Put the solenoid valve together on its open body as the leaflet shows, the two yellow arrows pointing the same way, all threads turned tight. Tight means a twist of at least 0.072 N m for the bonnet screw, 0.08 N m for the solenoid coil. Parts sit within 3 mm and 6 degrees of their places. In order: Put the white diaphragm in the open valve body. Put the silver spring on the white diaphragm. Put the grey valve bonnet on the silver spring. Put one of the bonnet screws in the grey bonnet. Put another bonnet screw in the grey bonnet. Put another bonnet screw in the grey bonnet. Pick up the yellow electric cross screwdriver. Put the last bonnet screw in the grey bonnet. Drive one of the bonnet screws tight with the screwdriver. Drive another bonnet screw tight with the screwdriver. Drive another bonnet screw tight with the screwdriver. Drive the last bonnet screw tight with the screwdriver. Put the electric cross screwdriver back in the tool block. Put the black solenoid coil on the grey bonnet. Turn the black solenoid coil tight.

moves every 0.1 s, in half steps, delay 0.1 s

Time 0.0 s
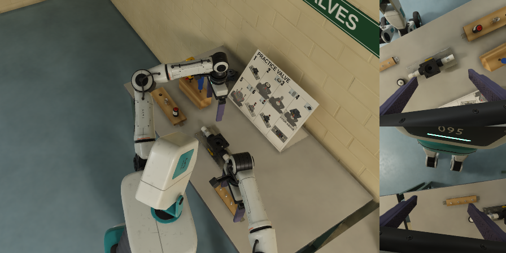C553 R547801392500600500474500596128e559748319 L536805506500600500474500596129e464755494

hold
R500496500 L500496500
R500484500e500484500 L500484500e500484500
R500468500e500466500 L500468500e500466500
R500454500e500456500 L500454500e500456500
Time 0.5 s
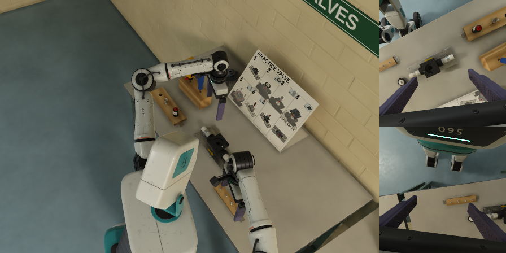C553 R547799392500600500474500596128e559747319 L536803506500600500474500596129e464754494

R500448500e498454501 L500446500e503454497
R500452500e498458501 L500452500e501456498
R500456500e500460500 L500458500e501458498
R500460500e500460500 L500462500e500460500
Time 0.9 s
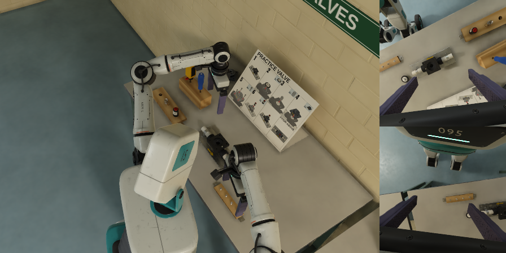C553 R547788391500600500474500596128e558737319 L536792506500600500474500596129e464744494

R500460500e500460500 L500460500e500460500
R500462500e500460500 L500462500e499462502
R500462500e500460500 L500460500e499460502
R500464500e502460499 L500464500e499460502
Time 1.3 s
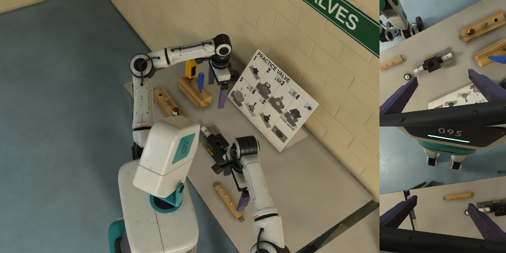C553 R547779392500600500474500596128e558728319 L536783506500600500474500596129e464735494

R500474500e504464499 L500474500e497466503
hold
R500498500
hold
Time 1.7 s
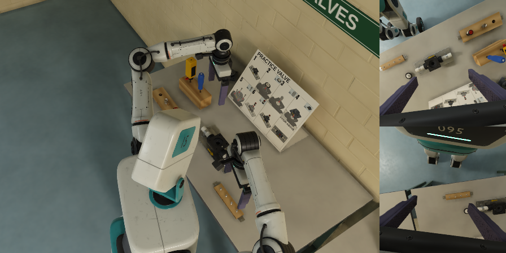C553 R547775391500600500474500596128e559721319 L536779506500600500473500596129e464729494

L500496500
hold
hold
B495500498
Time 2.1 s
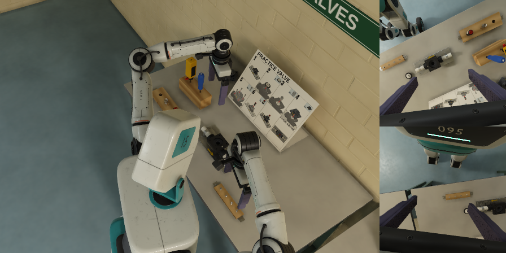C553 R547775392500600500474500596128e559722319 L536779506500600500474500596129e464729494

B487500495
B476500492
B467500489
B459501485
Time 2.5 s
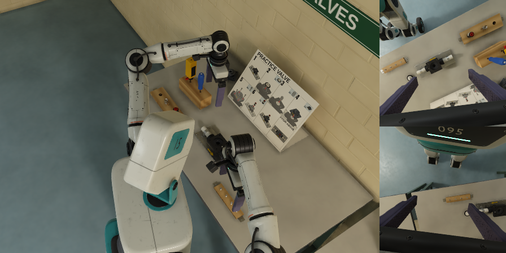C553 R541775389500600500475500597128e553722317 L532779503500600500475500597129e461729493

B452501482
B445501480
B439501479
L499498498 B435501477
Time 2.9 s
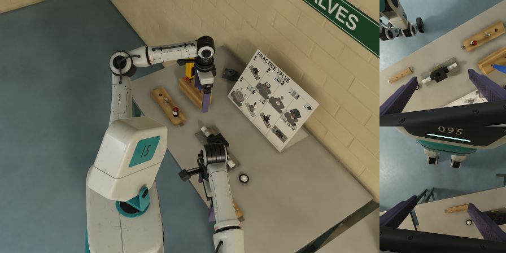C553 R520775380500600500481500598128e530722308 L518779494500600500481500598129e447729489

B433501476
B432502475
B431502475
R500500500 B432502476
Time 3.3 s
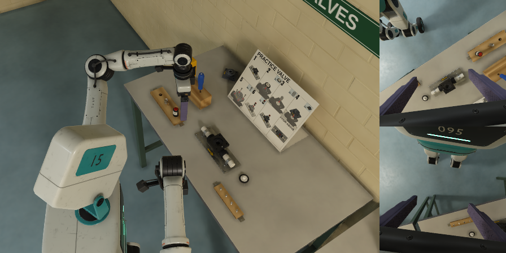C553 R492775369500600500488500599128e497722297 L498779484500600500488500599129e428729483

B435501477
B440501478
B445501480
B452501483
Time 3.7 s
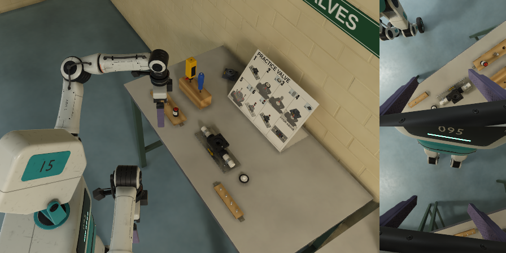C553 R464775362500600500495500600128e464722289 L479779475500600500495500600129e408729480

L501502502 B459501485
B467500488
B476500491
B485500495
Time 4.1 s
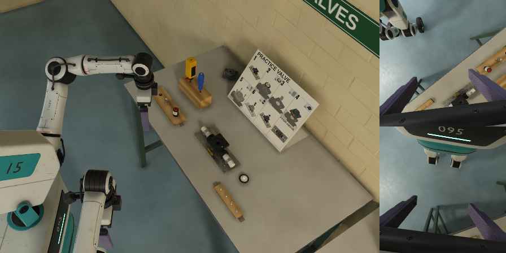C553 R448775358500600500499500600128e443722285 L467779471500600500499500600129e395729479

hold
B500500505
B501500515
L500500500 B500500525
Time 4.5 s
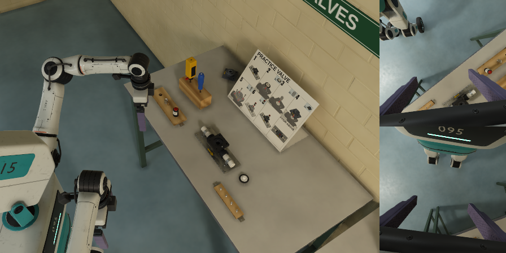C553 R446775358500600500499500600128e439722285 L464779472500600500499500600129e392729478

R497500503 L495498503 B499500534
B499500542
B500500550
B500500557
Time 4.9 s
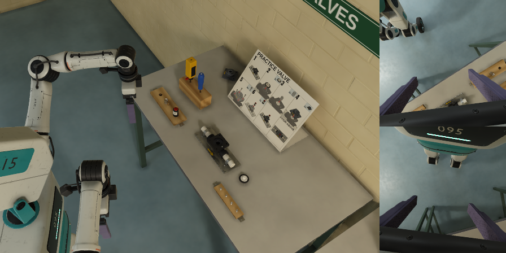C553 R445775367500600500488500599128e445722292 L450779482500600500488500599129e380729480

L498500499 B500500564
B500500570
L498500501 B500500574
B500500577
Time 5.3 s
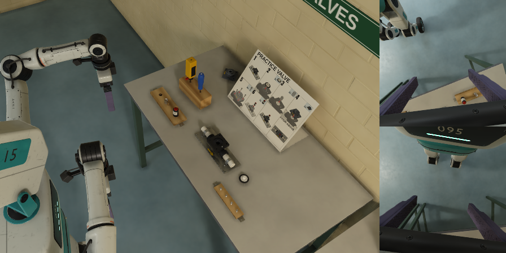C553 R441775382500600500468500595128e456722308 L424779495500600500468500595129e356729480

B500500579
B500500581
B500500581
B500500579
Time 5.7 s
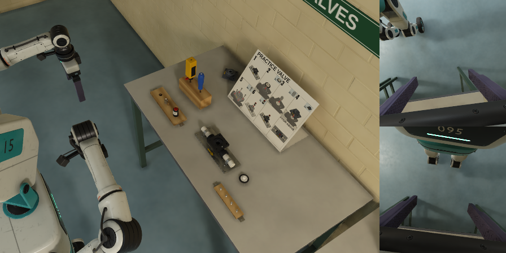C553 R433775398500600499446500584128e465722330 L388779504500600500446500584129e326729473

B500500576
B500500572
B500500568
B500500562
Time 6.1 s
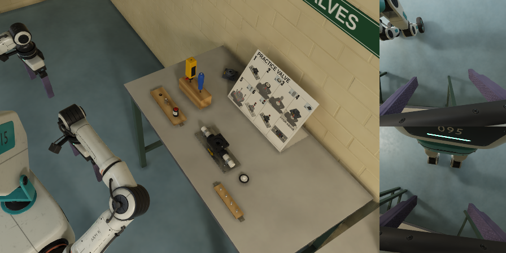C553 R421775412500600499429501570128e468722353 L354779505501600500429500570129e300729460

B500500556
B500500548
L502500501 B500500540
B500500530
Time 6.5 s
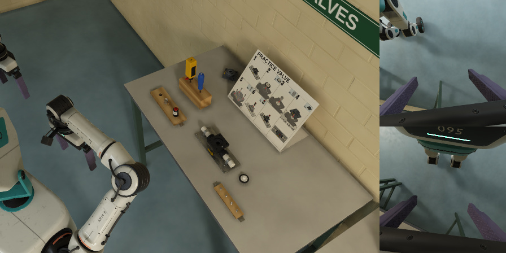C553 R412775419500600500418501558128e467722370 L330779500501600500418500557129e283729447

B500500521
L502500501 B500500512
L504500501 B502500503
B507500496
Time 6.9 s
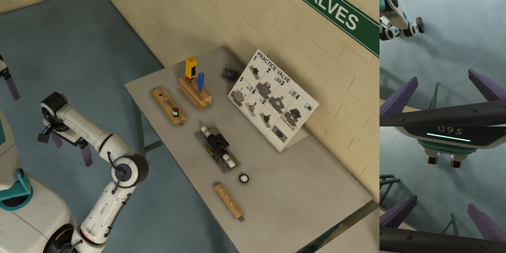C553 R408775421500600500415501553128e466722376 L323779498500600500415500553129e278729441

R502500501 L502500501 B515500491
B525500486
B534500482
B541499478
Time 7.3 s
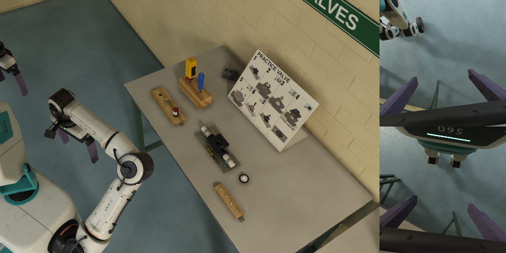C553 R414775427500600500417500556128e470722379 L332779506500600500417500556129e283729448

R504500501 L503500503 B548498474
B554498470
L504500501 B559498467
B563498464
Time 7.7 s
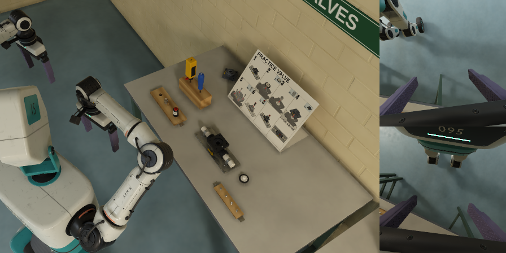C553 R433775440500600500422500562128e483722388 L357779527500600500422500562129e302729471

B567498463
B569498462
B570498461
B569497461
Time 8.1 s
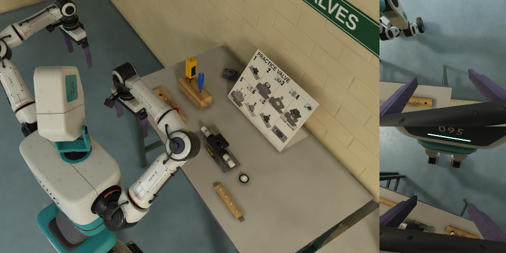C553 R459775457500600500429500571128e503722398 L394779551500600500429500571129e332729502

B568497462
B566498463
B563498465
B558498468
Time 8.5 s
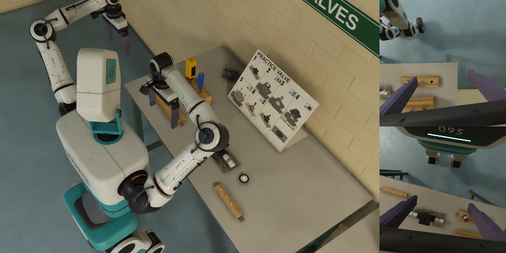C553 R487775470500600500438500579128e524722407 L433779571500600500438500578129e367729529

B552499471
B546499474
B539499478
R498500499 B531499483
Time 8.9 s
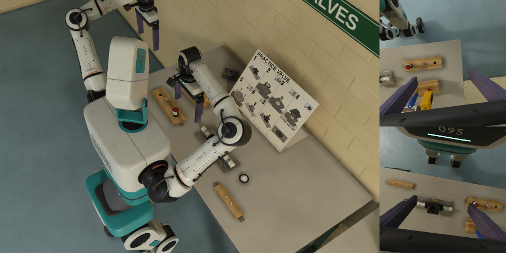C553 R509775478500600500445500584128e541722412 L464779583500600500445500583129e396729548

L496498499 B523500488
B514500492
L496500499
hold
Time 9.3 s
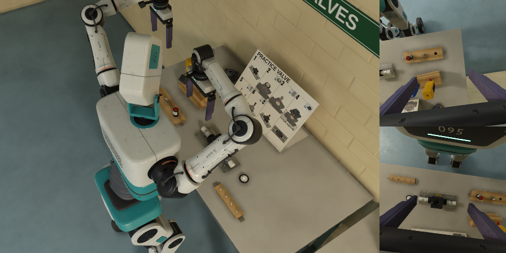C553 R518775480500600499448500585128e549722414 L476779587500600500448500585129e409729556

hold
hold
hold
hold
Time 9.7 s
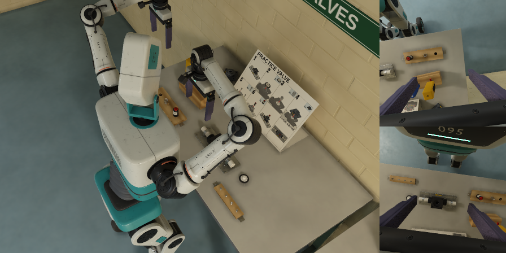C553 R517775480500600500448500585128e549722414 L475779587500600500448500585129e409729556

hold
R512516495500500500460 L499520498504502491460
R524532488500500500460 L499542498511502482460
R524534488500500500460 L499546496512502478460
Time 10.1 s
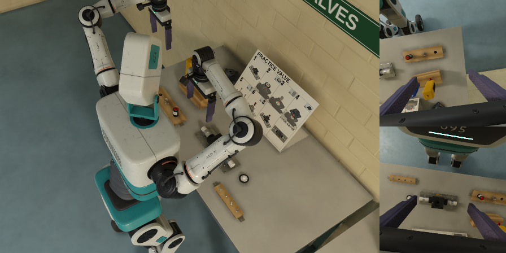C553 R519777479500600500448500585128e550722413 L475782587505600502448500586129e407731556

R522530487500500500460 L502540494510504480500
R524530488500500500460 L500540494509504482460
R523530490500500500460 L497542495508502484460
R521530491500500500470 L504538493508504484460e496652538
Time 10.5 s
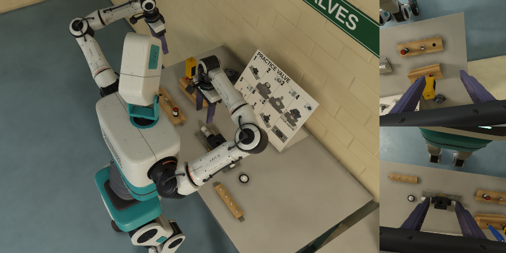C553 R524784476500600500448500585053e555726409 L475791585520597510450501587077e395748559

R519528491 L511532490510506486472e540684546
R519524491 L508530494508504486500e552670528
R519522491e508508486 L497532495506500487500e527622499
R517522490 L495532495507500487500e508584486
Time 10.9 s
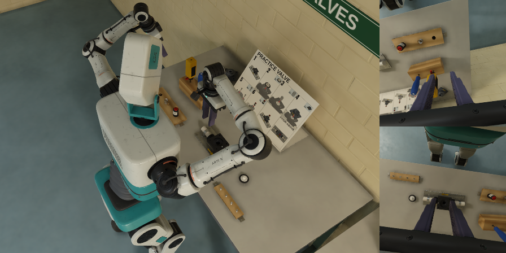C553 R529790474500600500448500585033e558730406 L477798584533593515453502588038e400783567

R517522490 L497528495507500487500e501572480
R517526492 L502530494507502487500e500568475
R523532490 L504538491511504482500e494584459
R539552479 L511562482517506467500e479626414
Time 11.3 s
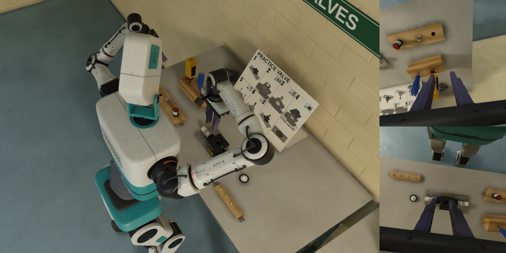C553 R532795473500600500448500585033e560732403 L477805583543588521455501589038e401801562

R553568473 L511580474517504467500e456622385
R557576472 L502586468502498499500e437530432
R560578470 L503588459487494527500e445440506
R562580471 L506590454476494543500e478400558
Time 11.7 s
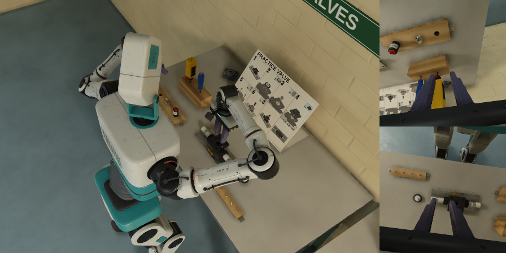C553 R543810467500600500448500585033e565740396 L479822576552582525455501590038e393820545

R555572473 L504580455474494545500
R536548481 L500552469481494532500
R522528489 L499530479489496520500
R515520491 L502520484492498514500
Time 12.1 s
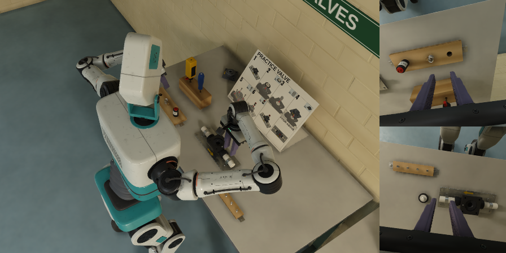C553 R553823462499600500448500585033e569749389 L480836568526595514451501587038e391801557

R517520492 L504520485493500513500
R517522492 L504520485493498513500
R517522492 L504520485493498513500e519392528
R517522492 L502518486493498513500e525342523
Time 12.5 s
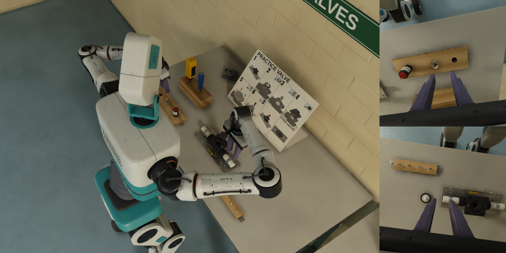C553 R557828460500600500448500585033e570752387 L480841565516598509450500586038e395787563

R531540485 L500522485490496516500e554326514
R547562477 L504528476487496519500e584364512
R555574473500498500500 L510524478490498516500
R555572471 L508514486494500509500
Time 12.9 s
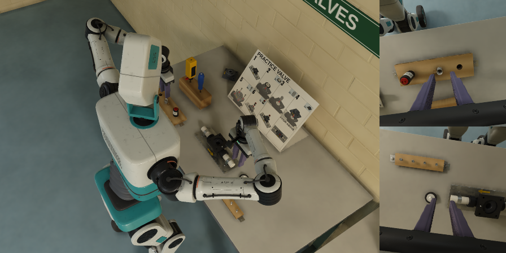C553 R565838456499600499448500585033e570757383 L480846561503600502447500585038e406754567

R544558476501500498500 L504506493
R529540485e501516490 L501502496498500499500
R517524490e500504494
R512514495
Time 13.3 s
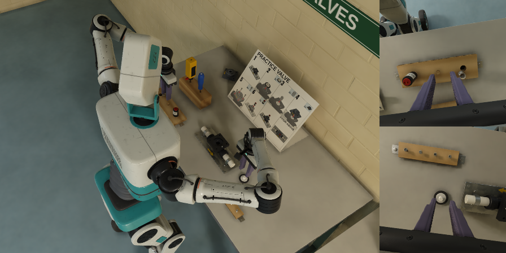C553 R573850452500600500447500585033e571764379 L481847560500600500447500585038e413750568

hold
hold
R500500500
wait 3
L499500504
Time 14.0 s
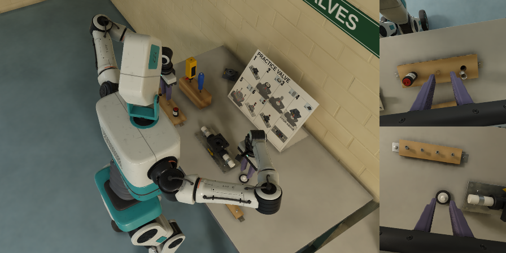C553 R574851451500600500447500585033e571764379 L481848560500600500447500585038e412750568

L496498507502498501500
L492496514502496501500
L489494520502496501500e485502496
L485494525502494499500e479498492
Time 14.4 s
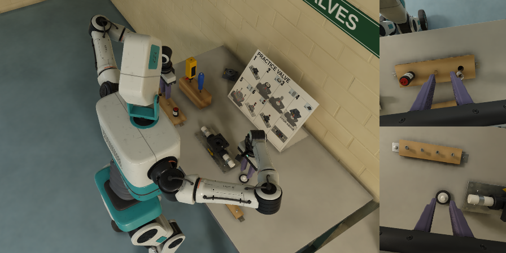C553 R574851451500600500447500585033e571764379 L480847562500600501446499584038e411751568

L482492528504492499500e473506493
L479492532504492501500e470512494
L475494531504492501500e471514492
L476494529502492501500e469516492
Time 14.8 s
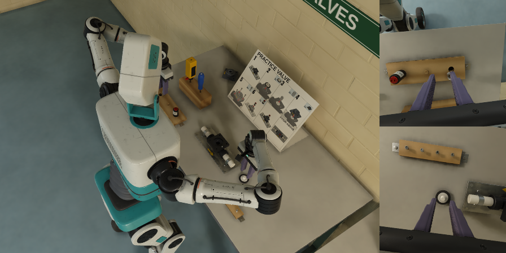C553 R574851451500600500447500585033e571764379 L476845568501600503441498581038e405752566

L476496527502492501500
L479500525500492500500e470526494
L482502520501494498500e470534494
L484504514498496499500e476536496
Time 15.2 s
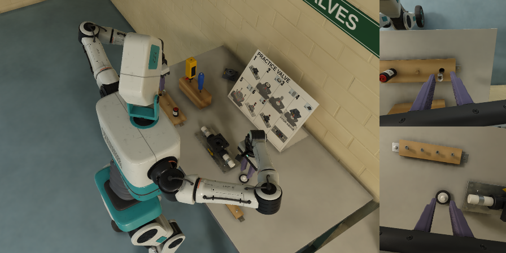C553 R574851451500600500447500585033e571764379 L471845574501600503436498577038e399757565

L489506510e484540500
L494508507498500499500e490538499
L499508504498502499500e496538501
L504510501496504501500e500544506
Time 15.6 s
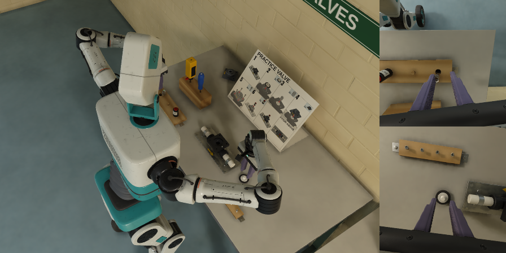C553 R574851451500600500447500585033e571764379 L469846576502600502436500577038e395765564

L511508499496504501500e507540506
L513506497498506499500
L514506495499508502500
Re498500499 L518502496499508502500e516530508
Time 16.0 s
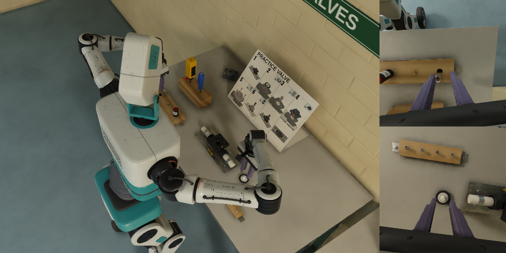C553 R574851451500600500447500585033e571764379 L471848575502600499439502579038e396773565

L518502496499508502500e518520511
L519498499502508501500e516512510
L515500498502508501500e514510508
L513498499500506500500
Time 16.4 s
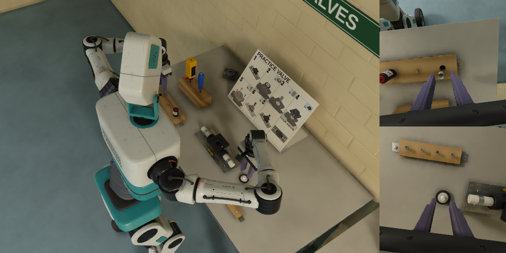C553 R574851451500600500447500585033e571764379 L475848575501600500444501583038e400778567

L508498500499504502500
L506500500501504502500
L506500500
hold
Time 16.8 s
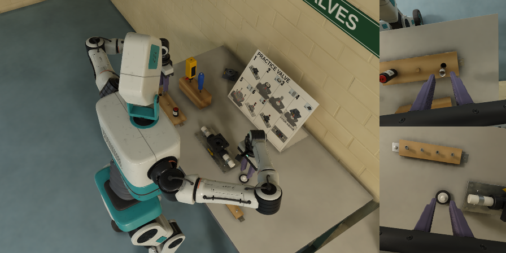C553 R574851451500600500447500585033e571764379 L477848575500600500447500585038e402780568

hold
R498520499 L498514499
R498538499 L498528499498500499500
R498542499 L500534500
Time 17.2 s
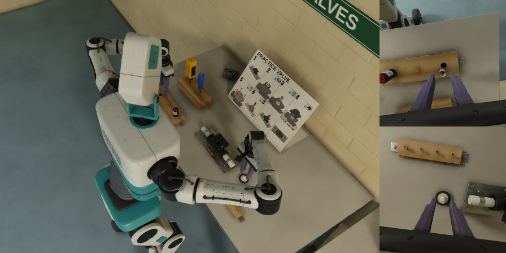C553 R574854451500600500447500585033e571765379 L477850575500600500447500585038e403780568

R500534500 L500534500
R500524500 L498528499501500498500
R500514500 L500522500
R500508500 L500514500
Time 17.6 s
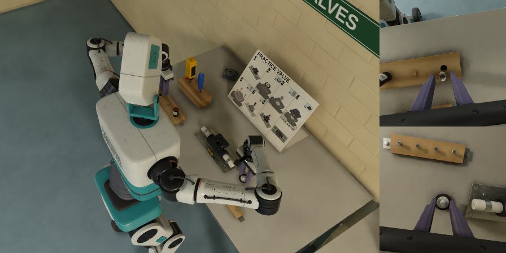C553 R574860451500600500447500585033e572769380 L477856575500600499447501585038e402781568

L500510500
hold
hold
R499498502500500500466 L500500500500500500477
hold
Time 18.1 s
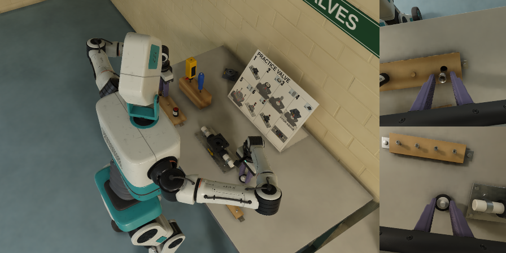C553 R574861451500600500447500585033e572769380 L477858575501600500447501585038e402782568

R500500500
hold
hold
hold
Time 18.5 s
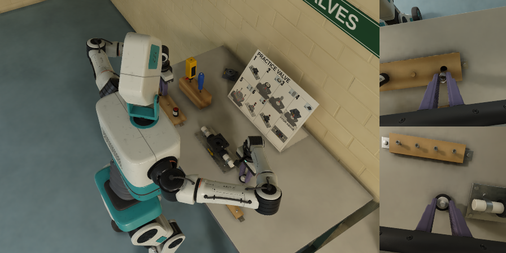C553 R574861451500600500447500585019e572769380 L477858575501600499447501585018e402782568

L500500500500500500496
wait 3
R500478500e499484498
R498454501e497476495
R491430512e496464499
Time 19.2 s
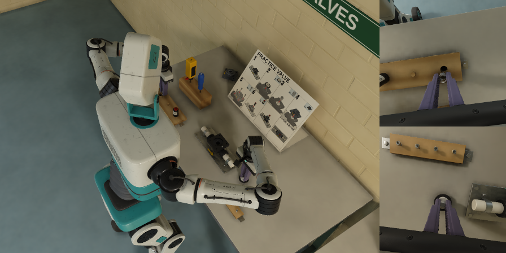C553 R574859451500600500447500585012e572768380 L477858575501600499447501585018e402781568

R483418524
R467424545
R454442564
R444462578
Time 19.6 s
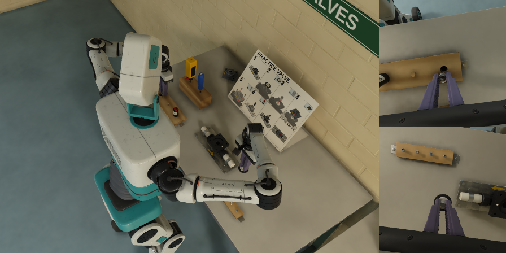C553 R570843457501600500447500585012e571760383 L477858575501600500447501585018e402782568

R440474585
R440480585e491480589
R440482585
R441488584
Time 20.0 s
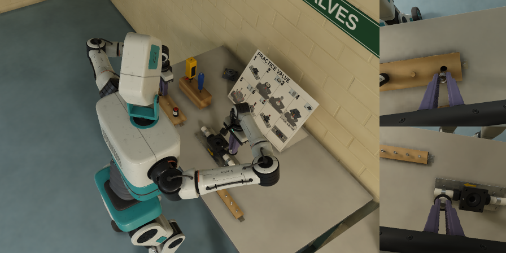C553 R557837474500600499447501585012e570756402 L477858575500600500447501585018e402782568

R445498576
R463512554
R480524530
R493524511
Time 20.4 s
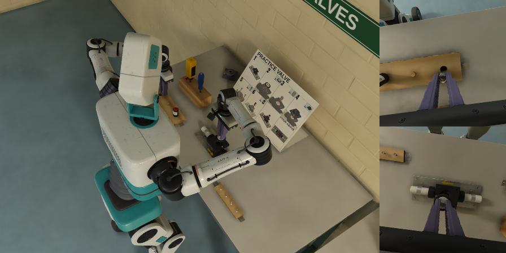C553 R546836490501600499447501585012e566756420 L477858575501600500447501585018e402782568

R498516501
R500506500
hold
hold
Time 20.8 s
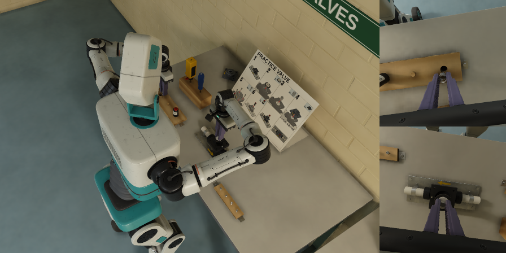C553 R545840492500600500447501585012e566758421 L477858575501600499447501585018e402782568

R501514498
R501528498
R500530500
R498524499
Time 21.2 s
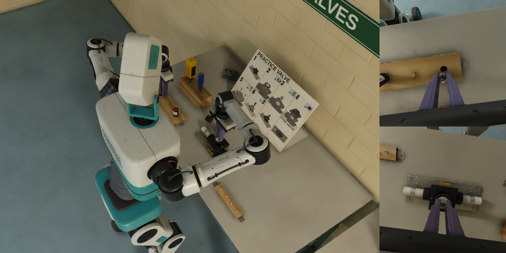C553 R545843491500600500447501585012e567759421 L477858575501600499447501585018e402782568

R500520500
R500520500
R500516500
R500512500
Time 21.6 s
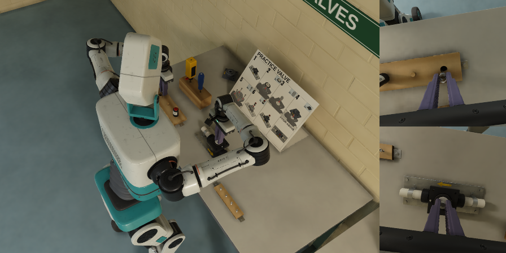C553 R545848491500600500447501585012e567762422 L477858575501600500447501585018e402782568

hold
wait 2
R500502500500500500510
R500502500500500500506
hold
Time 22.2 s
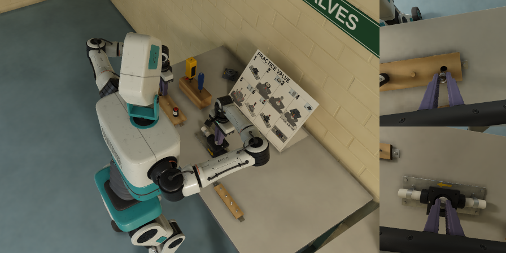C553 R545849491500600500447500585012e567762422 L477858575501600500447501585018e402782568

hold
hold
hold
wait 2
R501478496 L500480500
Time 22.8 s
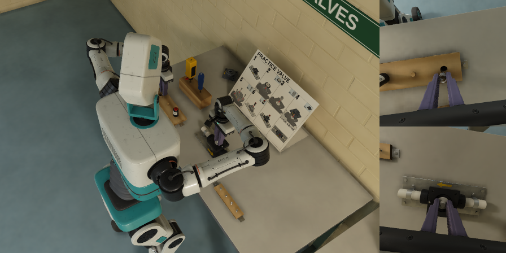C553 R545849491500600500447500585018e567763422 L477858575501600499447501585018e402782568

R504454491e500468485 L505458497
R518434472 L521444483
R532426449 L542444466e540514515
R543430431 L563456450e565528519
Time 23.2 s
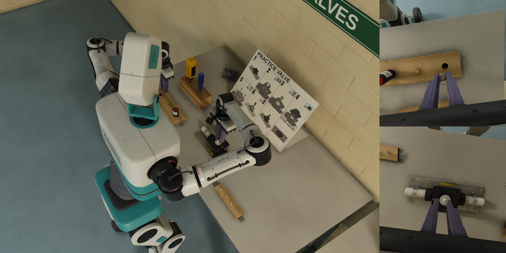C553 R547840489501600500447500585018e567757418 L479850573501600500447501585018e404781568

R545436423 L576472441e584542518
R548438422 L581484437
R548440420 L583486437
R549442418 L580488434
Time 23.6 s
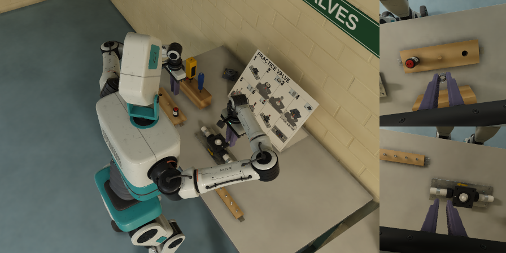C553 R556826473500600501447500585018e569751399 L494843561500600500447501585018e421789572

R549440418 L578488432e598506499
R548440420 L575486429e592486497
R550440420 L571484426e588472494
R550440420 L566486422e586472488
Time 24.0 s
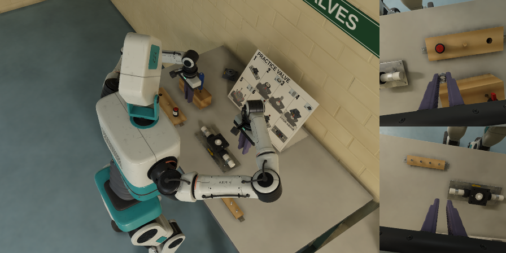C553 R567813455500600501447500585018e568749380 L511840546500600500447500585018e443792572

R545444425498502499500 L563486419e586472481
R536456441 L559486416e583476475
R525470459 L556486413e583486466
R515482475 L552488412e581486461
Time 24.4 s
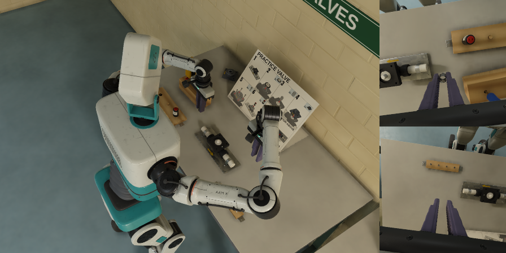C553 R576801439500600500448500585018e564749367 L525837529500600500447500585018e463785567

R508492486 L549488410e577472458
L545486408e572468455
R502498499 L545488408499500498500
L542498412
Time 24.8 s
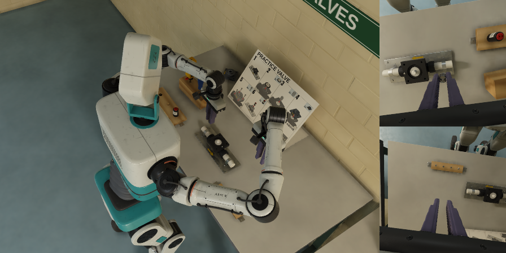C553 R578798436500600500448500585018e563749364 L536834509500600500447500585018e480780558

L538506419
L527518445
L514526471
L505522489
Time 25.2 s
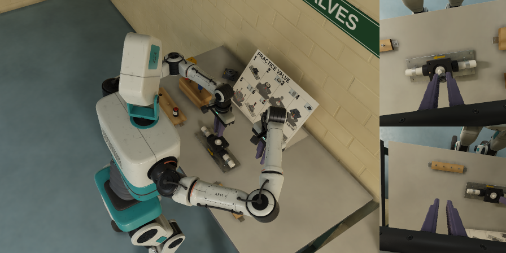C553 R579798436500600500448500585018e563749365 L544836493500600500447500585018e492780546

L502514499
hold
hold
hold
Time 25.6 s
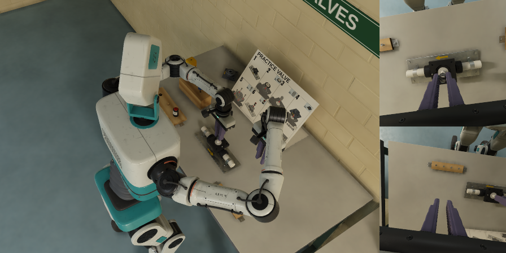C553 R578798436500600500448500585018e563749365 L545839491501600499447501585018e492782546

L498512499
L499524502
L499526502499500502500
L500520500
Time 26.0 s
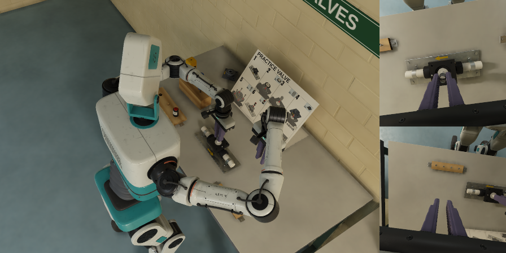C553 R578798436500600500448500585018e563749365 L544842491501600499447501585018e492784546

L500518500
L500518500
L500516500
L500510500
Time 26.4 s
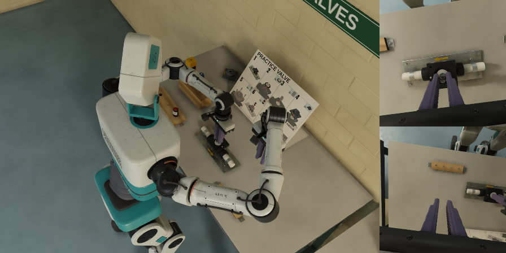C553 R578798436500600500448500585018e563749365 L544846492500600499447501585018e492786545

hold
hold
hold
L500500500500500500516
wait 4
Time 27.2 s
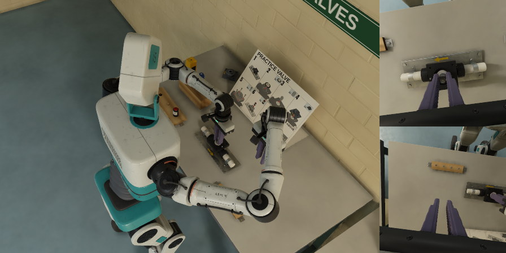C553 R578798436500600500448500585018e563749365 L544847492500600499447501585018e492787545

hold
hold
hold
L499480502
L496458507500500500540
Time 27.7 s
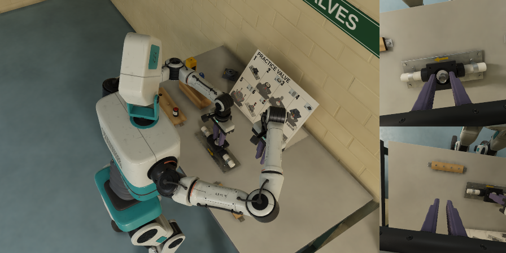C553 R578798436500600500448500585018e563749365 L544847492500600499447501585034e492787545

L480446530501500498540
L460452556502498499540e461472547
L445468574502496499540e440478561
L438484585502494499536
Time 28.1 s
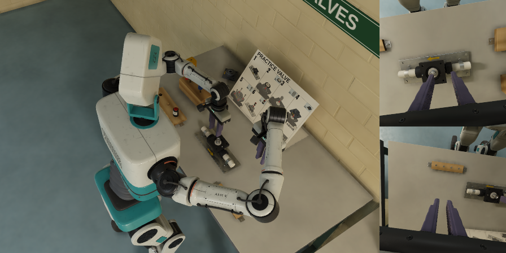C553 R578798436500600500448500585018e563749365 L539836500502600500446501584053e487782551

L437494589501494498500
L437500589502494501500
L437502589502494501500
R500500500 L438500587502494501500
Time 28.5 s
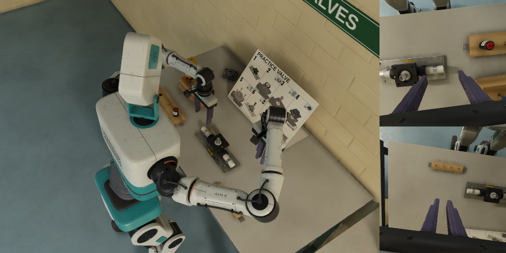C553 R578798436500600500448500585018e563749365 L525835519503600501442501582078e469781565

L437500589502494499500
L437502589502494499500
L439500589502494499500
L441500590502494501500e404486510
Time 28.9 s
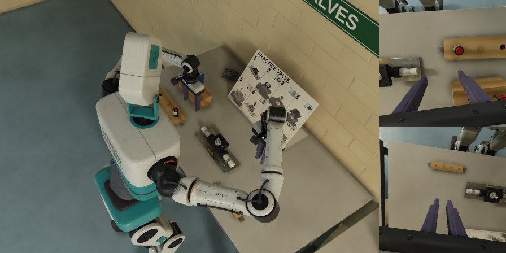C553 R578798436500600500448500585018e563749365 L511835539505600502439501579078e446781573

L443500590502494501500e406482504
L446500593502494499500
L448500596502494499500
L450500596502494499500
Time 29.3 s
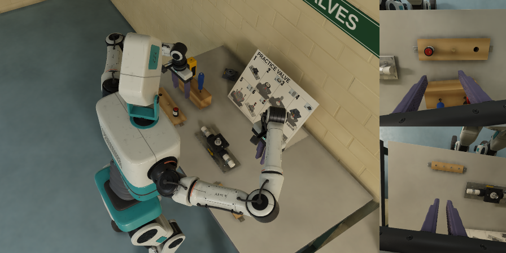C553 R578798436500600500448500585018e563749365 L499835559506600504435501576078e425778574

L452500597504494499500
L453500597504494499500
L457500600504494499500
L459500601502494499500
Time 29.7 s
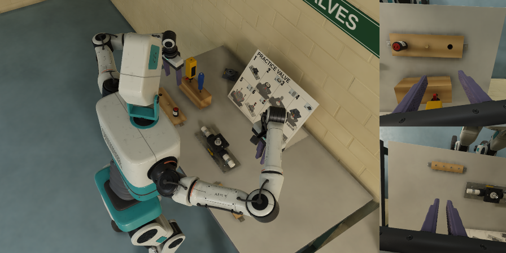C553 R578798436500600500448500585018e563749365 L489835580507600506432501574078e410777571

L461500601503494497500
L463500602505494497500
L463498602504494499500
L465500602504494499500
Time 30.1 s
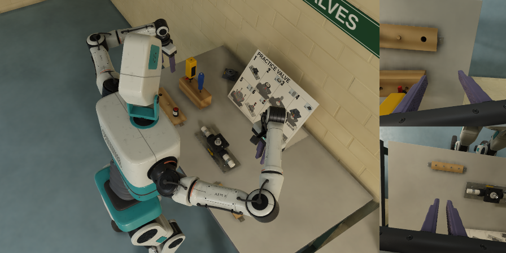C553 R578798436500600500448500585018e563749365 L480835602509599508429501571078e405776569

L465500602504494499500
L467500603504494499500
L467504603505494497500e522498510
L467508601505494497500
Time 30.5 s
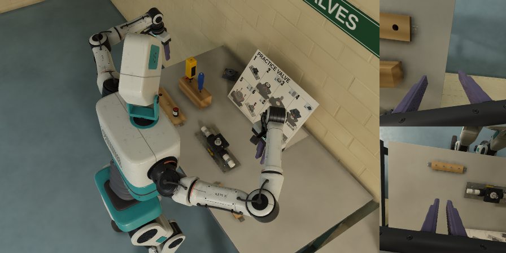C553 R578798436500600500448500585018e563749365 L472835624510599510426501568078e407777570

L468518597505494497500
L473530588504494499500
L482536561504494499500
L491536533
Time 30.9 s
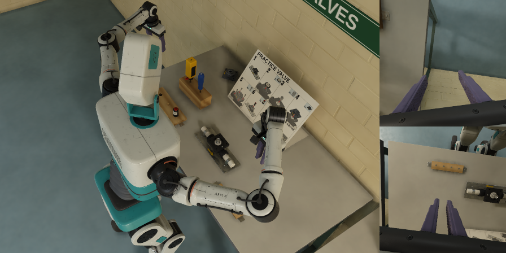C553 R578798436500600500448500585018e563749365 L465840644511599511423501564078e416777573

L498526514
L501516504
L502506501502498501500
hold
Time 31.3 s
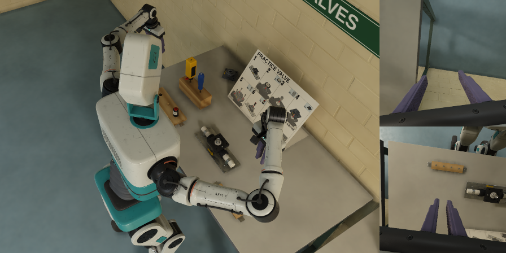C553 R578798436500600500448500585018e563749365 L465845647511599513423501564078e420779573

L500500500
hold
B500500499
B500500492
B501500480
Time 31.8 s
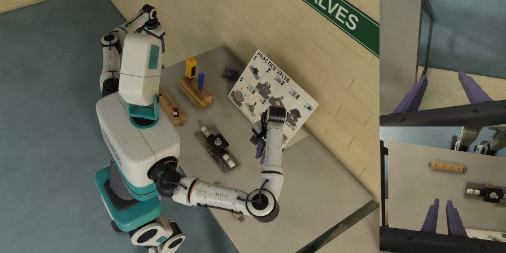C553 R578798436500600500448500585018e563749365 L465845647511599513422500563078e419779573

R501500498 L504500499 B502500465
B504500451
L504500499 B504500441
R501500498 B505500434
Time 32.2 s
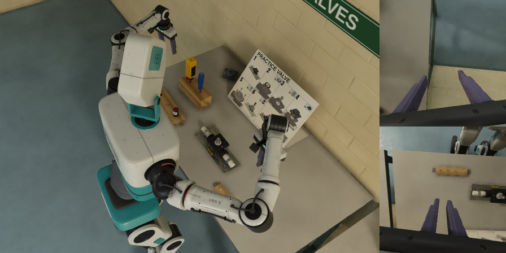C553 R578798424500600500457500590018e556749355 L486845645512598512429500570078e433779576

R499500498 L501498498 B505499429
B505499428
L502500501500502500500 B504500430
B504500436
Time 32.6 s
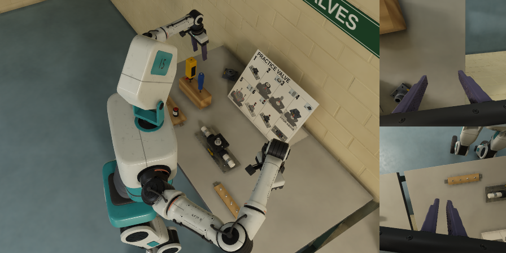C553 R574798399500600500476500597018e538749336 L531845634514599509445500584078e465779578

B504500444
L498498499 B503500455
L498498499 B502500468
R499500502 L495500503 B501500483
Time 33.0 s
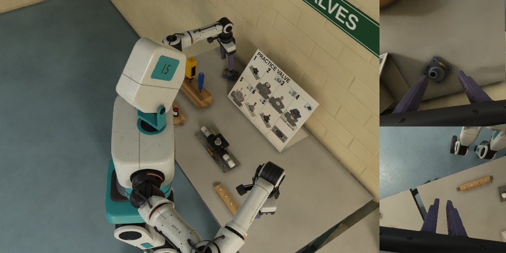C553 R567798379500600500493500600018e520749323 L565845619516599506461500592078e490779575

R501500504 L495502505501498498500
hold
hold
hold
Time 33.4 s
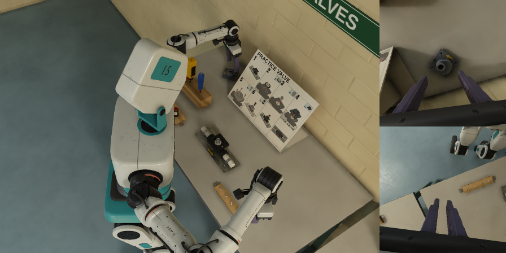C553 R565798377500600500496500600018e517749322 L569845616516598506463500593078e493779574

hold
L499516504
L497532505
L497538505
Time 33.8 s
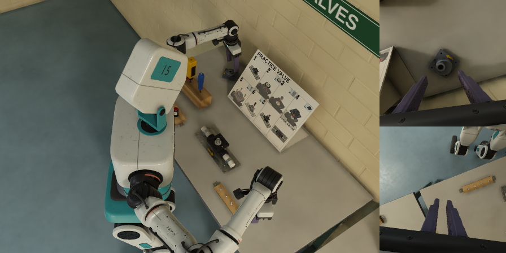C553 R565798376500600500496500600018e517749322 L569846616517598506463500593078e493780574

L499536504
L499534502
L500534500
L499530502
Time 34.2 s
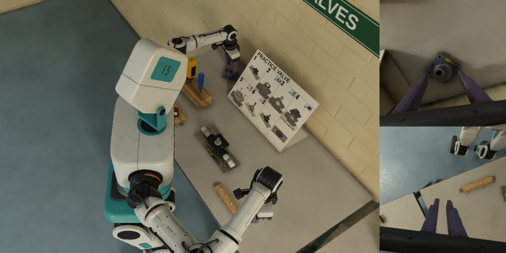C553 R565798376500600500496500600018e517749322 L569854617516598506463500593078e494782574

L499526502
L500518500
L501510498
L501504498
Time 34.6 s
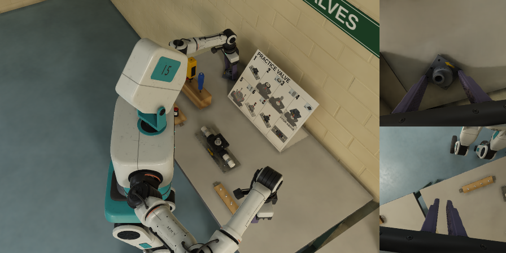C553 R565798376500600500496500600018e517749322 L569860617516598506463500593078e495784573

L500502500
hold
L500500500500500500460
L500500500500500500460
L500500500500500500460
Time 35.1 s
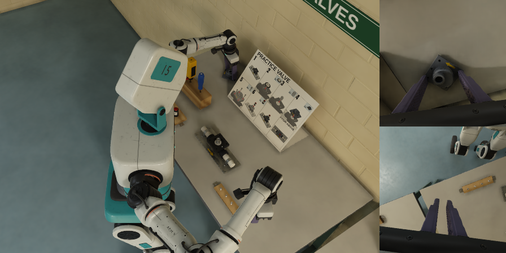C553 R565798376500600500496500600018e517749322 L569861617517598506463500593078e495784573

hold
L500500500500500500460
L500500500500500500460
L500500500500500500490
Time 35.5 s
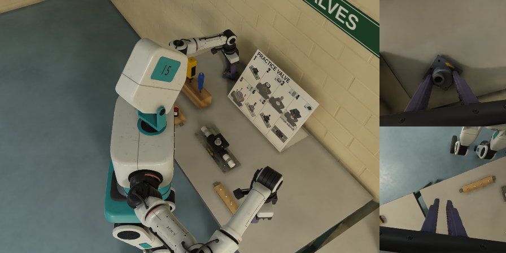C553 R565798376500600500496500600018e517749322 L569861617517598506463500593050e495784573

L500500500500500500490
L500500500500500500490
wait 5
L498476499
L497450497
L489424489500498500500
L476414475499494502500
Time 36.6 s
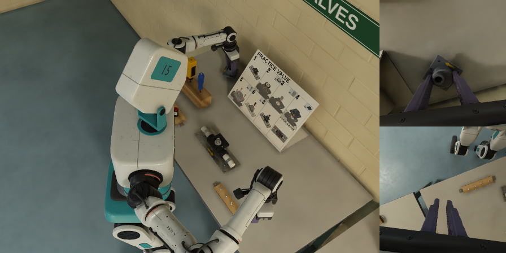C553 R565798377500600500496500600018e517749322 L568854617517598506463500593050e493783574

L457430453499488502500
L444454431498482499500
L445474411498482499500
L457484398498484501500
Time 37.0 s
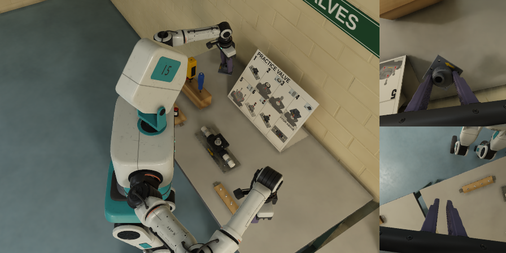C553 R565798377500600500496500600018e517749322 L559840605516598509454499589050e478776578

L469490390498478501500
L478490389496472501500
L482488390496472501500
L488488389498474501500
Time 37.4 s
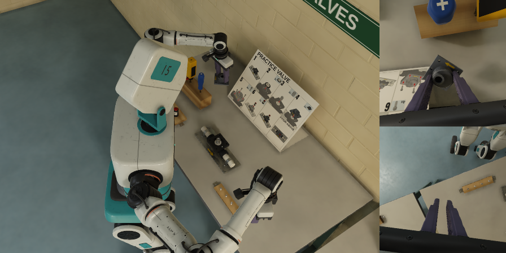C553 R565798376500600500496500600018e517749322 L552837582515598511439500579050e468773579

L490490388498474501500
L493490386498476501500
L493488386498478499500
L493488386498478501500e561512496
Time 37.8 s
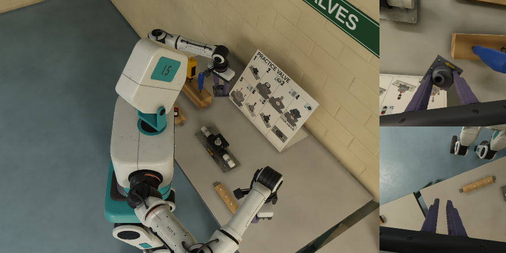C553 R565798376500600500496500600018e517749322 L550835558512598514425500566050e472774579

L495488387498476501500e572510492
L495488387498478501500
L492488388500478500500
L492488388500478500500
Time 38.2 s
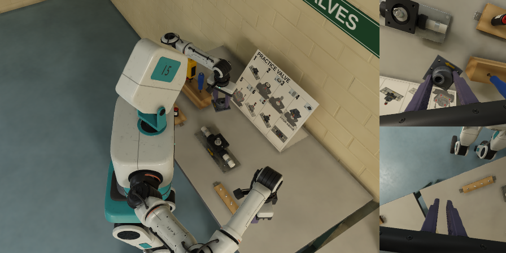C553 R566798376500600500496500600018e517749322 L549832534509598515415500553050e487777576

L492486388498478499500
L492488388498476501500e601490448
Re500500500 L492496390498474501500e594466442
Re500502500 L494502399498476499500e582456441
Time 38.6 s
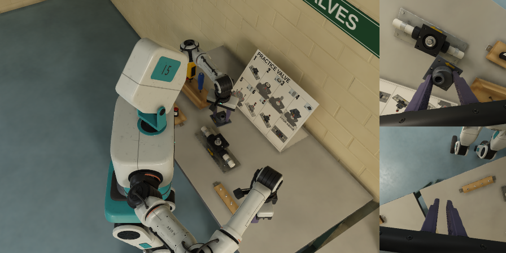C553 R566798377500600500496500600018e517749322 L547829510507598517407500537050e509778567

L495516426498484499500e556468453
L497526458e528480472
L498526483e509494490
L501516496e501504498
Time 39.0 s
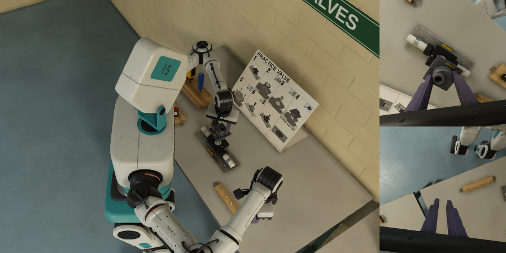C553 R565799376500600500496500600018e517748322 L546833496505598518404500528050e522771557

Le497502503
hold
L500500500
hold
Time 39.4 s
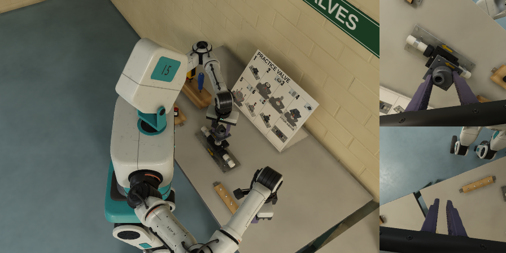C553 R565798376500600500496500600018e517749322 L546835496505598517404500528050e522771557

hold
L496510491
L494518482
L494520484
L496518491
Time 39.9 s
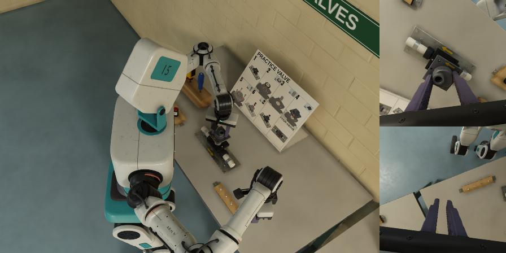C553 R565798377500600500496500600018e517749322 L545837494505598517404500528050e524772555

L497518495
L499518498
L501518498
L500518500
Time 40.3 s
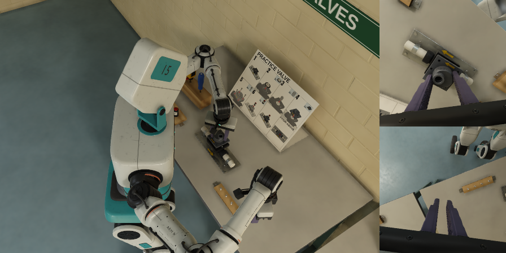C553 R565798377500600500496500600018e517749322 L545841493505598517404500528050e525775554

L500520500
L500518500
L500514500
L500510500
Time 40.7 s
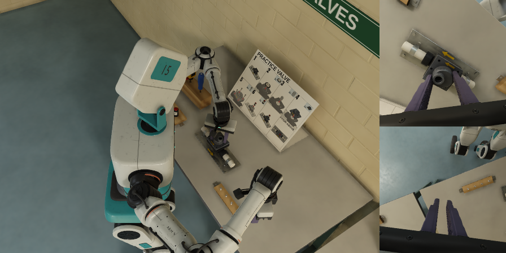C553 R565798377500600500496500600018e517749322 L545845492505598517404500528050e525777554

hold
hold
L500502500500500500500
hold
hold
L500502500500500500520
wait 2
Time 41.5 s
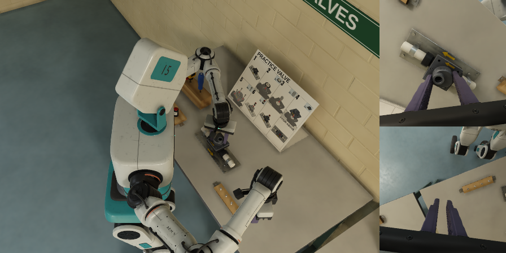C553 R565798376500600500496500600018e517749322 L545846492506598517404501528050e525777554

hold
hold
hold
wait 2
R493516504500508500504 L500476500
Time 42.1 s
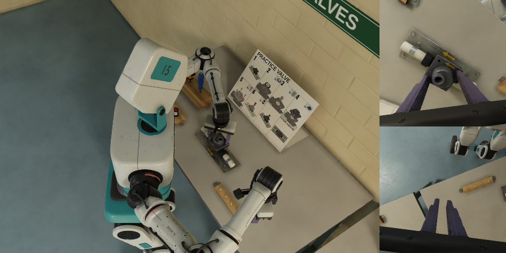C553 R565798376500600500496500600018e517749322 L545846492506598517404501528070e525777554

R481536509500516500500 L503452503500502500494
R471558515500526500500 L518436509500506500500
R464574519500534500500 L537430518499514502500
R459584522502538501500 L558434530497532503500e480468520
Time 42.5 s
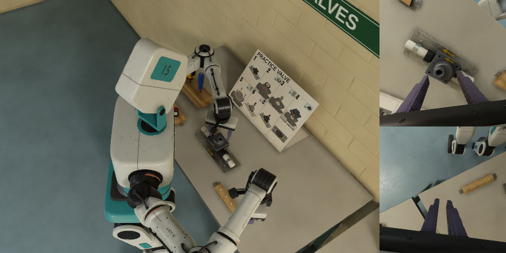C553 R562805378500600499508501600022e516751320 L546838493506598517405501530070e524774555

R456586524502540501500 L575444538495548505500e475474524
R456586524502540501500 L580448548493552504500
R456586524502540501500e501518496 L578448556493550504500
R456588524500540500500 L568450564495548503500
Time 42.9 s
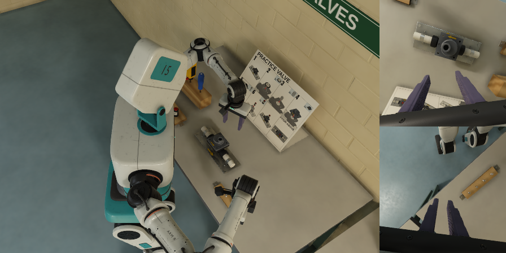C553 R553824383500600500537500593022e516757318 L561825501507599510418500557064e520768559

R456586524500540500500 L558450571497546503500
R459582522502538501500 L548450577497550503500
R461574521502536501500 L541452579497558505500
R471556517502528501500 L536454584498560508500
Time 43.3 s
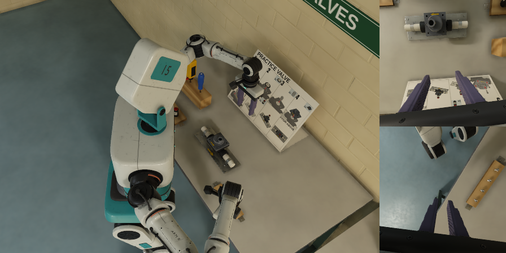C553 R543843388500600499562500578022e519762319 L574813516506600504444500583064e516766562

R480538511502518501500 L532454583500554508500e497476497
R490522506500510500500 L521464568501542504500e501476496
R493512502500506500500 L514474547501530502500e497476497
L509486529501518502500
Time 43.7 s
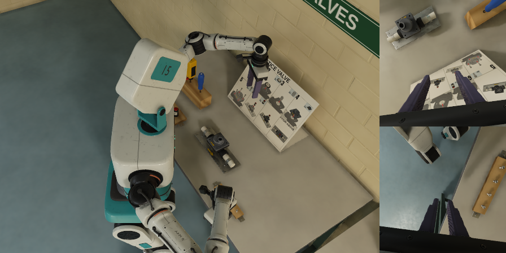C553 R539852391500600500574500568022e521766321 L581804533501600500479501598064e515762562

L506492516502508501500
L502496507
L499498502501502498500
L500500500
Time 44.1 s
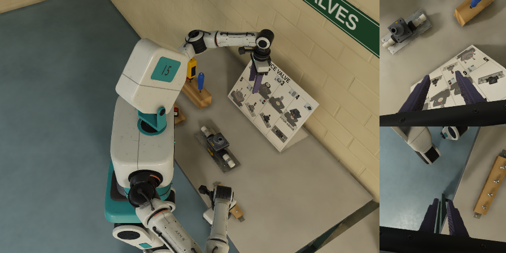C553 R538853391500600500574500567022e521766321 L582802538500600500488500599064e515760561

L501500498500500500500
B500500501
L500500500 B499500508
B499500521
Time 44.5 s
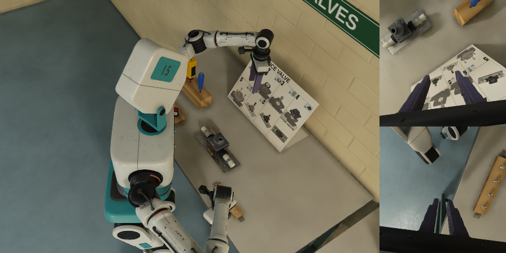C553 R538853391500600500574500567022e521766321 L582802537500600500489500599064e515760561

R499500502 B498500535
R501500502 L499502504 B497500548
B496500559
L498500501 B495500567
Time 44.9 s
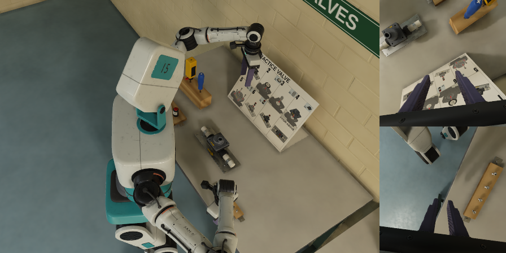C553 R542853399500600500567500574022e532766327 L571802549500600500479500598064e502760566

R499500502 B495500572
B495499573
B495499571
B495500565
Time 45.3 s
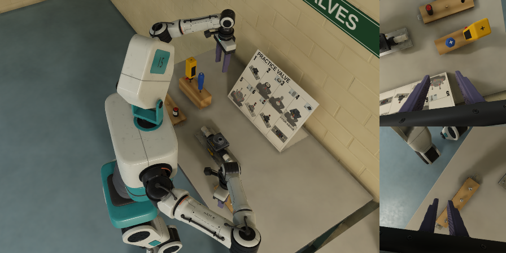C553 R547853418500600500550500586022e552766346 L543802571500600500459500591064e472760572

B496500557
B497500547
R501500498 B498500535
B499500520
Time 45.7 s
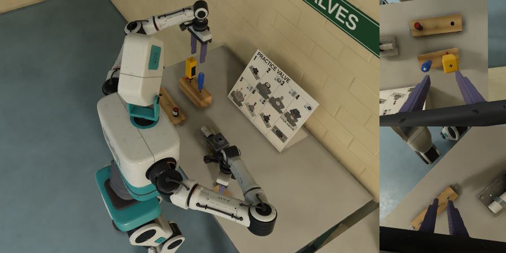C553 R547853434500600500534500594022e566766364 L517802583501600500443500582064e447760573

R501500498 L502500499
hold
L502500499
R500500500
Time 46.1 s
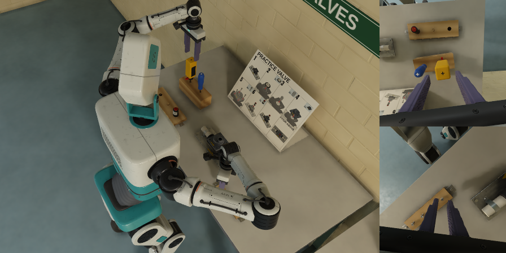C553 R547853436500600500531500595022e568766367 L512802585500600500441500580064e442760572

hold
hold
hold
R501516498
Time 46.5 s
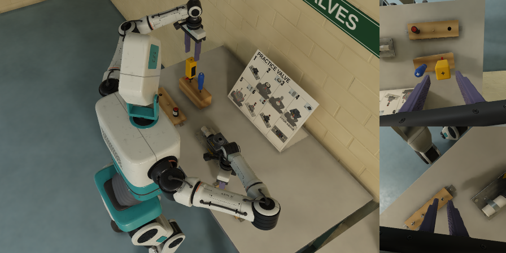C553 R547853436500600500531500595022e568766367 L512802585500600500440500580064e442760572

R501530498
R500532500
R500528500
R501520498
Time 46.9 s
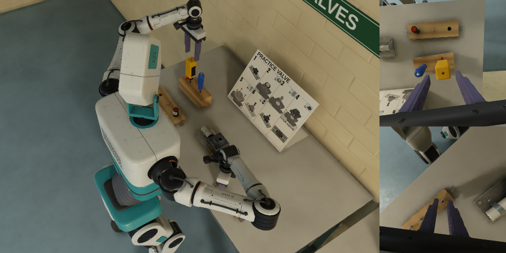C553 R548859436500600500531500595022e568768368 L512802585500600500440500580064e442760572

R500512500
hold
hold
R500500500500500500477
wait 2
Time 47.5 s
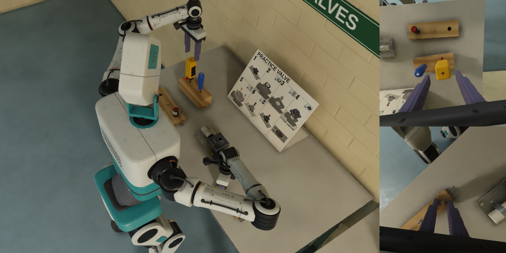C553 R548861436500600500531500595022e569770368 L512802585500600500440500580064e442760572

hold
hold
hold
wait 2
R500480500
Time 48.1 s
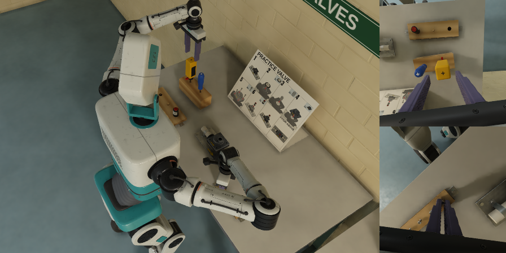C553 R548861436500600500531500595008e569770368 L512802585500600500440500580064e442760572

R501458502
R509438515
R519430530500496500500
R532438550500490500500e507462537
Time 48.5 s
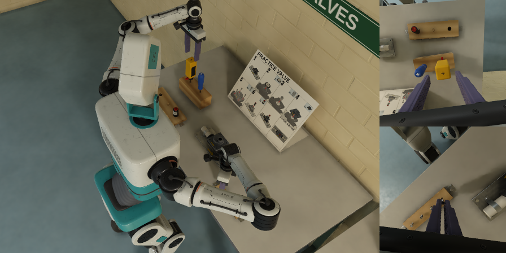C553 R548853437500600500531500595008e568767367 L512802585500600500440500580064e442760572

R544452568500484500500
R547466581500482500500
R541474587500482500500
R528476590501482498500
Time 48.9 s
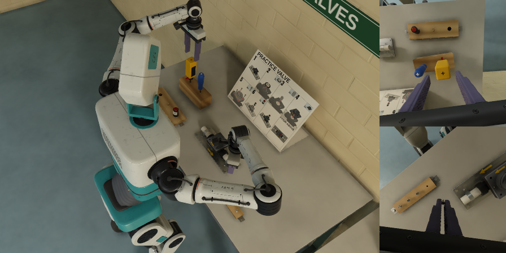C553 R557842451500600500521500598008e570760379 L512802585500600500440500580064e442760572

R512476594501482498500
R495478596501482498500
R485480595502482499500e492488593
R478488591502482501500e487492588
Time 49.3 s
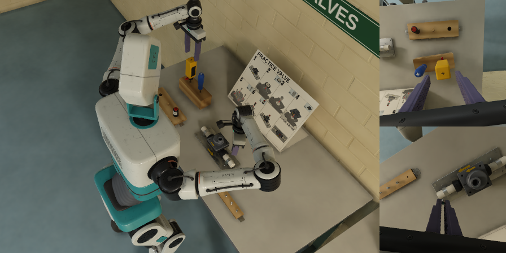C553 R560836471500600499507501600008e572758399 L512802585500600500440500580064e442760572

R476500583502484501500
R483516556
R493522527502498499500
R498520508
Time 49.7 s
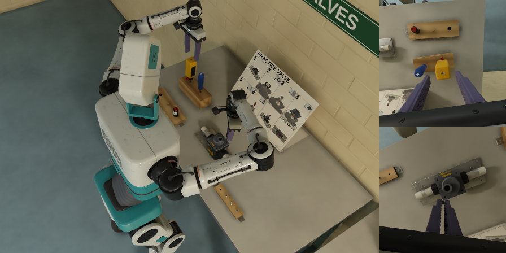C553 R555836488500600499497501600008e569758416 L512802585500600500440500580064e442760572

R499514502
hold
hold
R501500498
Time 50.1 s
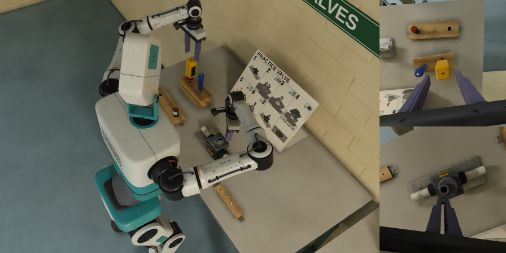C553 R555839490500600500497500600008e569760417 L512802585500600500440500580064e442760572

hold
hold
hold
R500510500
R502520499
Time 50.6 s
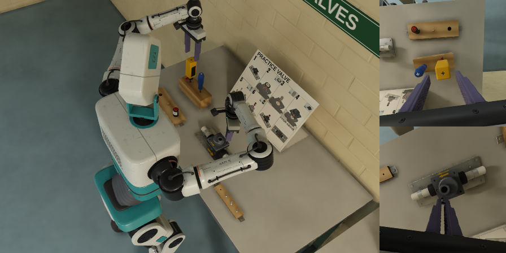C553 R555839489500600500497500600008e569760416 L512802585500600500440500580064e442760572

R502524499
R500522500
R500520500
R500518500
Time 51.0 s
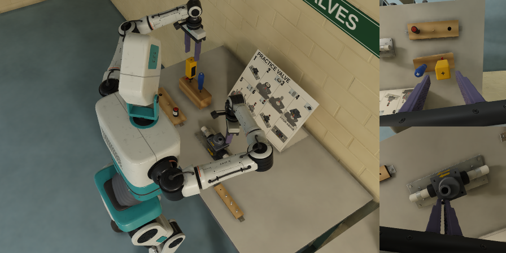C553 R555844489500600500497500600008e569762417 L512802585500600500440500580064e442760572

R500514500
R500510500
hold
hold
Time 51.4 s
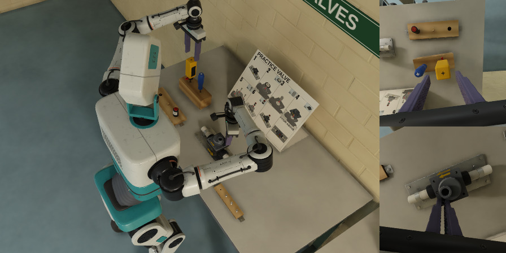C553 R555847489500600500497500600008e569764417 L512802585500600500440500580064e442760572

hold
R500502500500500500515
hold
hold
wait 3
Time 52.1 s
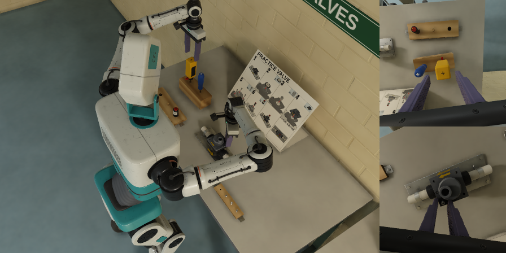C553 R555847489500600500497500600023e569764417 L512802585500600500440500580064e442760572

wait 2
R500480500
R505462495
R527462478
R545472454
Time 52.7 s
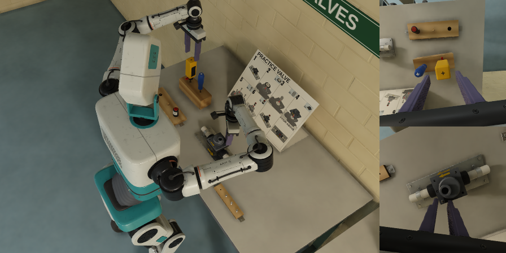C553 R556843489500600500497500600023e569762416 L512802585500600500440500580064e442760572

R537494429
R519514412e512498416
R500524405
R488522404
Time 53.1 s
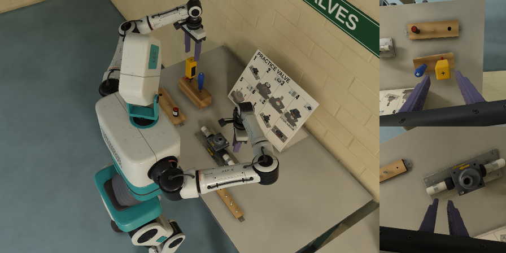C553 R563841475500600500497500600023e572761401 L512802585500600500441500580064e442760572

R480524404
R478524405
R473524406
R473524406
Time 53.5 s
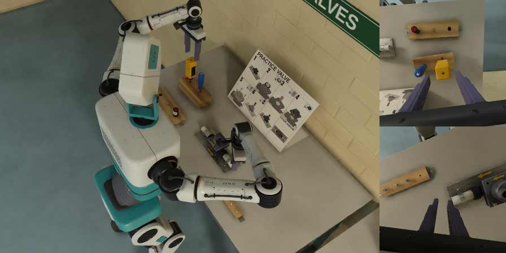C553 R559846454501600501497499600023e571763381 L512802585500600500440500580064e442760572

R472522410
R475520417e471510422
R481516437
R488510460
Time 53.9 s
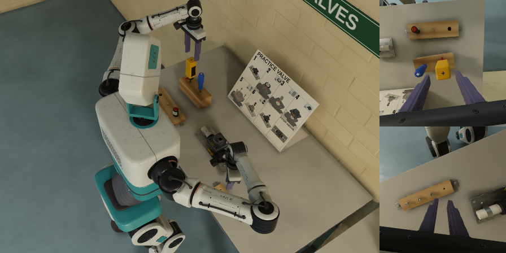C553 R553851434500600500497500600023e566766362 L512802585500600500440500580064e442760572

R492506477
R495504486
hold
hold
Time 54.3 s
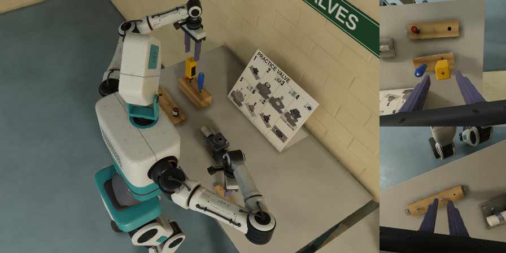C553 R551853428500600500497500600023e563768356 L512802585500600500440500580064e442760572

R500500500
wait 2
R500516500
R500530500
R500534500
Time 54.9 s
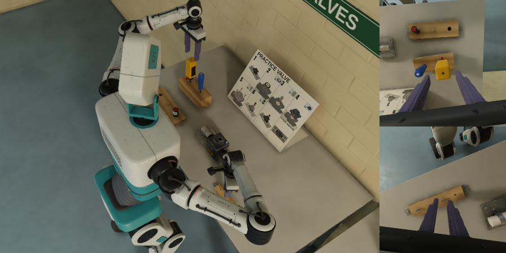C553 R551854428500600500497500600023e563768356 L512802585500600500440500580064e442760572

R500528500
R499518502
R499510502
R500506500
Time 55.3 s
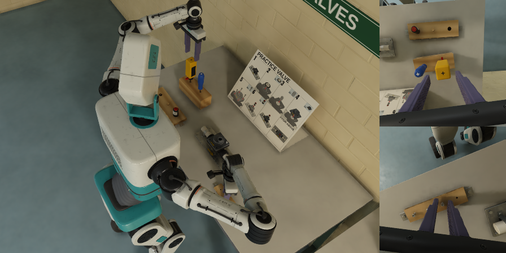C553 R551860428500600500497500600023e564771358 L512802585500600500440500580064e442760572

hold
hold
R500500500500498500477
hold
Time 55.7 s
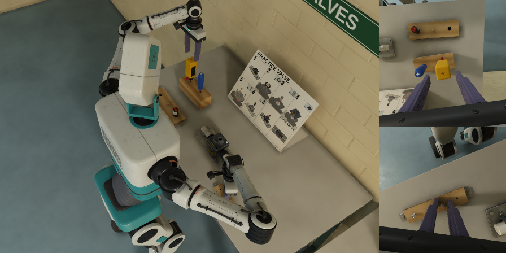C553 R551861428500600500497500600023e564771358 L512802585500600500440500580064e442760572

hold
hold
hold
hold
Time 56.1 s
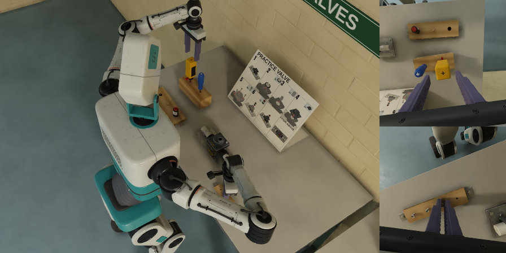C553 R551861428500600500496500600008e564771358 L512802585500600500440500580064e442760572

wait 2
R500476500
R494454507
R477442531
R460444558e530462568
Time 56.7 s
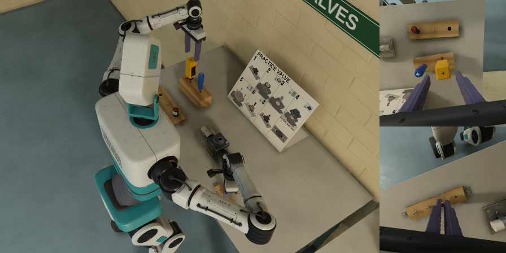C553 R551856429500600500496500600008e564769357 L512802585500600500440500580064e442760572

R449454575e535460600
R442464586e533470616
R444472593e523474622
R452474597e512478619
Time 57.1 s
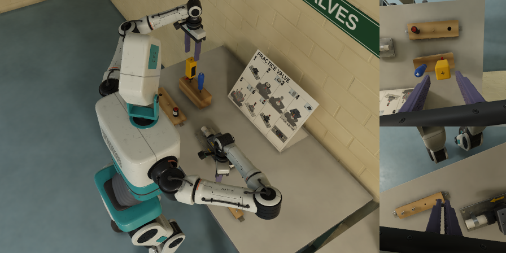C553 R541846444501600499496501600008e571762378 L512802585500600500440500580064e442760572

R465472600e499480612
R477472603e491482603
R490472607e485488595
R500472608e481490586
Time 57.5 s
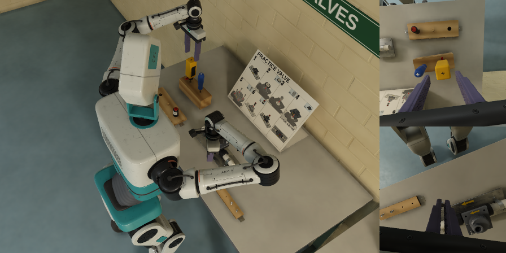C553 R533840465500600499496501600008e571757403 L512802585500600500440500580064e442760572

R507480605
R511490600
R510508573
R505522543
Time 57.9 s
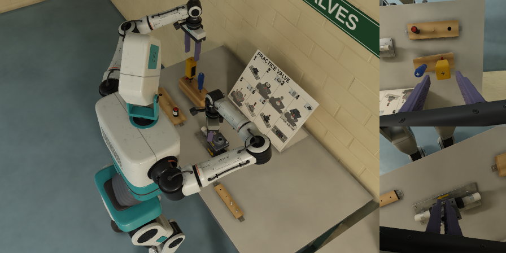C553 R534835488500600499496501600008e566756422 L512802585500600500440500580064e442760572

R504524518
R503516505
hold
hold
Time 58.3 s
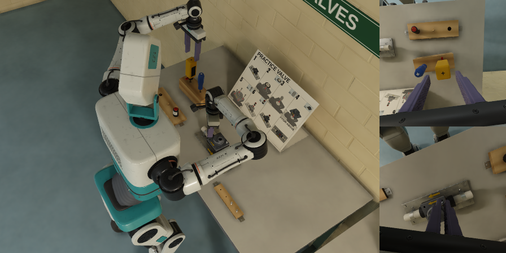C553 R534839494500600500496500600008e565759427 L512802585500600500440500580064e442760572

hold
R501512498
R501522496
R501524496
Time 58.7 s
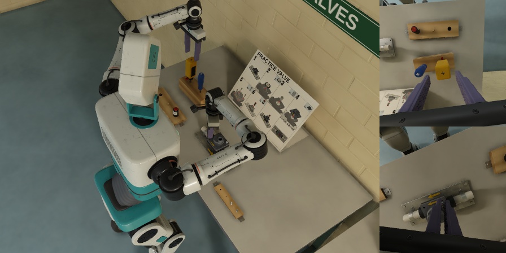C553 R534841494500600500496500600008e565760427 L512802585500600500440500580064e442760572

R501520498
R500518500
R500518500
R500516500
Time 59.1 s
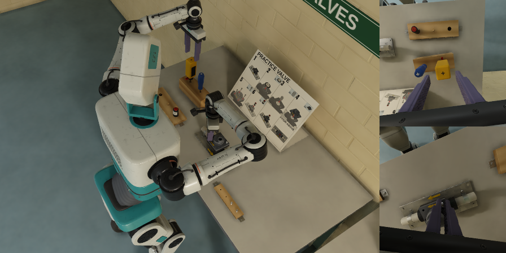C553 R535845493500600500496500600008e565762427 L512802585500600500440500580064e442760572

R500510500
R501504498499500502500
hold
hold
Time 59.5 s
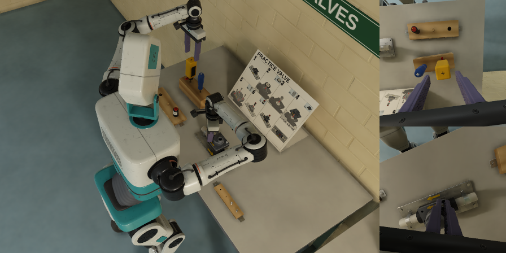C553 R535847493500600500496500600008e566763427 L512802585500600500440500580064e442760572

R500502500500500500515
hold
hold
hold
hold
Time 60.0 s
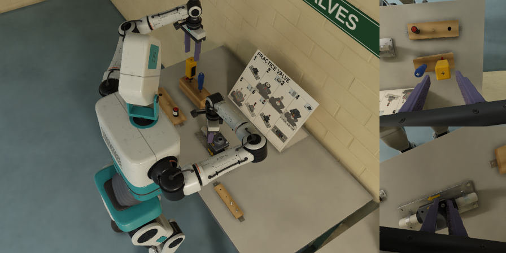C553 R535847493500600500496500600023e566764427 L512802585500600500440500580064e442760572

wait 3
R500480500
R497456495
R489436480500494500500
R481432462500488500500
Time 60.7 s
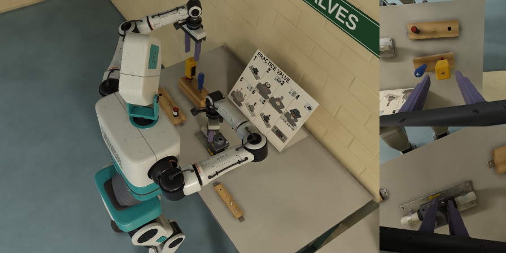C553 R534843493500600500496500600023e566761426 L512802585500600500440500580064e442760572

R479454430498482499500e511466449
R485482407498476499500e518480430
R506498400498470501500e523496413
R527500399498466501500
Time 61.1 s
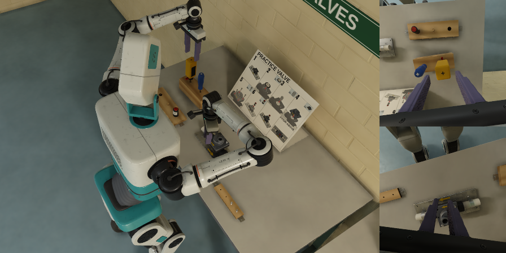C553 R530833479500600500483500599023e568755415 L512802585500600500440500580064e442760572

R539502401498464499500
R543502402498462499500
R547502403498464501500
R550502404498466499500
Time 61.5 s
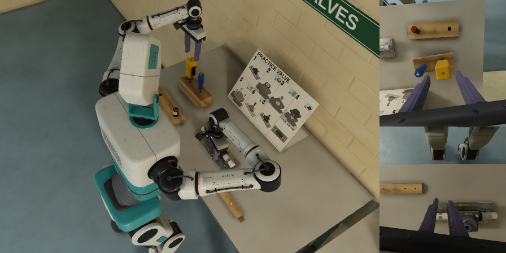C553 R538833458500600501457500590023e571757391 L512802585500600500440500580064e442760572

R552506404498466499500e475518377
R552514404498464499500
R551524408498460499500
R548538413498458499500
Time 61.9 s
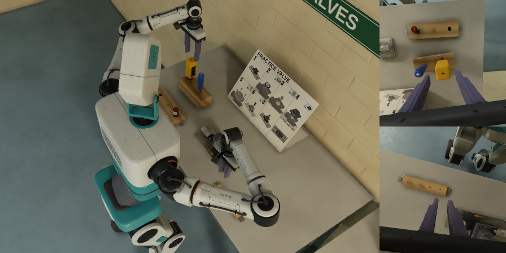C553 R548834437500600501435499576023e566762364 L512802585500600500440500580064e442760572

R540558428496460499500
R531570446497466497500
R519562468499476498500
R508546486500484500500
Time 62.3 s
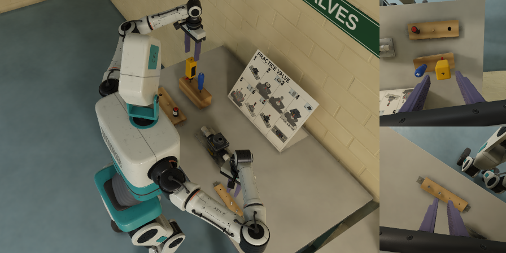C553 R557846422500600500416500554023e557770347 L512802585500600500440500580064e442760572

R503528497500490500500
R500516500
hold
R500502500
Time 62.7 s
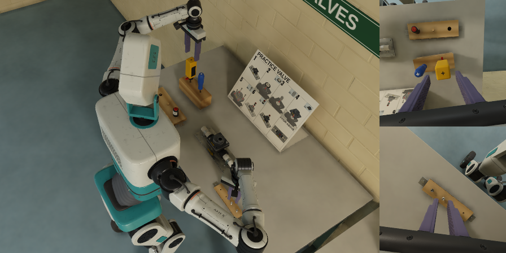C553 R558853420499600500412499547023e556773346 L512802585500600500440500580064e442760572

hold
hold
R500514500501500498500
R499530502
R498534501e506504510
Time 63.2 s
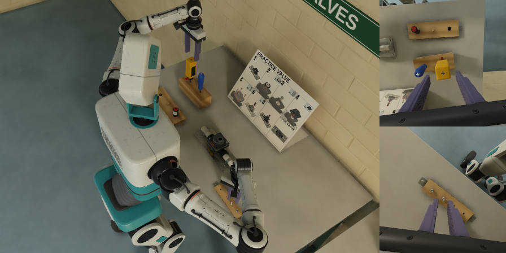C553 R558854420500600500412500547023e557773346 L512802585500600500440500580064e442760572

R498528499e506502508
R500520500500500500500e505502503
R500512500e503502503
hold
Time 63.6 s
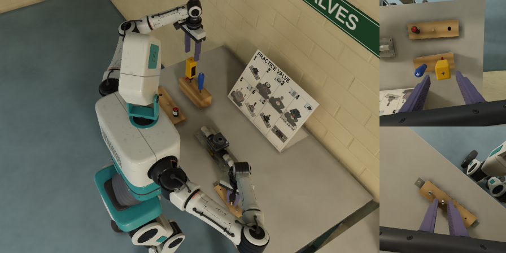C553 R557860420500600500412500547023e558774348 L512802585500600500441500580064e442760572

hold
R500500500500500500477
hold
hold
hold
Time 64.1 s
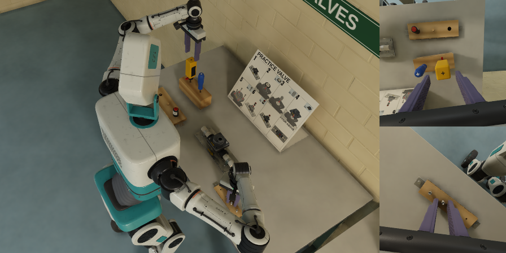C553 R558861420500600500412500547019e558774348 L512802585500600500440500580064e442760572

hold
hold
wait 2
R500478500
R502454509
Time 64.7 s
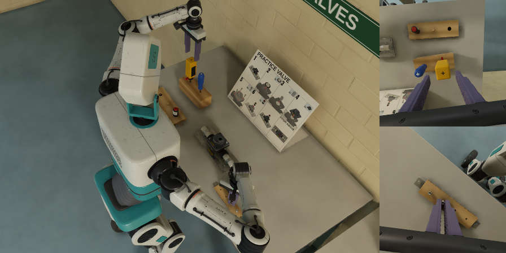C553 R558860420500600500412500547008e558774348 L512802585500600500440500580064e442760572

R509444537
R515446570
R521458592
R522470603e548472602
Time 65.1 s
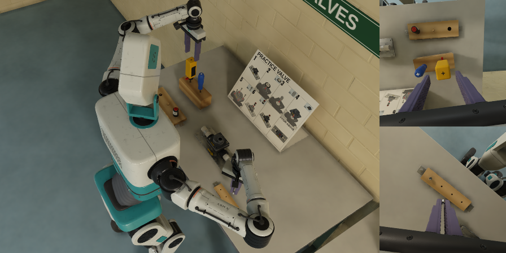C553 R560849431500600499412501547008e562770354 L512802585500600500440500580064e442760572

R523474608
R523476608
R523476608
R522478605
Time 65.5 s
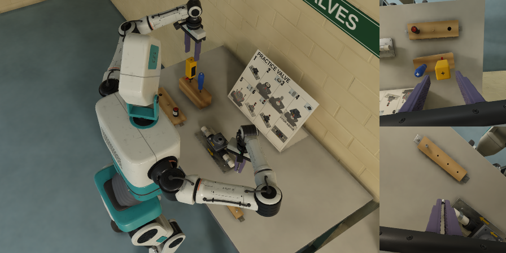C553 R565843454500600499412500547008e571765378 L512802585500600500440500580064e442760572

R519478607
R513476607
R505476607
R495476606
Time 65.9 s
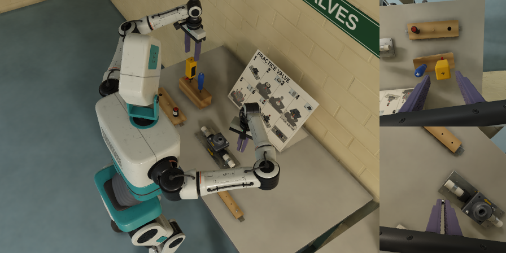C553 R568838477500600499412500547008e573764400 L512802585500600500440500580064e442760572

R472478598
R446482585e472484582
R423492562
R413502541
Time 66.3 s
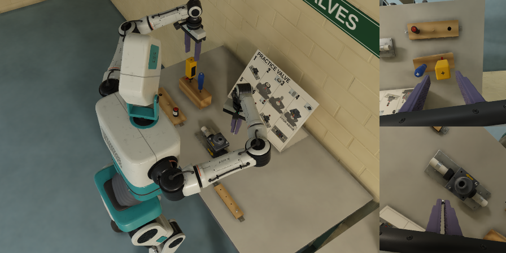C553 R560834497500600499412501547008e568762421 L512802585500600500440500580064e442760572

R431518525
R461528513
R484526504
R496516501
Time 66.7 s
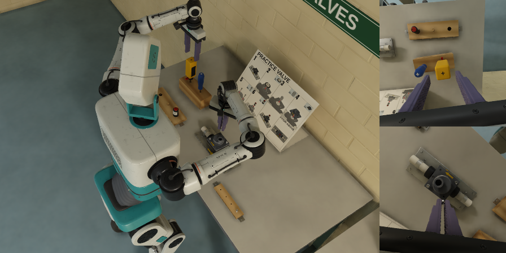C553 R548838502501600499412501547008e564762429 L512802585500600500440500580064e442760572

R500508500
hold
hold
hold
R501510498
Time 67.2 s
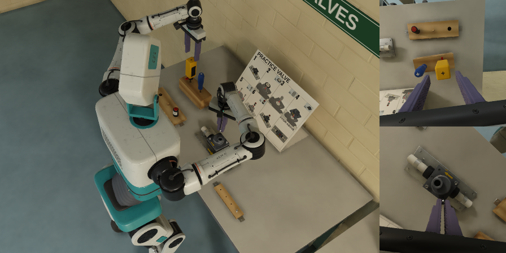C553 R547839502500600500412501547008e564764430 L512802585500600500440500580064e442760572

R501520498
R501524498
R501522498
R500520500
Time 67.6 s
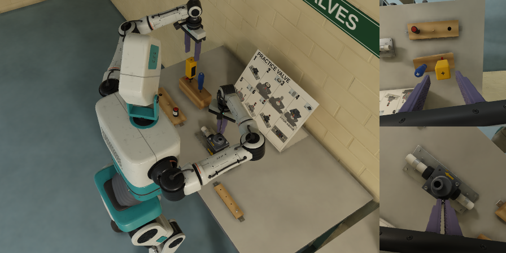C553 R548843502500600500412501547008e564765429 L512802585500600500440500580064e442760572

R500518500
R500514500
R500510500
hold
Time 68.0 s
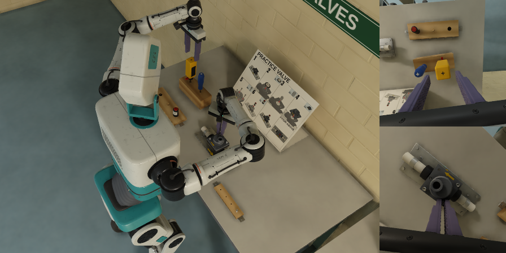C553 R547847502500600500412500547008e565767429 L512802585500600500440500580064e442760572

hold
hold
R501502498500500500515
hold
hold
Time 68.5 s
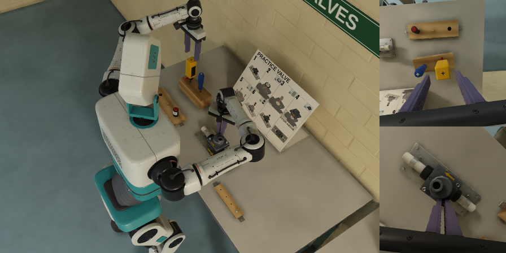C553 R547847502500600500412500547008e565768429 L512802585500600500440500580064e442760572

hold
hold
hold
hold
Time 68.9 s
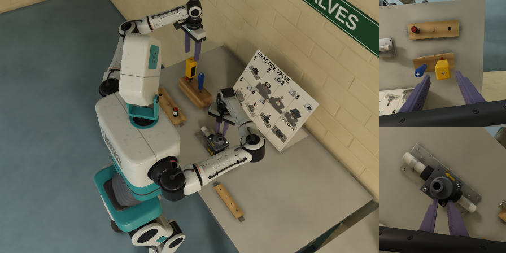C553 R548847501500600500412500547023e565768429 L512802585500600500440500580064e442760572

hold
R500478500 L498518499
R505454497 L498534499
R521436485 L496540501
R537434469 L498540501
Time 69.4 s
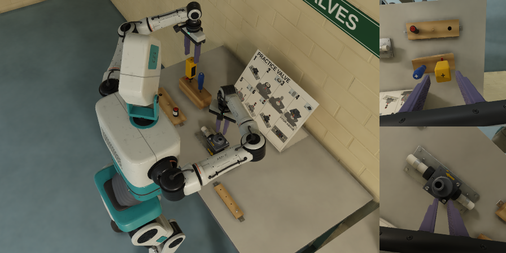C553 R548841501500600500412500547023e565765429 L512807585500600500441500580064e441762573

R550456443500502500500 L500540500
R552482421498504499500 L502538501
R542498406498506501500 L500538500
R527500398e519492395 L500538500
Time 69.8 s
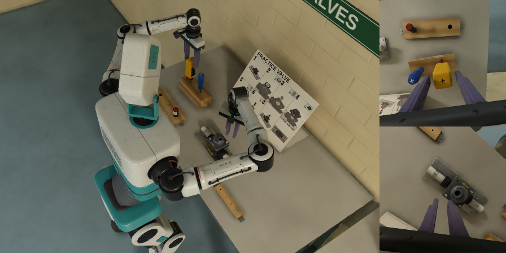C553 R559833487501600500413500549023e569761416 L512815585500600500440500580064e440765573

R516500393500504500500 L498538499
R510500393500506500500 L500538500
R504502391498506499500 L500538500
R502502391498506501500 L500538500
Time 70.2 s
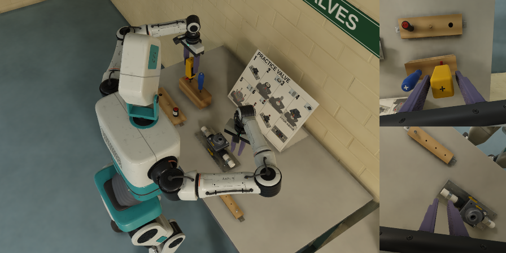C553 R562833464500600501415500552023e572760392 L512824585500600500440500580064e438769574

R502502391498506501500 L500536500e496506501
R502502391 L500532500
R500508390498504499500 L500524500
R500514392498506499500 L500514500500500500460
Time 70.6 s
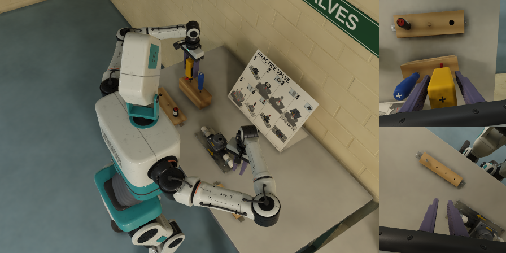C553 R562833443500600501416500555023e568763368 L512830585500600500441500580064e438771574

R499524396498508501500 L500504500500500500460
R499536401498506501500 L500502500500500500460
R500552413498506499500
R500566432 L500500500500500500460
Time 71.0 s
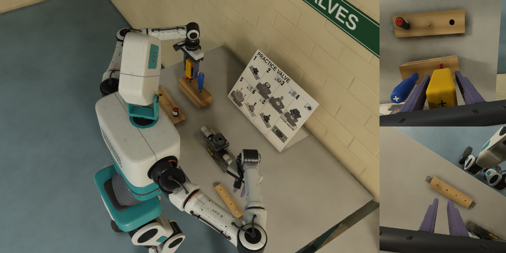C553 R562840418500600501419500559023e556769345 L511832585500600500441500580052e437771574

R501560459498504499500 L500500500500500500460
R501546482 L500500500500500500490
R501530496 L500500500500500500490
R500516500 L500500500500500500490
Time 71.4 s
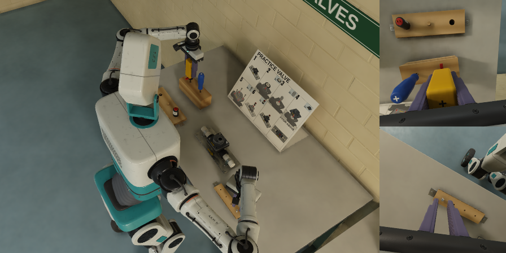C553 R562852410500600500421500561023e548774337 L511832585500600500440500580042e437771574

R500506500
hold
hold
R502516501
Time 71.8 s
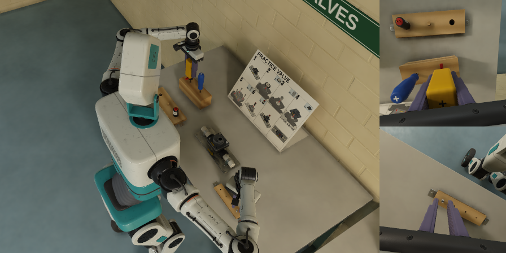C553 R562853410501600500421501561023e549774337 L511832585500600500440500580042e437771574

R502530501
R500532500
R498528501
R500520500
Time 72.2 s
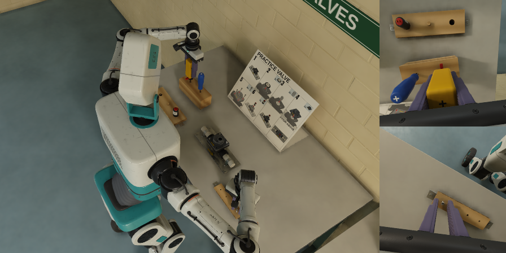C553 R562859411500600500421501561023e549775338 L511832585500600500440500580042e437771574

R500512500
R500504500
hold
R500500500499500502477
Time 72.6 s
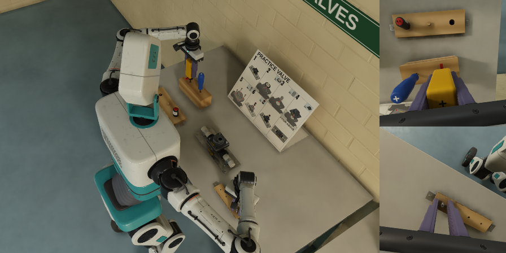C553 R562861411501600500421501561023e550775339 L511832585500600500441500580042e437771574

hold
hold
hold
hold
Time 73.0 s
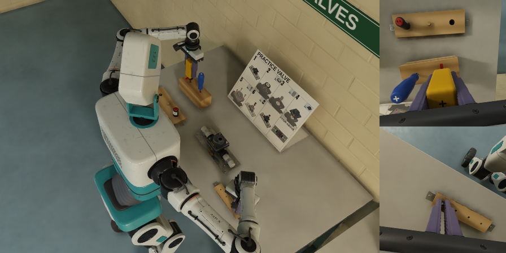C553 R562861411500600499421500561007e550775339 L511832585500600500441500580042e437771574

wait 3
R500480500
R498458506
R492446529e516482517 Le501500498
R483446556500498500500e540478544
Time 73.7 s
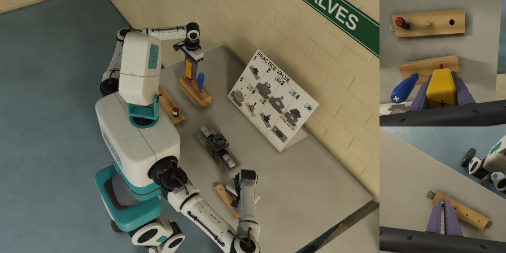C553 R562856411500600500421500561007e550775339 L511832585500600500440500580042e437771574

R479454577500494500500e558476571
R474466590500492500500e564474587
R473472594499492502500e560472601
R472474596502494501500
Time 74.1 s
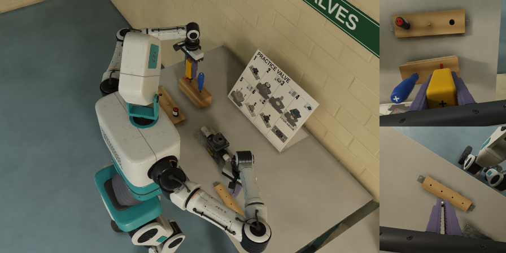C553 R558847426500600499419501558007e561769353 L511832585500600500440500580042e437771574

R474476597502494501500
R474476597502492501500
R472476596502494501500
R472476596502494501500e514480605
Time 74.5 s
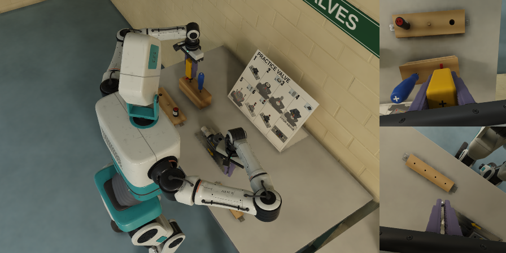C553 R552841447500600499416501554007e571764376 L511832585500600500440500580042e437772574

R473476594502492501500e504478600
R475476595502492501500e497480598
R475484593502494501500
R475496585502494501500
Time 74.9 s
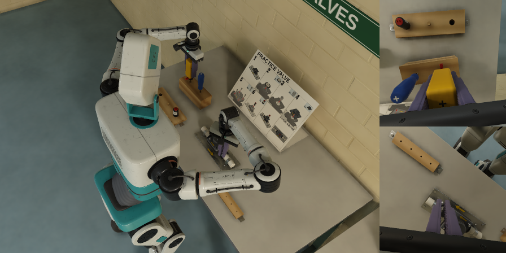C553 R546836468500600499413501549007e572760399 L511832585500600500440500580042e437772574

R483514557
R492522529
R499520510
R501514502
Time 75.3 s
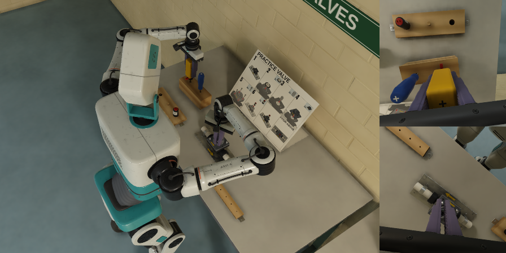C553 R542837481500600499412500547007e570761412 L511832585500600500441500580042e437772574

hold
hold
hold
R499512498
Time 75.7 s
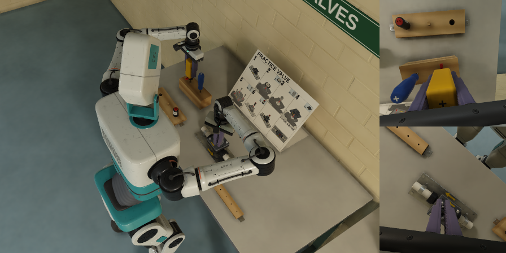C553 R542839482500600500412500547007e570762413 L511832585500600500441500580042e437772574

R497522495
R497524497
R500520500
R500518500
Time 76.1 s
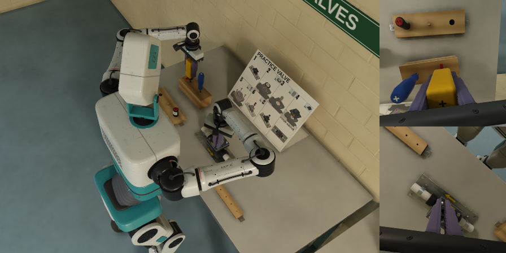C553 R542843481500600500412500547007e571764413 L511832585500600500441500580042e437772574

R500518500
R500516500
R500512500
hold
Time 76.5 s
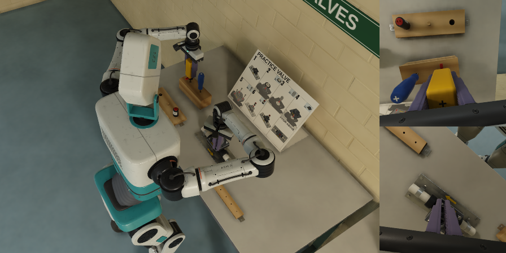C553 R542847481500600500412500547008e571766413 L511832585500600500441500580042e437772574

hold
hold
R498502499498498501515
hold
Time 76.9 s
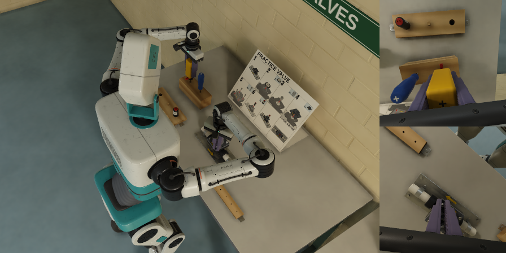C553 R542847481500600500412500547008e571766413 L511832585500600500441500580042e437772574

R498502499500500500500
hold
hold
hold
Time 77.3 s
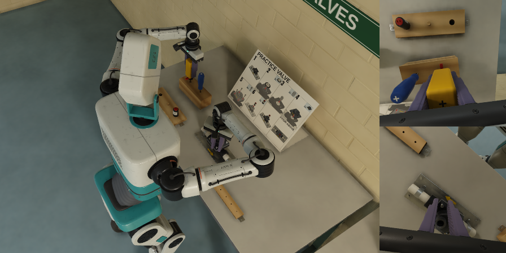C553 R542847481500600499412500547023e571766413 L511832585500600500441500580042e437772574

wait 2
R502478501 L500486500
R503454495 L500470500
R514434477500502500500 L500448500
R530428458500506500500 L500432500
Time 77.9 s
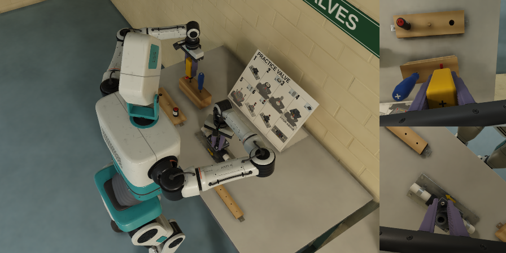C553 R542843481500600499412500547023e571764412 L511830585500600500441500580042e438771574

R544442437500512500500e506468423 L501422498e514468495
R553460423500516500500 L499418496e514462495
R560470415498516499500 L492414483
R560476413498514501500 L484414465
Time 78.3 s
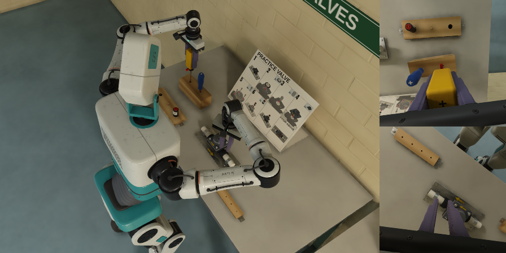C553 R551830468500600500416500554023e572758396 L511814585500600500440500580042e439765573

R560478413498516499500 L477440438e480468497
R560478413498518499500 L476472413e474474497
R560478415500518500500 L492492398
R556480420500516500500 L511498395
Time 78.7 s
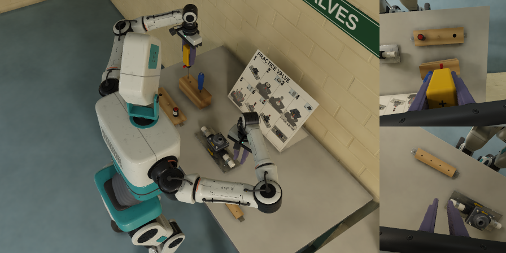C553 R564825449500600500423500564023e569759374 L507801572501600501441500580042e436759573

R546484438498512499500 L526500395
R530490458498508499500 L533500397
R516494477498506499500 L537500398e557480486
R509496488 L539500399e563478481
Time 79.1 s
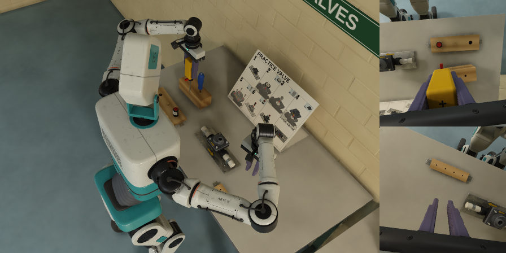C553 R574821436499600500429499571023e565761361 L511801550500600501440500580042e443757571

R504498493 L541498399e568480477
L543498400e574480470
L543498400e573480466
L543500402e575484460
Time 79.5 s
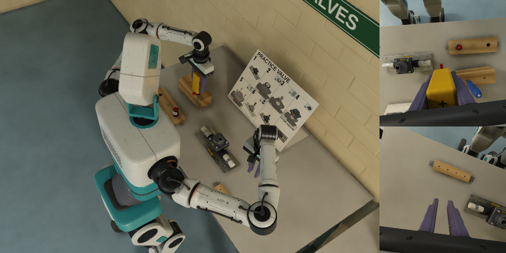C553 R575821434499600500430500572023e564761360 L520801528500600500440500580042e458752566

L543502402e572484455
L542506404
L539516407
L536528419
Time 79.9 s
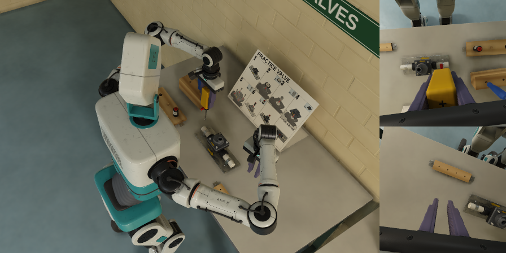C553 R575821434500600499430500572023e564761360 L529802507500600500440500580042e475748556

L525534447
L511534474
R499500502 L502524492
L501514498
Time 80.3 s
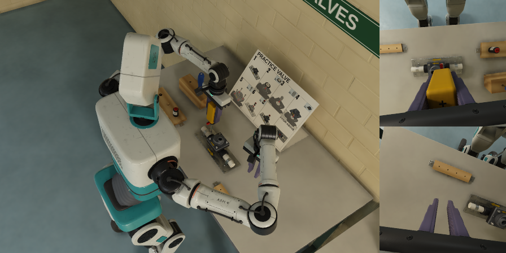C553 R575821434500600499430500572023e564761360 L535809494500600500440500580042e484750549

hold
hold
hold
L498508499
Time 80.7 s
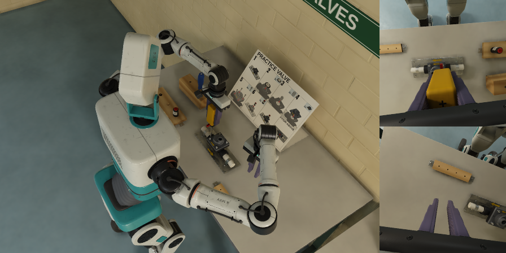C553 R575821434500600499430500572023e564761360 L535811494500600500441500580042e484752549

L496518499
L498522499
L500518500
L500514500
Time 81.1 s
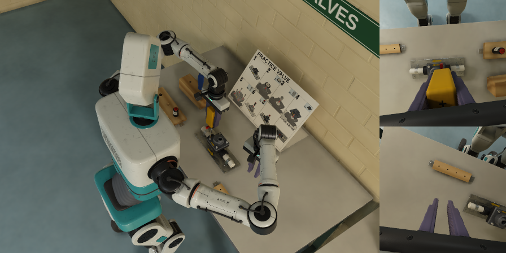C553 R575821434500600499430500572023e564761360 L535815494500600500440500580042e484753550

L499514502
hold
hold
hold
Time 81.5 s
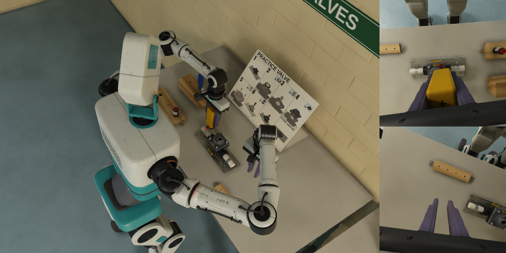C553 R575821434500600500430500572023e564761360 L535815494500600500440501580042e484754550

L500514500
Le500500500
L499516502
hold
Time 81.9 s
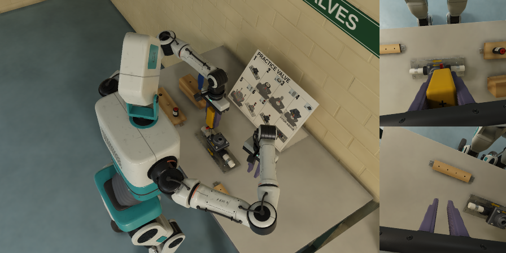C553 R575821434500600500430500572023e564761360 L535815494500600500440500580042e484753550

hold
hold
hold
L500516500
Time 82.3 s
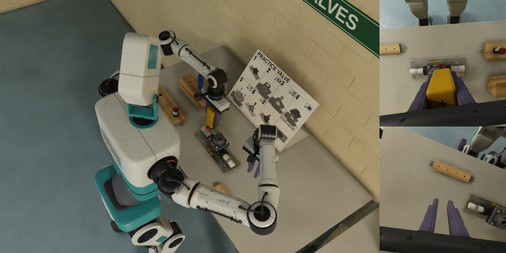C553 R575821434500600500430500572023e564761360 L535815494500600500440501580042e484753550

hold
hold
hold
hold
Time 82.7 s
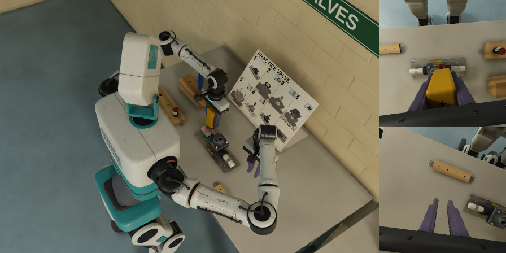C553 R575821434500600500430500572023e564761360 L535816494500600500440500580042e484753550

L499516502
hold
hold
hold
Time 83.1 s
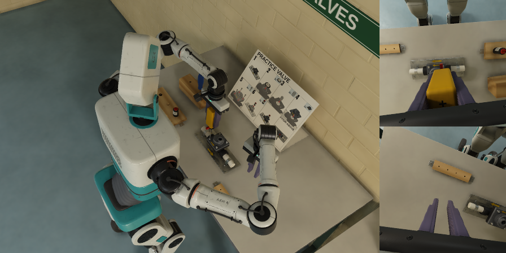C553 R575821434500600500430500572023e564761360 L535816494500600500440501580042e484753550

hold
hold
L499516502
hold
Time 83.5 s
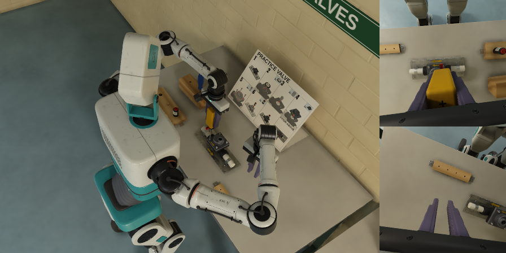C553 R575821434500600500430500572023e564761360 L535816494500600500440501580042e484754550

hold
hold
hold
hold
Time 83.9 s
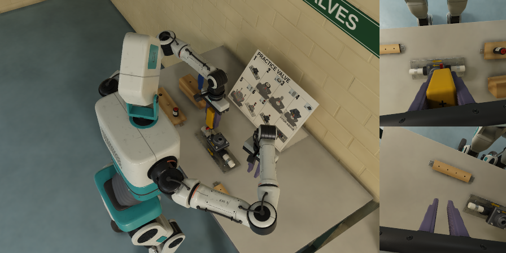C553 R575821434500600500430500572023e564761360 L535816494500600500440501580042e484754550

hold
hold
hold
L500514500
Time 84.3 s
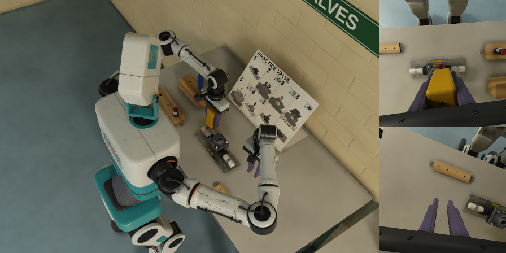C553 R575821434500600500430500572023e564761360 L535816494500600499439501580042e484754550

hold
L500514500502506501500
hold
hold
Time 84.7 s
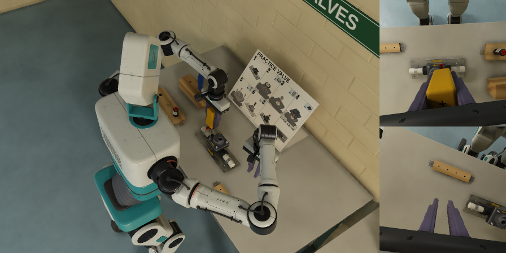C553 R575821434500600500430500572023e564761360 L535816494500600499439501579042e484754550

L498506499502502501500
L498498499502496501500
L498486499500492500500
L500474500500490500500
L502458501
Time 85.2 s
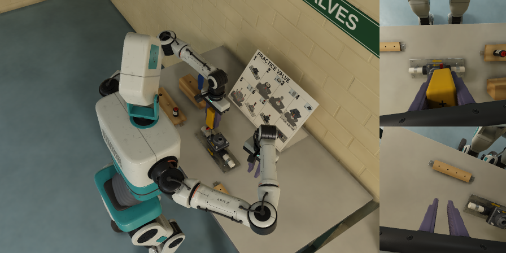C553 R575821434499600499430500572023e564761360 L535816494500600500436500577042e484753550

L507456498
L529460493500502500500
L549470488500506500500
L562486485500508500500
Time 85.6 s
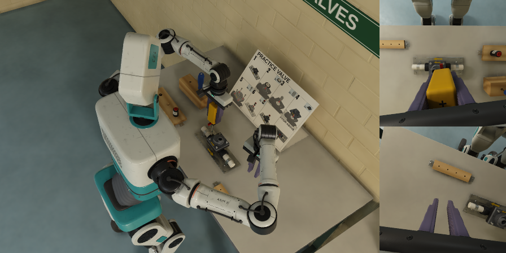C553 R575821434500600499430500572023e564761360 L537807493500600500435500576042e485749547

L566498484501510498500
L559510487501508498500
L546522490501506498500e523506469
L526534495
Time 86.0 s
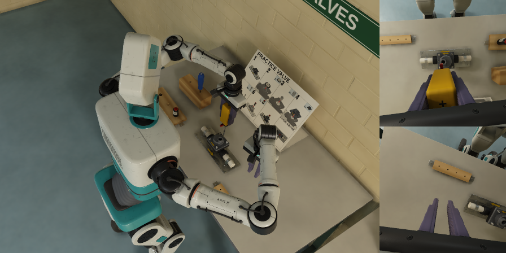C553 R575821434500600499430500572023e564761360 L551806490499600500440500580042e493750537

L509538498
L500534500
L499526502
L500518500
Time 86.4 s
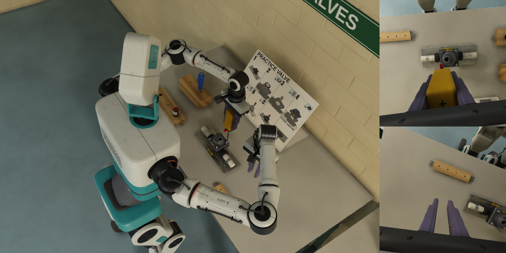C553 R575821434500600499430500572023e564761360 L554814489500600500441500581042e495753536

L500516500
hold
hold
L500518500
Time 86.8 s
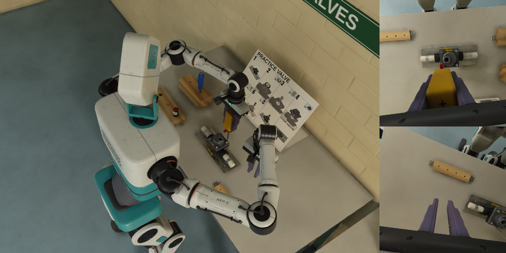C553 R575821434500600500430500572023e564761360 L554815489500600500441501581042e495754536

hold
hold
hold
hold
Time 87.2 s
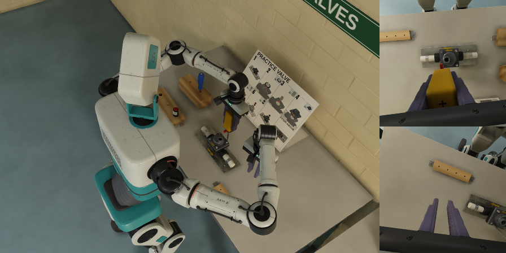C553 R575821434500600500430500572023e564761360 L554815489501600500441501581042e495754536

L500518500
hold
hold
L500518500
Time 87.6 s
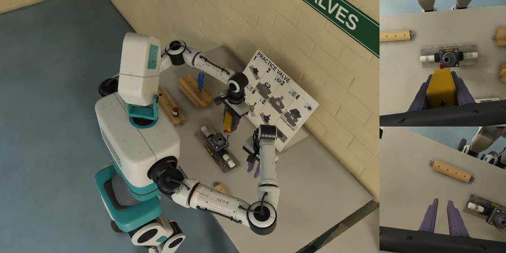C553 R575821434500600500430500572023e564761360 L554815489500600500441500581042e495754536

hold
hold
L500518500
hold
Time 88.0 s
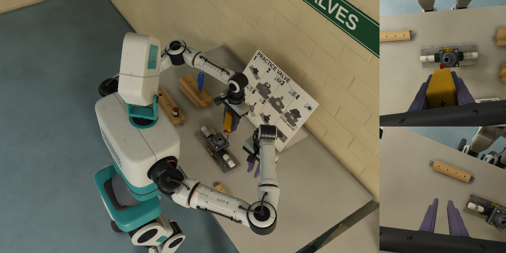C553 R575821434500600500430500572023e564761360 L554815489501600500441500581042e495754536

hold
L500518500
hold
L500518500
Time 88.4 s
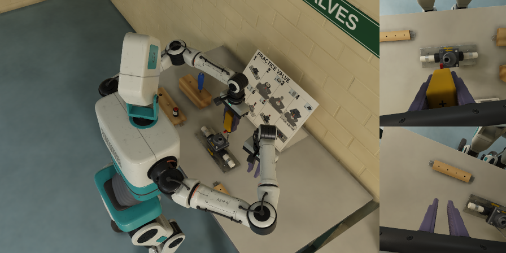C553 R575821434500600500430500572023e564761360 L554816489501600500441500581042e495754536

hold
hold
L500518500
hold
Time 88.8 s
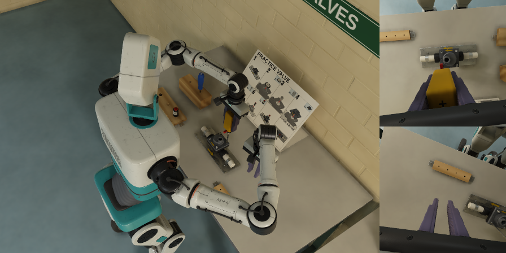C553 R575821434500600500430500572023e564761360 L554816489501600500441500581042e495755536

L500518500
hold
hold
L500518500
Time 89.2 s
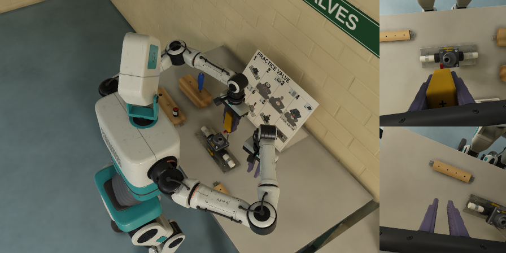C553 R575821434500600500430500572023e564761360 L554816489501600500441500581042e495755536

hold
hold
hold
hold
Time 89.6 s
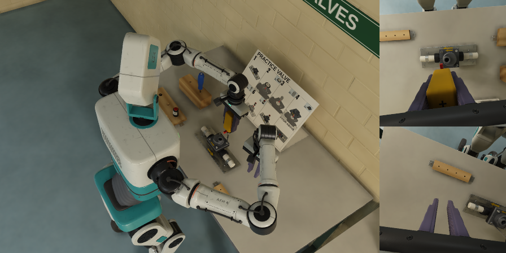C553 R575821434500600500430500572023e564761360 L554816489500600500440500580042e495755536

hold
hold
hold
hold
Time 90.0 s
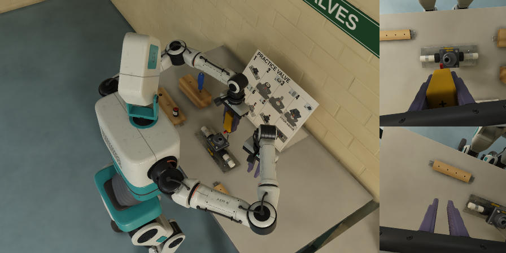C553 R575821434500600500430500572023e564761360 L554816489500600499439501579042e495755537

hold
hold
L500508500502502501500
L500498500502496501500
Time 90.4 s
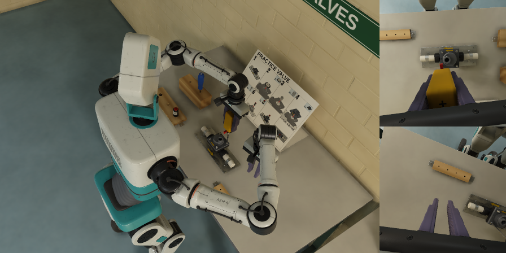C553 R575821434500600500430500572023e564761360 L554816489500600499439501579042e495755537

L500488500500492500500
L498474499500490500500
L496456499
L491452494
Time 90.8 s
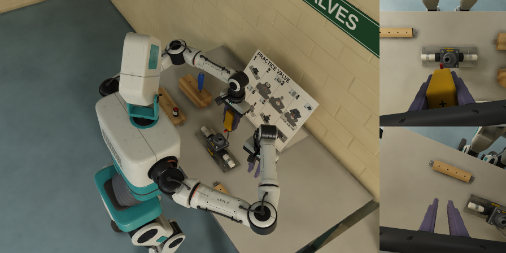C553 R575821434499600499430500572023e564761360 L554813489500600500435500576042e495754536

L476460483500504500500
L456476472500510500500e488478507
L449494468500512500500e487486511
L453512473500510500500e493498511
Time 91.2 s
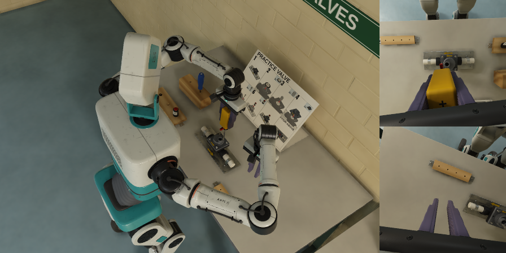C553 R575821434499600500430500572023e564761360 L547806485501600500438501579042e493749536

L472530482499506502500e500512508
L489540493e505518503
L497540497
L500528500
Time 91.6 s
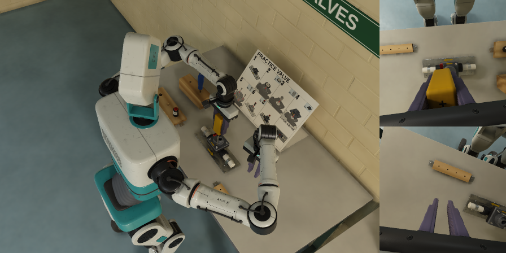C553 R575821434499600499430500572023e564761360 L542813482500600500441500581042e493751538

L499518502
L500514500
L500516500
hold
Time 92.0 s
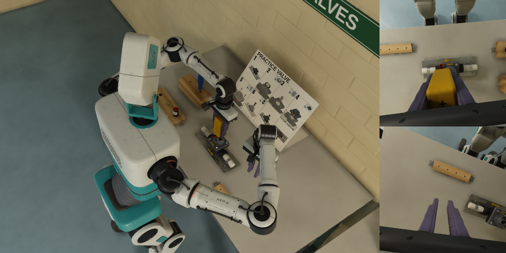C553 R575821434500600500430500572023e564761360 L542815482500600500441500581042e493752539

hold
hold
hold
L500516500
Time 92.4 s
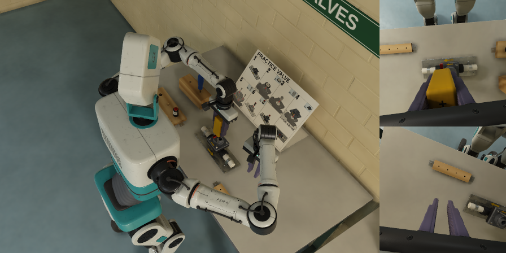C553 R575821434500600500430500572023e564761360 L542815482500600500441500581042e493752539

hold
L500516500
hold
L500518500
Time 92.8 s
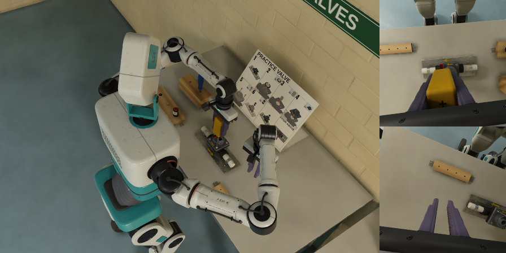C553 R575821434500600500430500572023e564761360 L542815482500600500441500581042e493753539

hold
hold
hold
hold
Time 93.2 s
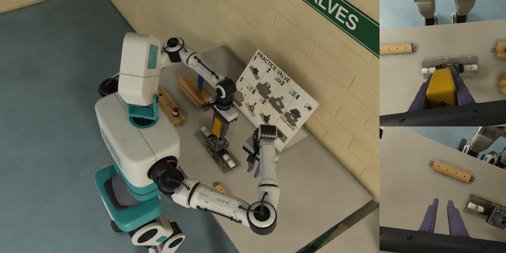C553 R575821434500600500430500572023e564761360 L542816482500600500441500581042e493753539

hold
hold
L500518500
hold
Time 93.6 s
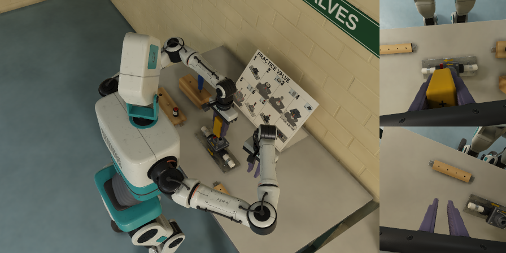C553 R575821434500600500430500572023e564761360 L542816482500600500441500581042e493753539

hold
hold
hold
hold
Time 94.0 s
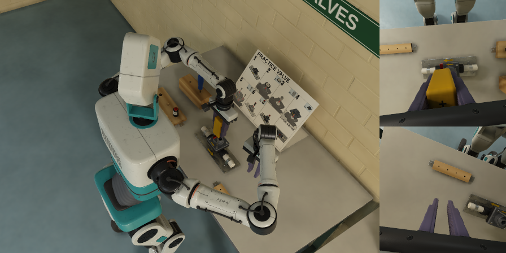C553 R575821434500600500430500572023e564761360 L542816482500600500441500581042e493753539

hold
L499518502
hold
hold
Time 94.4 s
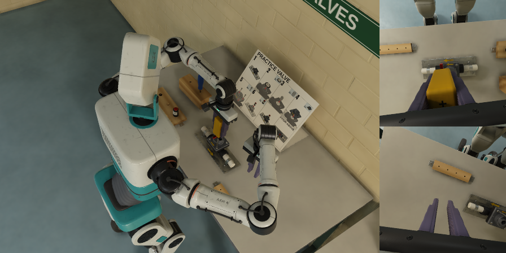C553 R575821434500600500430500572023e564761360 L542816482500600500441500581042e493753539

hold
hold
L500516500
hold
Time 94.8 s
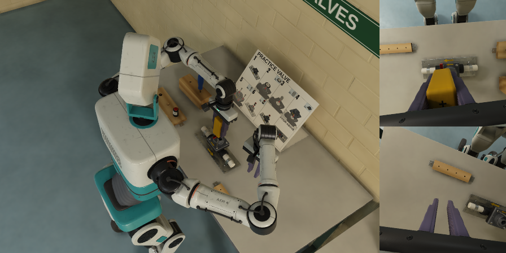C553 R575821434500600500430500572023e564761360 L542816482500600500440501580042e493753539

hold
hold
hold
hold
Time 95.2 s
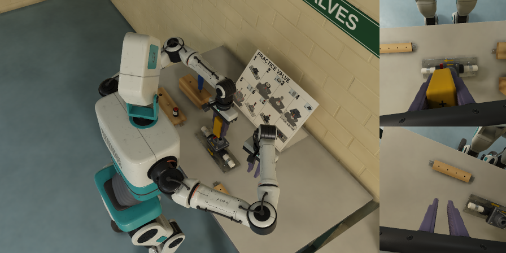C553 R575821434500600500430500572023e564761360 L542816482500600499439501579042e493753539

hold
hold
L500508500502500501500
L500500500500496500500
L500488500500492500500
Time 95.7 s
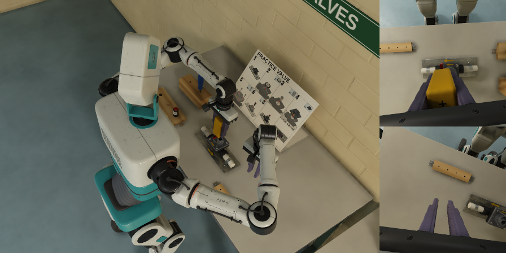C553 R575821434500600500430500572023e564761360 L542816482500600500439500579042e493753539

L500476500500490500500
L499458502
L500454506
L507460529500502500500
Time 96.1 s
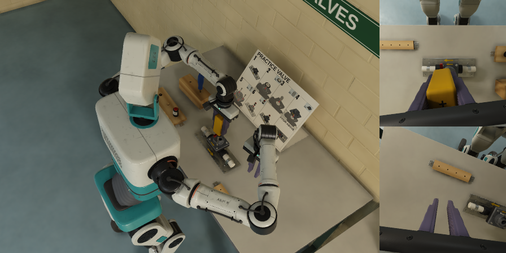C553 R575821434500600499430500572023e564761360 L542812482500600500435500576042e493751539

L511472551500506500500
L514486564500508500500
L514496566500508500500e481502526
L514510557502508501500e484506523
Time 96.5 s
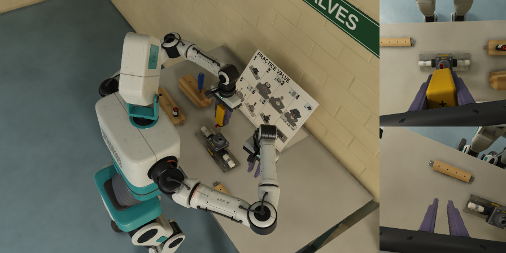C553 R575821434500600500430500572023e564761360 L544806491500600500438501578042e490750542

L511522544502506501500e489512518
L506534524
L502538509
L499534502
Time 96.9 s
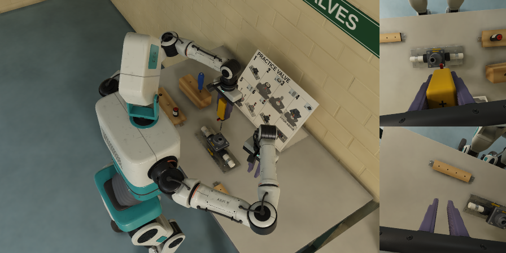C553 R575821434499600499430500572023e564761360 L547810501500600500441500581042e487752546

L500526500
L500518500
L500518500
hold
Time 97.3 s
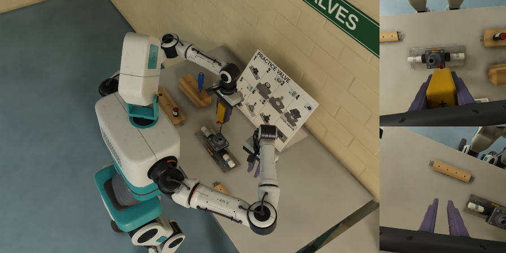C553 R575821434500600500430500572023e564761360 L547815501500600500441500581042e487755547

hold
L499520502
hold
hold
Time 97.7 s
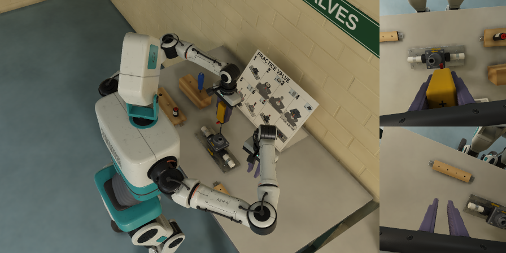C553 R575821434500600500430500572023e564761360 L547815501500600500441500581042e488755547

hold
hold
hold
L499520502
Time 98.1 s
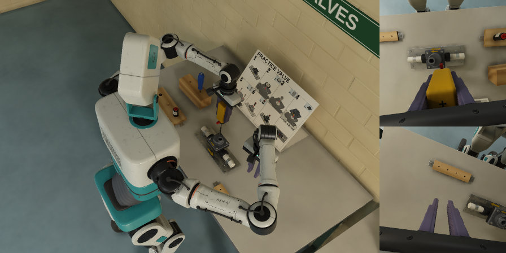C553 R575821434500600500430500572023e564761360 L547815501500600500441500581042e488755547

hold
hold
hold
hold
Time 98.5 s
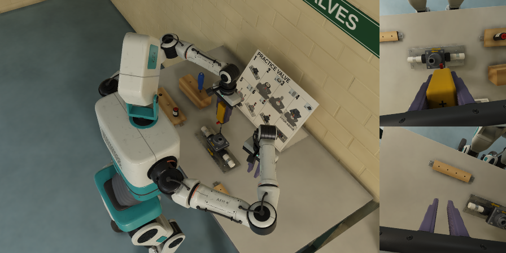C553 R575821434500600500430500572023e564761360 L547815501500600500441500581042e487755547

L500520500
hold
hold
L499520502
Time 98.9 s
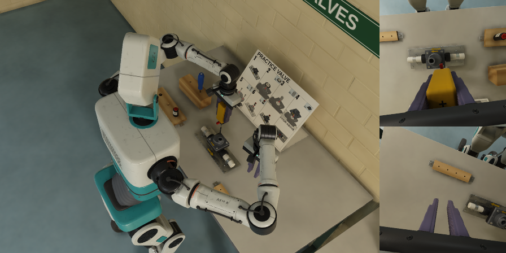C553 R575821434500600500430500572023e564761360 L547816501500600500441500581042e488755547

hold
hold
hold
hold
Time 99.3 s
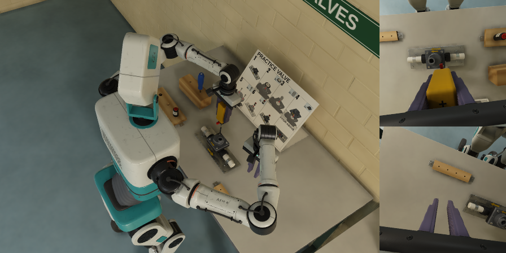C553 R575821434500600500430500572023e564761360 L547816501500600500441500581042e488755547

L499520502
hold
hold
L500520500
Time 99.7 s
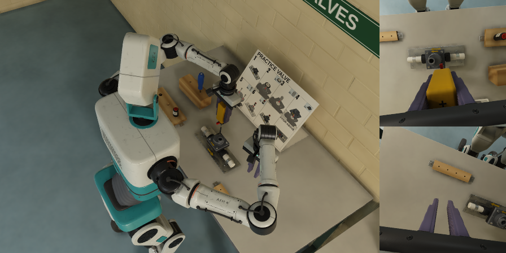C553 R575821434500600500430500572023e564761360 L547816501500600500441500581042e487755547

hold
hold
hold
hold
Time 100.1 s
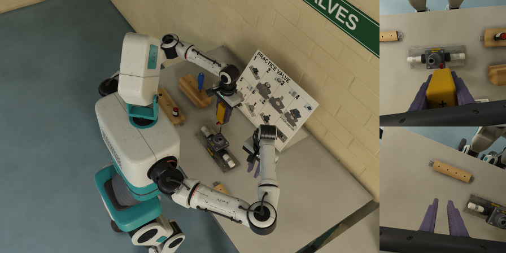C553 R575821434500600500430500572023e564761360 L547816501500600500441500581042e488756547

hold
hold
hold
hold
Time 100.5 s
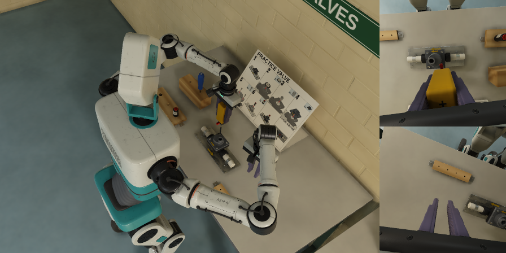C553 R575821434500600500430500572023e564761360 L547816501500600500439500579042e487756547

hold
hold
L500508500500500500500
L500500500500496500500
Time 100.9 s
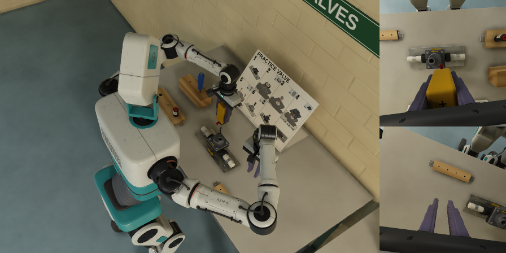C553 R575821434500600500430500572023e564761360 L547816501500600500439500579042e488756547

L500490500500492500500
L499476502500490500500
L497458505
L490450514500498500500
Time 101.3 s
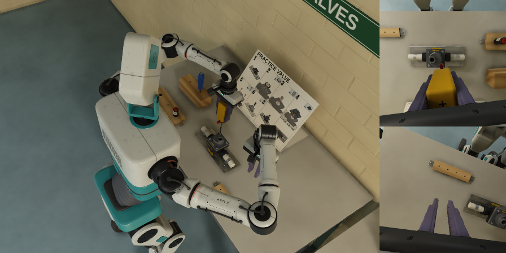C553 R575821434499600499430500572023e564761360 L547813502500600500435500576042e487755547

L475448539e467474522
L457452567e446476541
L446466585500502500500
L443480590500504500500
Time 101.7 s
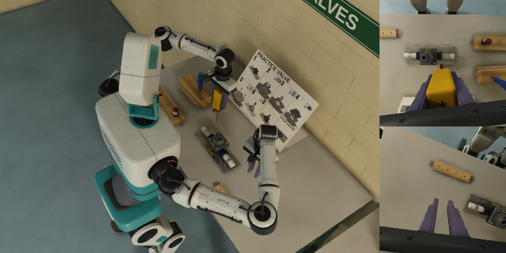C553 R575821434499600500430500572023e564761360 L540803512501600500434501575042e480750552

L440490592501504502500
L440496594501504502500
L442498594e421512541
L442500594500502500500e420512535
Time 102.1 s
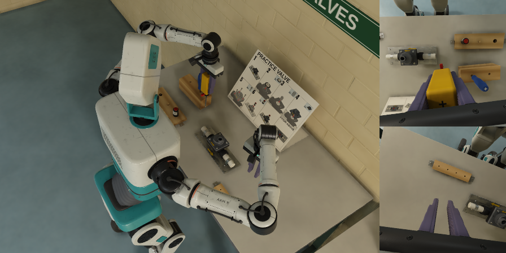C553 R575821434499600500430500572023e564761360 L527801532501600500437501577042e464752564

L442498594e422516529
L443498597501504502500e428516522
L449498598501504502500e436514516
L454498602502504501500e443514512
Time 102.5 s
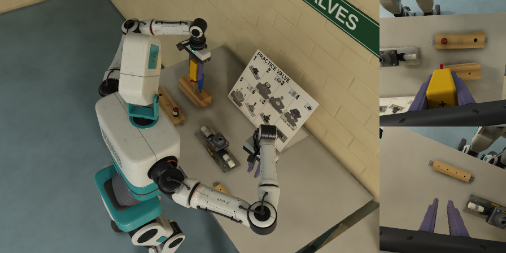C553 R575821434499600500430500572023e564761360 L515801553500600499439501579042e447755570

L464498604e459512508
L479502604e476510504
L502520596501502502500e499512502
L518538581502502501500e520510501
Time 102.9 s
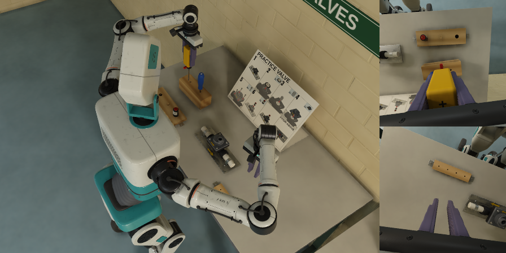C553 R575821434500600500430500572023e564761360 L508802576500600499440501580042e437758572

L518546548
L511544520
L505530503
L502516501
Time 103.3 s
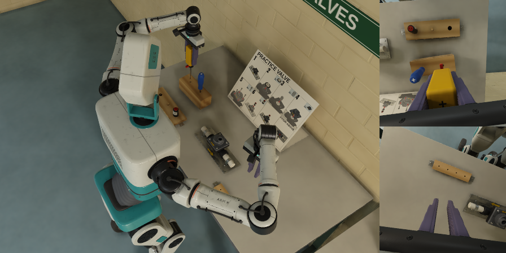C553 R575821434500600499430500572023e564761360 L511812585500600500440500580042e439762573

hold
L501500498
hold
hold
hold
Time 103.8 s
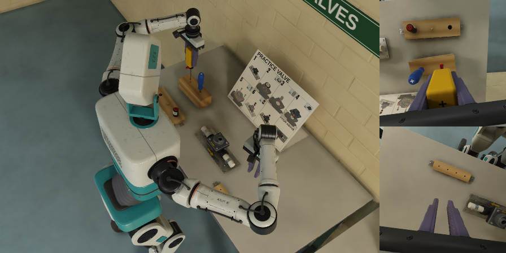C553 R575821434500600499430500572023e564761360 L511813585500600500440500580042e439763573

L500510500
L502522501
L500532500498502501500
L500538500
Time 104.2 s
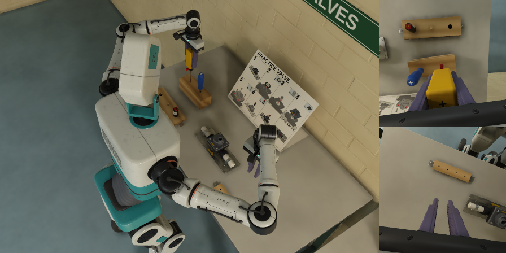C553 R575821434500600499430500572023e564761360 L511817585500600500441500580042e439764573

L500546500500500500500
L500560500
L499564502
L500538500
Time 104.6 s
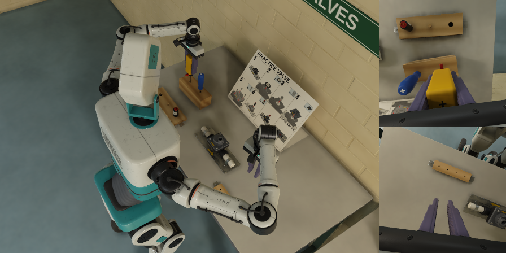C553 R575821434499600499430500572023e564761360 L511828585500600499441500581042e438767574

L499520498
L501510498
L500504500
hold
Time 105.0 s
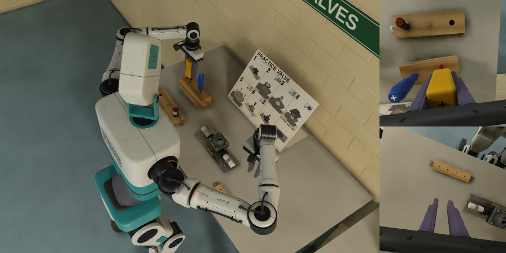C553 R575821434500600499430500572023e564761360 L511832585500600500441500581042e437770574

hold
hold
hold
L500500500500500500522
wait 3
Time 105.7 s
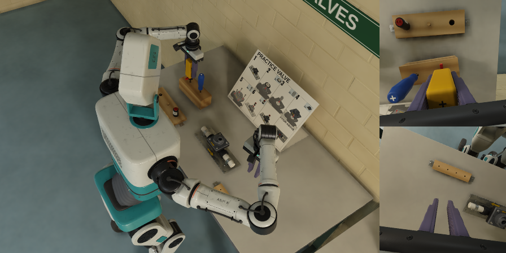C553 R575821434500600499430500572023e564761360 L511832585500600500441500581055e437770574

hold
hold
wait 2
L483500487e479494501
L465500474
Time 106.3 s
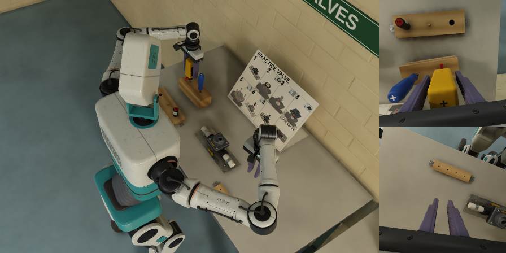C553 R575821434500600499430500572023e564761360 L511832585500600500441500581064e437770574

L447500457
L437502442
L443508425500502500500
L457514412498504499500
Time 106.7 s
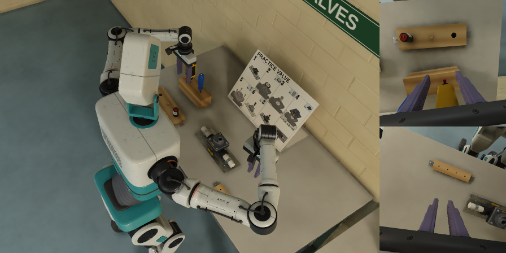C553 R575821434499600500430500572023e564761360 L501832576500600500441500581064e426770574

L475520406498506501500
L488522404498506501500
L495522403498506501500e520496501
Re498494499 L497520410499506502500
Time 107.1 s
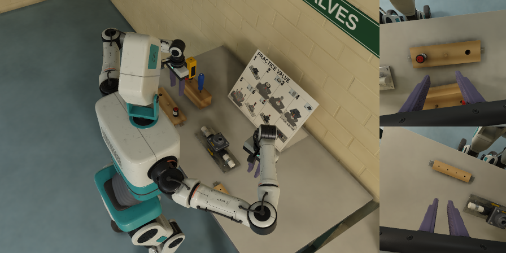C553 R575821434499600499430500572023e564761360 L495836557500600500444500583064e421772573

L498516431
L498512454498502499500
L499508473
L500504485498502499500
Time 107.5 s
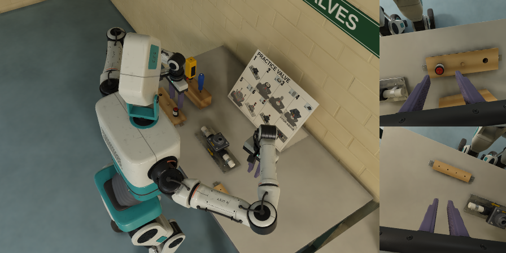C553 R575821434499600499430500572023e564760360 L494840541500600501446499584064e427771574

L500502492
hold
L500500500
hold
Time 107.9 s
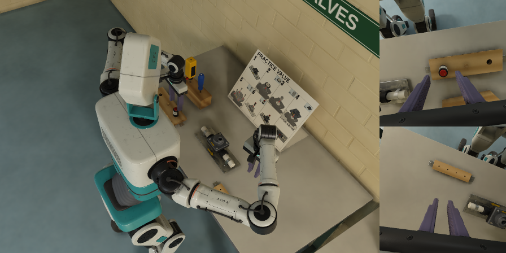C553 R575821434500600499430500572023e564760360 L494840539500600500447500585064e427771574

hold
hold
L500514500500500500484
L499530502
L501536502
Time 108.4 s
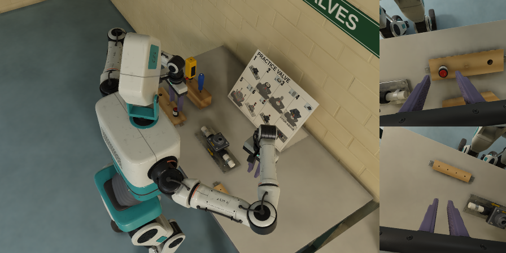C553 R575821434500600500430500572023e564760360 L494843539500600500447500585064e427771574

L499534502
L500532500
L500532500
L500530500
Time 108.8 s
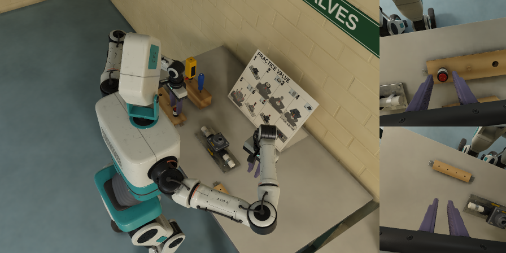C553 R575821434500600500430500572023e564760360 L494850540500600500447500585048e428774574

L500526500
L500518500
L500510500
L500504500
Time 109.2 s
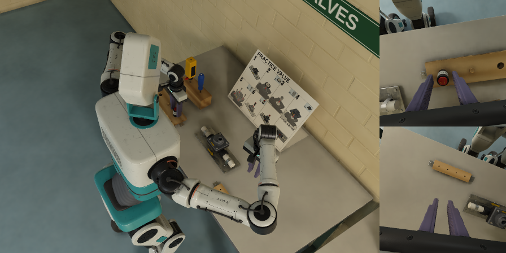C553 R575821434500600499430500572023e564760360 L494855540500600500447500585048e428776574

hold
L500500500500500500460
L500500500500500500460
L500500500500500500460
L500500500500500500460
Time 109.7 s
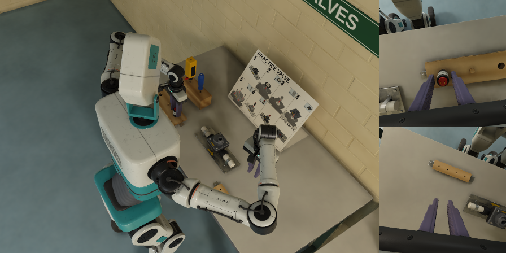C553 R575821434500600499430500572023e564760360 L494855540500600500447500585032e428776574

L500500500500500500490
L500500500500500500490
L500500500500500500490
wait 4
L500480500
L502458499
L513446489500496500500
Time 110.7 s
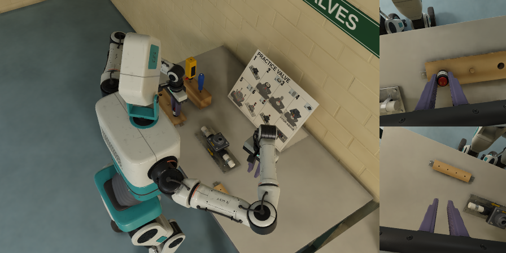C553 R575821434500600499430500572023e564760360 L494854540500600500447500585027e428776574

L525446476499490502500
L539452463499472502500
L550460453500454500500e574476495
L559466443500446500500
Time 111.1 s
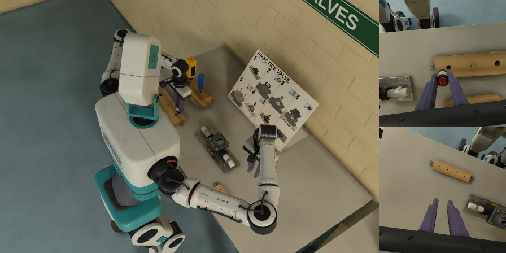C553 R575821434500600499430500572023e564760360 L499842535500600500438500579027e435772574

L564468436500444500500
L567468433499444498500
L569468434499444498500
L569468434499444498500
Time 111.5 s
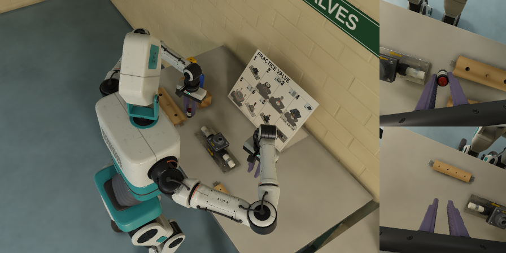C553 R575821434500600499430500572023e564760360 L513835522500600500412500547027e456768570

L569468434501444498500e585470454
L569468434500444500500
L569468434498444499500
L567472435499446498500
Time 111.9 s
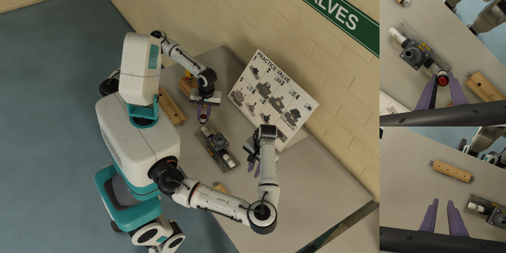C553 R575821434500600499430500572023e564760360 L528828507499600500400499507027e475762560

L563474440501446496500
L555484448501450498500
L545496456499458498500
R500500500 L530512471499476498500
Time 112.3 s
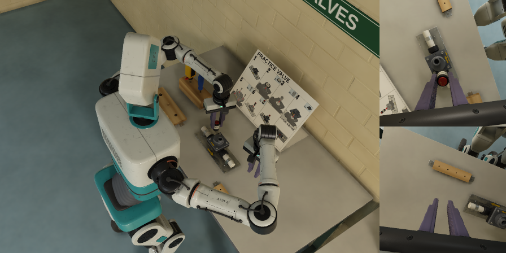C553 R575821434500600499430500572023e564760360 L541823494499600500406500467027e489759547

L519522482501492498500
L508520492
L502512499
hold
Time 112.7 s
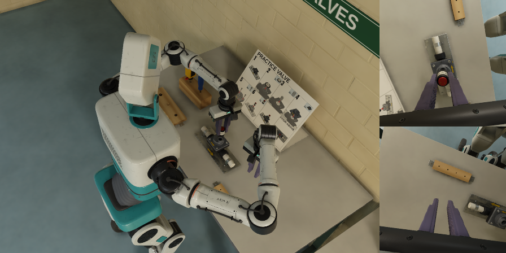C553 R575821434500600499430500572023e564760360 L546827489500600500410500457027e493760542

hold
L500500500
hold
hold
L501512498
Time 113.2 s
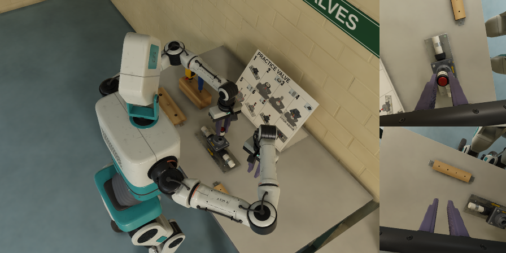C553 R575821434500600499430500572023e564760360 L546827489501600500410501457027e493761543

L501522498499500502500e502506499
L499524498e502506499
L500520500
L500516500
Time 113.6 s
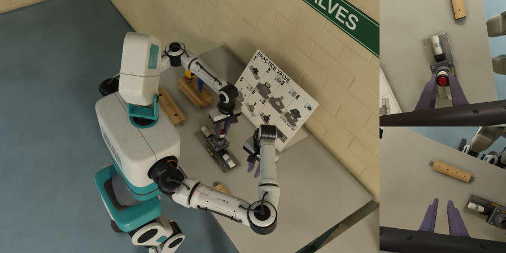C553 R575821434500600499430500572023e564760360 L546831489500600500410500457027e493762542

L500510500
hold
hold
hold
L501502498498550499500
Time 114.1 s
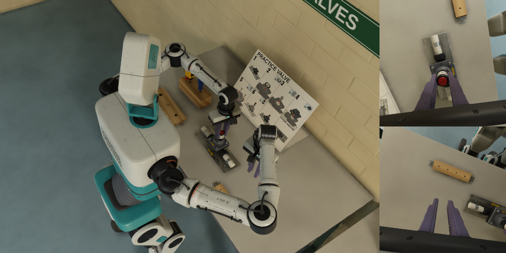C553 R575821434500600499430500572023e564760360 L546833489499600500410500457027e494763542

L501502498498598499500
L501502498498618499500e499508502
L499502498498620499500
L499502498498620499500
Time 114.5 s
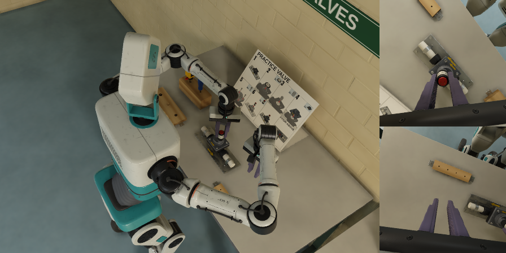C553 R575821434500600499430500572023e564760360 L546833489500600500401500513027e494764542

L499502498498618499500e499510504
L496502499498618499500
L496502499499620502500
L496502499499620502500e499508502
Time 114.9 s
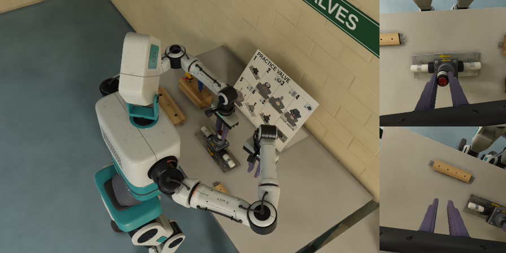C553 R575821434500600500430500572023e564760360 L546833489500600500448500585027e494766543

L496502501499618502500
L496502501499618502500
L495502503499620502500e500502500
L497502503499620502500
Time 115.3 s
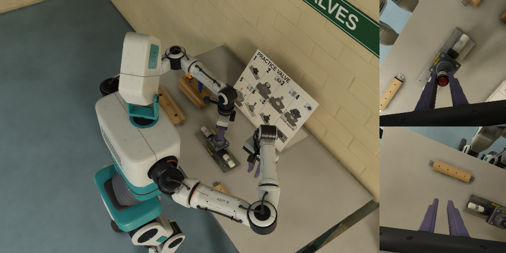C553 R575821434500600499430500572023e564760360 L546833489501600500533500594027e493768543

L497502503502618501500
L497502503502618501500
L499502504502620501500e500500500
L499502504502620501500
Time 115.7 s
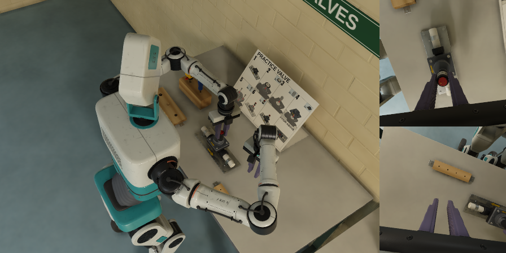C553 R575821434499600500430500572023e564760360 L546833489500600500594500533027e493769543

L501502504502618501500
L501502504502618501500
L501502504502618499500e500500500
L501502504501618498500
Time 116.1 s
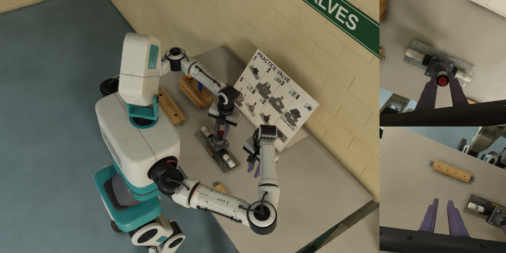C553 R575821434500600500430500572023e564760360 L546833489500600500585500447027e494770543

L503502503501618498500
L503502503501618498500
L504502501501618498500e500498500
L504502501501618498500
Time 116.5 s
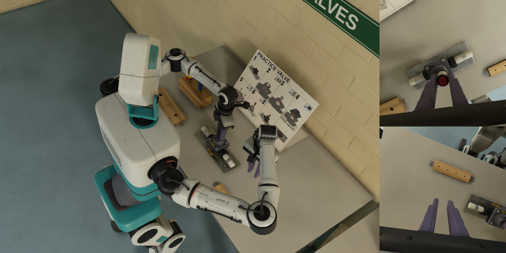C553 R575821434500600500430500572023e564761360 L546833489500600500513500401027e494771543

L504502501501610498500
L502502499501570498500
hold
hold
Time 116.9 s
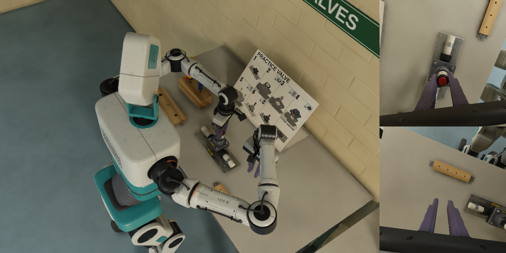C553 R575821434500600499430500572023e564760360 L546833489499600500443500418027e494771543

hold
L502502499499500498511
hold
hold
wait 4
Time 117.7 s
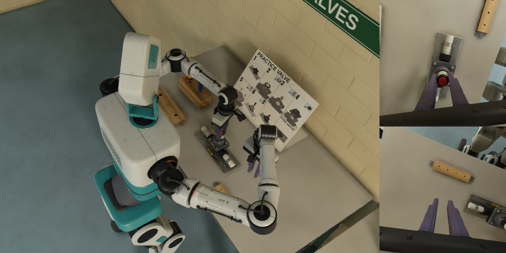C553 R575821434500600499430500572023e564760360 L546833489500600500441500419027e494771543

hold
L502500501500498500500
hold
L500500500500474500500
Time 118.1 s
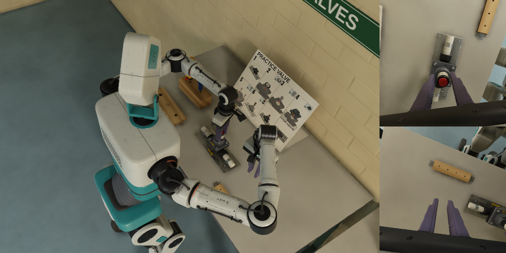C553 R575821434500600499430500572023e564760360 L546834489500600500441500419038e494771543

L500500500500426500500e500494500
L499500502500392500500
L499500502500382500500
L499500502500382500500e500496500
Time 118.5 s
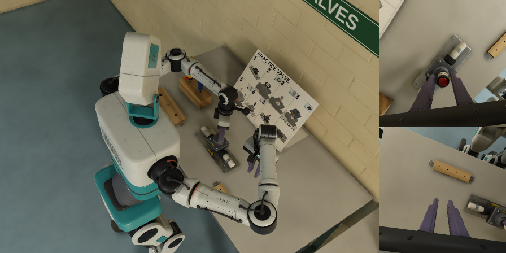C553 R575821434500600499430500572023e564760360 L546834489500600500496500400038e494771543

L499500502500382500500
L498500499500382500500
L498500499500382500500e500496500
L500500500500382500500
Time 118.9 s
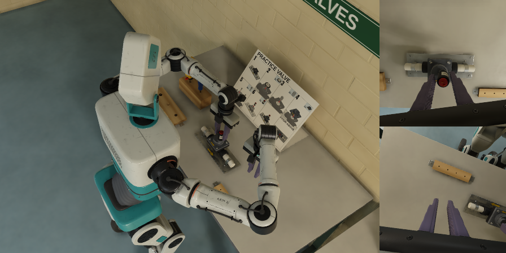C553 R575821434500600499430500572023e564760360 L546834490500600500575500434038e494771543

L500500500500382500500
L498500499500382500500e501490498
L498500499500382500500
L500498500500382500500
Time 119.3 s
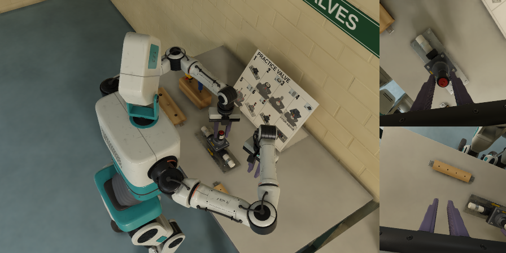C553 R575821434499600499430500572023e564760360 L546834490501600500599499516038e493769543

L500500500499382502500
L501502498499380502500e501492498
L499500498500380500500
L500498500500382500500
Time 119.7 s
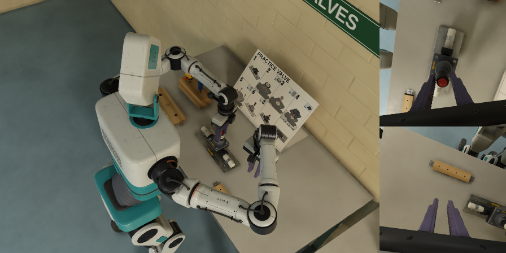C553 R575821434500600500430500572023e564760360 L546834489500600500549500587038e494768543

L500500500500382500500
L500500500500382500500e501490498
L500500500500382500500
L500500500500382500500
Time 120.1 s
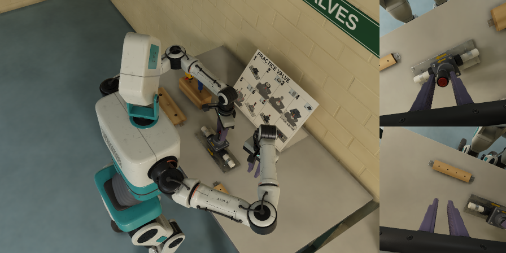C553 R575821434500600499430500572023e564760360 L546834489500600501464499593038e494767543

L500502500498382499500
L500500500498382499500e498490501
L500500500500382500500
L502500501500382500500
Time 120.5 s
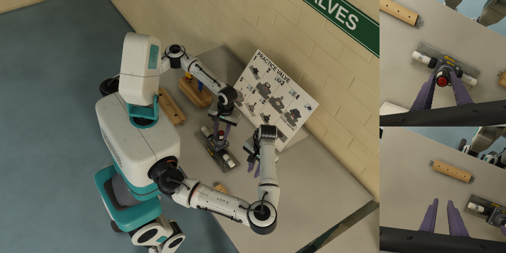C553 R575821434499600499430500572023e564760360 L546834489500600500405500530038e493765543

L502500501500382500500e498488499
L500498500500408500462
L498498499500454500500
L500500500
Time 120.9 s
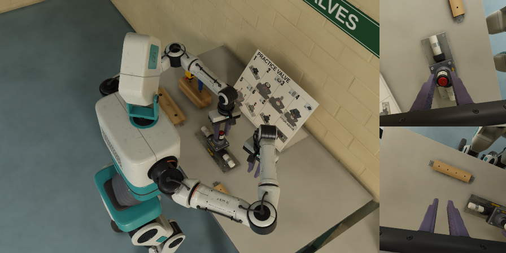C553 R575821434500600499430500572023e564760360 L546834489500600500409500458038e493763543

hold
hold
hold
L500500500500528500500
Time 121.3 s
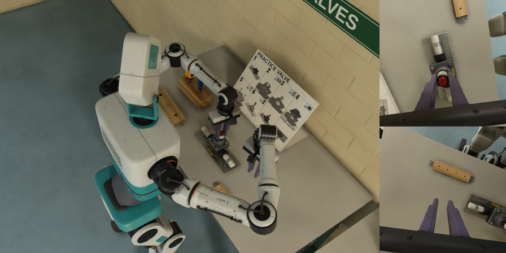C553 R575821434500600499430500572023e564760360 L546834489500600500410500457027e493763543

L500500500500574500500
L500500500500606500500
L500500500500616500500e499506502
L500500500500620500500
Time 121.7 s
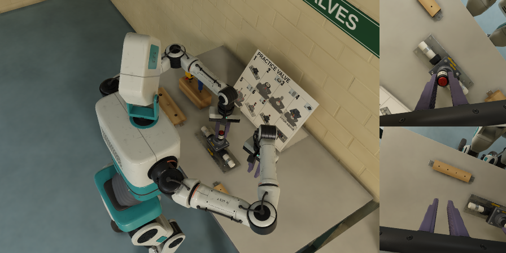C553 R575821434500600499430500572023e564760360 L546834489500600500401500513027e493765543

L500500500500620500500
L500500500500618500500
L500500500500618500500e500502500
L500500500500618500500
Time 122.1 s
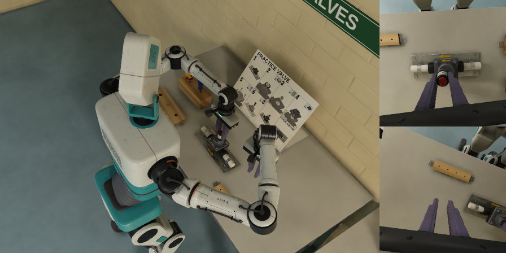C553 R575821434500600499430500572023e564760360 L546834489500600500448500586027e494767543

L500500500500618500500
L500500500500620500500
L499500502500620500500e500500500
L499500502500618500500
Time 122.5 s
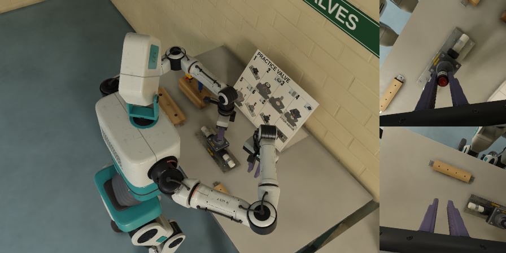C553 R575821434500600500430500572023e564760360 L546834489500600500534500594027e494768543

L499500502500618500500
L499500502500618500500
L499500502500618500500e500500500
L499500502500620500500
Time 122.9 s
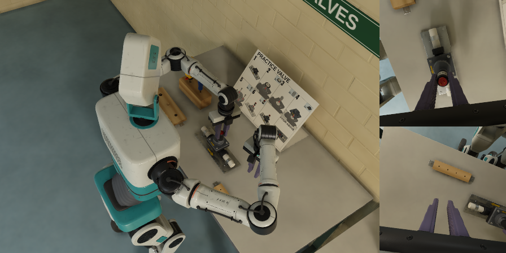C553 R575821434500600500430500572023e564761360 L546834489500600500594500533027e494769543

L499500502500620500500
L499500502500618500500
L499500502500618500500e500498500
L499500502500618500500
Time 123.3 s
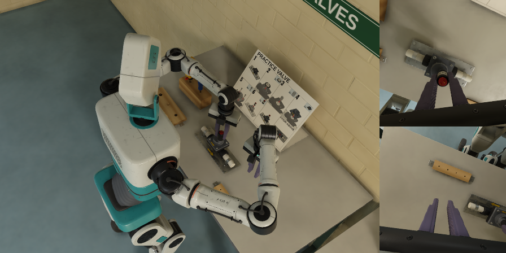C553 R575821434500600500430500572023e564761360 L546834489500600500585500447027e494770543

L499500502500618500500
L499500502500618500500
L500500500500620500500e500500500
L500500500500620500500
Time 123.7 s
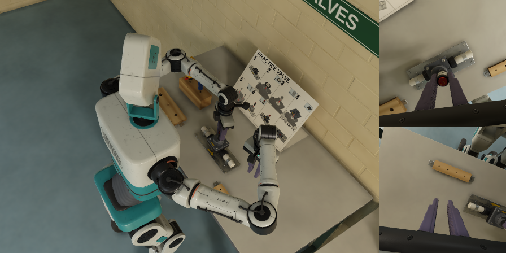C553 R575821434500600500430500572023e564761360 L546834489500600500512500401027e494771543

L500500500500618500500
L500500500500592500500
L500500500500546500500
hold
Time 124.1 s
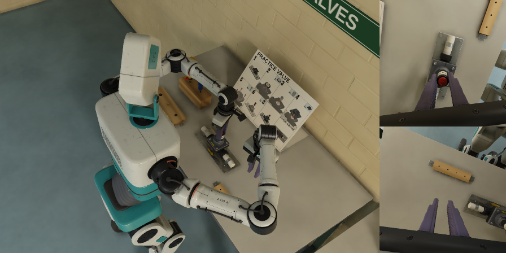C553 R575821434500600499430500572023e564760360 L546834489500600500442500419027e494772543

hold
L500500500500500500511
hold
hold
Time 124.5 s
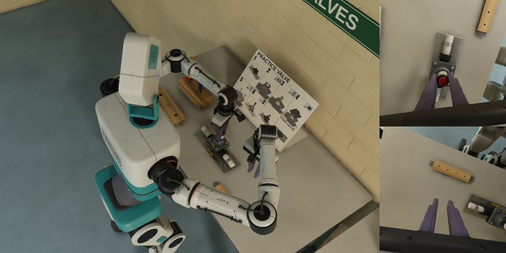C553 R575821434500600499430500572023e564760360 L546834489500600500440500420029e494772543

hold
L500500500500490500500e500494500
L500500500500450500500e500494500
L500500500500406500500
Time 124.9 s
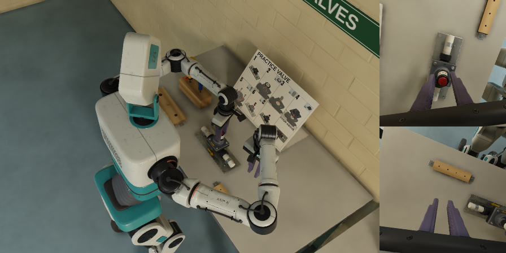C553 R575821434500600499430500572023e564760360 L546834489500600500446500416038e494771543

L500502500500386500500e500498500
L502500501500382500500
L500500500500382500500e498492501
L500500500500382500500
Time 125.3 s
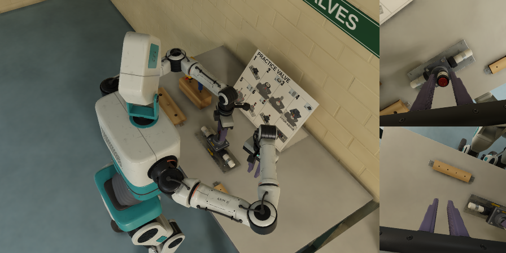C553 R575821434500600499430500572023e564760360 L546834489500600500527500404038e494771543

L500498500500380500500
L500498500500380500500
L498500501500382500500e500492500
L500500500500382500500
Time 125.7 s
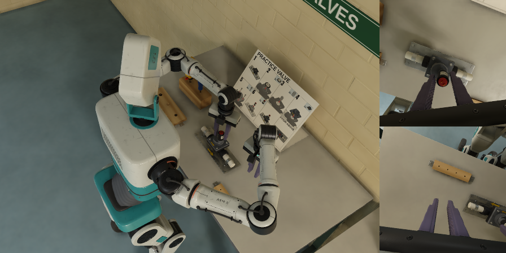C553 R575821434500600500430500572023e564761360 L546834489500600500592500461038e494770543

L500500500500382500500
L500502500500382500500
L500500500500380500500e500496500
L500500500499380502500
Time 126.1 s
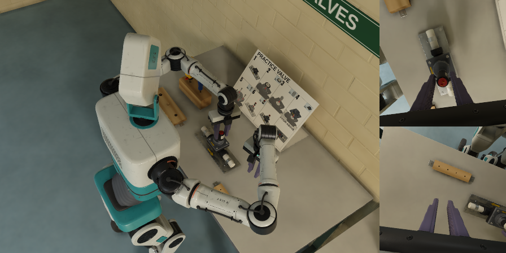C553 R575821434500600499430500572023e564761360 L546834490500600500588500547038e494769543

L500500500499382502500e501490498
L501502498500382500500
L500500500500382500500
L500500500500382500500
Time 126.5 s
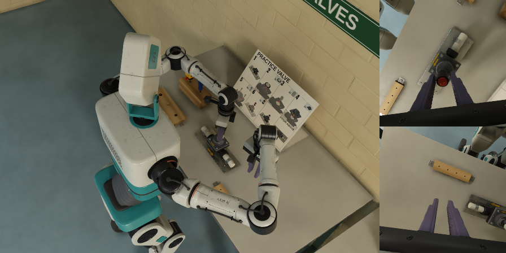C553 R575821434499600499430500572023e564760360 L546834489500600500529500596038e494768543

L500500500500382500500e498490501
L500500500500382500500
L500498500500380500500
L500500500500380500500
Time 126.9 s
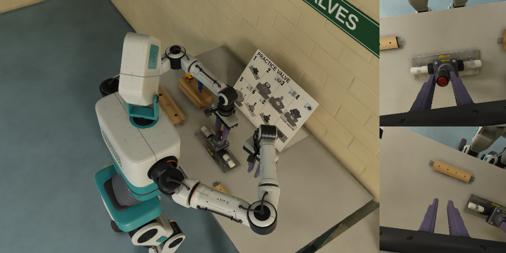C553 R575821434500600500430500572023e564760360 L546834489500600500435500576038e494767543

L500500500500382500500e498490501
L500500500498382499500
L500500500500382500500
L500500500500390500462e498490499
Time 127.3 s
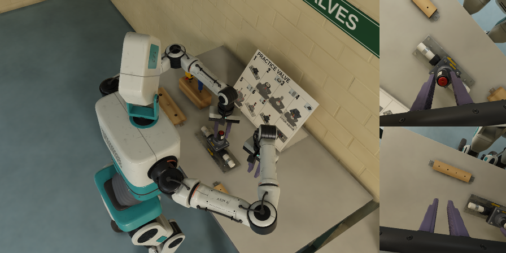C553 R575821434500600499430500572023e564760360 L546834489500600500400500498038e493765543

L500500500500430500500
hold
L500500500500496500500
hold
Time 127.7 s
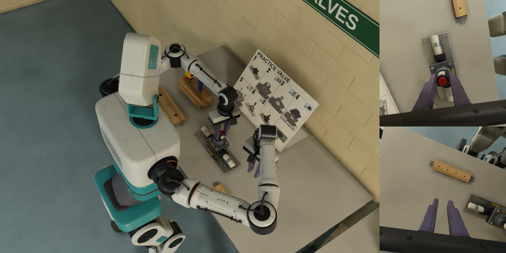C553 R575821434500600500430500572023e564760360 L546834489500600500410500457028e493764543

hold
L500500500500508500500
L500500500500550500500
L500500500500594500500
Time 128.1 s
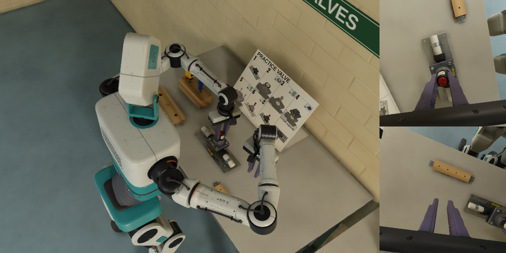C553 R575821434500600499430500572023e564760360 L546834489500600500407500463027e493764543

L500500500500614500500e499506502
L500500500500618500500
L500500500500620500500
L500500500500620500500e499508502
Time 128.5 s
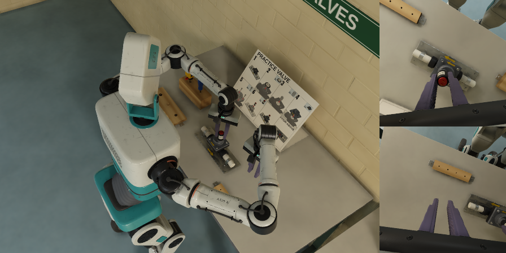C553 R575821434500600499430500572023e564760360 L546834489500600500411500545027e494766543

L500500500500618500500
L500500500500618500500e500502500
L500500500500618500500
L500500500500618500500
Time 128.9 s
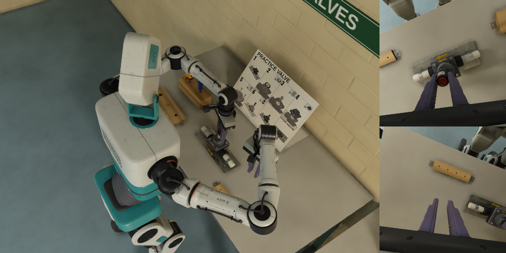C553 R575821434499600499430500572023e564760360 L546834489500600500479500598027e494767543

L500500500500620500500e500502500
L499500502500620500500
L499500502500618500500
L499500502500618500500
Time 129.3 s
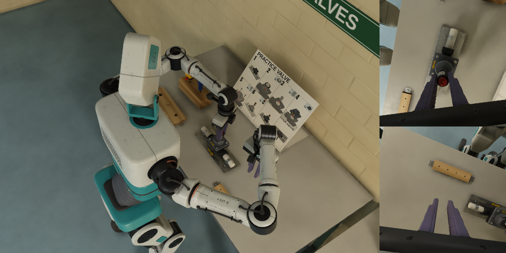C553 R575821434499600500430500572023e564760360 L546834489500600500563500577027e494768543

L499500502500618500500e500500500
L499500502500618500500
L499500502500618500500
L499500502500620500500
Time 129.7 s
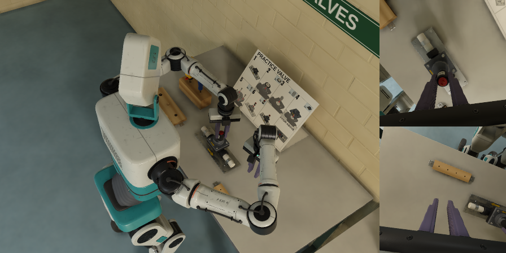C553 R575821434499600500430500572023e564761360 L546834489500600500600500500027e494769543

L499500502500620500500e500498500
L499500502500618500500
L499500502500618500500
L499500502500618500500
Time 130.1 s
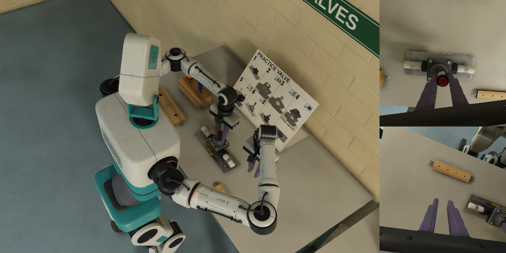C553 R575821434500600500430500572023e564761360 L546834489500600500563500422027e494770543

L500500500500618500500e500500500
L500500500500620500500
L500500500500620500500
L500500500500610500500
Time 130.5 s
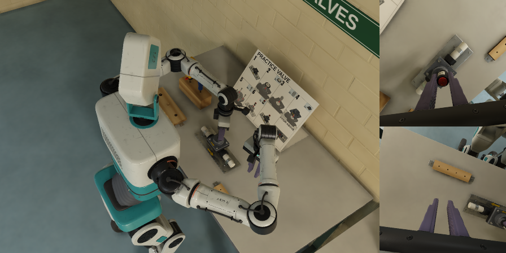C553 R575821434500600499430500572023e564760360 L546834489500600500478500402027e494771543

L500500500500568500500e500498500
L500500500500526500500
hold
hold
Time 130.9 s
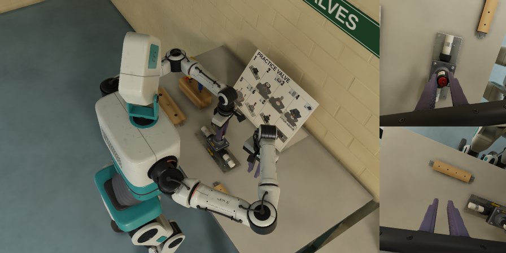C553 R575821434500600499430500572023e564760360 L546834489500600500440500420027e494771543

L500500500500498500512
hold
L500500500500500500500
hold
hold
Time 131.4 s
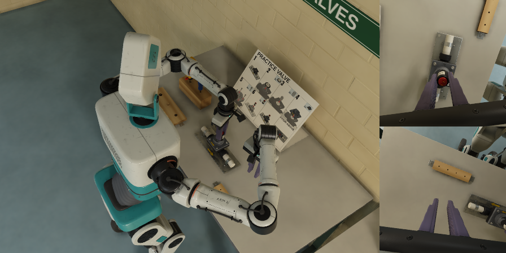C553 R575821434500600499430500572023e564760360 L546834489500600500441500420035e494771543

hold
L500500500500492500500
L500500500500454500500
L500500500500414500500
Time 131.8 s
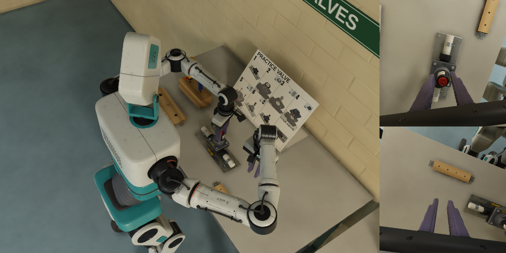C553 R575821434500600499430500572023e564760360 L546834489500600500442500418039e494771543

L500500500500396500500e500496500
L500500500500392500500
L500500500500390500500
L500500500500390500500e500496500
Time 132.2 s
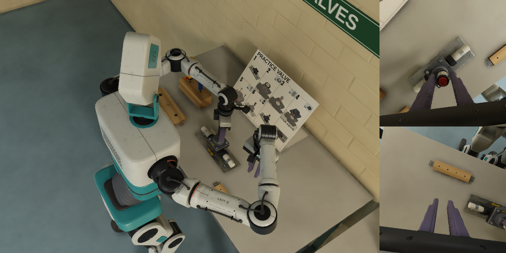C553 R575821434500600499430500572023e564760360 L546834489500600500510500401039e494771543

L500500500500392500500
L500500500500392500500
L500500500500392500500e501490498
L500498500502398501486
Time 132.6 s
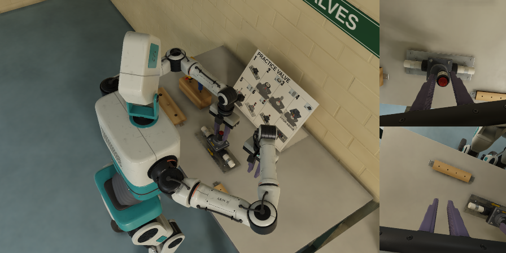C553 R575821434500600499430500572023e564760360 L546834489500600500580500440039e494771543

L500498500500436500500
L500500500500478500500
hold
hold
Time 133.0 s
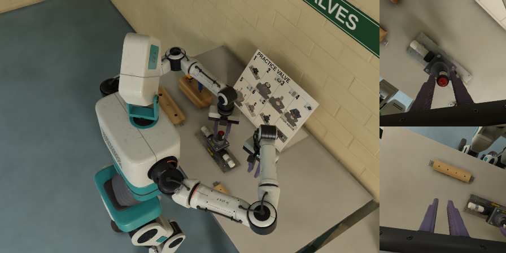C553 R575821434500600500430500572023e564760360 L546834489500600500599500484039e494769543

hold
L500500500500508500500
L500500500500546500497
L500500500500586500500
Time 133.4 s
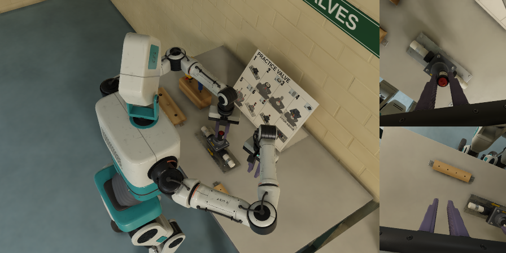C553 R575821434500600499430500572023e564760360 L546834489500600500598500482028e494770543

L500500500500604500500
L500500500500608500500e500498500
L500500500500608500500
L500500500500608500500
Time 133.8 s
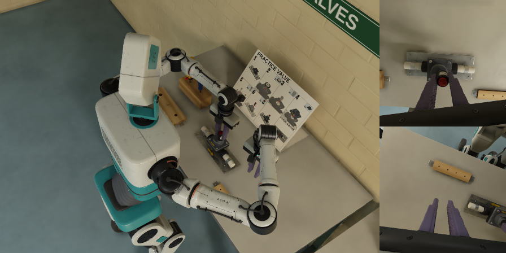C553 R575821434500600499430500572023e564760360 L546834489500600500562500422028e494770543

L500500500500610500500
L500500500500610500500e500500500
L498500499500608500500
L498500501500602500500
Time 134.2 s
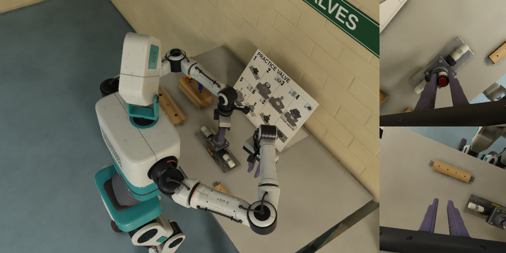C553 R575821434500600499430500572023e564760360 L546834489500600500486500401028e494771543

L499500502500566500507
L500500500500524500506
hold
L500500500500502500500
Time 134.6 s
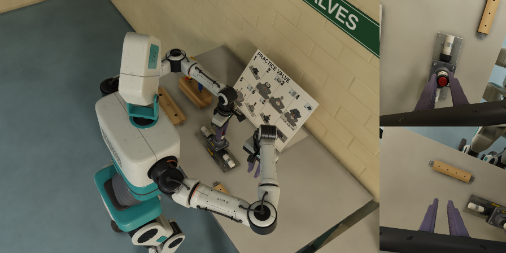C553 R575821434500600499430500572023e564760360 L546834489500600500442500419028e494772543

hold
hold
hold
L500500500500502500528
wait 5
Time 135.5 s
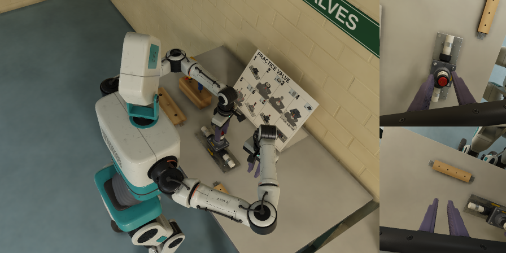C553 R575821434500600499430500572023e564760360 L546834489500600500441500419054e494772543

hold
hold
L500488500
L500466500
L495440505
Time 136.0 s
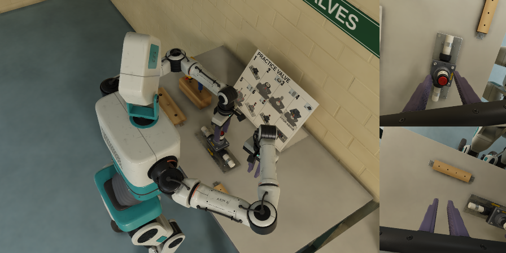C553 R575821434500600499430500572023e564760360 L546832489500600500441500419056e494771543

L485418510e490452506
L467416524
L444432539
L437452543
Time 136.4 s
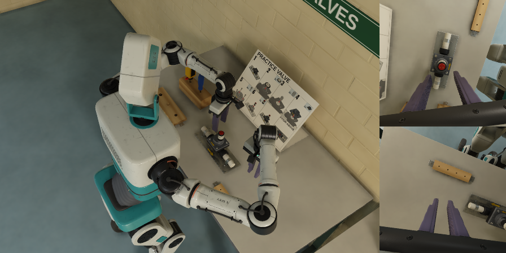C553 R575821434499600500430500572023e564760360 L541816493501600500441500420056e491763546

L449468536
L467482522
L480492511
L490496506
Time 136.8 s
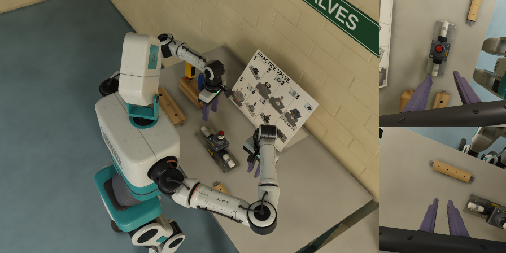C553 R575821434499600500430500572023e564760360 L531810500501600500441500419056e482760554

hold
L499500502
hold
hold
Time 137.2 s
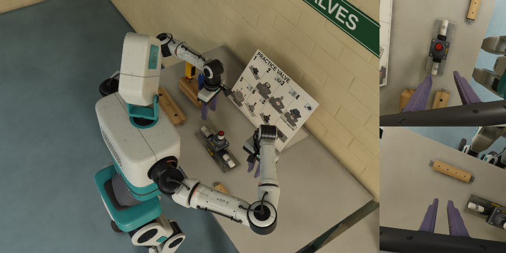C553 R575821434500600500430500572023e564760360 L531809500500600500441500419056e481760555

hold
hold
hold
hold
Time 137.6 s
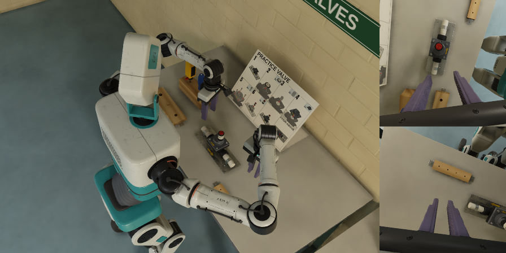C553 R575821434500600499430500572023e564760360 L530809500500600500441500419056e481760555

done
